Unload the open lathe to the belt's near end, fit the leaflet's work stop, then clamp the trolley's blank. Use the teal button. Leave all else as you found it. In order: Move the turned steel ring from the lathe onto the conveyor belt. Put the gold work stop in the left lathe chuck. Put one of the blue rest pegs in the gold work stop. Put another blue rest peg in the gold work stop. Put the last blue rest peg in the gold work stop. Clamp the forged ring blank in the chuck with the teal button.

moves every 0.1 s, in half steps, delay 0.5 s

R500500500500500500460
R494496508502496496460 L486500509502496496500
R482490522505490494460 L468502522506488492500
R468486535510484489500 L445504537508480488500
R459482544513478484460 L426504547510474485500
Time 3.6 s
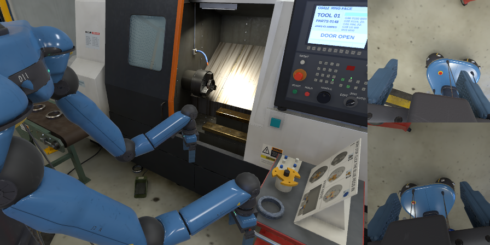C529 R547683381500600500524500403094e476634346 L506675486500600500524500403094e440640448

R454478550514476482460 L413502552512470486500
R451476551515476483460 L405498550511468488500
R449476550515474483465 L402494546510466489500
R450476549515474483500 L401490543512466490500
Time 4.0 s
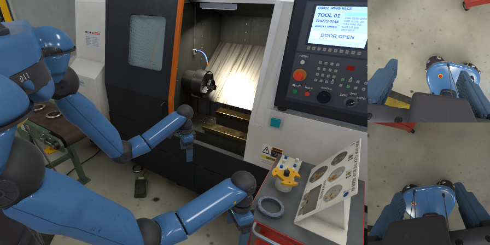C529 R544681385504600505531503405064e471637346 L500676490505600504532502405094e433643447

R448474548516474481500 L400488541511466492500
R447472547516476481500 L399486538510466494500
R443470545515476483500 L398484537510466494500
R443468545515474483500 L395484534510464494500
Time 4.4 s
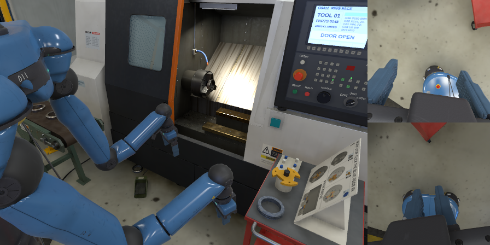C529 R533676397516597518549508413007e460642344 L479676501513598514555505416094e418648442

R442468542516474481500 L396482532512464495500
R440468541518474482500 L397480530511464497500
R440466541518476482500 L398480528511464497500
R439464540517476484500 L397480525511464497500
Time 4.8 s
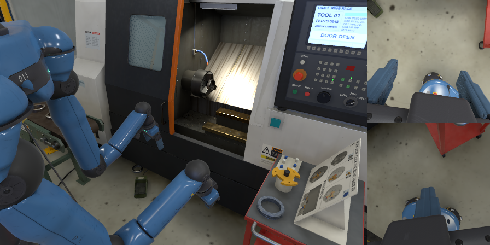C529 R521670407524591533566509426000e449646340 L456673510514596526575506434094e408650435

R440464539515476483500 L399478522511464497500
R441464535515476483500 L399476522513464497500
R450470528514480487500 L398476519514464498500
R462478521511486492500 L397476517514466498500
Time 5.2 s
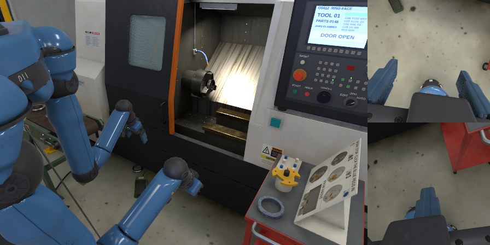C529 R507662417529582550581507441000e440649336 L433668517510592537590507458094e403651428

R478488511507492495500 L398476515514466498500
R493494505 L396476514514464498500
L395474511514464498500
L396472509516466499500
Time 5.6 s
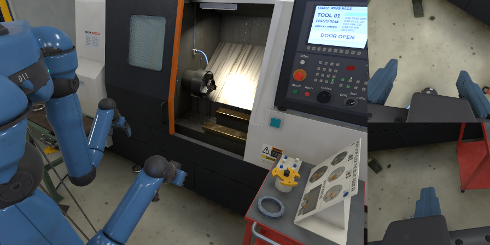C529 R494655424529572563590502457000e435650331 L410663521501588547599507485094e402651424

L397472508516468499500
L399472504516468499500
L413476502513472500500
L435482500511480501500
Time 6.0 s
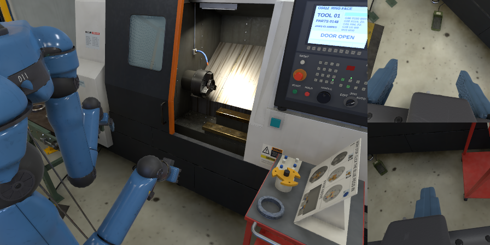C529 R492653426528569566592502460000e434650330 L387658524490583555599504512094e403651424

L461490502506488501500
L486496502
hold
hold
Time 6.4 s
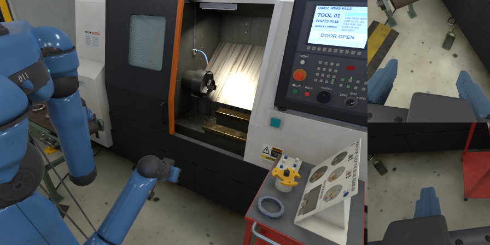C529 R492653426528569566592502460000e434650330 L365652524477576560594501535094e403651426

hold
B500501499
B501504498
B502508496
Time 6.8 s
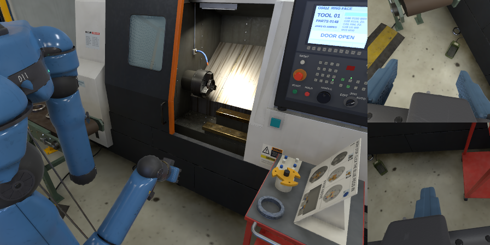C529 R492653426528569566592502460000e434650330 L360650524473575561592500540094e403651427

B502512494
B503516492
B504520489
B505523487
B506527486
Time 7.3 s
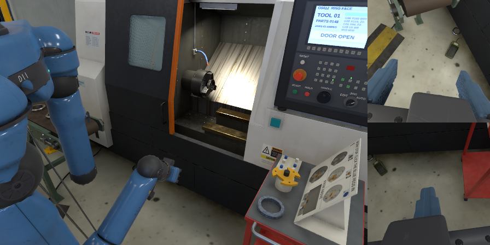C529 R492653426528569566591502459000e433650332 L361650526474574561592500539094e403651429

B507530484
B507534482
B508537480
B509540478
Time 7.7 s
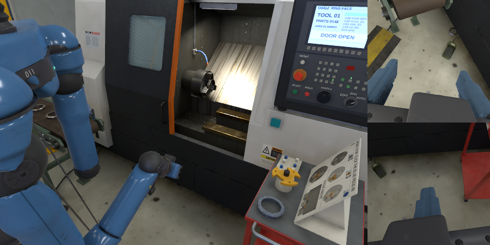C529 R493653432530569565590502456000e432650339 L366650536476575562593500536094e405651438

B510543476
B511546475
B511548474
B511551473
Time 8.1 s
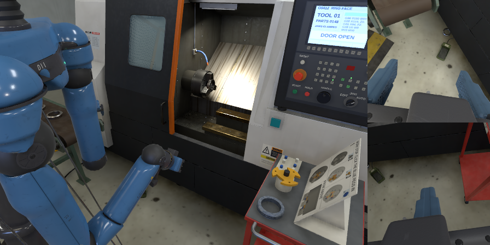C529 R497653442534569564587502451000e430650353 L375650552479574563595500531094e408651452

B512553471
B513555470
B513557469
B514558469
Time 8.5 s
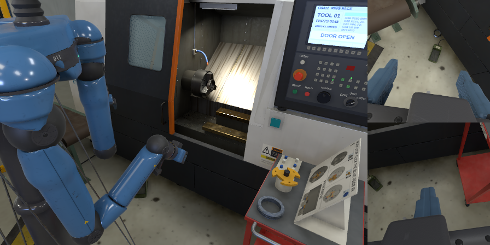C529 R502653455539569561583502445000e428650371 L389650575484575565597500524094e415651472

B514559468
B514561467
B514562467
B515562466
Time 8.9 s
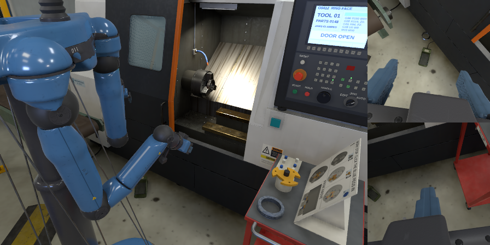C529 R509653470544569557578502437000e428650393 L408650600490575566599500515094e424651495

B515562466
B515563466
B515563466
B514562466
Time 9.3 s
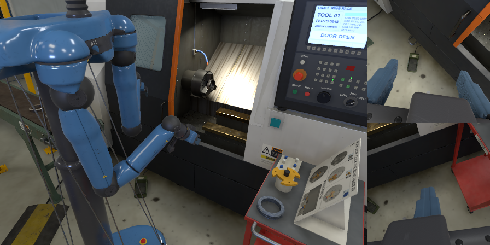C529 R519653486550569552571502430000e431650418 L432650625497575567600500504094e437651520

B514561467
B514561467
B514560468
B514558469
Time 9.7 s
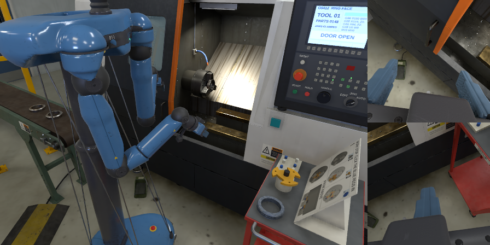C529 R532653501555569546563502422000e436650443 L460650649504575566600500494094e453651543

B513557469
B512555470
B512553471
L498498499 B512551473
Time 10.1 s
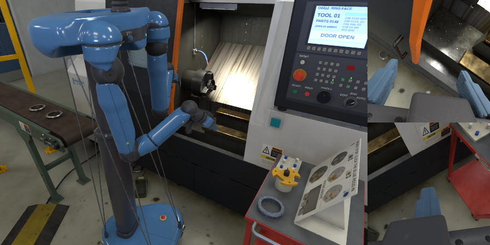C529 R544653515560569540555502416000e444650466 L488650669511575566599500484094e471651564

B511548474
B510545475
R499500497 B510543476
B509541478
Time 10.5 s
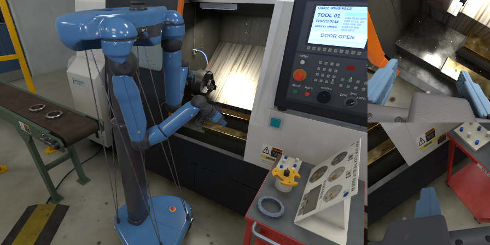C529 R558653526563569535547502412000e453650487 L516651685517575564597500474094e489651582

B508537480
B507534482
B507530484
B506527486
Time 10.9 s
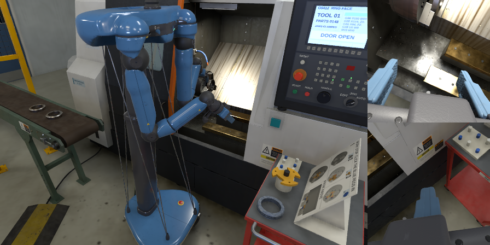C529 R569653534566569530540502408000e462650503 L541651695522575563594500467094e505651595

B505523487
B504520489
B504516491
B503512494
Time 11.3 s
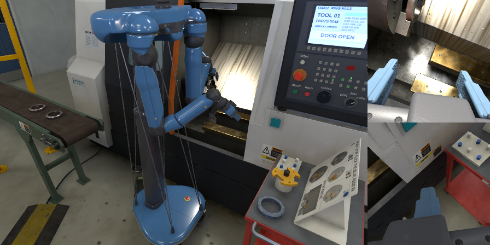C529 R579653539567570526534502406000e469650515 L559651702526575561592500461094e518651604

B501508496
B500504498
hold
hold
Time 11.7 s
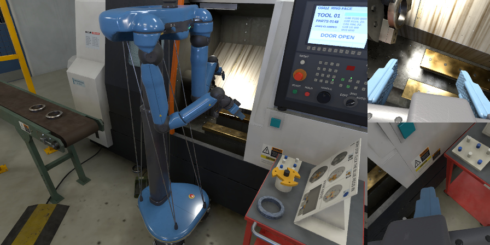C529 R584653542568569523531502405000e474650522 L570651706528575560591500458094e526651609

hold
hold
hold
hold
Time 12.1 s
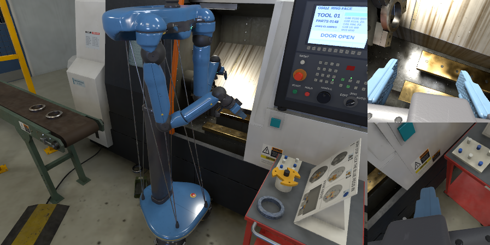C529 R585653543568569523530502405000e475650523 L573651707528575560591500458094e528651611

R500504500 L500504500
R498514499e500514500 L498514499e500514500
R498524499e502528501 L498524499e501528503
R500532500e502536501 L500532500e501536503
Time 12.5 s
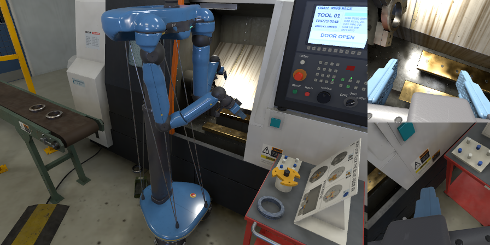C529 R585653543568569523530502405000e475650523 L573650706528575560591500458094e528651611

R502540501e500538500 L502538501e500538500
R502548501e496540500 L502548501e498540495
R500546500e496540500 L500548500e498540495
R498542499e497540501 L498544499e499540497
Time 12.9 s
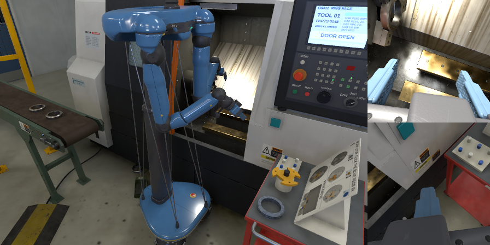C529 R585656543568569523530502405000e475653523 L572654706528575560591500458094e528654610

R498540499e500540500 L498540499e500540500
R500540500e500540500 L500540500e500540500
R500538500e502540501 L500536500e502540501
R500538500e500540500 L500538500e500540500
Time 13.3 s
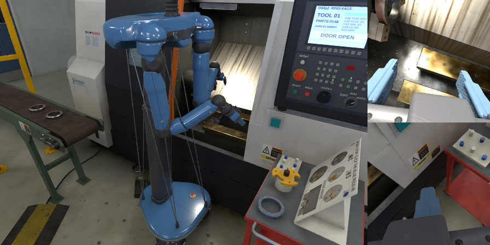C529 R585666543568569523530502405000e474662523 L573664707528575560591500458094e527662610

R500540500e500540500 L500540500e500540500
R500538500e500540500 L500540500e500540500
R500538500e500540500 L500540500e500540500
R500538500e500540500 L500538500e500540500
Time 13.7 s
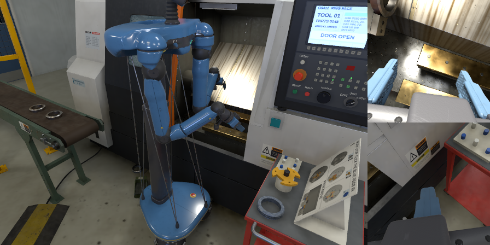C529 R585676543568569523530502405000e474671523 L573673706528575560591500458094e527672610

R500540500e500540500 L500538500e500540500
R500540500e500540500 L500538500e500540500
R500538500e500540500 L500540500e500540500
R500538500e500540500 L500538500e500540500
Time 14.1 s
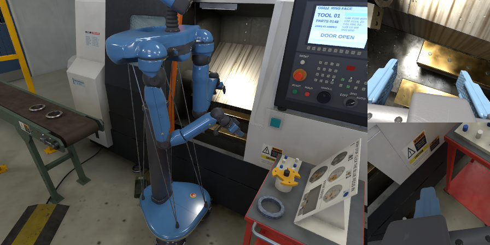C529 R585685543568569523530502405000e474680523 L573682706528575560591500458094e527680610

R500538500e500540500 L498538499e500540500
R500538500e500540500 L500538500e500540500
R500538500e500540500 L500540500e500540500
R500538500e500540500 L500538500e500540500
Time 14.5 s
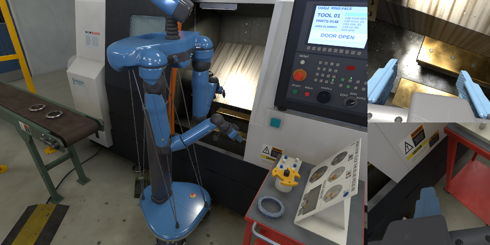C529 R585694543568569523530502405000e474689523 L573691706528575560591500458094e527689610

R500536500e500540500 L500536500e501540503
R498530499e504540500 L500530500e503540506
R498522499e504532500 L500520500e503534506
R500512500e503516499 L500510500e503518504
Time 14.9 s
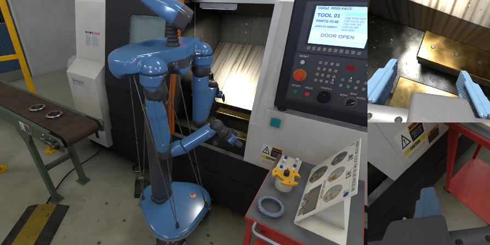C529 R585702543568569523530502405000e474698523 L573700706528575560591500458094e527698610

hold
hold
R518490509502498496500 L501502516501498507460
R540476518503494490500 L505504534502494517460
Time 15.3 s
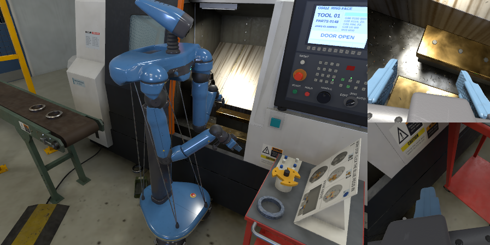C529 R585709543568569523530502405000e475706523 L573707706528575560591500458094e528707611

R560464529505492487500 L509506548504490527460
R570458534506490483500 L510506555504488531500
R576450537507490481500 L511502557504488531460
R576448539507490481500 L510496555503486533473
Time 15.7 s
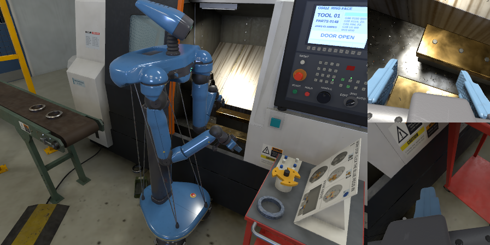C529 R587709543569568524531502405000e476707523 L573707708526575561591502458094e529707612

R576446539507490481500 L507494551503486533500
R576446539507490481500 L507494547504486531500
R576446539506490483500 L508492545503484533500
R575448539506490483500 L509490543503484533500
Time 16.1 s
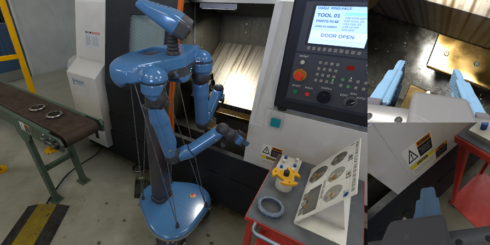C529 R602699551575559532538502407000e488704525 L575708720504576564591523466057e537706625

R571454537506492483500 L508488540503486533500
R563460535506494485500 L506488537503488533500
R551472528506494489500 L505486534503488533500
R536484521504496493500 L506484532503486533500
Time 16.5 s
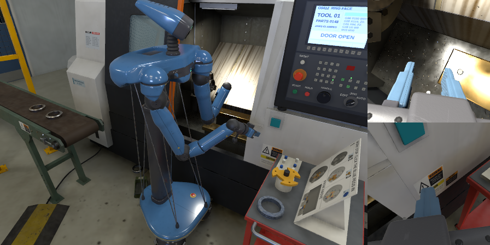C529 R619688560579546540545501411000e503699527 L577707731477573565585547477045e547701636

R519492512 L506482532503488533500
R505498503501500498500 L507482531503490533500
L506480528505490534500
L506478528505490534500
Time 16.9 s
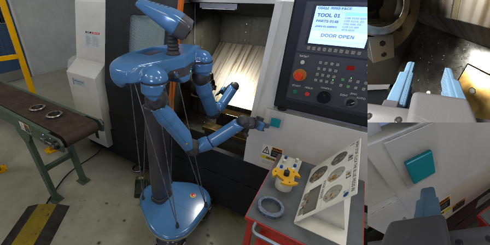C529 R633679567581536547550500413000e515693529 L578704739453562563572568487045e557695645

L504478527503492533500
L505478525502494535500
L505478525502496535500
L504478522502498535500
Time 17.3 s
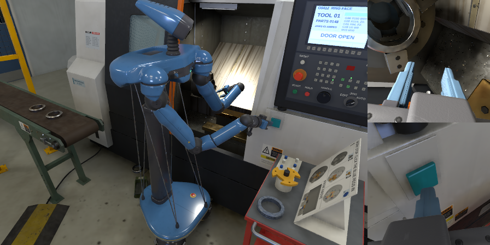C529 R636678569581534547550500414000e516692530 L580700746433545559552585495045e566687653

L503480520502500535500
L502482517500502531500
L502486514499502524500
L502490510501502516500
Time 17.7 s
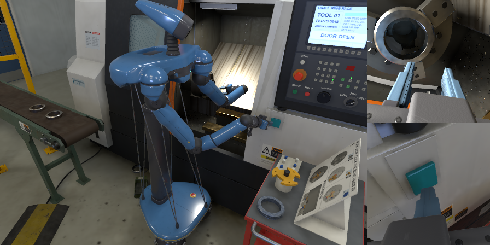C529 R636678569581534547550500414000e516692530 L581695752420523556527596499045e574677661

L500496504500502509500
hold
L500500500500500500500
hold
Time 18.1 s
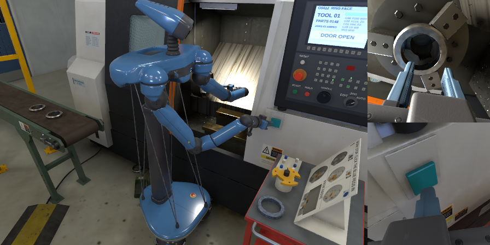C529 R636678569581534547550500414000e516692530 L582691756417503556504600500045e578668666

hold
L485498508
L469496516
L457494523
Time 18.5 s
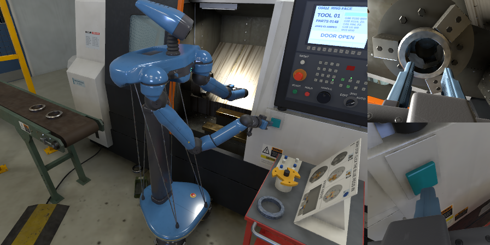C529 R636678568581534547550500414000e516692530 L582691757418500557500600500045e579666667

L450492526
L453492525
L459494522
L468496517
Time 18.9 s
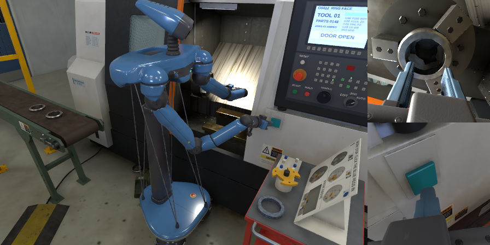C529 R636678568581534547550500414000e516692530 L578690758418500557500600500045e576669667

L477498515
L479500514
L480500512500498500532
L487500507
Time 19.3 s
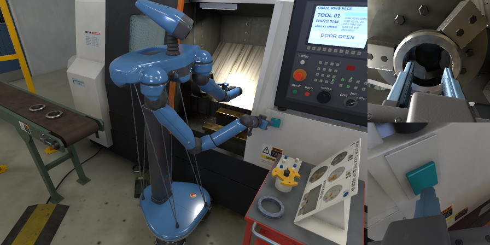C529 R636678569581534547550500414000e516692530 L568689764417500556500600500045e570673668

L495500504
hold
hold
hold
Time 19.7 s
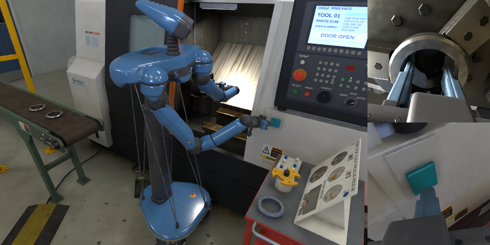C529 R636678568581534547550500414000e516692530 L563689767417500556500600500045e568673669

hold
hold
hold
hold
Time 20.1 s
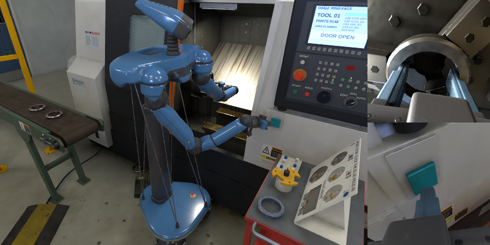C529 R636678569581534547550500414000e516692530 L563689768417500556500600500061e568673670

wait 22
R517504515500498500500
R533510528
R534510526
R527508521498498499500
R523508516
R519508512
R510504507
R503502499 L500488500
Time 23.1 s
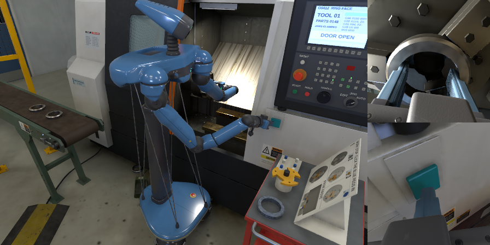C529 R640680572581534548551500414000e520689532 L563689768417500556500600500061e568673670

R487496491 L501486498
R471488483 L500488500
R464482479 L498486499
R465484477 L496484498
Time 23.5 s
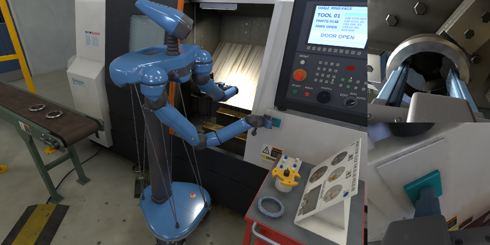C529 R645681576581534549552499414000e523686533 L563690768417501556500600499061e568673670

R478490486
hold
hold
hold
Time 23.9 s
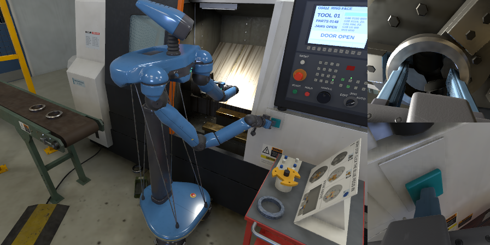C529 R641680574580534548552499414000e519689532 L563689768417501556500600499061e567673669

L498494499
hold
R497498494
R497498494
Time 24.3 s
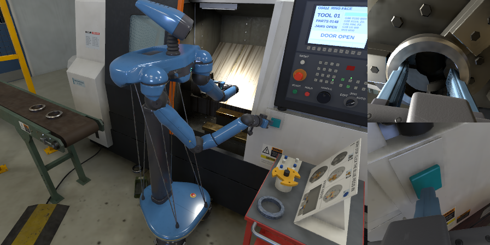C529 R637678571580534548552499414000e518691531 L563688768417501556500600499061e567673669

hold
hold
hold
hold
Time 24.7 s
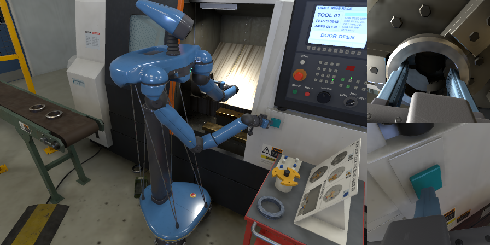C529 R637678571580534548552499414000e518691531 L563688768417501556500600499061e567673669

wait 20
R479502480503504504500 L509494491
R458508460503506508500 L520494483
R443516441503508511500 L527492478
R434524432504512513500 L533492470501500498500
R429532428503514515500 L540504453498500486500
R428538427502514517500 L544516437493500474500
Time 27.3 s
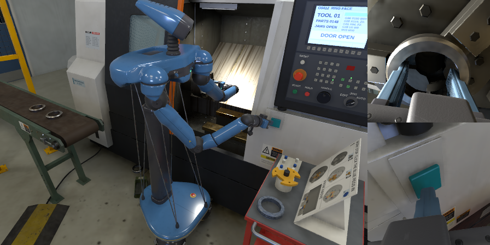C529 R637678571580535548551500414000e516692530 L563688768417501556500600499061e568673669

R429542425502516519500 L535520437489500469500
R429544425501516521500 L523518447489498469500
R427546428502518521500 L511520456489498469500
R426546430502518521500 L505522460487500469500
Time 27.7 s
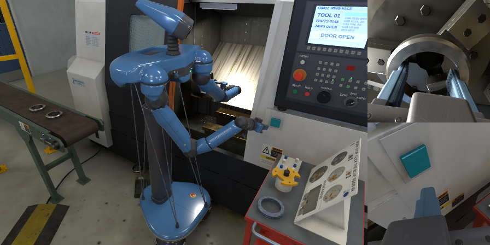C529 R623682558581541543544506411000e505699525 L570688762417503556503600499061e571675665

R427548428501520521500 L502522461487502469500
R427548428501520521500 L505522460486504470500
R426548430501520521500 L510524455486506470500
R424550429500522522500 L513526448486508470500
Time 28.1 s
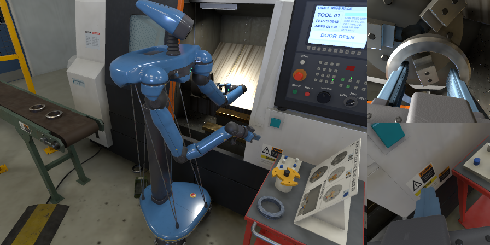C529 R608692542578552534532513406000e491704522 L578694750421528554527596490061e570681658

R423548431500524522500 L516526443487512473500
R421548430500524522500 L519526438487514473500
R420548432501524523500 L522526431486516475500
R419548434501524523500 L527526426488518476500
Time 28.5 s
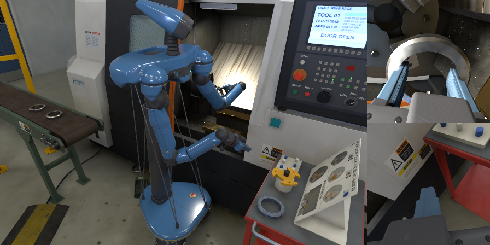C529 R592702527574564523515518403000e478706521 L579701741432553551550584479061e566688652

R417546435500526522500 L530528421488520476500
R416546436500526522500 L530528416487520477500
R416544436500528522500 L530526412487522477500
R413544437501528525500 L532524408487522477500
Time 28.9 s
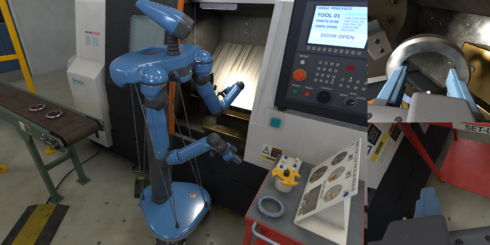C529 R575713512565575511495519402000e467707522 L583708728452572549565567464061e559695644

R411544441501528525500 L532522404486522479500
R410542442500530522500 L530520398483524480500
R409540444500530522500 L529520396483524480500
R410538447500530522500 L526518397482522482500
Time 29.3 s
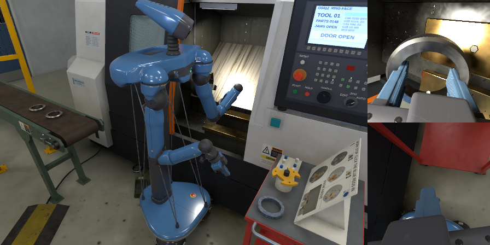C529 R556723498553585500473517405000e458707526 L590715710474585547569550447061e551701632

R415536451500528522500 L526514394481522484500
R421532457501526521500 L524512393480522483500
R439524466501522516500 L519508397481522485500
R456516475501516512500 L516506404481520488500
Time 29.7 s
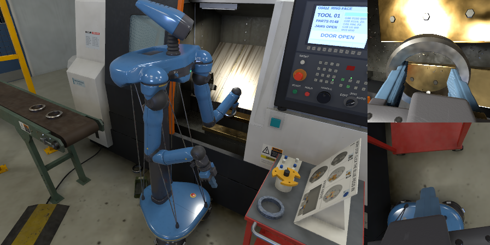C529 R537732485536593491451511414000e453706531 L597721689497592539565531430064e542705621

R475510487499508506500 L513502423484516492500
L507500447488510494500
L503496472
R498498499 L500494491498502499500
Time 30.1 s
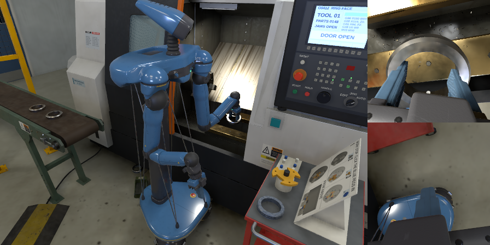C529 R520740475519597486433503426000e452705535 L603725666515596524554512417064e533707614

hold
R498500499
hold
hold
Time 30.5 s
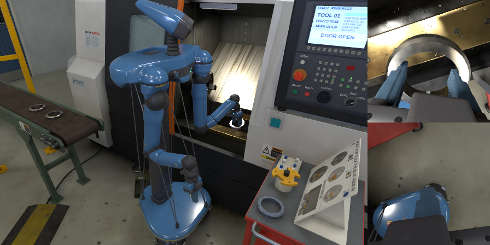C529 R515741473515598485429500429000e452705536 L605727651522597512546500411064e529707611

hold
R499502502
hold
hold
hold
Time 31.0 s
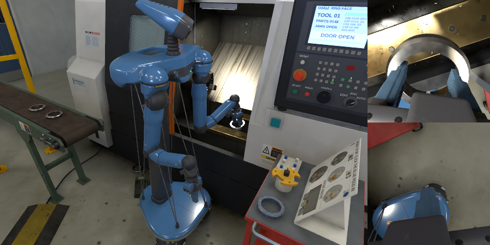C529 R515741473515598485429500429000e452705536 L605727650522597511545500411064e529707611

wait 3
B499498502
B497495507
L498492499501500498500 B494490513
B491486518
B489482523
B487479529
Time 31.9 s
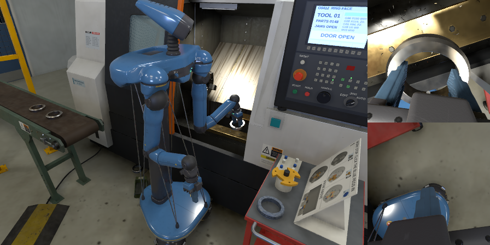C529 R515741473515598485430500429000e452705536 L605727651522597511546500411064e529707611

B485475534
B484471538
B482468542
B480465546
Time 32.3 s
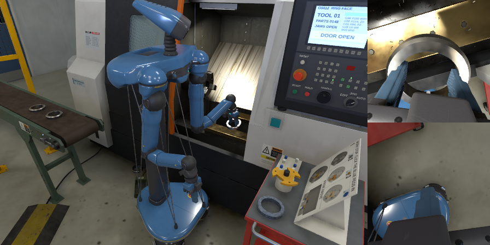C529 R515741472516598486433500425000e448705532 L595727655522597513550500414064e521707611

B478462550
B477459554
B476457557
B475455558
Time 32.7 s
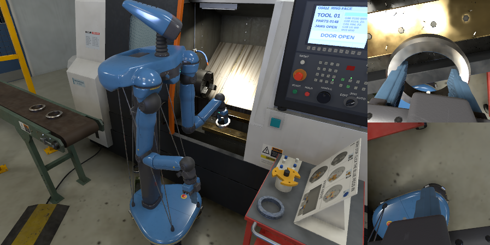C529 R514741471517598487443499418000e440705522 L572727661520597515560500420064e504707609

B475454560
B474453562
B473452564
B473451564
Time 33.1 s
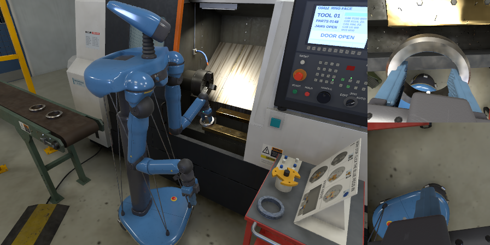C529 R513741468519598490457500410000e432705506 L538727666518597518572500431064e480707603

B473451564
B473451564
B474452563
B475453561
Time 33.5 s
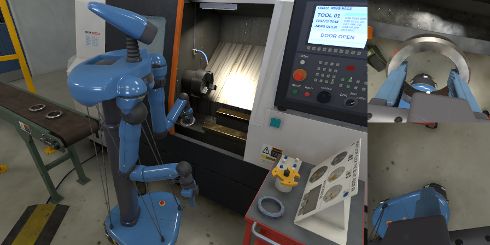C529 R512741465520598494475500403000e425705487 L499727664514597521584500446065e453707591

B475454560
B475456558
B476458555
B478461552
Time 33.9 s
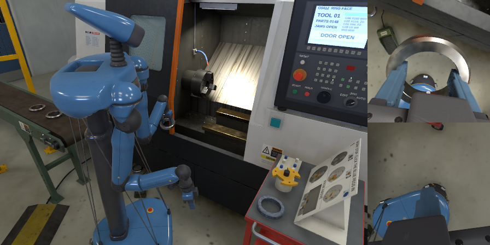C529 R512741461521598499495500400000e422705466 L460727654509597524593500464065e429707573

B480464549
B481467544
B482469540
B484473536
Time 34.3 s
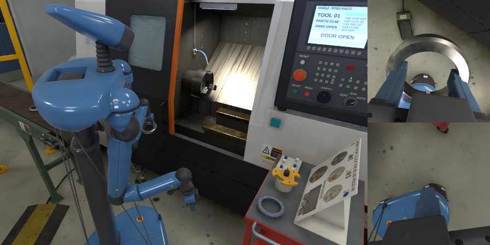C529 R512741458521598502513500401000e423705446 L427727638505597525598500482065e411707554

B486477532
B488480526
B490484521
B493489516
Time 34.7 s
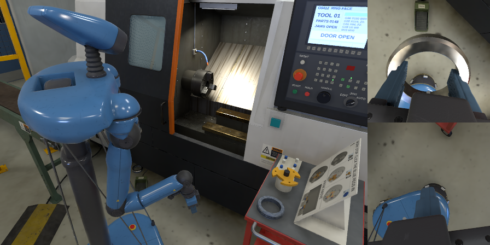C529 R513741456521598505527500404000e427705432 L403727622501597525600500496065e400707536

B496493511
B498496505
hold
hold
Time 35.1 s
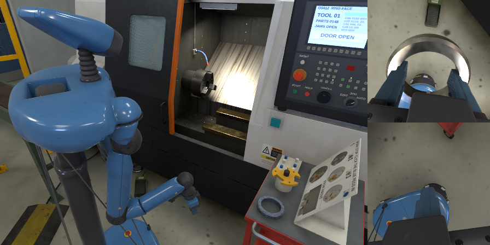C529 R514741454520598507535500406000e430705423 L390727611499597525600500504065e394707525

hold
hold
L501498498
hold
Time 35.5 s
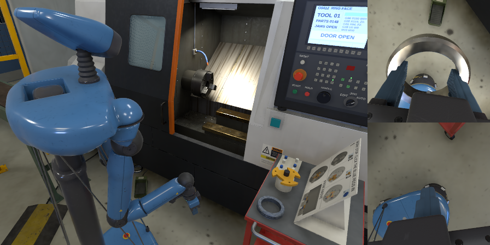C529 R514741455520598508537500407000e431705421 L387727608499597525600500506065e393707522

hold
L499492497
hold
hold
hold
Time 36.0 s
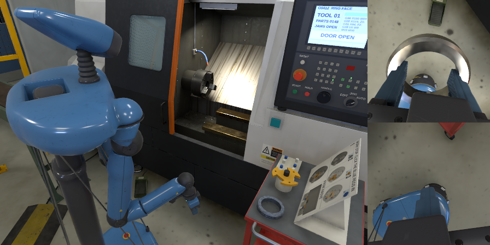C529 R514741455520598508537500407000e431705421 L387728608499597525600500506065e393707522

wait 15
L481480510504496502500
L458466525507490504500
L436456537510484503500
L424450542512482504500
L419444544512482506500
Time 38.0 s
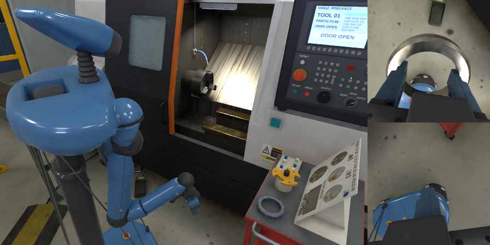C529 R514741455520598507537500407000e431705421 L387728608499597525600500506065e393707522

L415442542512482506500
L414442541512482506500
L415442539512482506500
L411444537510482507500
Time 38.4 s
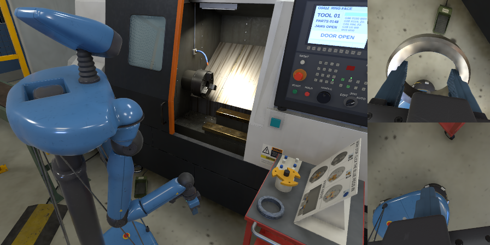C529 R514741455520598508537500407000e431705421 L374720616493595531599501517065e391707531

L410446535506484505500
L408452534505484503500
L406458530502484501500
L404466525498484499500
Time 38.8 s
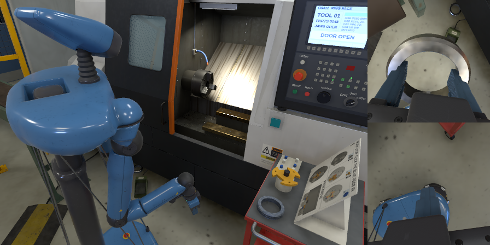C529 R514741455520598508537500407000e431705421 L355709625484591538595504530065e385704543

L402474524495482497500
L402482519492482494500
L401488514489484490500
L401496509484484487500
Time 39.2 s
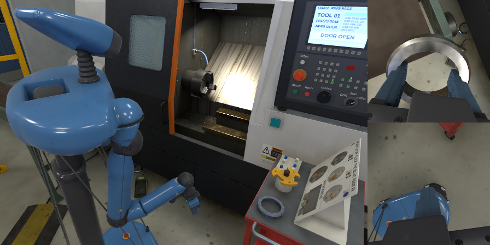C529 R514741455520598508537500407000e431705421 L334700633478590537590505542065e375698556

L405500505481482484500
L417504500479484480500
L432508492477486479500
L452514489479488480500
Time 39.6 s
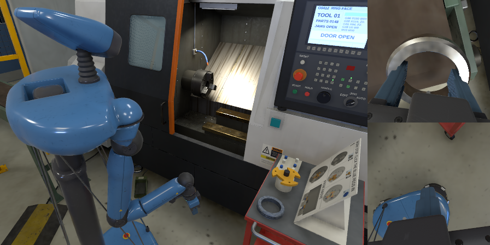C529 R514741455520598508537500407000e431705421 L311698638479594528584503554065e361688567

L471522487481490481500
L487532491489494487500
L497536496
L503526499
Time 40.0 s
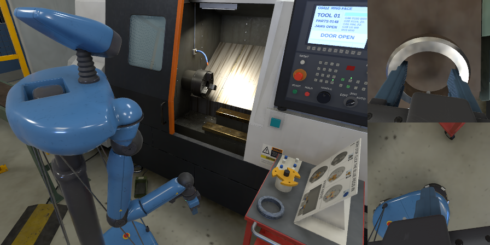C529 R514741455520598508537500407000e431705422 L292702638491599509577501563065e346672576

L503510499
L504504497
L504506497500500500500
hold
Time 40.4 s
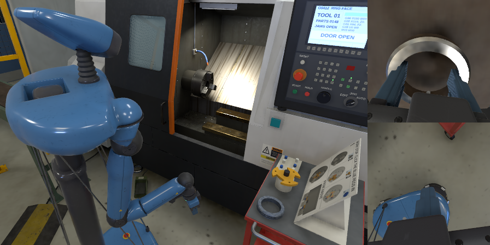C529 R514741455520598508537500407000e431705421 L288710637501600500574499567065e340664578

hold
hold
hold
hold
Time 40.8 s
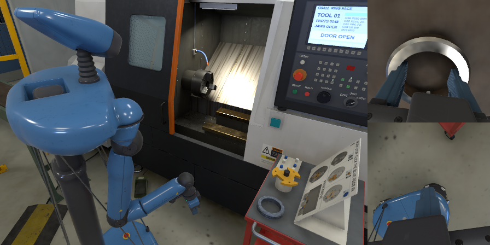C529 R514741454520598508537500407000e431705421 L288712637500600500574500567064e341664578

hold
hold
hold
hold
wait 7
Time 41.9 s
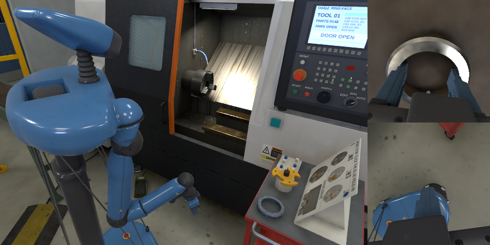C529 R514741454520598508537500407000e431705421 L288712637500600500574500567065e341664578

hold
hold
hold
L502506496500500500490
L502506496500500500490
L502506496500500500490
L500504500500500500488
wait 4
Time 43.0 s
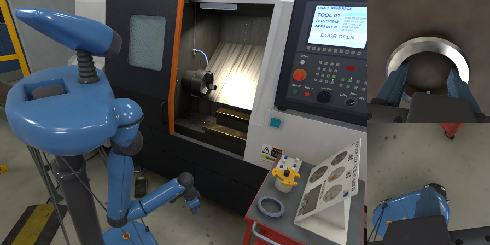C529 R514742454520598508537500407000e431705421 L288713637500600499574500567054e341665578

hold
L501480498
L503454499502500501506
L528454510505504507500
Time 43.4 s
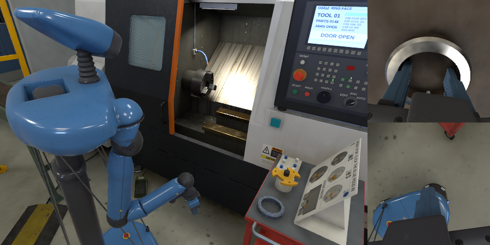C529 R514741454520598508537500407000e431705421 L288713637501600499574500567044e341664578

L569472524512508515500
L595488533516512517500
L602496534515514515500
L603500531514516512500
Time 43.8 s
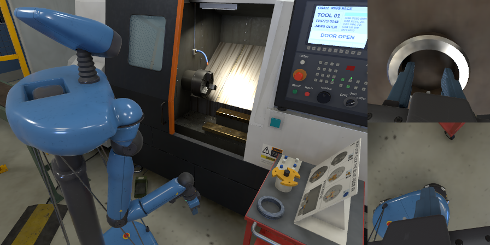C529 R514741454520598508537500407000e431705421 L288708637500600500574500567044e341664578

L603500526513516509500
L605500523510516507500
L606500521509516505500
L608502518510516503500
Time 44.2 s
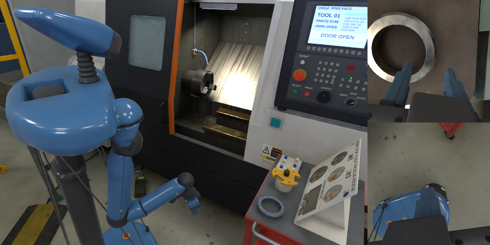C529 R514742454520598508537500407000e431705421 L306704643489599511579502561050e355678576

L607504515508516502500
L606504512505516503500
L608504509504516500500
L608506504504516500500
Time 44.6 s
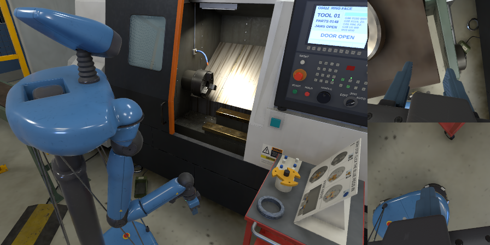C529 R514741454520598508537500407000e431705421 L330704649485596522586502551050e368687573

L608504504503516499500
L610504501503518499500
L609504498504518497500
L608506495502518496500
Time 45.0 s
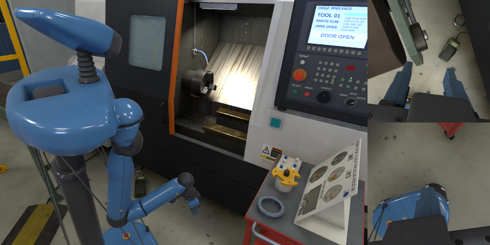C529 R514741454520598508537500407000e431705421 L354705651486595529592502540050e380692569

L608504495501518498500
L608504491501516498500
L609504489499516497500
L608502486499518497500
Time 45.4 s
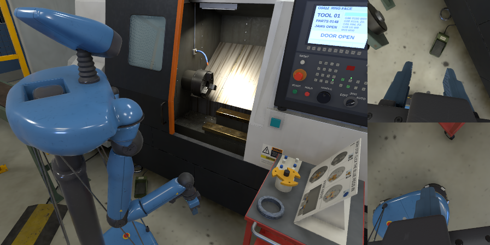C529 R514741454520598508537500407000e431705421 L379706652490594533596501527050e389695566

L608500484499518497500
L607502481499518497500
L608500479499518497500
L607498476499518497500
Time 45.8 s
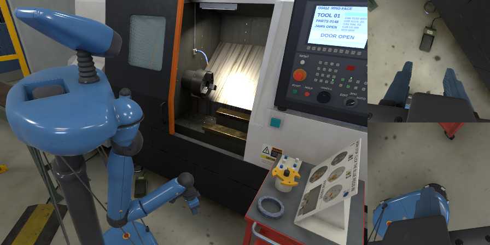C529 R514741454520598508537500407000e431705421 L403707650495594534599500515050e398696564

L607498476498518499500
L606498474498518499500
L604498468496516498500
L603496466496516498500
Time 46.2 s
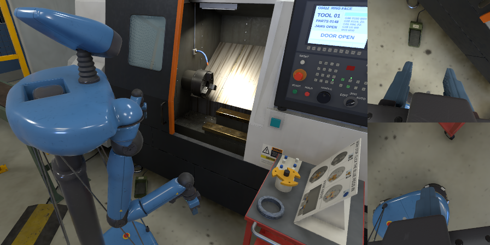C529 R514741454520598508537500407000e431705421 L428707646501594534600498501050e406696562

L602494465498516499500
L602492463498516499500
L602492460496516498500
L599492457496516500500
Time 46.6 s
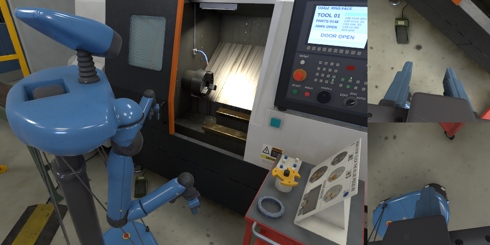C529 R514741454520598508537500407000e431705421 L451707640506595532599498488050e415694562

L597490456496516500500
L596486453496514500500
L594486449495514502500
L594486445496514503500
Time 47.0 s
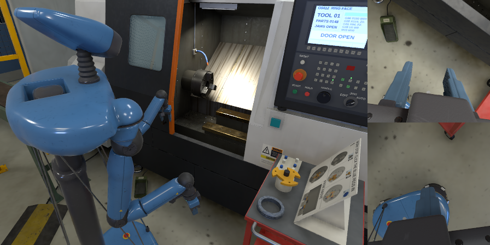C529 R514741454520598508537500407000e431705421 L475706631510595529597497476050e426691561

L592484444496514503500
L588480442495514502500
L586478438494514503500
L583478435495514504500
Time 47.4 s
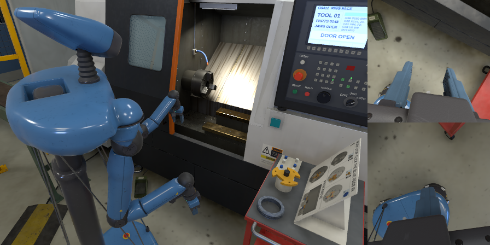C529 R514741454520598508537500407000e431705421 L496703621512596524594498465050e437685560

L581476431495514504500
L579476430495512504500
L575474429496512503500
L573470425496512503500
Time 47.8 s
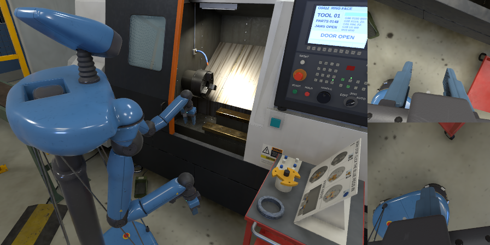C529 R514741454520598508537500407000e431705421 L516699608511598519589499455050e450677557

L571468424496512503500
L567468422496514503500
L565466419497514501500
L559466420497512501500
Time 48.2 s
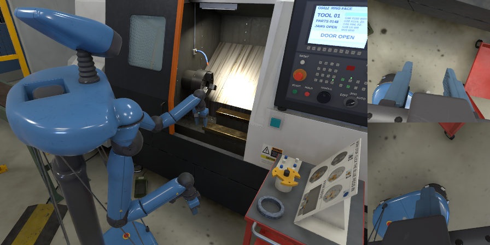C529 R514742454520598508537500407000e431705421 L534694592509598515584501446050e462667552

L555466425498510499500
L545470435498508499500
L532478451498508499500
L518488473
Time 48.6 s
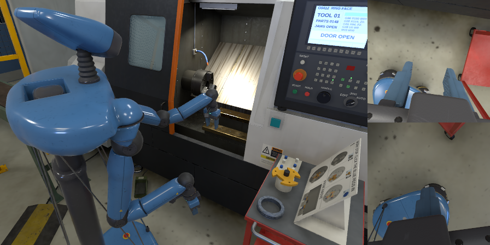C529 R514742454520598508537500407000e431705421 L550687574508599512579501438050e472653545

hold
hold
L499498502
hold
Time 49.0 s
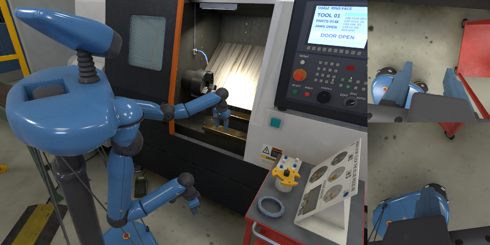C529 R514742454520598508537500407000e431705421 L560681560508599510574501433050e479641538

hold
hold
hold
hold
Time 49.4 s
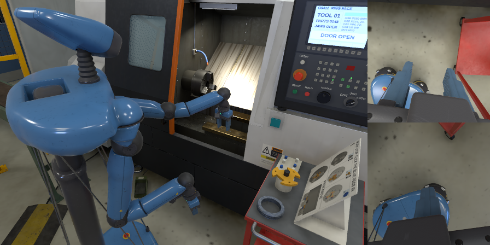C529 R514741454520598508537500407000e431705421 L561680559509599510574500433050e479640538

B503504495
B507510486
B511517478
B514522471
L499500506 B518528463
B522533455
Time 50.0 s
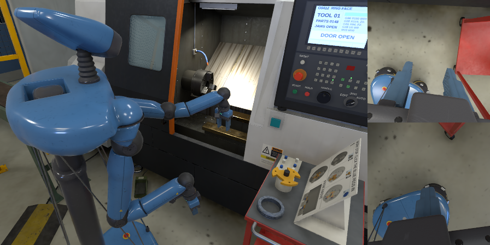C529 R514741454520598508536500407000e430705422 L561680559509599510573500432050e479640538

L500500500 B526537448
B529541442
B532545436
B535549431
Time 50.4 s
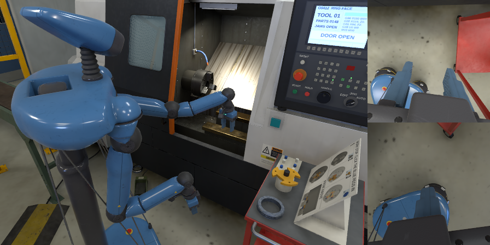C529 R513741456520598506528500404000e427705431 L569680556510599509567500426050e486640543

B537552428
B539554425
B540555422
B541556421
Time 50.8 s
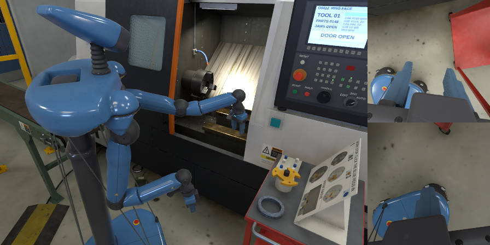C529 R512741459521598502510500401000e423705450 L585680547511599507553500415050e501640549

B541556420
B541556421
B541556422
B539554424
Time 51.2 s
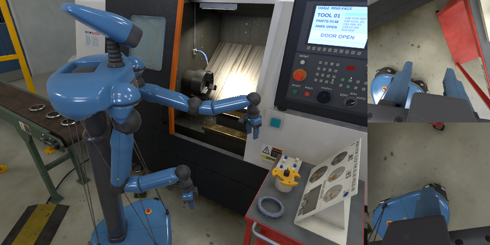C529 R511741463521598497487500401000e422705475 L603680532513599504532500405050e521640553

B537552426
B535549430
B533546436
B530542441
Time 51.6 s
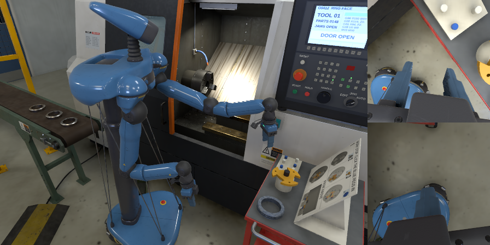C529 R512741468520598492463500407000e429705501 L618680512513599501507500400050e544640553

B527538446
B523534453
B519529461
B515523468
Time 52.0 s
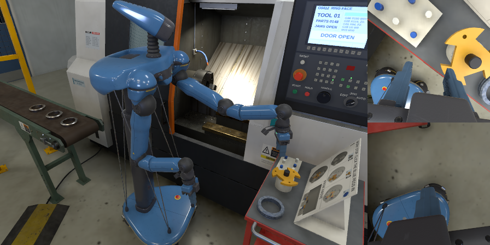C529 R513741471517598488444500417000e439705522 L626680492513599498486500401050e563640547

B511517476
B507512484
B504506492
hold
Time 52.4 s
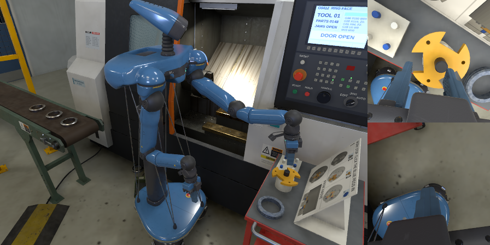C529 R515742474515598485432500427000e449705535 L629680477513599496471500404050e575640541

hold
L492514503501500503500
L487532507502498505500
L487542511503498508500
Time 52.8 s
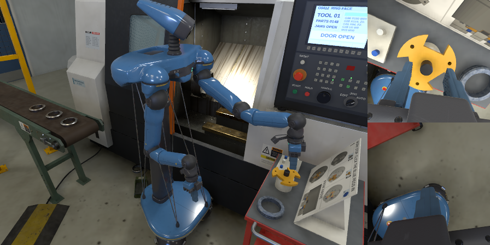C529 R515742474514598485428500430000e453705539 L630680471513599496466500406050e579640539

L486542509503498508500
L490540506
L495536502
L500532500
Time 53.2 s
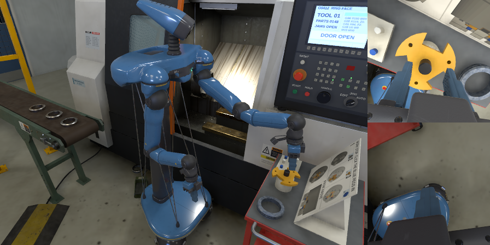C529 R515741474515598485428500430000e453705539 L628684472511599497466500406050e579642539

L500530500
L500518500
hold
L500498500500500500460
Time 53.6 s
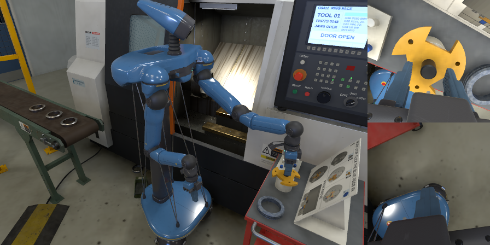C529 R515742474515598485428500430000e453705539 L626693473507600498467500405050e578646540

L500498500500500500460
L500498500500500500460
hold
L499500502500500500460
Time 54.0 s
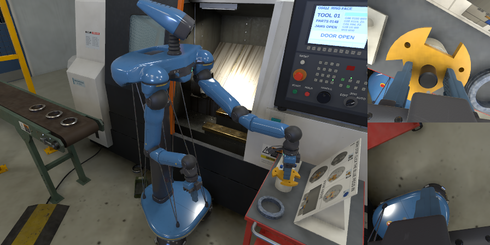C529 R515741474515598485428500430000e453705539 L626697473507600498467500405050e578647541

hold
L500500500
hold
hold
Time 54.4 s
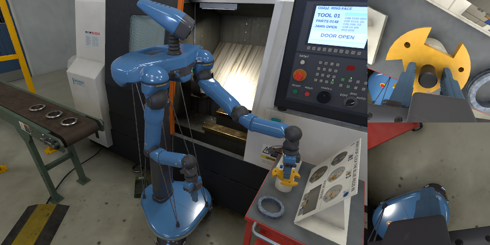C529 R515742474515598485428500430000e453705539 L626697473507600498467500405027e578647541

hold
hold
L500482500
L500464500
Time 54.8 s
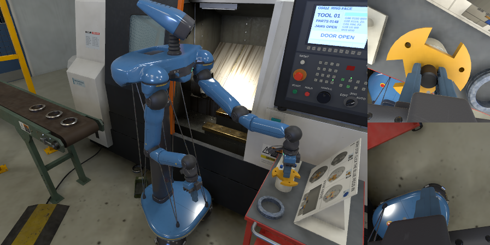C529 R515741474515598485428500430000e453705539 L626697473507600498467500405025e578647541

L500442500
L499428502
L499424502
L499432502499500497500
L502460514495498488500
L506482528491496478500
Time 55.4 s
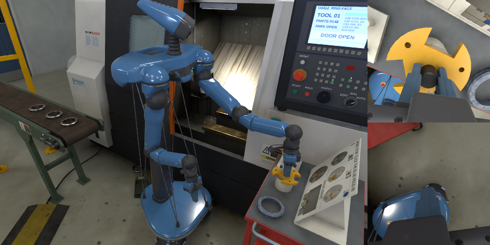C529 R515742474514598485428500430000e453705539 L626693473507600498467500405025e578645540

L503496542490492472500
L500496552487492469500
L493504566487492469500
L483512581489490469500
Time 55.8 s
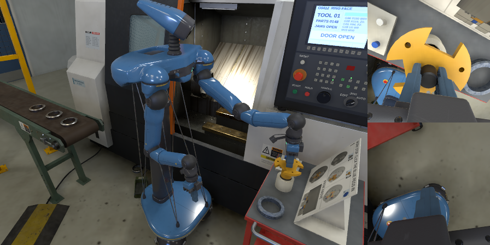C529 R515741474515598485428500430000e453705539 L627678474509600497467500405025e578645540

L476520591490490472500
L471526595492492476500
L467532594496494482500
L464536592500494487500
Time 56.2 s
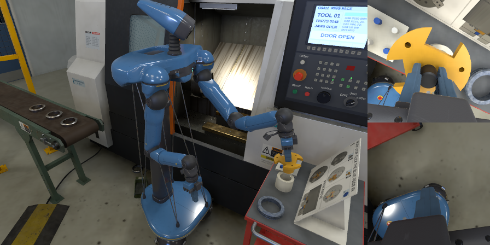C529 R515742474515598485428500430000e453705539 L627678484531594489472498404025e571668549

L462538591501494489500
L459540592502496492500
L459540592505496496500
L459540592508496497500
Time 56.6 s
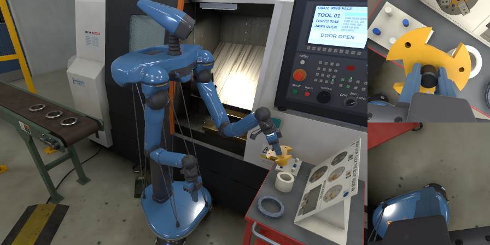C529 R515742474515598485428500430000e453705539 L622684504549586485478496403025e560689565

L459542592510496498500
L459544592511496501500
L460542594512496502500
L462540595514496503500
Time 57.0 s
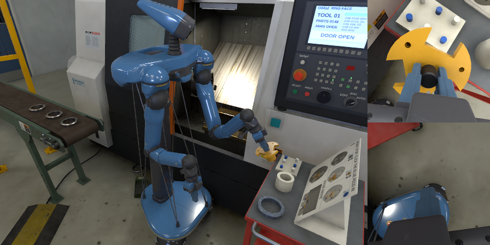C529 R515742474515598485428500430000e453705539 L613693524555583488481498402025e548700583

L462540595516496504500
L463540598516494504500
L465536599517492506500
L466534602519490507500
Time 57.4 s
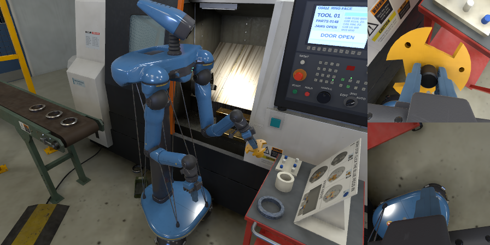C529 R515742474515598485428500430000e453705539 L604703545555583496484505401025e537706600

L469530603520488508500
L473526605520486508500
L478520608521480507500
L482514612521476507500
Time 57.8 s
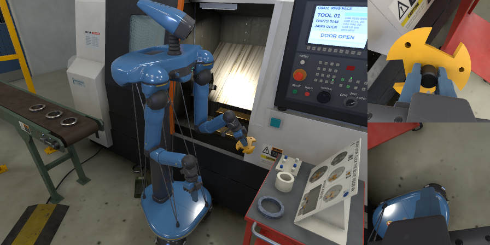C529 R515742474515598485428500430000e453705539 L596712566551585507487516402025e526707617

L488506611520472506500
L496498608521470504500
L505490604520468501500
L512484599516466499500
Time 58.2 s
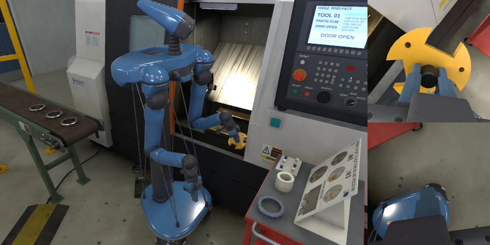C529 R515741474515598485428500430000e453705539 L590719590544586525495530405025e514704628

L520476596514464498500
L525470596513464496500
L526468597511466497500
L527464600511466497500
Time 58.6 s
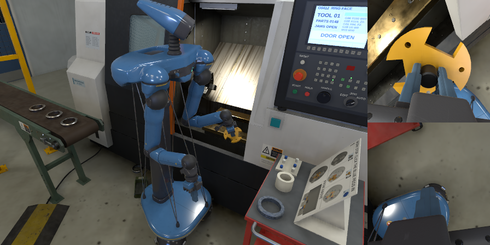C529 R515741474515598485428500430000e453705539 L588721614532583545514543411025e506703625

L525462601510468498500
L520464600507470499500
L512468603506474501500
L507468605506476501500
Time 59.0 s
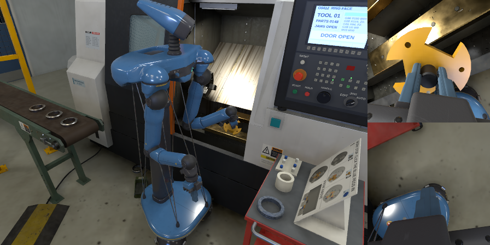C529 R515741474515598485428500430000e453705539 L592717636518578559537550422025e513706614

L500470604505478503500
L496472604504480505500
L492474606503482506500
L489476605503482508500
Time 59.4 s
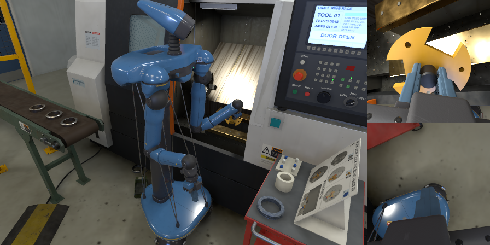C529 R515741474515598485428500430000e453705539 L597710659503576565555553435025e529707612

L486476605502484510500
L484478604502484510500
L480478604501486512500
L478478603500486513500
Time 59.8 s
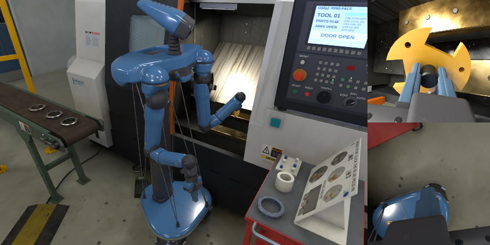C529 R515741474515598485428500430000e453705539 L596705682490574566562556446025e543706618

L476478603501486516500
L474478603501486521500
L475478600501486525500
L478476595503486529500
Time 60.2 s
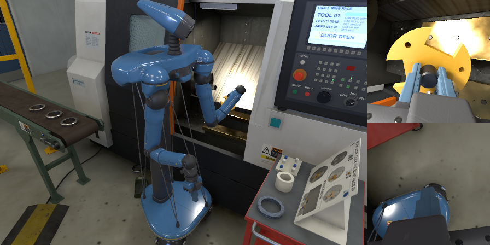C529 R515741474515598485428500430000e453705539 L592702705476574563565561454025e554702630

L481476580506488532500
L488476562507492535500
L495476545508496538500
L499476533510498537500
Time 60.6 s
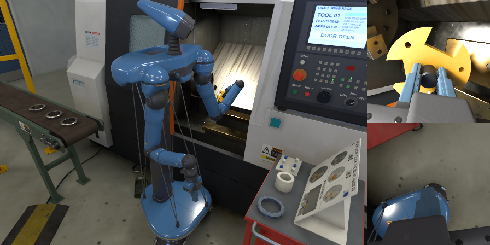C529 R515741474515598485428500430000e453705539 L586699728459570558560569460025e562694646

L503478524510500537500
L506478519508500536500
L509480514508502536500
L510482507510504537500
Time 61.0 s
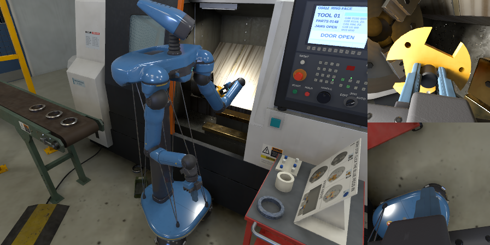C529 R515741475515598485428500430000e453705539 L582696745438556556544583466025e569686655

L510482503510506537500
L509480505510504537500
L492484516509502531500
L461488532505502521500
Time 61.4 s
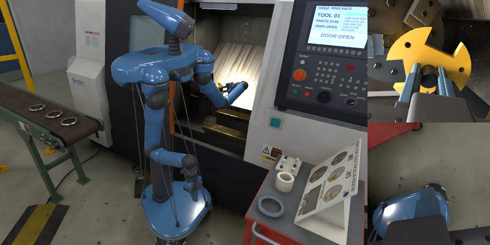C529 R515741474515598485428500430000e453705539 L583692750425533558520594472025e573682658

L448492536
L457494527503500504500
L471494517
L481494510
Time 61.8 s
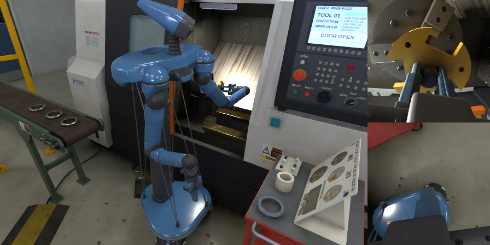C529 R515741474515598485428500430000e453705539 L585689752422508562492597478025e575680658

L488494505
hold
hold
hold
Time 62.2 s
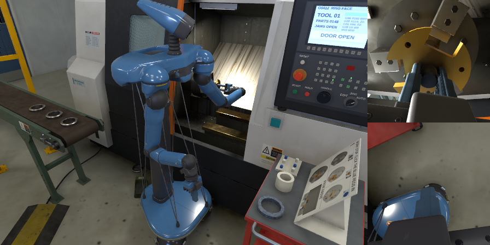C529 R515741475515598484428500430000e453705539 L575689759422502562486597479025e570682661

hold
L499494497503500504500
L500494496
hold
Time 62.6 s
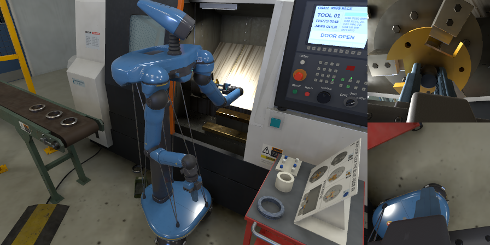C529 R515741474515598484428500430000e453705539 L574689760422502562486597479025e569682661

L499494497
hold
hold
L495496502
L489496503499502502500
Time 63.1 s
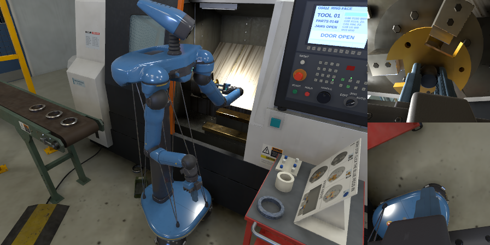C529 R515741474515598484428500430000e453705539 L574688760422501562485597480025e569682661

L483496507
L478494511
L477494513
L480494512
L478494511
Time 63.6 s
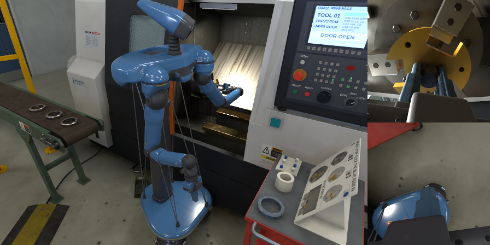C529 R515741474515598484428500430000e453705539 L573689760422502563485597479025e569683661

L481494510
L488496505
hold
hold
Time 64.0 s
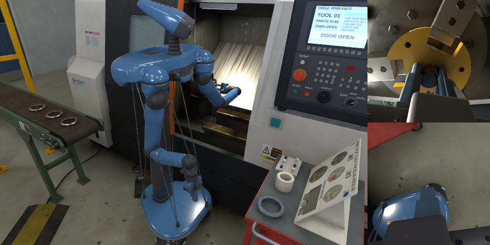C529 R515741474515598484428500430000e453705539 L568689763422502563485597479025e566683662

hold
L484494510
L467494521
L464496522
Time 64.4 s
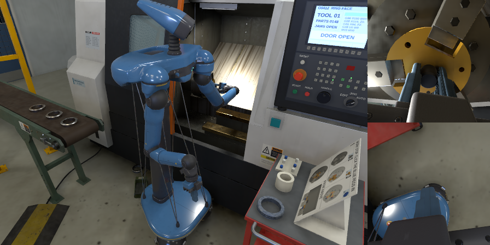C529 R515741474515598484428500430000e453705539 L565689765422502563485597479025e565683662

L474496516
L478496511
L481496510
L485496508
hold
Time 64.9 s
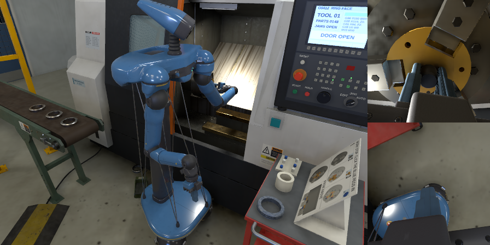C529 R515741474515598485428500430000e453705539 L561689768422502563485597479025e563683664

hold
L491498504
L495500502500500500520
hold
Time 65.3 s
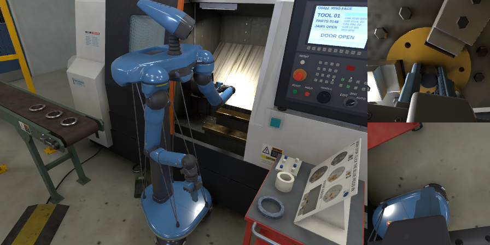C529 R515742474514598485428500431000e453705539 L558689770423502563485597479025e562683665

L492500503
hold
hold
hold
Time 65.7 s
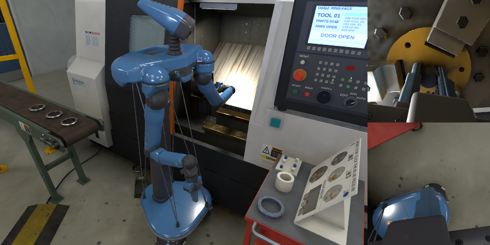C529 R515742474514598485428500430000e453705539 L558689770423502563485597479025e562683665

L493508501
L503506495
L516506486
L534502477
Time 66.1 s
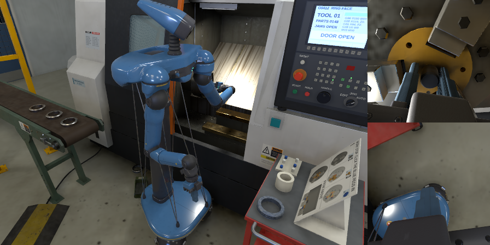C529 R515742474515598485428500430000e453705539 L558688770422502563485597479045e562683665

L543500464501500498485
L540502435504502488500
L532508408505506478500
L526510397505508473500
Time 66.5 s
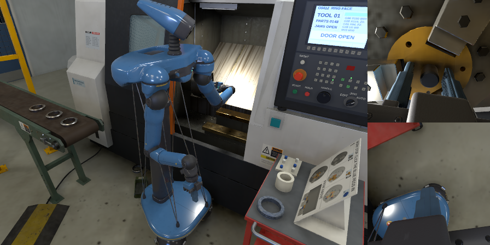C529 R515742474515598485428500430000e453705539 L559689769422502563485597479045e563683664

L525508396503508472500
L525508396500512473500
L525508396499514472500
L526508397496516473500
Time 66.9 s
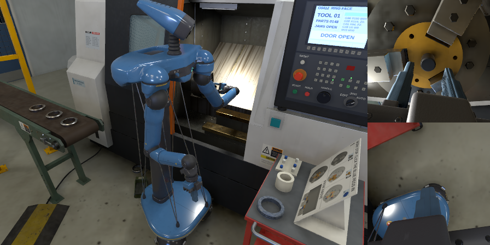C529 R515741474515598484428500430000e453705539 L568690758424506564491598481045e563690654

L528506397496518473500
L529506396493520474500
L529506396490520475500
L531508397490522477500
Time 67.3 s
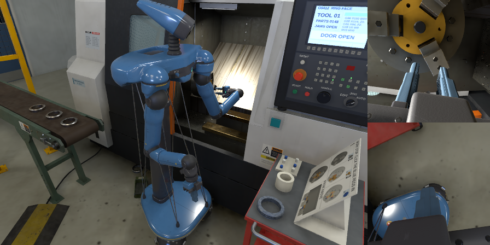C529 R515741474515598485428500430000e453705539 L573692735433520571510598482030e557700637

L531510397489524478500
L530510394486526479500
L530512394485528481500
L530514394484528483500
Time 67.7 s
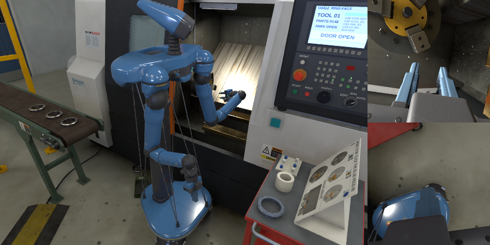C529 R515741474515598485428500430000e453705539 L580693711450536579527593475030e548705623

L528516393485530485500
L526522394485532490500
L523526395484532492500
L517530396485534494500
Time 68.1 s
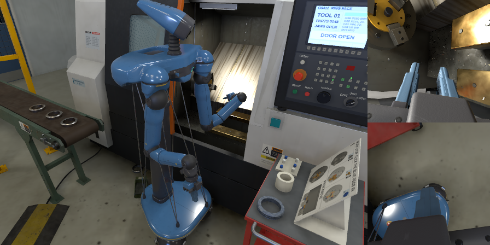C529 R515741474515598485428500430000e453705539 L587695688473550582536585460030e537707614

L512534398488536498500
L508534401487536500500
L506536402486536502500
L503536403486536502500
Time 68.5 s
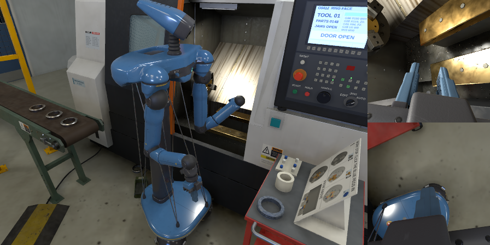C529 R515742474515598485428500430000e453705539 L593699664498561580532576443030e526707612

L503536403486536502500
L502532400484536501500
L504528396481534502500
L508522389479532502500
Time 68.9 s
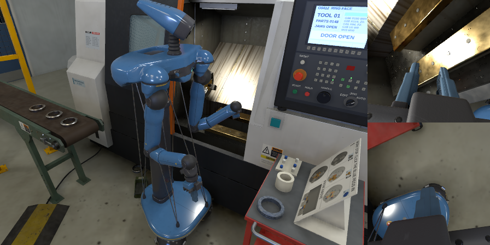C529 R515741474515598485428500430000e453705539 L595706641519568571516569430030e516706615

L511518387479532502500
L515512384477530501500
L519506384477526501500
L526500385477524501500
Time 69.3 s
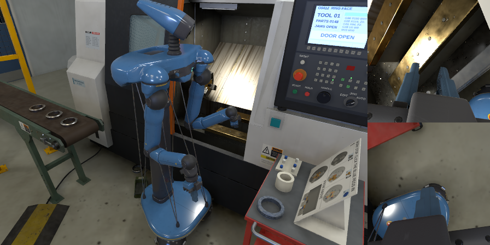C529 R515741474515598485428500430000e453705539 L596713619536575556495561421030e513705622

L530494385477522501500
L534490387479520502500
L537488389482518504500
L541484391484516505500
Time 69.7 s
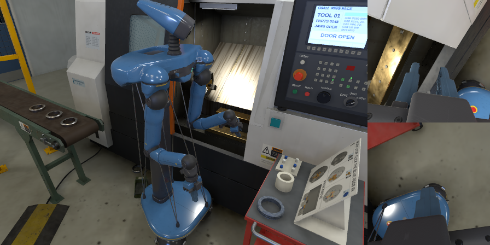C529 R515741474515598485428500430000e453705539 L598716594546582534476548416030e521706620

L543482394484516505500
L544482397485516508500
L546480398486516509500
L550478400488516510500
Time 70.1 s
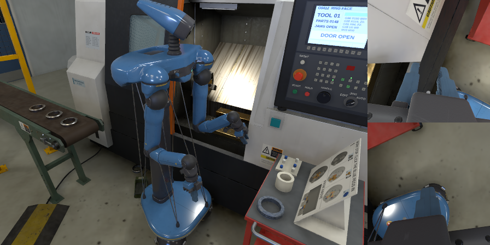C529 R515741474515598485428500430000e453705539 L605714570548586513462534414030e533707609

L551478400489516512500
L551478400491516513500
L552480403493516514500
L551482409494516517500
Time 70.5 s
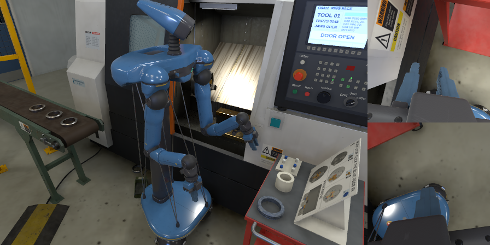C529 R515741474515598485428500430000e453705539 L614711547544590498450523416030e546704594

L549486417494514520500
L541488433494512515500
L530490455496508512500
L516494477497504505500
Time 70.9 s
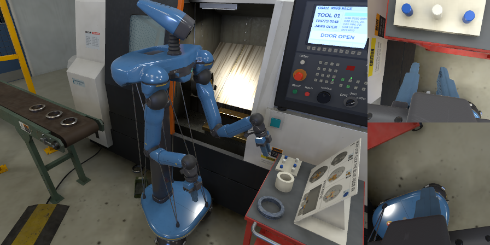C529 R515741474515598485428500430000e453705539 L625706525535593487439512422030e561695578

hold
hold
hold
hold
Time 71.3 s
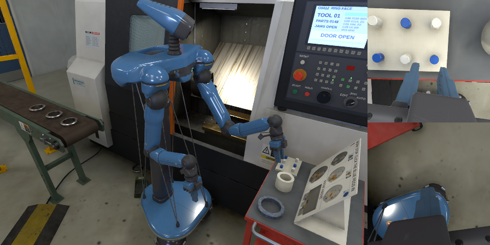C529 R515742474515598485428500430000e453705539 L635704508521596482431502428030e573684569

L500502500
hold
hold
L500500500
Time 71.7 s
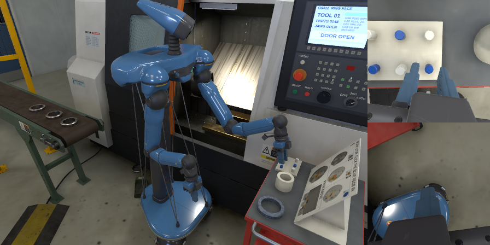C529 R515741474515598485428500430000e453705539 L636703507520596481430500429030e574683568

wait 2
L498508499506502505500
L498518499510502512500
L498520499511500513500
L497522501513500514500
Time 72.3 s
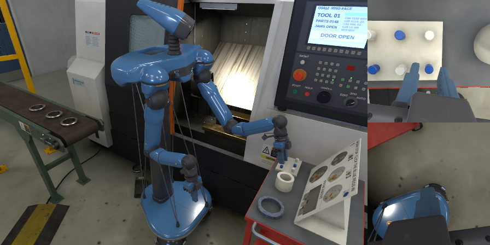C529 R515741474515598485428500430000e453705539 L636704507520596481430500429030e574683568

L496528500
L497532501
L499520502
L500506500500500500500
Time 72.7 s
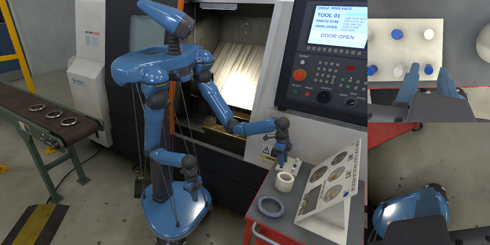C529 R515741474515598485428500430000e453705539 L636707507513598487430500429030e576680566

hold
L500500500500500500470
hold
hold
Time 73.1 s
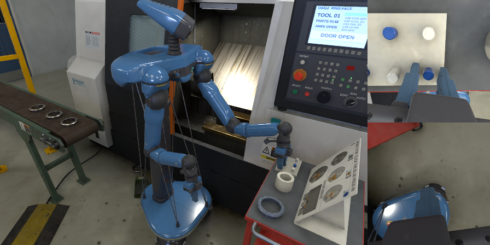C529 R515741474515598485428500430000e453705539 L636713507510599490429500429030e576680566

hold
hold
hold
hold
hold
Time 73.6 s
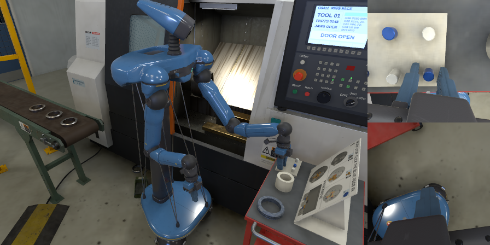C529 R515742474515598485428500430000e453705539 L636713507510599490429500429020e576680566

L500480500
L498458504499500497500
L493454519497496487500
L483462536495490475500
L475470552494486468500
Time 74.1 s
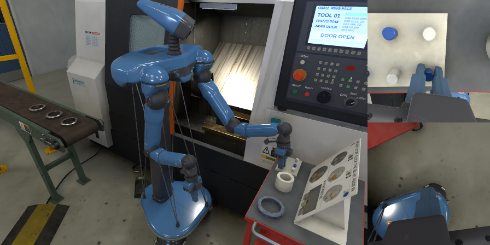C529 R515741474515598485428500430000e453705539 L636713507510599490429500429015e576680566

L469474565494484468500
L461482579498482470500
L456494590500482473500
L453504595503482477500
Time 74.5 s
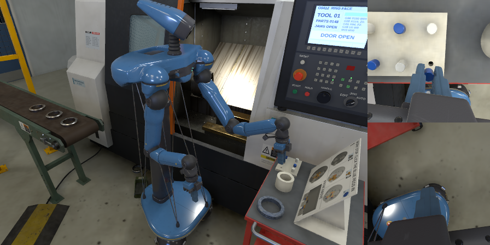C529 R515742474515598485428500430000e453705539 L634704511520597488432505427015e573684568

L455512596506482480500
L456516599507482486500
L455520600510484489500
L458522600514484491500
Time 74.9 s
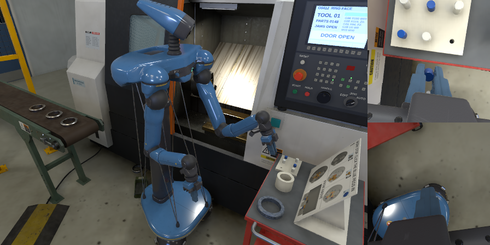C529 R515742474515598485428500430000e453705539 L625700527543590489445517419015e558697580

L459522601514484494500
L460522603515482497500
L463522607517482498500
L466520609521482499500
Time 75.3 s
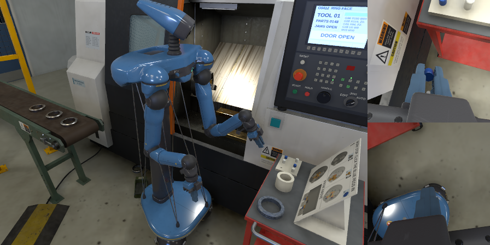C529 R515741474515598485428500430000e453705539 L615703549554584500458527413015e543705596

L468516610521480499500
L473514610521476499500
L476512612521474502500
L478506612521472502500
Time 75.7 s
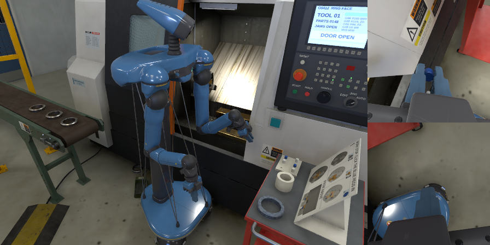C529 R515741474515598485428500430000e453705539 L606708572556581516470538412015e531707611

L482500612521470502500
L486496610519468503500
L489492605517466502500
L490488598515464501500
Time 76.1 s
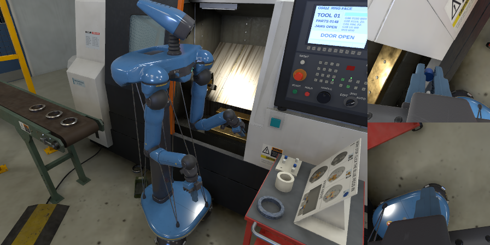C529 R515741474515598485428500430000e453705539 L600711596551577537484551415015e520706622

L492484595513464500500
L493482593513464500500
L492482590512464499500
L492480590510462498500
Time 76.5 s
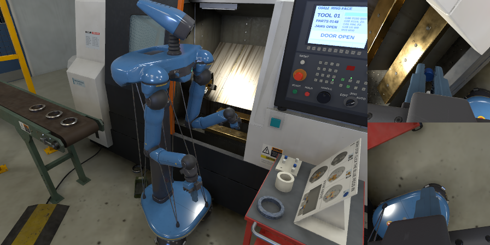C529 R515741474515598485428500430000e453705539 L596710620538572558503562421015e512705622

L491478592509462500500
L490478594511464501500
L488480597511464501500
L484480600510464503500
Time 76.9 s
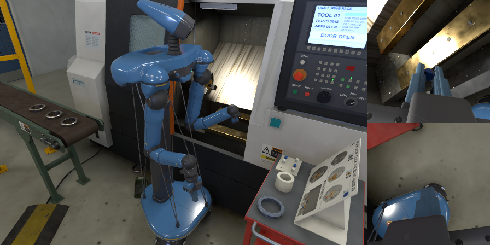C529 R515741474515598485428500430000e453705539 L594707641520567572523568430015e514706616

L482478605512466504500
L479478606513468505500
L477480605512470506500
L477482605512472506500
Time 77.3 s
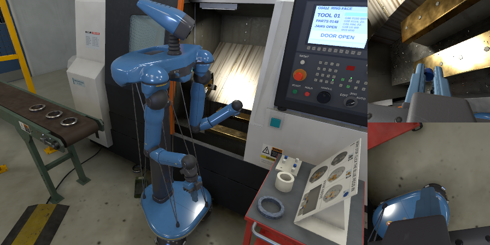C529 R515742474515598485428500430000e453705539 L592702662499562579541572444015e524707611

L476482607513474509500
L476482607512476511500
L476482607511478513500
L477482605513480514500
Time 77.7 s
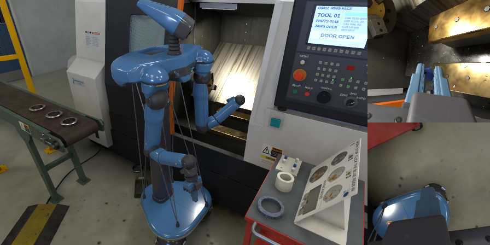C529 R515741474515598485428500430000e453705539 L587698685477555581550578462015e536707614

L479484606512482515500
L482482605510482516500
L485482607509484518500
L491480605509486522500
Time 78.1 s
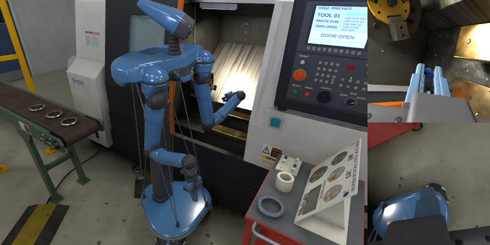C529 R515741474515598485428500430000e453705539 L581694708457545579549584479015e547705623

L497480606508486524500
L507478605506486528500
L515476602504490531500
L519476591501494532500
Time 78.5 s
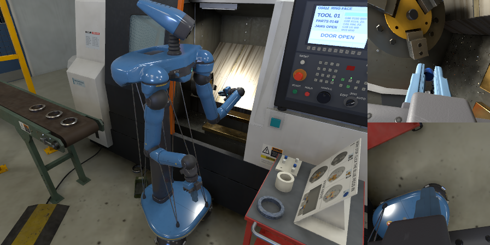C529 R515741474515598485428500430000e453705539 L577691731442532574540591492015e557700637

L519476582500496531500
L498482573501498525500
L465488568499500515500
L455494553498502508500
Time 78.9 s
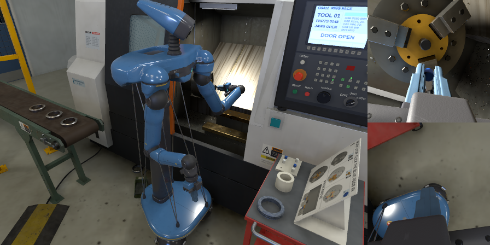C529 R515741474515598485428500430000e453705539 L578686754429515568520598500015e568687654

L462496534
L472500519
L480500512
L489500508
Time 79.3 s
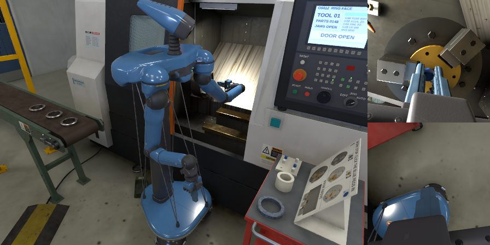C529 R515742474515598485428500430000e453705539 L577683770425501566502600500015e572674668

L495500504
hold
hold
L494500503
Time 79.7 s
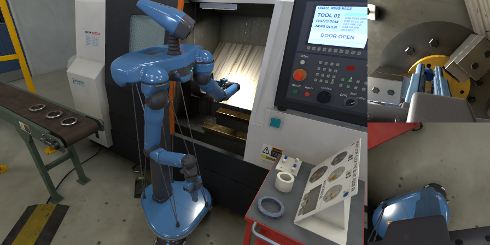C529 R515741474515598485428500430000e453705539 L570682776426500567500600500015e569674670

L489502508
L486502511
L486500511
L486500509
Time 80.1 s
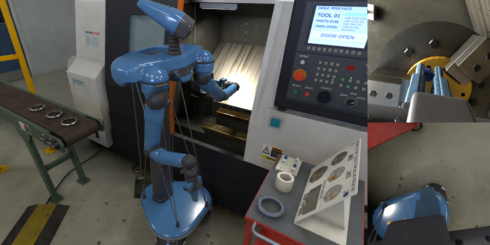C529 R515741474515598485428500430000e453705539 L569682777426500567500600500015e569673671

L486500509
L487500507
hold
hold
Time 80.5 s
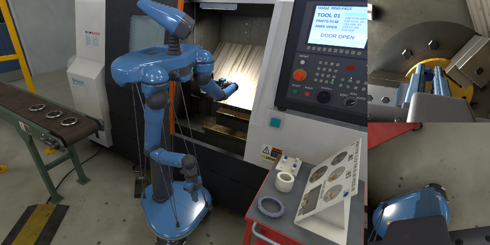C529 R515741474515598485428500430000e453705539 L567682778426500567500600500015e568673672

L486500509
L480500512
L478500516
L479500514
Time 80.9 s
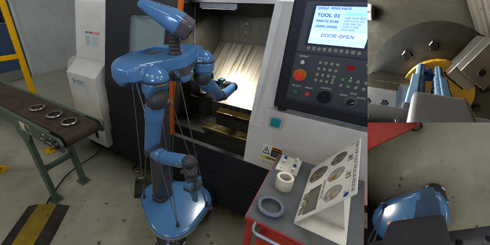C529 R515742474514598485428500430000e453705539 L566682779426500567500600500015e567673672

L480500512
hold
hold
L489500508
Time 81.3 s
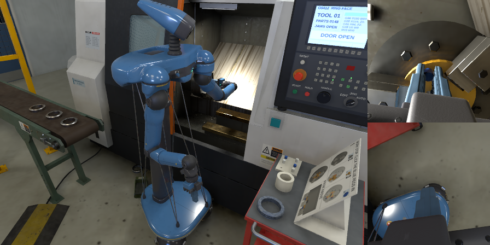C529 R515742474514598485428500430000e453705539 L565683780426500567500600500015e567673673

L495500502500500500510
L495500502
hold
hold
L494502503
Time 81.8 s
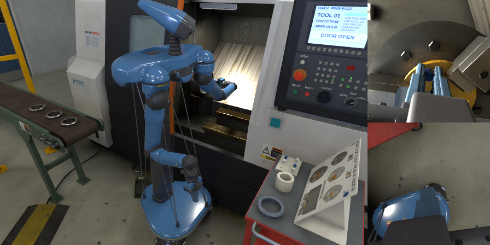C529 R516742474514598485428500430000e453705539 L565683780426500567500600500015e567673673

L502502496
L514502489
L528500481
L536500469501500498505
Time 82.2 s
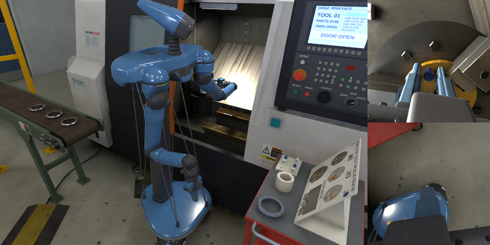C529 R515742474515598485428500430000e453705539 L565682779426500567500600500024e567673673

L531504444502502492500
L523508417504504484500
L516512403503506477500
L513512396501506476500
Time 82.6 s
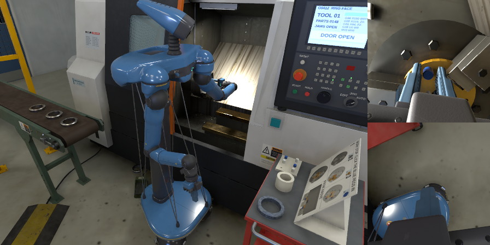C529 R515741475515598485428500430000e453705539 L567683778426500567500600500025e568673671

L512512394501508476500
L512512394499512477500
L514512395496514478500
L514512395493514478500
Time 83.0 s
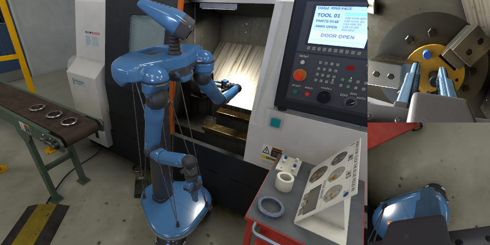C529 R515741474515598485428500430000e453705539 L574684764428506569509600502030e566686657

L517510394492516480500
L520510396492518480500
L523512395490520481500
L523512395487520482500
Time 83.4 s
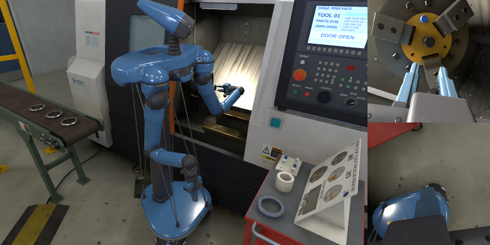C529 R515741474515598484428500430000e453705539 L577687740436519575528596499030e559698639

L523512395486522484500
L525514396485524485500
L526516394484526487500
L526516394483528489500
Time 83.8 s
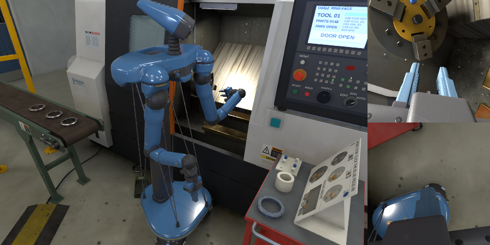C529 R515741474515598485428500430000e453705539 L581690716452533581542590488030e549704625

L526520394484528492500
L524522393485530494500
L520526396484532496500
L517530396485534499500
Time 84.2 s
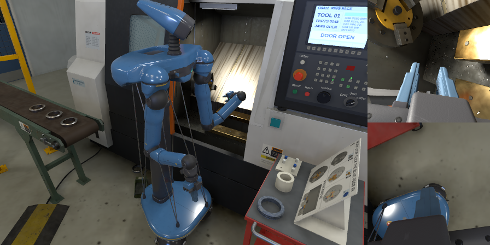C529 R515741474515598485428500430000e453705539 L587692692472547584548582470030e539707615

L515532402486536502500
L510532406487536503500
L509534408489536503500
L507536409489536503500
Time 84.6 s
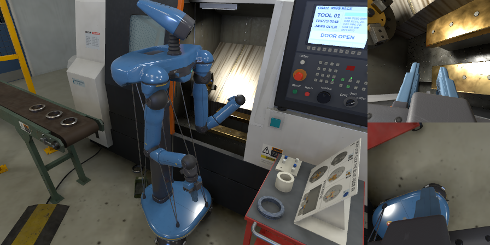C529 R515741474515598485428500430000e453705539 L592697668494558582544575450030e528707612

L504534410487536503500
L505534408487536504500
L506532406485534503500
L506528402483534502500
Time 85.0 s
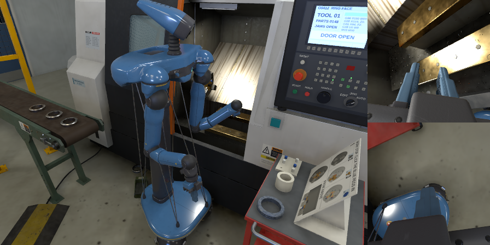C529 R515741474515598485428500430000e453705539 L594704647515565575527570434030e517706614

L509524396480534503500
L513520392479532502500
L520512387477528501500
L526504385474526502500
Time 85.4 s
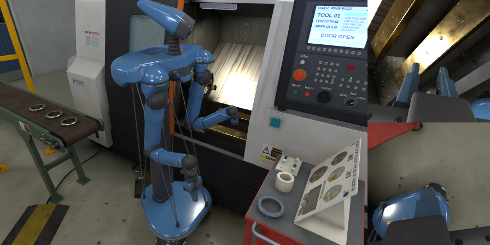C529 R515741474515598485428500430000e453705539 L595711626532572562505564423030e512705621

L535498388474522502500
L543494390475518501500
L552488394477516501500
L557484399480516503500
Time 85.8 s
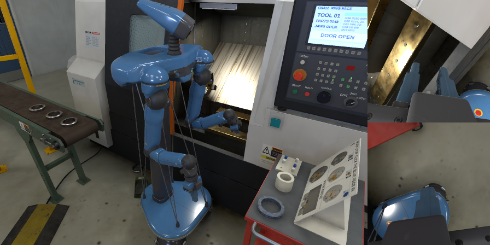C529 R515741474515598485428500430000e453705539 L597715603544579542485553416030e518706622

L563482404482514504500
L566480408481512506500
L568478411483512507500
L574476414486512509500
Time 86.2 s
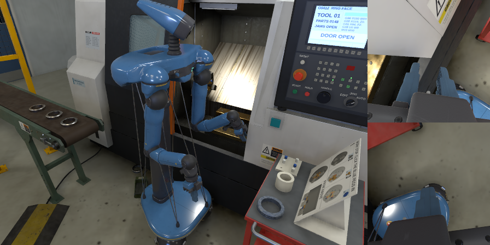C529 R515741474515598485428500430000e453705539 L606715579548586520471537412030e530707612

L576478418486514513500
L574478421487514516500
L574480426489514517500
L572482431491514518500
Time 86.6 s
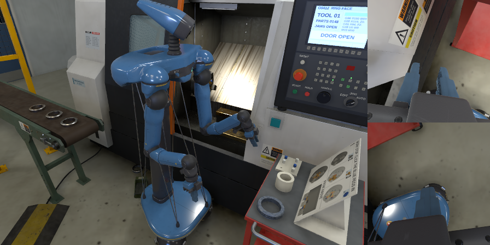C529 R515741474515598485428500430000e453705539 L619711558545589503460523411030e546705598

L560486445494512517500
L543490459494508515500
L524494479
L510496494499502502500
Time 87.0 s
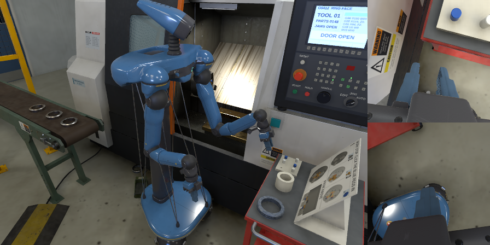C529 R515741474515598485428500430000e453705539 L635706540535593491450511414030e565696585

hold
hold
L505506496502498505500
L511516492508498511500
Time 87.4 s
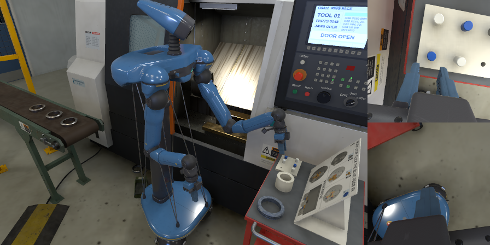C529 R515742474515598485428500430000e453705539 L647704529522596485443500418030e577687579

L514520491511500514500
L512520490509500514500
L507526495505500507500
L501530498
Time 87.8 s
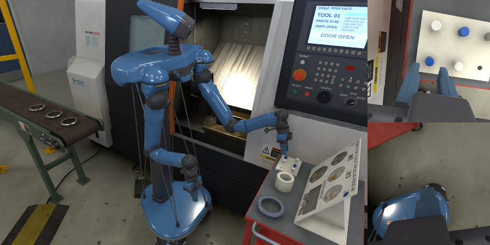C529 R515741474515598485428500430000e453705539 L647704529522596485442500418030e578686578

L500520500
hold
hold
L500500500500500500470
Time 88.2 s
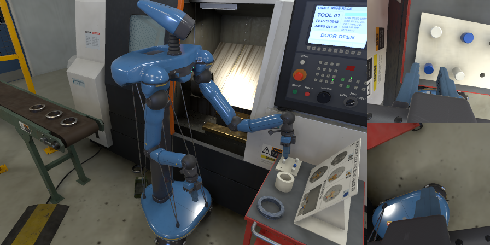C529 R515742474515598485428500430000e453705539 L650709527512599491443500418030e582681575

hold
hold
hold
hold
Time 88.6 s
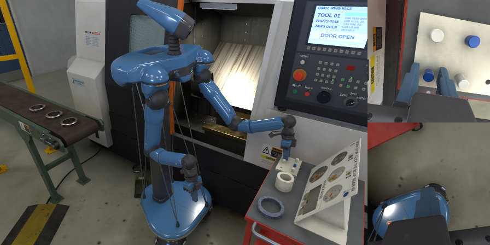C529 R515742474515598485428500430000e453705539 L650713527512599492442500418030e582682575

hold
hold
hold
L497478501
L496456503499498497500
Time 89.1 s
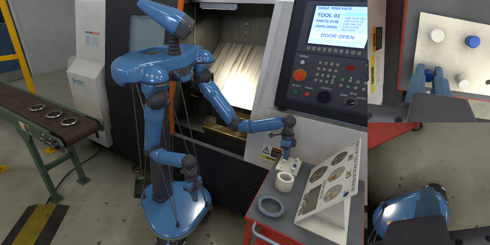C529 R515741474515598485428500430000e453705539 L650713527512599492442500418015e582682575

L487456511497496487500
L474464525497492476500
L463470537496488469500
L456474545497486467500
L444484557500486469500
L434496567503486472500
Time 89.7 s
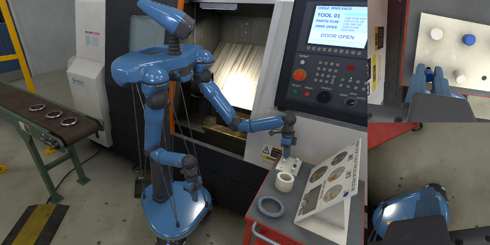C529 R515742474515598485428500430000e453705539 L650707527514599491443501418015e581683575

L430506574506484480500
L429514576507486486500
L430520579510486489500
L433524582511486492500
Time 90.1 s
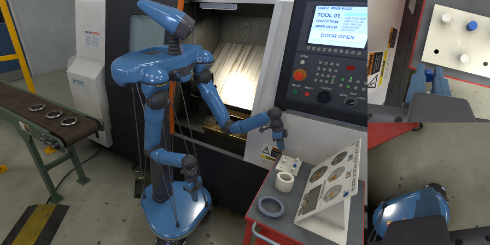C529 R515741474515598485428500430000e453705539 L641700536538592491452511413015e565695583

L436526584514488494500
L440526586515488497500
L444528591516486499500
L447526594520486501500
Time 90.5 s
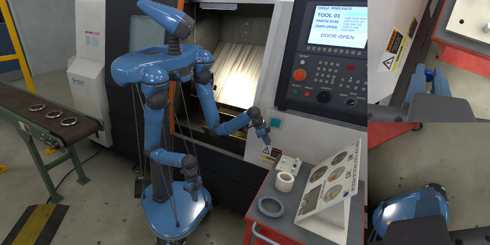C529 R515741474515598485428500430000e453705539 L625702552552586499464521409015e547704596

L451524599521484502500
L458520602521480502500
L466516606523478503500
L471510609523474503500
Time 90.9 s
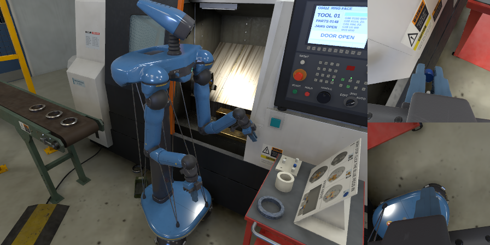C529 R515741474515598485428500430000e453705539 L611707571555583512474531409015e532707610

L480502609521470504500
L485496607521470504500
L490492603519468503500
L492488597516466499500
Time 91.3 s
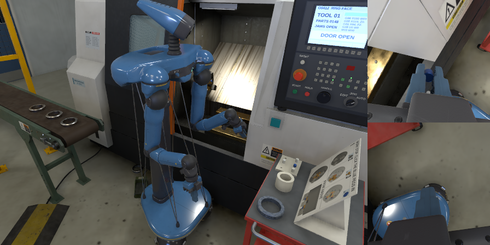C529 R515741474515598485428500430000e453705539 L601712593551580532485544412015e519706622

L494484594513464500500
L494484589512464499500
L495482588512464499500
L494482589511464501500
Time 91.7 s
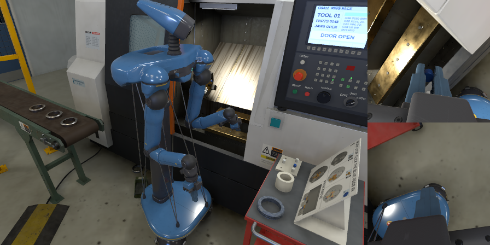C529 R515741474515598485428500430000e453705539 L596712617539575553502557418015e512705622

L494482589508464502500
L493482588509464500500
L490484594509464500500
L485486598510466503500
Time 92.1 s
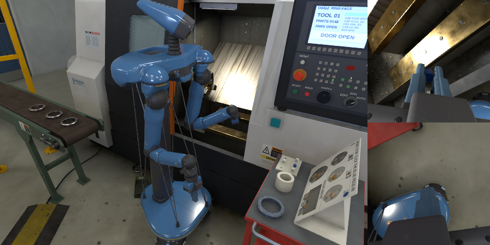C529 R515741474515598485428500430000e453705539 L595709638523569568524564427015e514706616

L482488601511466506500
L480490604512466508500
L477492605513468509500
L475494604514472512500
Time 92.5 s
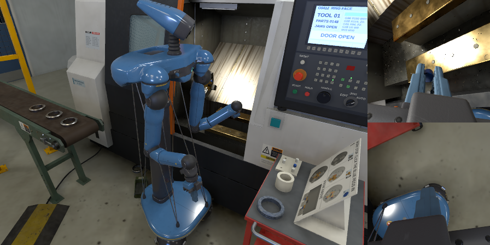C529 R515741474515598485428500430000e453705539 L593705657503565576542568440015e524707611

L474496603513474514500
L472496603512474515500
L472498603513476518500
L472500603513478518500
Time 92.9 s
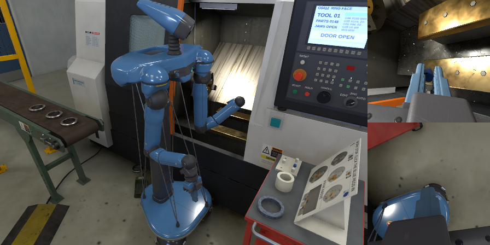C529 R515741474515598485428500430000e453705539 L588703680480559578552574458015e535707614

L474502603512480520500
L475502604511482522500
L478502603510484525500
L481500603509486527500
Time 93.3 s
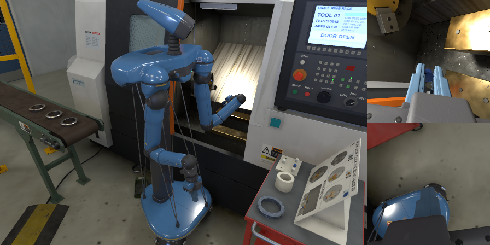C529 R515741474515598485428500430000e453705539 L582702703458548577550583476015e545706621

L489500605508488529500
L497498602507492531500
L505496595506496532500
L510496586503498533500
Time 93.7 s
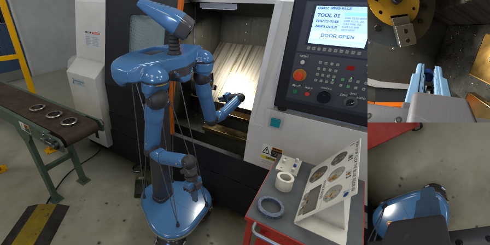C529 R515741474515598485428500430000e453705539 L576703725439532573538592491015e554701634

L487496577501500525500
L460496569500502513500
L452498549
L462498530
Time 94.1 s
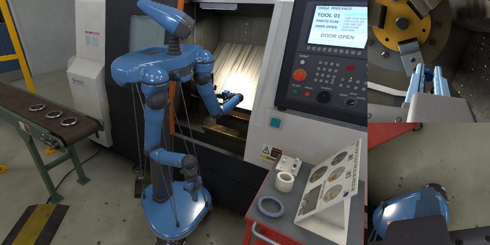C529 R515741474515598485428500430000e453705539 L574702748428513568517599499015e564691650

L475500518
L482500513
L489500508
hold
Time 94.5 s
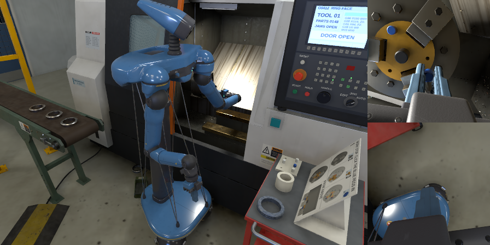C529 R515741474515598485428500430000e453705539 L569702764426500568501600501015e566684661

hold
L493498505499500502500
L486500511
L483500511499498502500
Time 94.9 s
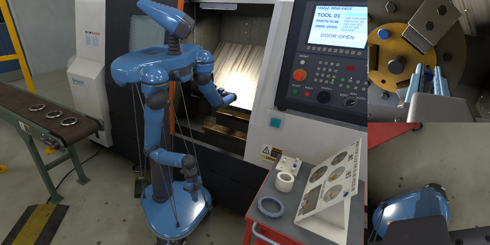C529 R515741474515598485428500430000e453705539 L564702767427500568501600501015e564684663

L484500510
L486500509
L486498509
L489498508
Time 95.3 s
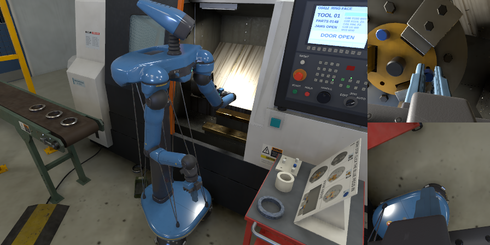C529 R515741474515598485428500430000e453705539 L562702768427500568500600500015e563684663

hold
hold
L486500511
L479500514
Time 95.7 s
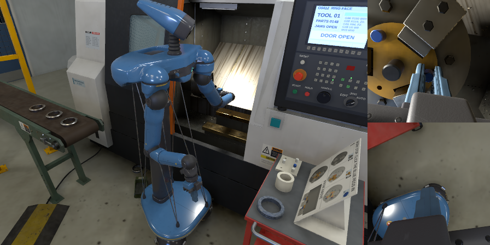C529 R515742474515598485428500430000e453705539 L560702770426500567499600500015e562683664

L478498516
L479498514
hold
L481500515
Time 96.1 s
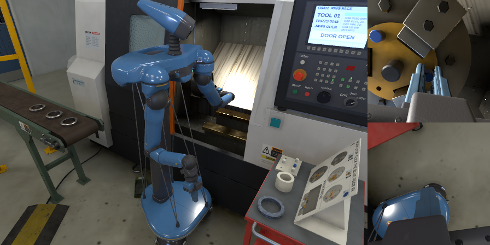C529 R515742474514598485428500430000e453705539 L560702770426500567499600500015e562683664

hold
hold
L488498510
L494500503500500500510
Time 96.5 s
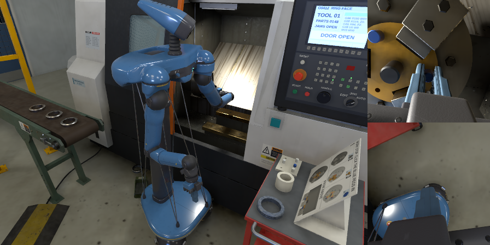C529 R515742474514598485428500431000e453705539 L559702771426500567500600500015e562683665

L493500505
hold
hold
L490500506
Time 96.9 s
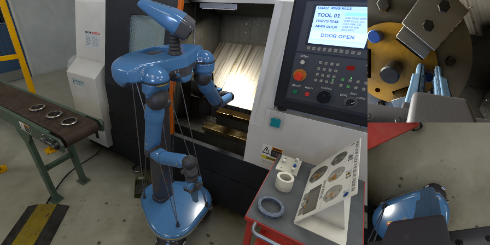C529 R516742474514598485428500430000e453705539 L559702771426500567500600500015e562683665

hold
L494504503
L503504499
L514502491
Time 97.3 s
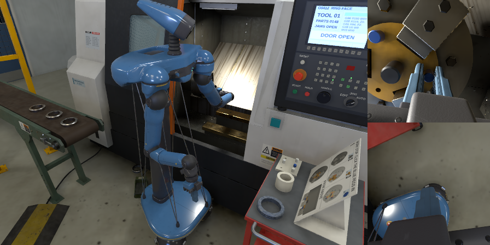C529 R515742474515598485428500430000e453705539 L559701771426499567499600500024e562683665

L528500481
L536500469501502498505
L536498440503502490500
L531498410504500484500
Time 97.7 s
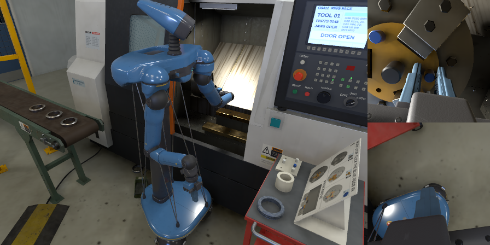C529 R515742474515598485428500430000e453705539 L559702770426499567499600500025e562683665

L526498397504502479500
L526496394503504477500
L523496395500506478500
L523494395499510477500
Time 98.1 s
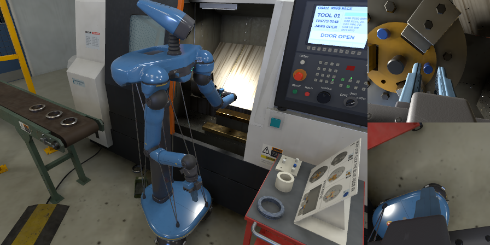C529 R515741474515598485428500430000e453705539 L566702763427502568503600501025e563687659

L525492396497512476500
L525492396495514475500
L522492397492516476500
L522492397490518477500
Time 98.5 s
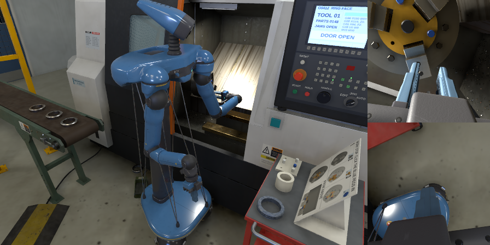C529 R515741474515598485428500430000e453705539 L572701739430513571520598502030e558698640

L525492396490520477500
L527492395489524478500
L527494395487526482500
L525496396486528484500
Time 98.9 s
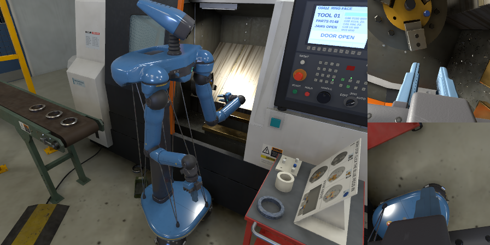C529 R515741474515598485428500430000e453705539 L578699716443528577538592494030e549704625

L525498396488530485500
L527502395489532487500
L525506398488534492500
L523510399488536496500
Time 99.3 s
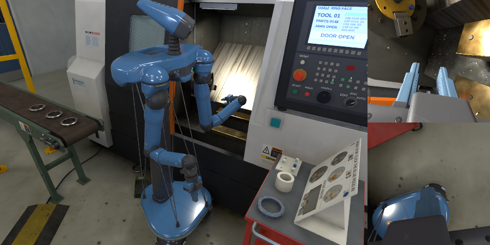C529 R515741474515598485428500430000e453705539 L584698692464543583550584478030e538707615

L520512405489536499500
L520516409491536500500
L516520412493536501500
L514520413493536501500
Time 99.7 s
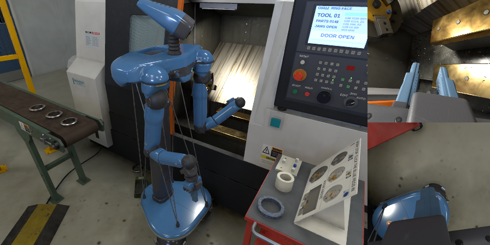C529 R515741474515598485428500430000e453705539 L589698669490553584549576458030e527707611

L513522414492538503500
L510522415492538503500
L509524412492536503500
L510524411489536503500
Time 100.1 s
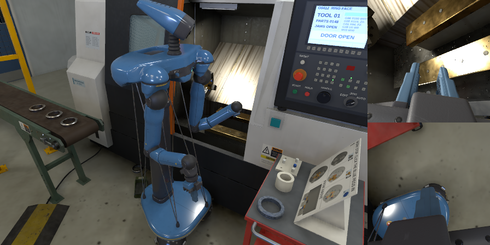C529 R515741474515598485428500430000e453705539 L593701648513558580535573441030e518706614

L512522407487536503500
L513518401486536502500
L517514394483534502500
L521512389481532502500
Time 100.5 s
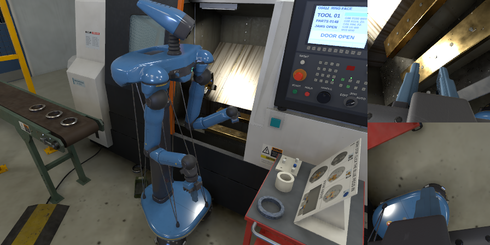C529 R515741474515598485428500430000e453705539 L595706629534563570516570430030e513705621

L527508386479528501500
L532502386477524501500
L538496387478520504500
L543494390479518505500
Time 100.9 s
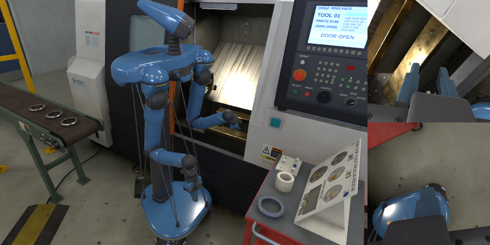C529 R515741474515598485428500430000e453705539 L598709607549570552495562422030e517706624

L549492392482516504500
L553488397482514504500
L556486401483514507500
L558486404484514510500
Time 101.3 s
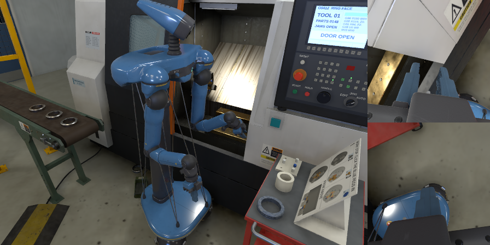C529 R515741474515598485428500430000e453705539 L605710582556577531479549416030e527707615

L562484406486514511500
L564484407487514511500
L565484410488514514500
L566486411489514517500
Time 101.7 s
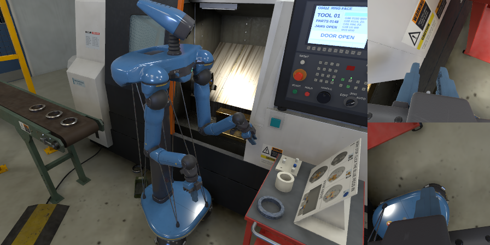C529 R515741474515598485428500430000e453705539 L616708559555582514467537413030e541706600

L570488412491516518500
L569490414490516520500
L566496419489516521500
L563500427488514523500
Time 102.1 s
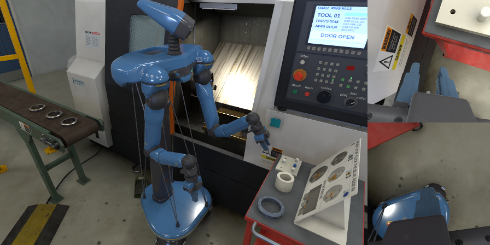C529 R515741474515598485428500430000e453705539 L630705539548588501455525414030e556699585

L550500443488512519500
L536500460491508513500
L519500481
L507498495497502501500
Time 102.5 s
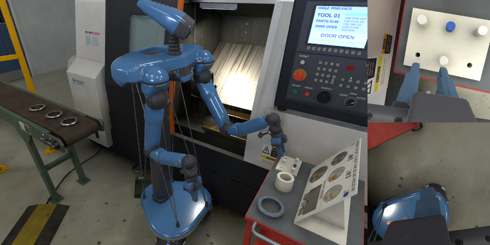C529 R515741474515598485428500430000e453705539 L645703520533594490443511419030e573686573

hold
hold
L506508497505500507500
L511518492510500512500
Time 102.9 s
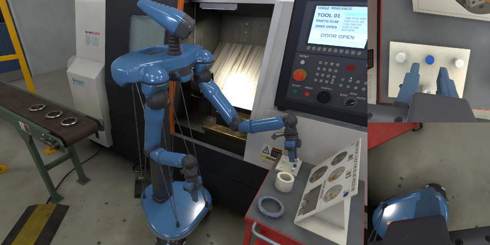C529 R515742474515598485428500430000e453705539 L653704510522596483437500422030e583676568

L512520490511500514500
L509522491511500514500
L505526496507500508500
L500530500
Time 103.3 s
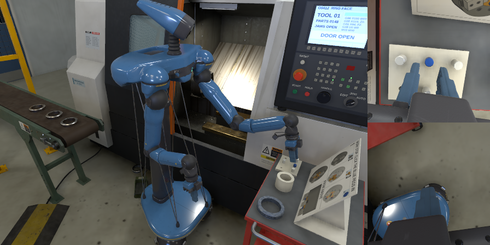C529 R515741474515598485428500430000e453705539 L653704510520597484437500423030e584675567

L499520502
L500506500
L500500500
L500500500500500500470
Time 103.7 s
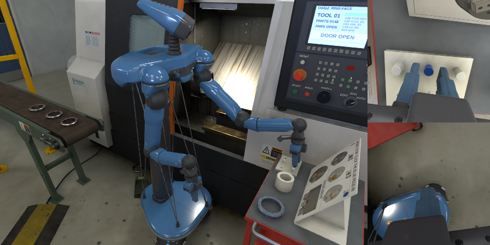C529 R515742474515598485428500430000e453705539 L655710508510599491437500423030e589667564

hold
hold
hold
hold
hold
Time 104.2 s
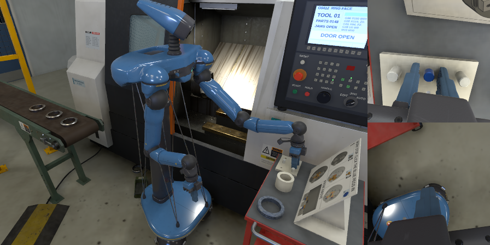C529 R515741474515598485428500430000e453705539 L655713508511599491437500423030e588667564

hold
hold
L500478500
L498456504501500498500
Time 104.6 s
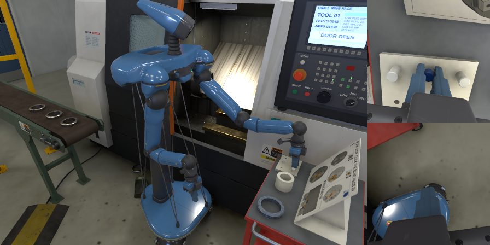C529 R515742474515598485428500430000e453705539 L655713508510599491436500423015e588667564

L485450519502496488500
L470456536503492477500
L456464551504490471500
L444470565504486471500
L438484576504484471500
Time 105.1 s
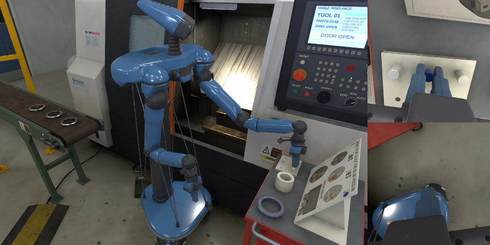C529 R515742474515598485428500430000e453705539 L655708508511599491437500423015e588667564

L435498581503486472500
L435508583505486478500
L435514583506486480500
L436518584506488483500
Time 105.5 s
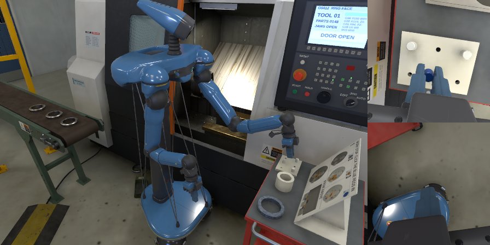C529 R515742474515598485428500430000e453705539 L646699519532595494444514418015e576683570

L437520587509488487500
L438522590510488489500
L440522590511488492500
L443522592514488494500
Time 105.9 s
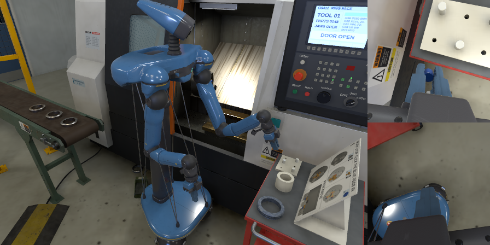C529 R515741474515598485428500430000e453705539 L632700537549587501457525413015e559698582

L446522596516488495500
L450520598515488497500
L453518600516488499500
L456516603520484501500
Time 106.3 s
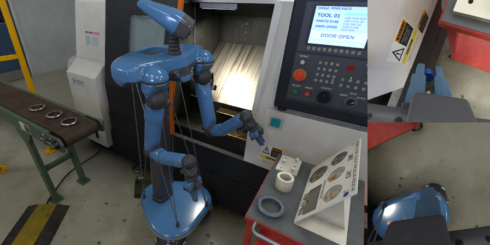C529 R515741474515598485428500430000e453705539 L618704557556582511467534412015e543705597

L460512608522482500500
L468508610522480500500
L473504612522474500500
L479496611520470501500
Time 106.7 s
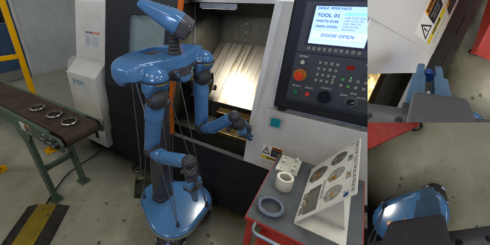C529 R515741474515598485428500430000e453705539 L606709578557579525475545414015e529707613

L482492608520468501500
L487486604518466500500
L491482596516466499500
L491478592514464498500
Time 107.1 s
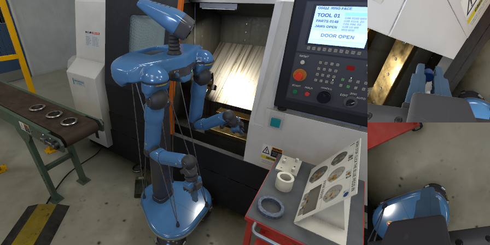C529 R515741474515598485428500430000e453705539 L599711602551573545489558419015e517706623

L492478590513464497500
L491476588512464499500
L490476585512464499500
L489476587512464499500
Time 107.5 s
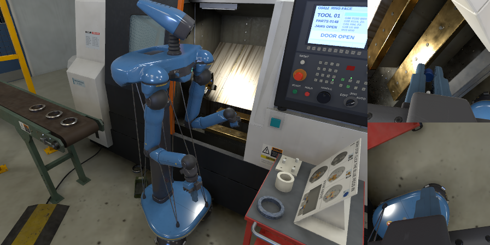C529 R515741474515598485428500430000e453705539 L596708625536567565507567426015e512705622

L487474590511464501500
L485474591511464501500
L481476594512464502500
L479478597515464506500
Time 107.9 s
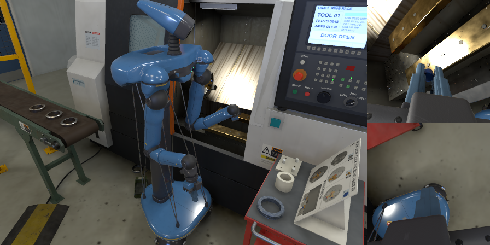C529 R515741474515598485428500430000e453705539 L593703645517561578527573437015e515706615

L479478597516466508500
L478478599515468510500
L476478603516470513500
L474480603514470516500
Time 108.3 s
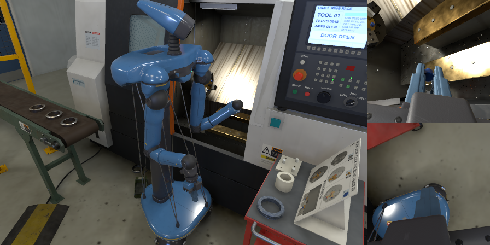C529 R515741474515598485428500430000e453705539 L590698665494554584542577453015e525707611

L474480603513472518500
L475480604514474521500
L475482604513476523500
L475482604510478523500
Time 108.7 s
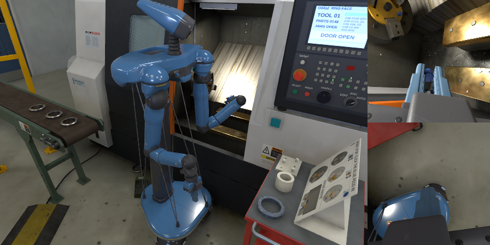C529 R515741474515598485428500430000e453705539 L584693687469543585545585473015e537707614

L476482603510480525500
L476482603507482526500
L477482605504486527500
L477482605503488529500
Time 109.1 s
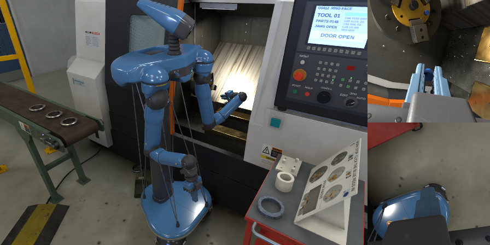C529 R515741474515598485428500430000e453705539 L578689710446529579535593490015e549705624

L477484605501490528500
L464488592501494521500
L446494574499498511500
L448498552500500504500
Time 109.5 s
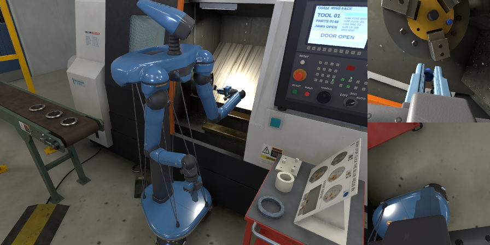C529 R515741474515598485428500430000e453705539 L573685733431513571517599499015e558699638

L461498532
L474498520
L481500515
L488500510
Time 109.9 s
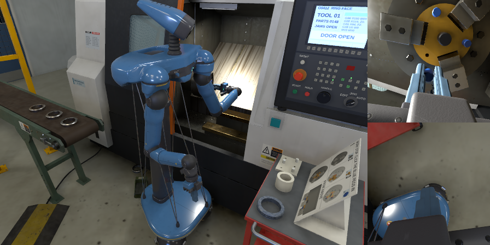C529 R515741474515598485428500430000e453705539 L564683752426501567502600500015e560693650

hold
hold
L492500503497500501500
L486500509496500503500
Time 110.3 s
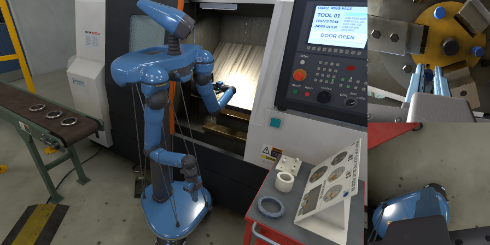C529 R515741474515598485428500430000e453705539 L558682758426500567501600501015e557693653

L485498512
L486498511
L486500509
L486500509
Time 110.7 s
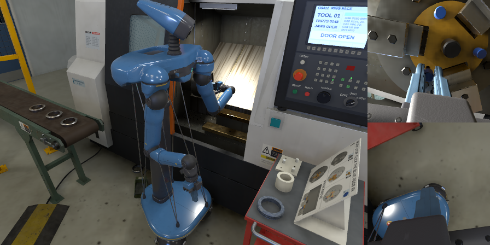C529 R515741474515598485428500430000e453705539 L556683759426501567501600500015e557693653

L487500507
L490500506
hold
hold
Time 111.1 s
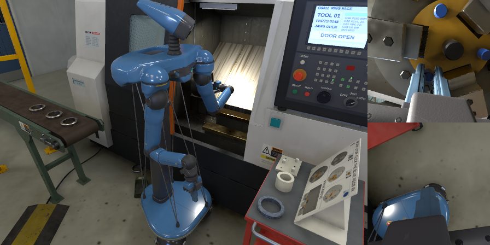C529 R515742474515598485428500430000e453705539 L554682760426500567500600499015e556693654

L486500509
L480500512
L477500515
L479500514
L479500514
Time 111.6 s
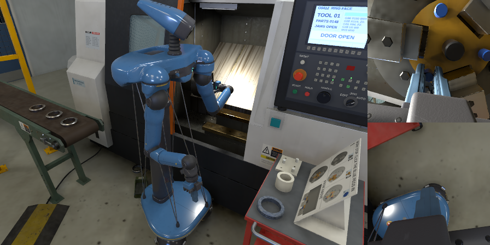C529 R515742474514598485428500430000e453705539 L554682761426500567500600499015e556693654

hold
hold
L487500507
L494500503500500500510
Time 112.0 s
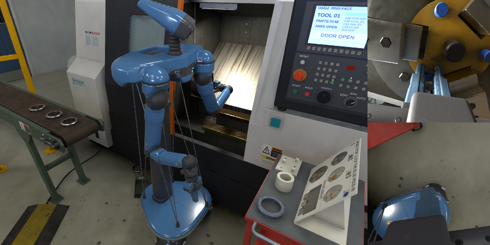C529 R515742474514598485428500431000e453705539 L553682761426500567500600499015e555693654

L494500503
hold
hold
hold
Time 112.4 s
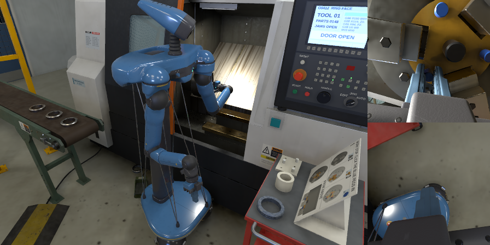C529 R516742474514598485428500430000e453705539 L553682761426500567500600499015e555693654

L491500504
hold
hold
L495504502
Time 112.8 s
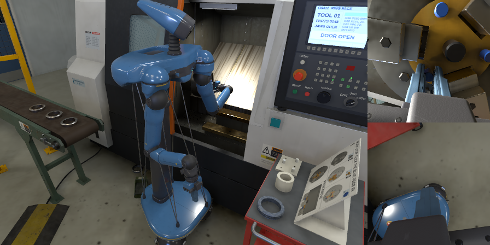C529 R515742474515598485428500430000e453705539 L553682761426500567499600499015e555693654

L504504497
L514502489
L528498481
L536500469499500497519
L538504443500504491500
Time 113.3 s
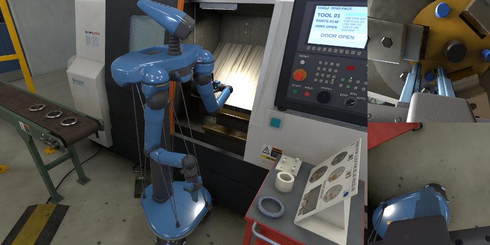C529 R515742474515598485428500430000e453705539 L553682761426500567500600499024e555693654

L539506416499506484500
L538508405497508480500
L537508402497510480500
L537510402495510479500
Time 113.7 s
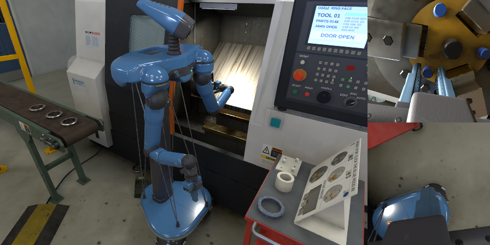C529 R515741474515598485428500430000e453705539 L557683758426501567500600499025e557693652

L537512402493512478500
L537512402491516478500
L537512402489518478500
L535512401489520478500
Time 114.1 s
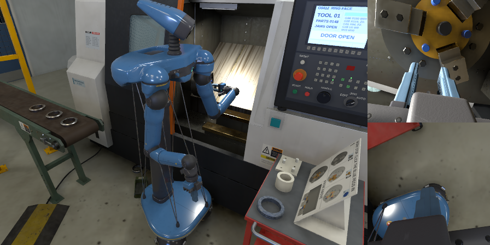C529 R515741474515598485428500430000e453705539 L566684740430511571512599497044e555700639

L535514401488522480500
L535516401485526481500
L533516400484528483500
L532518399485528485500
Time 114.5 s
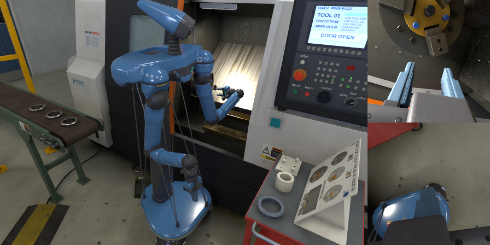C529 R515741474515598484428500430000e453705539 L574687718442526577528595489044e549704626

L532520399484528487500
L531522401483530489500
L528524402484532492500
L525524403487534495500
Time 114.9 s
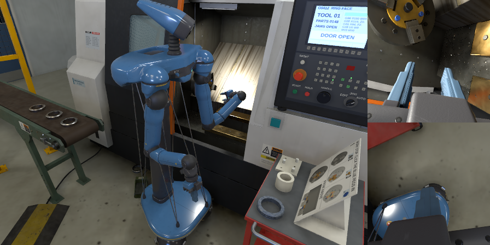C529 R515741474515598485428500430000e453705539 L582690696463541583538589473044e541707616

L522526405488536496500
L519528406489536499500
L517530410490534502500
L514530413489536503500
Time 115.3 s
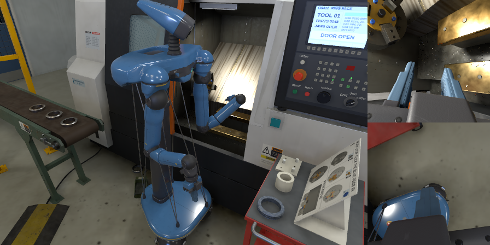C529 R515741474515598485428500430000e453705539 L589694673486553583537581455044e530707612

L511530413489536503500
L511530413490536502500
L509530412490536502500
L507528409487536503500
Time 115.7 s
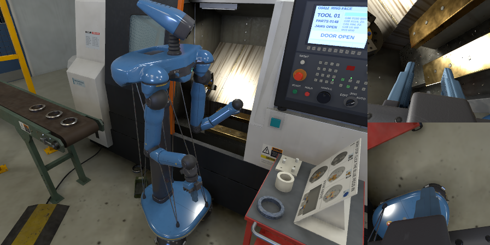C529 R515741474515598485428500430000e453705539 L594700652509560580524576440044e520707613

L506524406486534502500
L507520404486534502500
L507518400483534502500
L508514394481532502500
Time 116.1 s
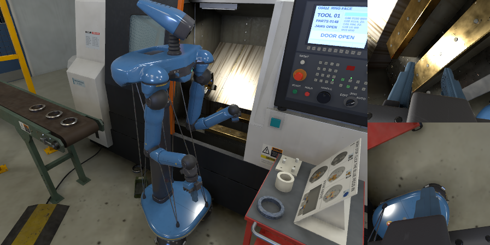C529 R515741474515598485428500430000e453705539 L596707633529565570505572431044e514705619

L508510389480532503500
L510504386479530502500
L510500384479528502500
L510496384479526502500
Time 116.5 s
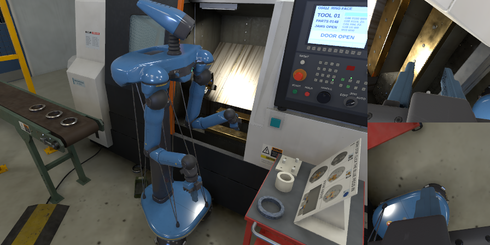C529 R515741474515598485428500430000e453705539 L597711612544572554485565426044e515705624

L511492387479522502500
L511490387480522503500
L513486387480522503500
L514484386482520504500
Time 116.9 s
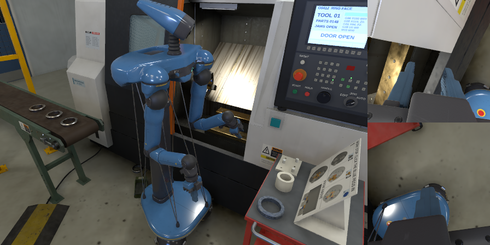C529 R515741474515598485428500430000e453705539 L599713587553579531466554423044e523707620

L513482387483518507500
L512478389485518508500
L512476389485518508500
L512476389486518509500
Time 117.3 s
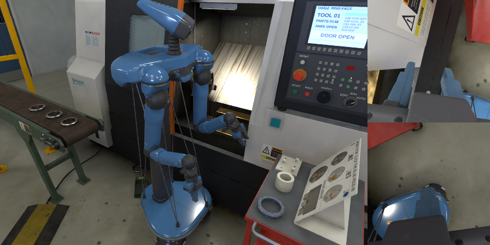C529 R515741474515598485428500430000e453705539 L601711562555583510452541423044e532707609

L513474392488518510500
L514472395491516513500
L512472394493516514500
L512472394495518518500
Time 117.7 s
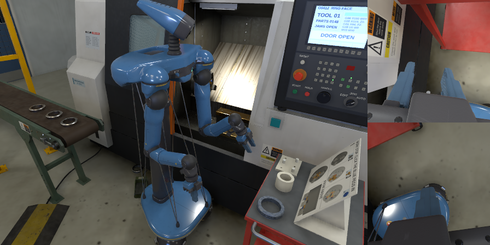C529 R515741474515598485428500430000e453705539 L604707538551586493440530426044e541705594

L512470398499518520500
L512470407501516523500
L509474417503516524500
L507478438505512521500
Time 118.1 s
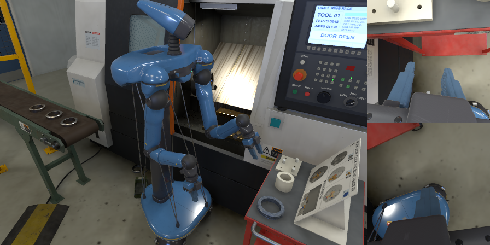C529 R515741474515598485428500430000e453705539 L607701514542589481429519433044e551698577

L505484460503508515500
L504490479500504509500
L501496494
hold
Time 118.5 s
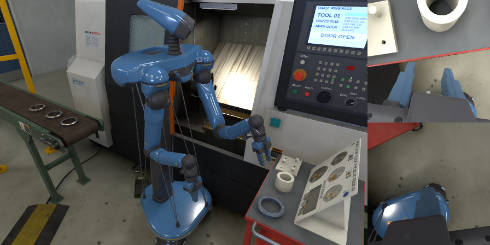C529 R515742474515598485428500430000e453705539 L609696492524594477419507442044e562684560

L500500500500500500500
hold
B501500499
B505497492
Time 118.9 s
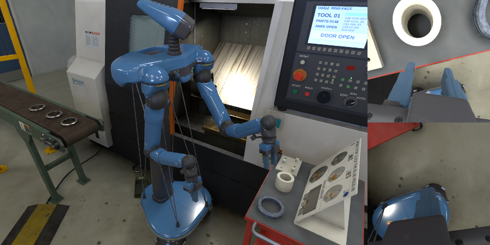C529 R515742474515598485428500430000e453705539 L610693485513597478415500447044e566678555

B513493481
B521488470
B527484462
B529482459
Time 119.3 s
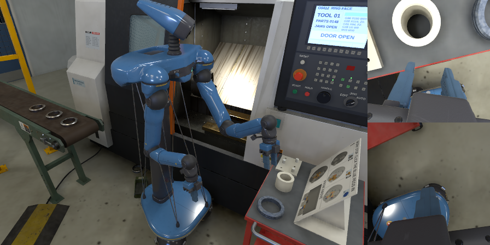C529 R515741474515598485428500430000e453705539 L610693485513597478415500447044e566678555

B527484461
B522487468
B514492478
B505496490
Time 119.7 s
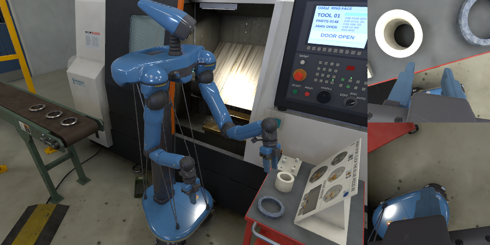C529 R511741466514598483423500436000e453705532 L606693469512597477412499453044e567678539

hold
hold
hold
hold
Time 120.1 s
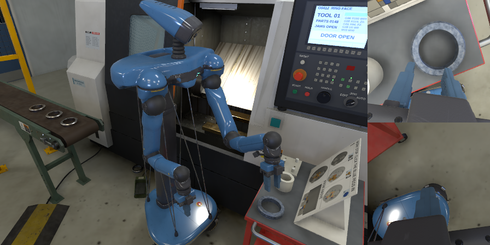C529 R503742450512598483417500444000e453705525 L598694443509597477407500463044e567678520

hold
hold
hold
hold
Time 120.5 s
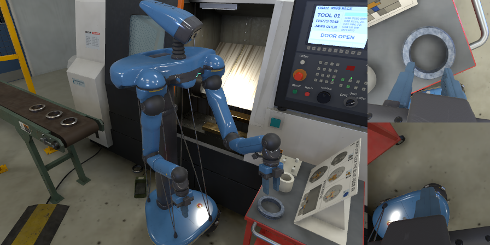C529 R502741450512598482416500445000e453705525 L597693443509597476407500464044e567678520

L502514496507500504500
L503530490515500506500
L504540488521500507500
L505546487523500507500
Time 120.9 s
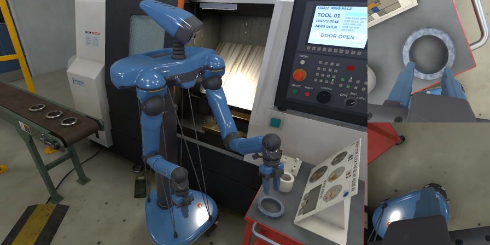C529 R502742450511598482416500445000e453705525 L597693442509597476407500464044e567678520

L505544487522500509500
L503538490519500507500
L503534495510500503500
L501532498
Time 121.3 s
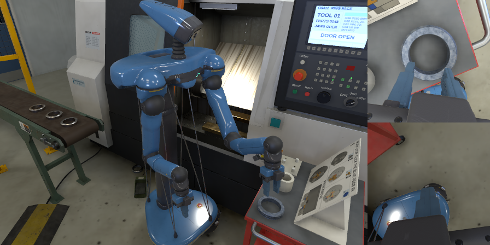C529 R502741450511598482416500445000e453705525 L597698441506598484407500464044e568674516

L499530502
L499528502500500500533
L500518500
L501506498
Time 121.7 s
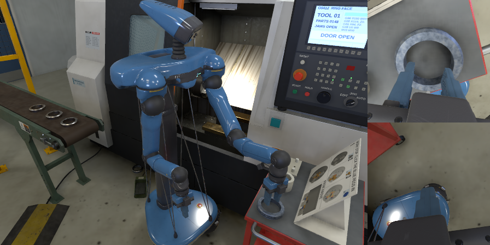C529 R502742450511598482416500445000e453705525 L598707438500600500407500464044e570666511

hold
hold
hold
hold
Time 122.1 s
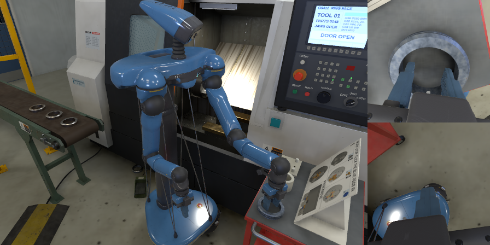C529 R502741450511598482416500445000e453705525 L598714438500600500407500464044e570667512

hold
hold
hold
hold
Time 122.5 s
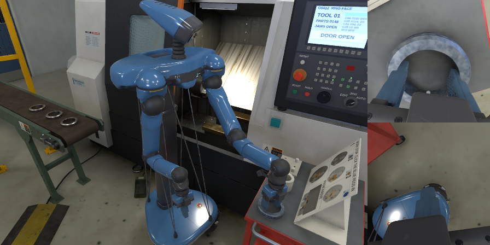C529 R502741450511598482416500445000e453705525 L598714438500600500407500463064e570667512

L499498502
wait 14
L499494502
L498474504
L498452504496500498500
L499440506488500492500
L495450518482500486500
L490464533476498481500
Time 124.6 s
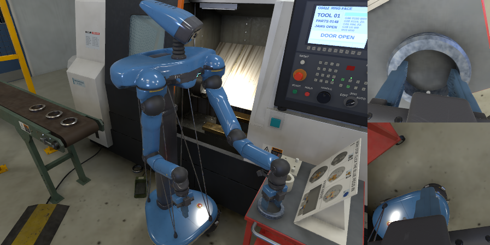C529 R502742450511598482416500445000e453705525 L598714438500600500407500463064e569668512

L488474545474496480500
L485480564474496480500
L484482579474496480500
L485488589481494481500
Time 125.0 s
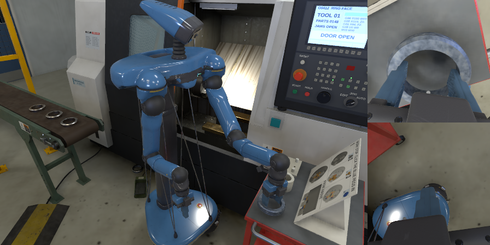C529 R502742450511598482416500445000e453705525 L598706440504600495407502464064e568673516

L490494594486494484500
L495502597490492488500
L501508599496492491500
L503514598500492491500
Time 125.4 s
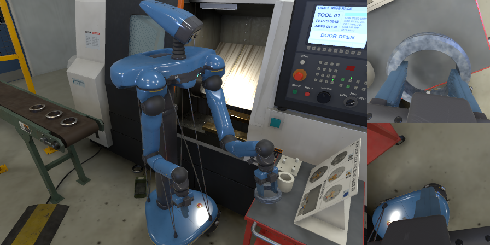C529 R502742450511598482416500445000e453705525 L595702452519595476409509460064e560691533

L506518598502490492500
L506520598505490494500
L509520599507488495500
L512522599509488496500
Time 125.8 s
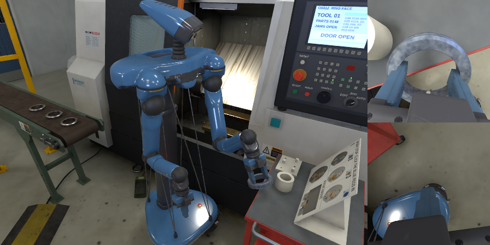C529 R502742450511598482416500445000e453705525 L593703473531590469412514454064e553702552

L513526597511486497500
L516528591512486495500
L516526583512488495500
L514520564508490497500
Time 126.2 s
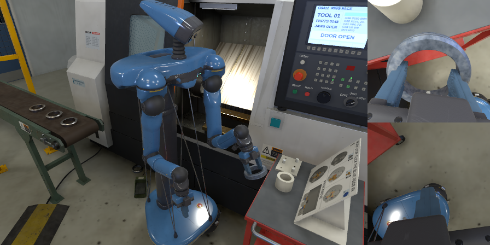C529 R502742450511598482416500445000e453705525 L595708495538589474417520449064e547706570

L510512546505492498500
L504502522
L499496506501498498500
hold
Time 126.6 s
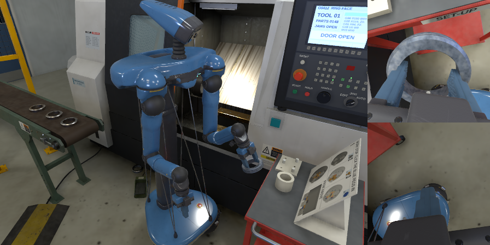C529 R502742450511598482416500445000e453705525 L598715516542589485423527443064e541707585

hold
hold
hold
hold
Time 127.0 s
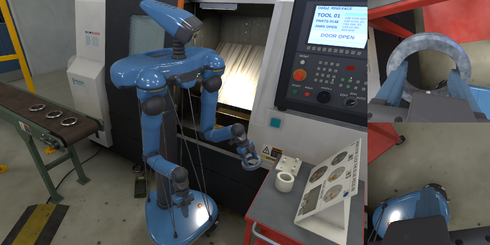C529 R502741450511598482416500445000e453705525 L600718524543590490425529440064e538707588

B498501503
B489505515
B476511531
B465516544
B461518549
B464516545
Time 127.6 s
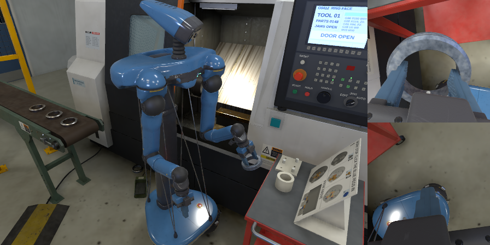C529 R502742450511598482417500445000e453705525 L600719525543590491426530440064e538707589

B475511533
B489504516
L503496486
hold
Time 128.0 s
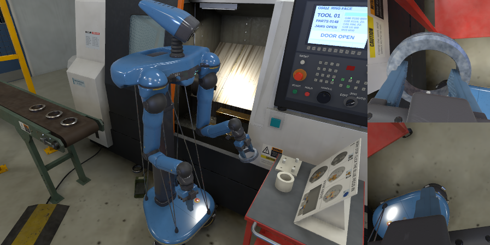C529 R511741467513598484424500435000e452705535 L598719553544590496434529431064e529707609

hold
hold
hold
hold
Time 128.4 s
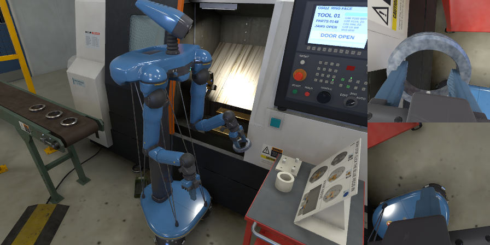C529 R513741475515598484428500430000e451705540 L596718566545589498438529427064e523707618

hold
hold
hold
L499498502
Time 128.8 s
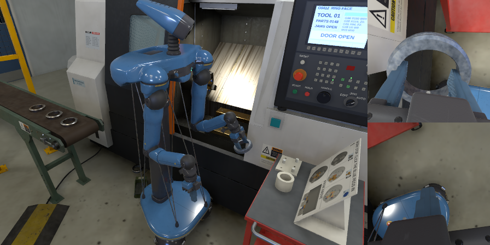C529 R514741475515598484428500430000e451705539 L596719566544590498438529427064e524707618

hold
L497496501500500500500
hold
hold
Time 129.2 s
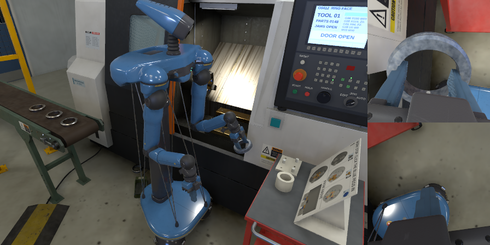C529 R514742475514598485428500431000e451705539 L596719566544590499438530427064e524707618

hold
hold
hold
hold
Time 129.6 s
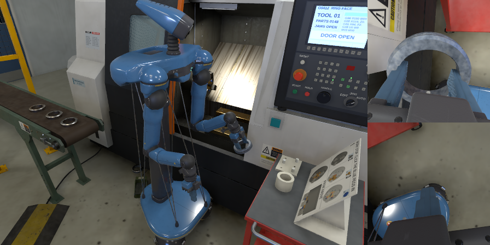C529 R514742475515598485428500431000e451705539 L596719566544590499438529427064e524707618

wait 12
R520492510500492496500 L491498527507496499500
R543482522498486490500 L482504556513492500500
R561474534498480486500 L477508580518488500500
R573468542498474481500 L473508596522486500500
R580464546499472479500 L473506605524482501500
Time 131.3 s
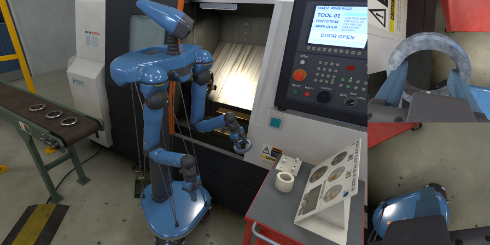C529 R514742475515598485428500431000e451705539 L596719566544590499438529427064e524707618

R583462548500470478500 L475504609527480500500
R586460551500470478500 L482496608528476499500
R584458555500472478500 L491488604526474498500
R584456555501472476500 L500480597522472496500
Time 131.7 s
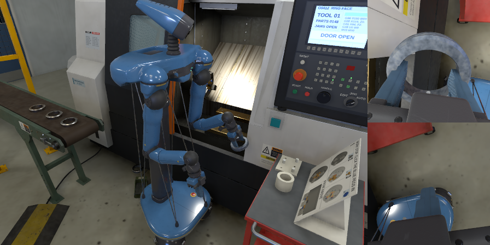C529 R527736482527595487440505420000e451705536 L592722583543589514444539427064e516706625

R582454556499472475500 L505472590520470492500
R581454557499474477500 L509468583518468491500
R582454560500474478500 L512464581517468493500
R579452561500474478500 L514462577515466492500
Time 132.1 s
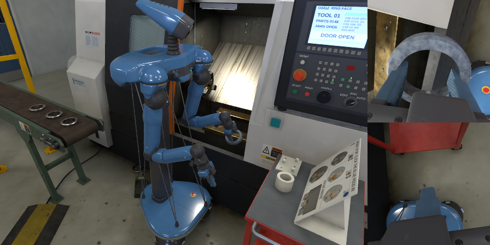C529 R545728493544590494460513409000e454706531 L588723607538584539457553427062e507703629

R577452560500476478500 L515460575514466489500
R576452562500476478500 L513460574514466491500
R575450564500476478500 L511460575511466492500
R573450564500478478500 L507460578511466492500
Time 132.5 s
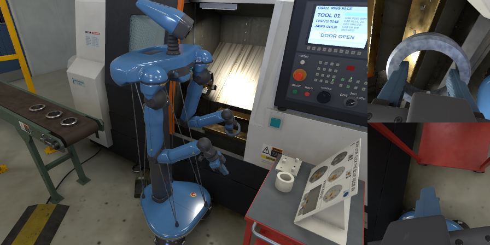C529 R564718506559581504482517403000e462707526 L590717626530576558477564427061e505704623

R571450564500478478500 L503462582513464493500
R570450565499478477500 L496464586512464495500
R570450565500480478500 L491466588511466497500
R570450565499480479500 L486468592511466497500
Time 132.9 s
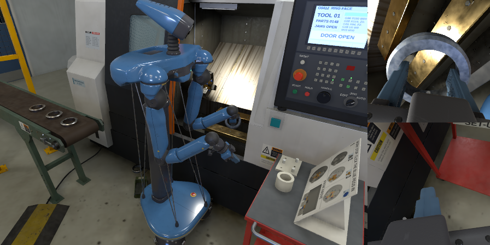C529 R581707520569570515503518402000e472707524 L593710643517569570500571430061e513706615

R568450564499480479500 L482470596512464499500
R567450566499482479500 L478472599513464500500
R569452567498482479500 L475474600512466502500
R569454567498482479500 L471478600512468504500
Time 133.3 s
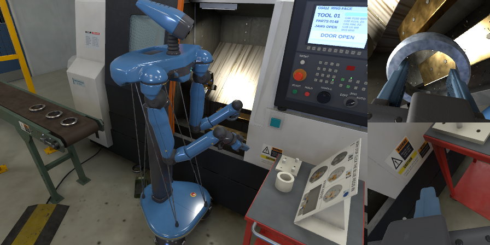C529 R597696535577558527522516404000e484705524 L592704663499564577520576438061e524707612

R567456566498484481500 L471478600512468506500
R564462563498486481500 L472480598512468506500
R563468557498488483500 L472480598512470506500
R550478546497492487500 L469480599511472510500
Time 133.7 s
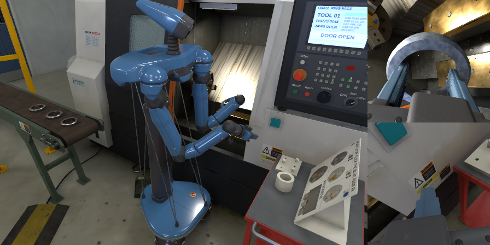C529 R612686551580547538538510408000e498701526 L587700685477558579535580451061e536707615

R536486530497494492500 L471480600511472510500
R518494514 L472480598510472512500
R504496502499500497500 L475480597511474514500
L484478597511476517500
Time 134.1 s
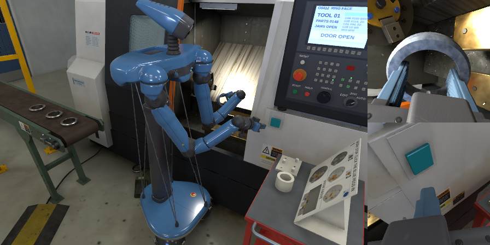C529 R627678565581537546549503413000e510695530 L581697708456550574540585467061e547704625

L492476595511478522500
L506474584511480526500
L520474571512484529500
L533474553513492531500
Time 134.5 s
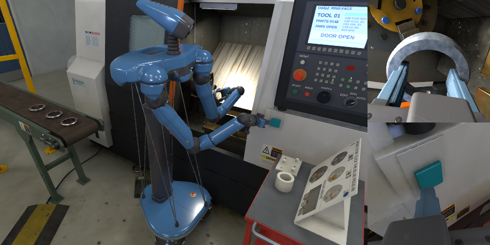C529 R632676570581534548551499414000e514693532 L574695730436541565538591481061e557698639

L534474538512498533500
L511478535509500527500
L482482540507502517500
L465486538504502509500
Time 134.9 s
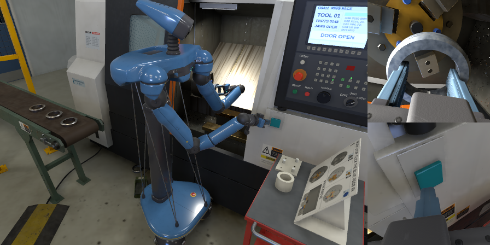C529 R632676570581534547551499414000e514693532 L575692749420522556522597493061e568685656

L464490526
L477492513
hold
R500500496
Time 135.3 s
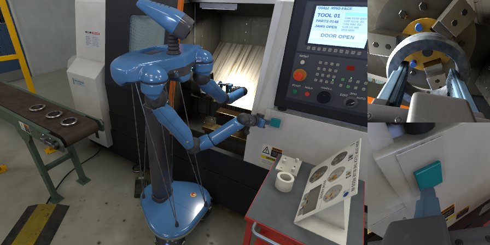C529 R632676570581534547551499414000e514693532 L577689758417502556502600499060e574675665

hold
hold
hold
hold
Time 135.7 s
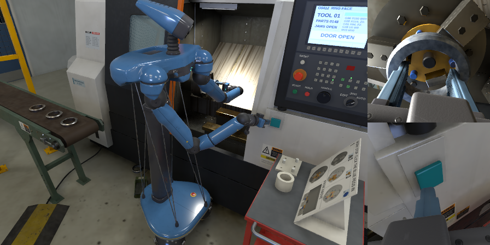C529 R632676570581534547551499414000e514693532 L572689762418501557501600499061e571676666

R497498496
hold
hold
hold
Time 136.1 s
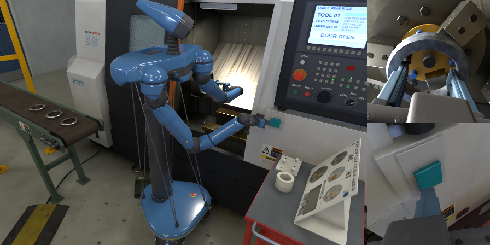C529 R632676570581534547551499414000e514693532 L572688762418501557501600499061e571676666

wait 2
L488494501
L475494505
L467494512
L467492517
L471492517
R499498497 L476494512
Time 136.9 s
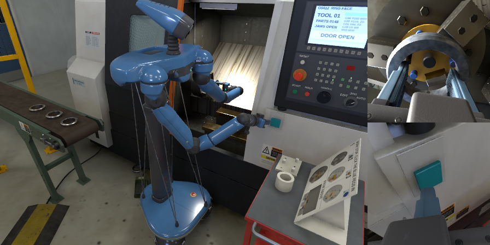C529 R632676570581534547551499414000e514693532 L572688762418501557501600499061e571676666

L479494510
L482492509
L487492507
hold
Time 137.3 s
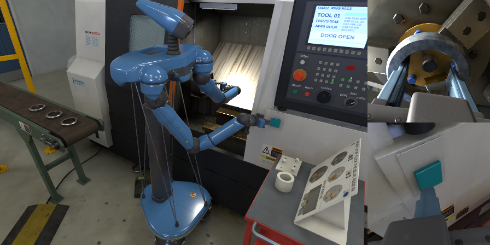C529 R632676570581534547551499414000e514693532 L565689765418501557501600499061e567677667

L488492505500500500500
hold
hold
hold
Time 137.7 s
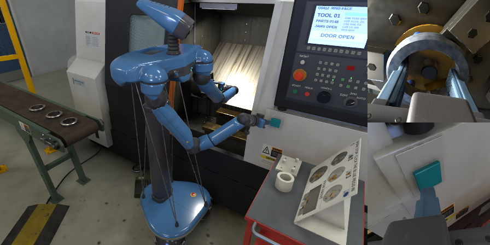C529 R632676569581534547551499414000e514693532 L563689767418500557500600500061e566677668

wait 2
L487494507
R496496500
R506500505
R522506514
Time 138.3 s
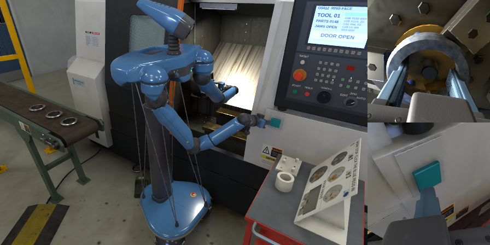C529 R632676569581534547551499414000e514693532 L563689767417500556500600500061e566677668

R533512519500498500500
R537512519
R529510517
R520506513
R515504510
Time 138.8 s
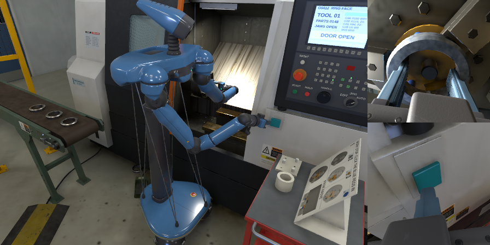C529 R635677571581534547551499414000e516692532 L563689767417500556500600500061e566677668

R511504510
R505502507
R501500503
R489494494
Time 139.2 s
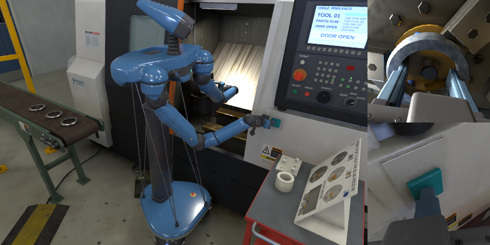C529 R643680575581534548551500414000e521688534 L563689767417500556500600500061e566677668

R472488485
R460480482
R459480479
R473486486
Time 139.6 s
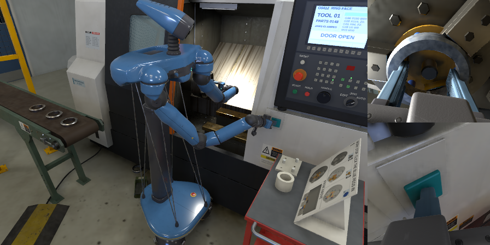C529 R644681575581534548551500414000e522687535 L563689767417500556500600500061e567677669

R488494496
hold
hold
hold
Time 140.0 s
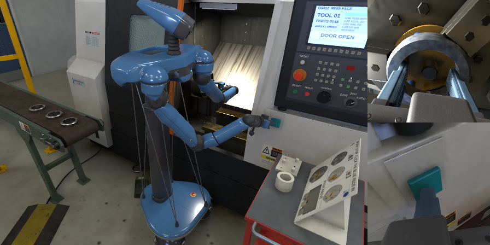C529 R638678572581534548551499414000e518690533 L563689767417500556500600500061e567677668

hold
hold
R493494501
hold
hold
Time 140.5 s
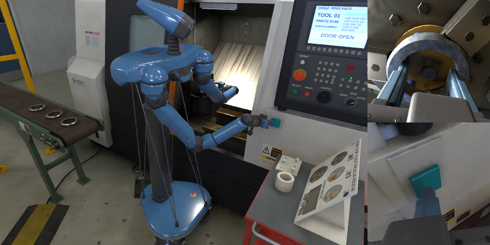C529 R637678571581534548551500414000e517691533 L563689767417500556500600500061e567677668

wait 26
R475500483503502504540 L492498503
R456506464503506506540 L496502500500500500490
R440516446503510511540 L496502500500500500490
R431524437503512515540 L496502498500500500490
R428532431502512517540 L506504492500500500489
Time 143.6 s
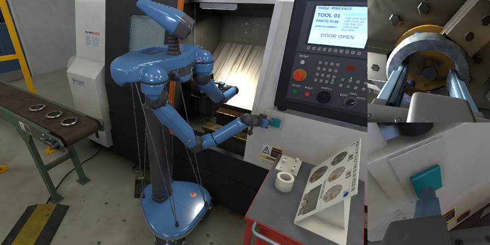C529 R637678571581534548551500414000e517691533 L563689767417500556500600500061e567677668

R428538429502514517540 L522504484
R429544428502516519540 L532500478
R432544431502516519530 L533502472499500497500
R438538441502516517500 L525508456497506492500
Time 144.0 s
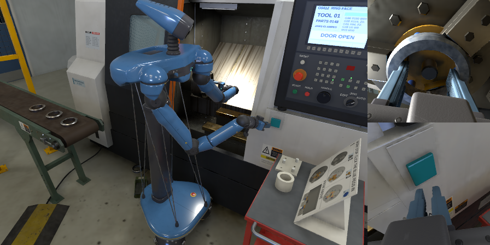C529 R626680563581539545547505412028e507697529 L562688767417500556500600500050e566677669

R447534450501514516500 L514514442495510484500
R451534452499512515500 L509516430494512481500
R443538446501514516500 L509514417492516480500
R433544438502518519500 L512516407489520478500
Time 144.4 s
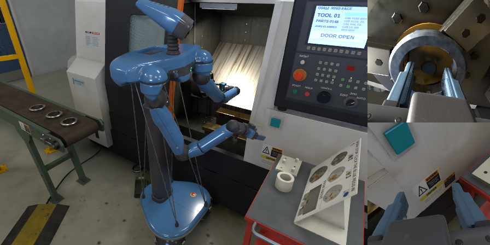C529 R610689547579549536535512407085e494703525 L568689763417500556500600500044e569677666

R428546434501520521500 L516514403489524478500
R426546435501522521500 L523512399487526482500
R423546435500524522500 L528512397486526484500
R423548435500524522500 L532512399485526485500
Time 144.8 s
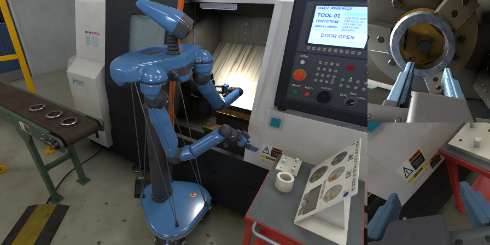C529 R598697535577558528523516404094e484705523 L571692750423513563512599495044e563692650

R423548435500524522500 L533512400484526487500
R419546438501524523500 L536510399484528487500
R418546437501526523500 L536510399486530488500
R417546439500526522500 L536512399485530490500
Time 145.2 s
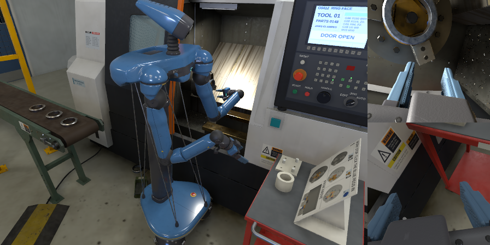C529 R582707520570569517505519402094e471707524 L576695727440530574525595482044e552702632

R416544441499526524500 L535512401482530491500
R415542443499528524500 L533512400482530491500
R415542443500530522500 L533514402482532491500
R412542443501530523500 L530516403481532493500
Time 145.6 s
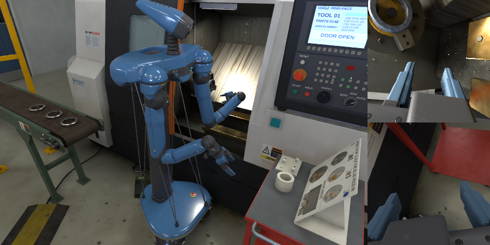C529 R564718506560580506483519403094e461707527 L584698705461545581529589465044e542706620

R410540447501528523500 L526520401480532494500
R411536450500528522500 L525522400482532495500
R416534454500528522500 L522526401481532497500
R423530458501528521500 L517530401480532499540
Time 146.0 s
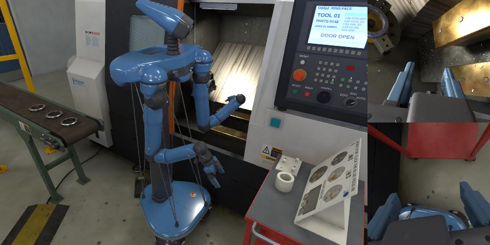C529 R545728493545589495461514409094e453706532 L591700682485557581525582448044e533707613

R438524468501522516500 L510534402479532501540
R456518477498516512500 L502538404479532501540
R475510487 L496542403479530502540
L491544403478530504533
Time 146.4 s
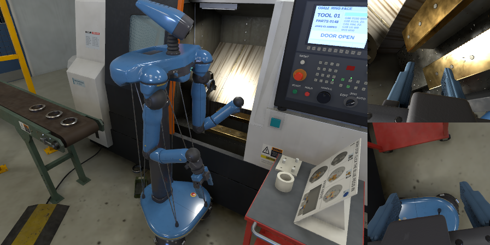C529 R526736482528595488440507420094e451705537 L597704660507567574513573432044e524707612

R500500500500502500500 L490548402475530505500
L486550401474528507500
L483550397474526507500
L480550395471524508500
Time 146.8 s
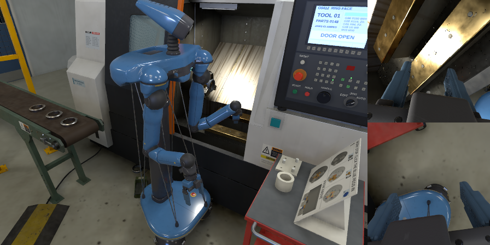C529 R513741475515598485429500430094e451705540 L598712638523577559494562422068e515706615

L477548400470520509500
L476544407473518509500
L480534422478514507500
L484526444483510507500
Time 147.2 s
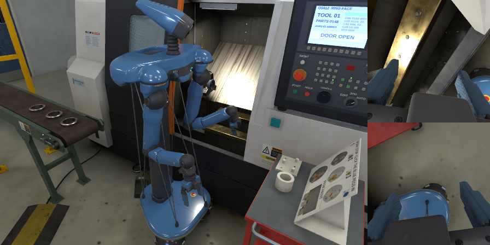C529 R513741475515598485428500431094e451705540 L595722616531587538473547416094e509705620

L493516469
L498506490496502503500
hold
hold
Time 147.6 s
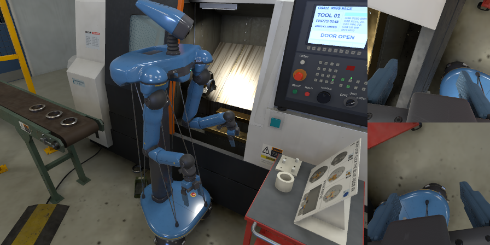C529 R513741475515598484428500431094e451705540 L590732595530594516458528414094e508704625

hold
hold
R503500499 L502500501
R504502500 L502502501
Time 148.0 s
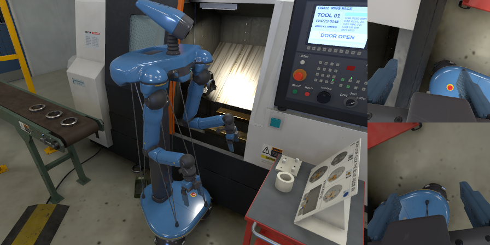C529 R513741475515598484428500431094e451705540 L588734589528596509454522414094e509704625

hold
hold
hold
hold
hold
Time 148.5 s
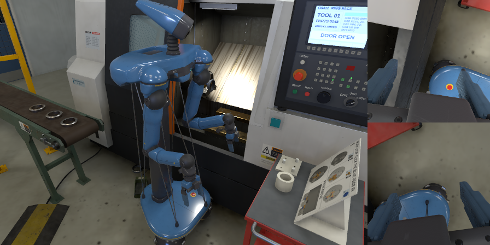C529 R514741475515598484428500431094e451705540 L588734589528596509454521414094e509704625

hold
hold
hold
hold
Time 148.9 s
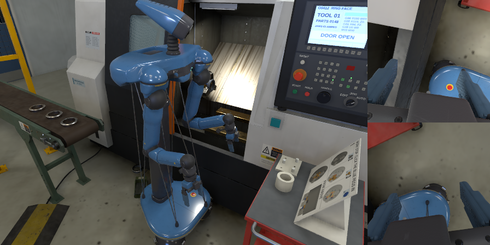C529 R514741475515598484428500431094e451705539 L588734589528596509454521414094e509704625

hold
hold
hold
hold
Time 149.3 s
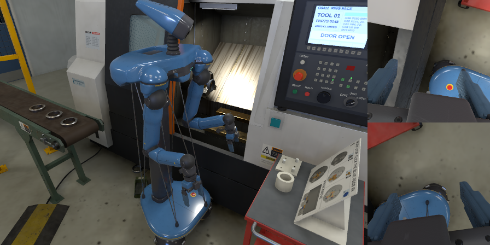C529 R514741475515598484428500431094e451705540 L588735589527596509454521414094e509704625

done
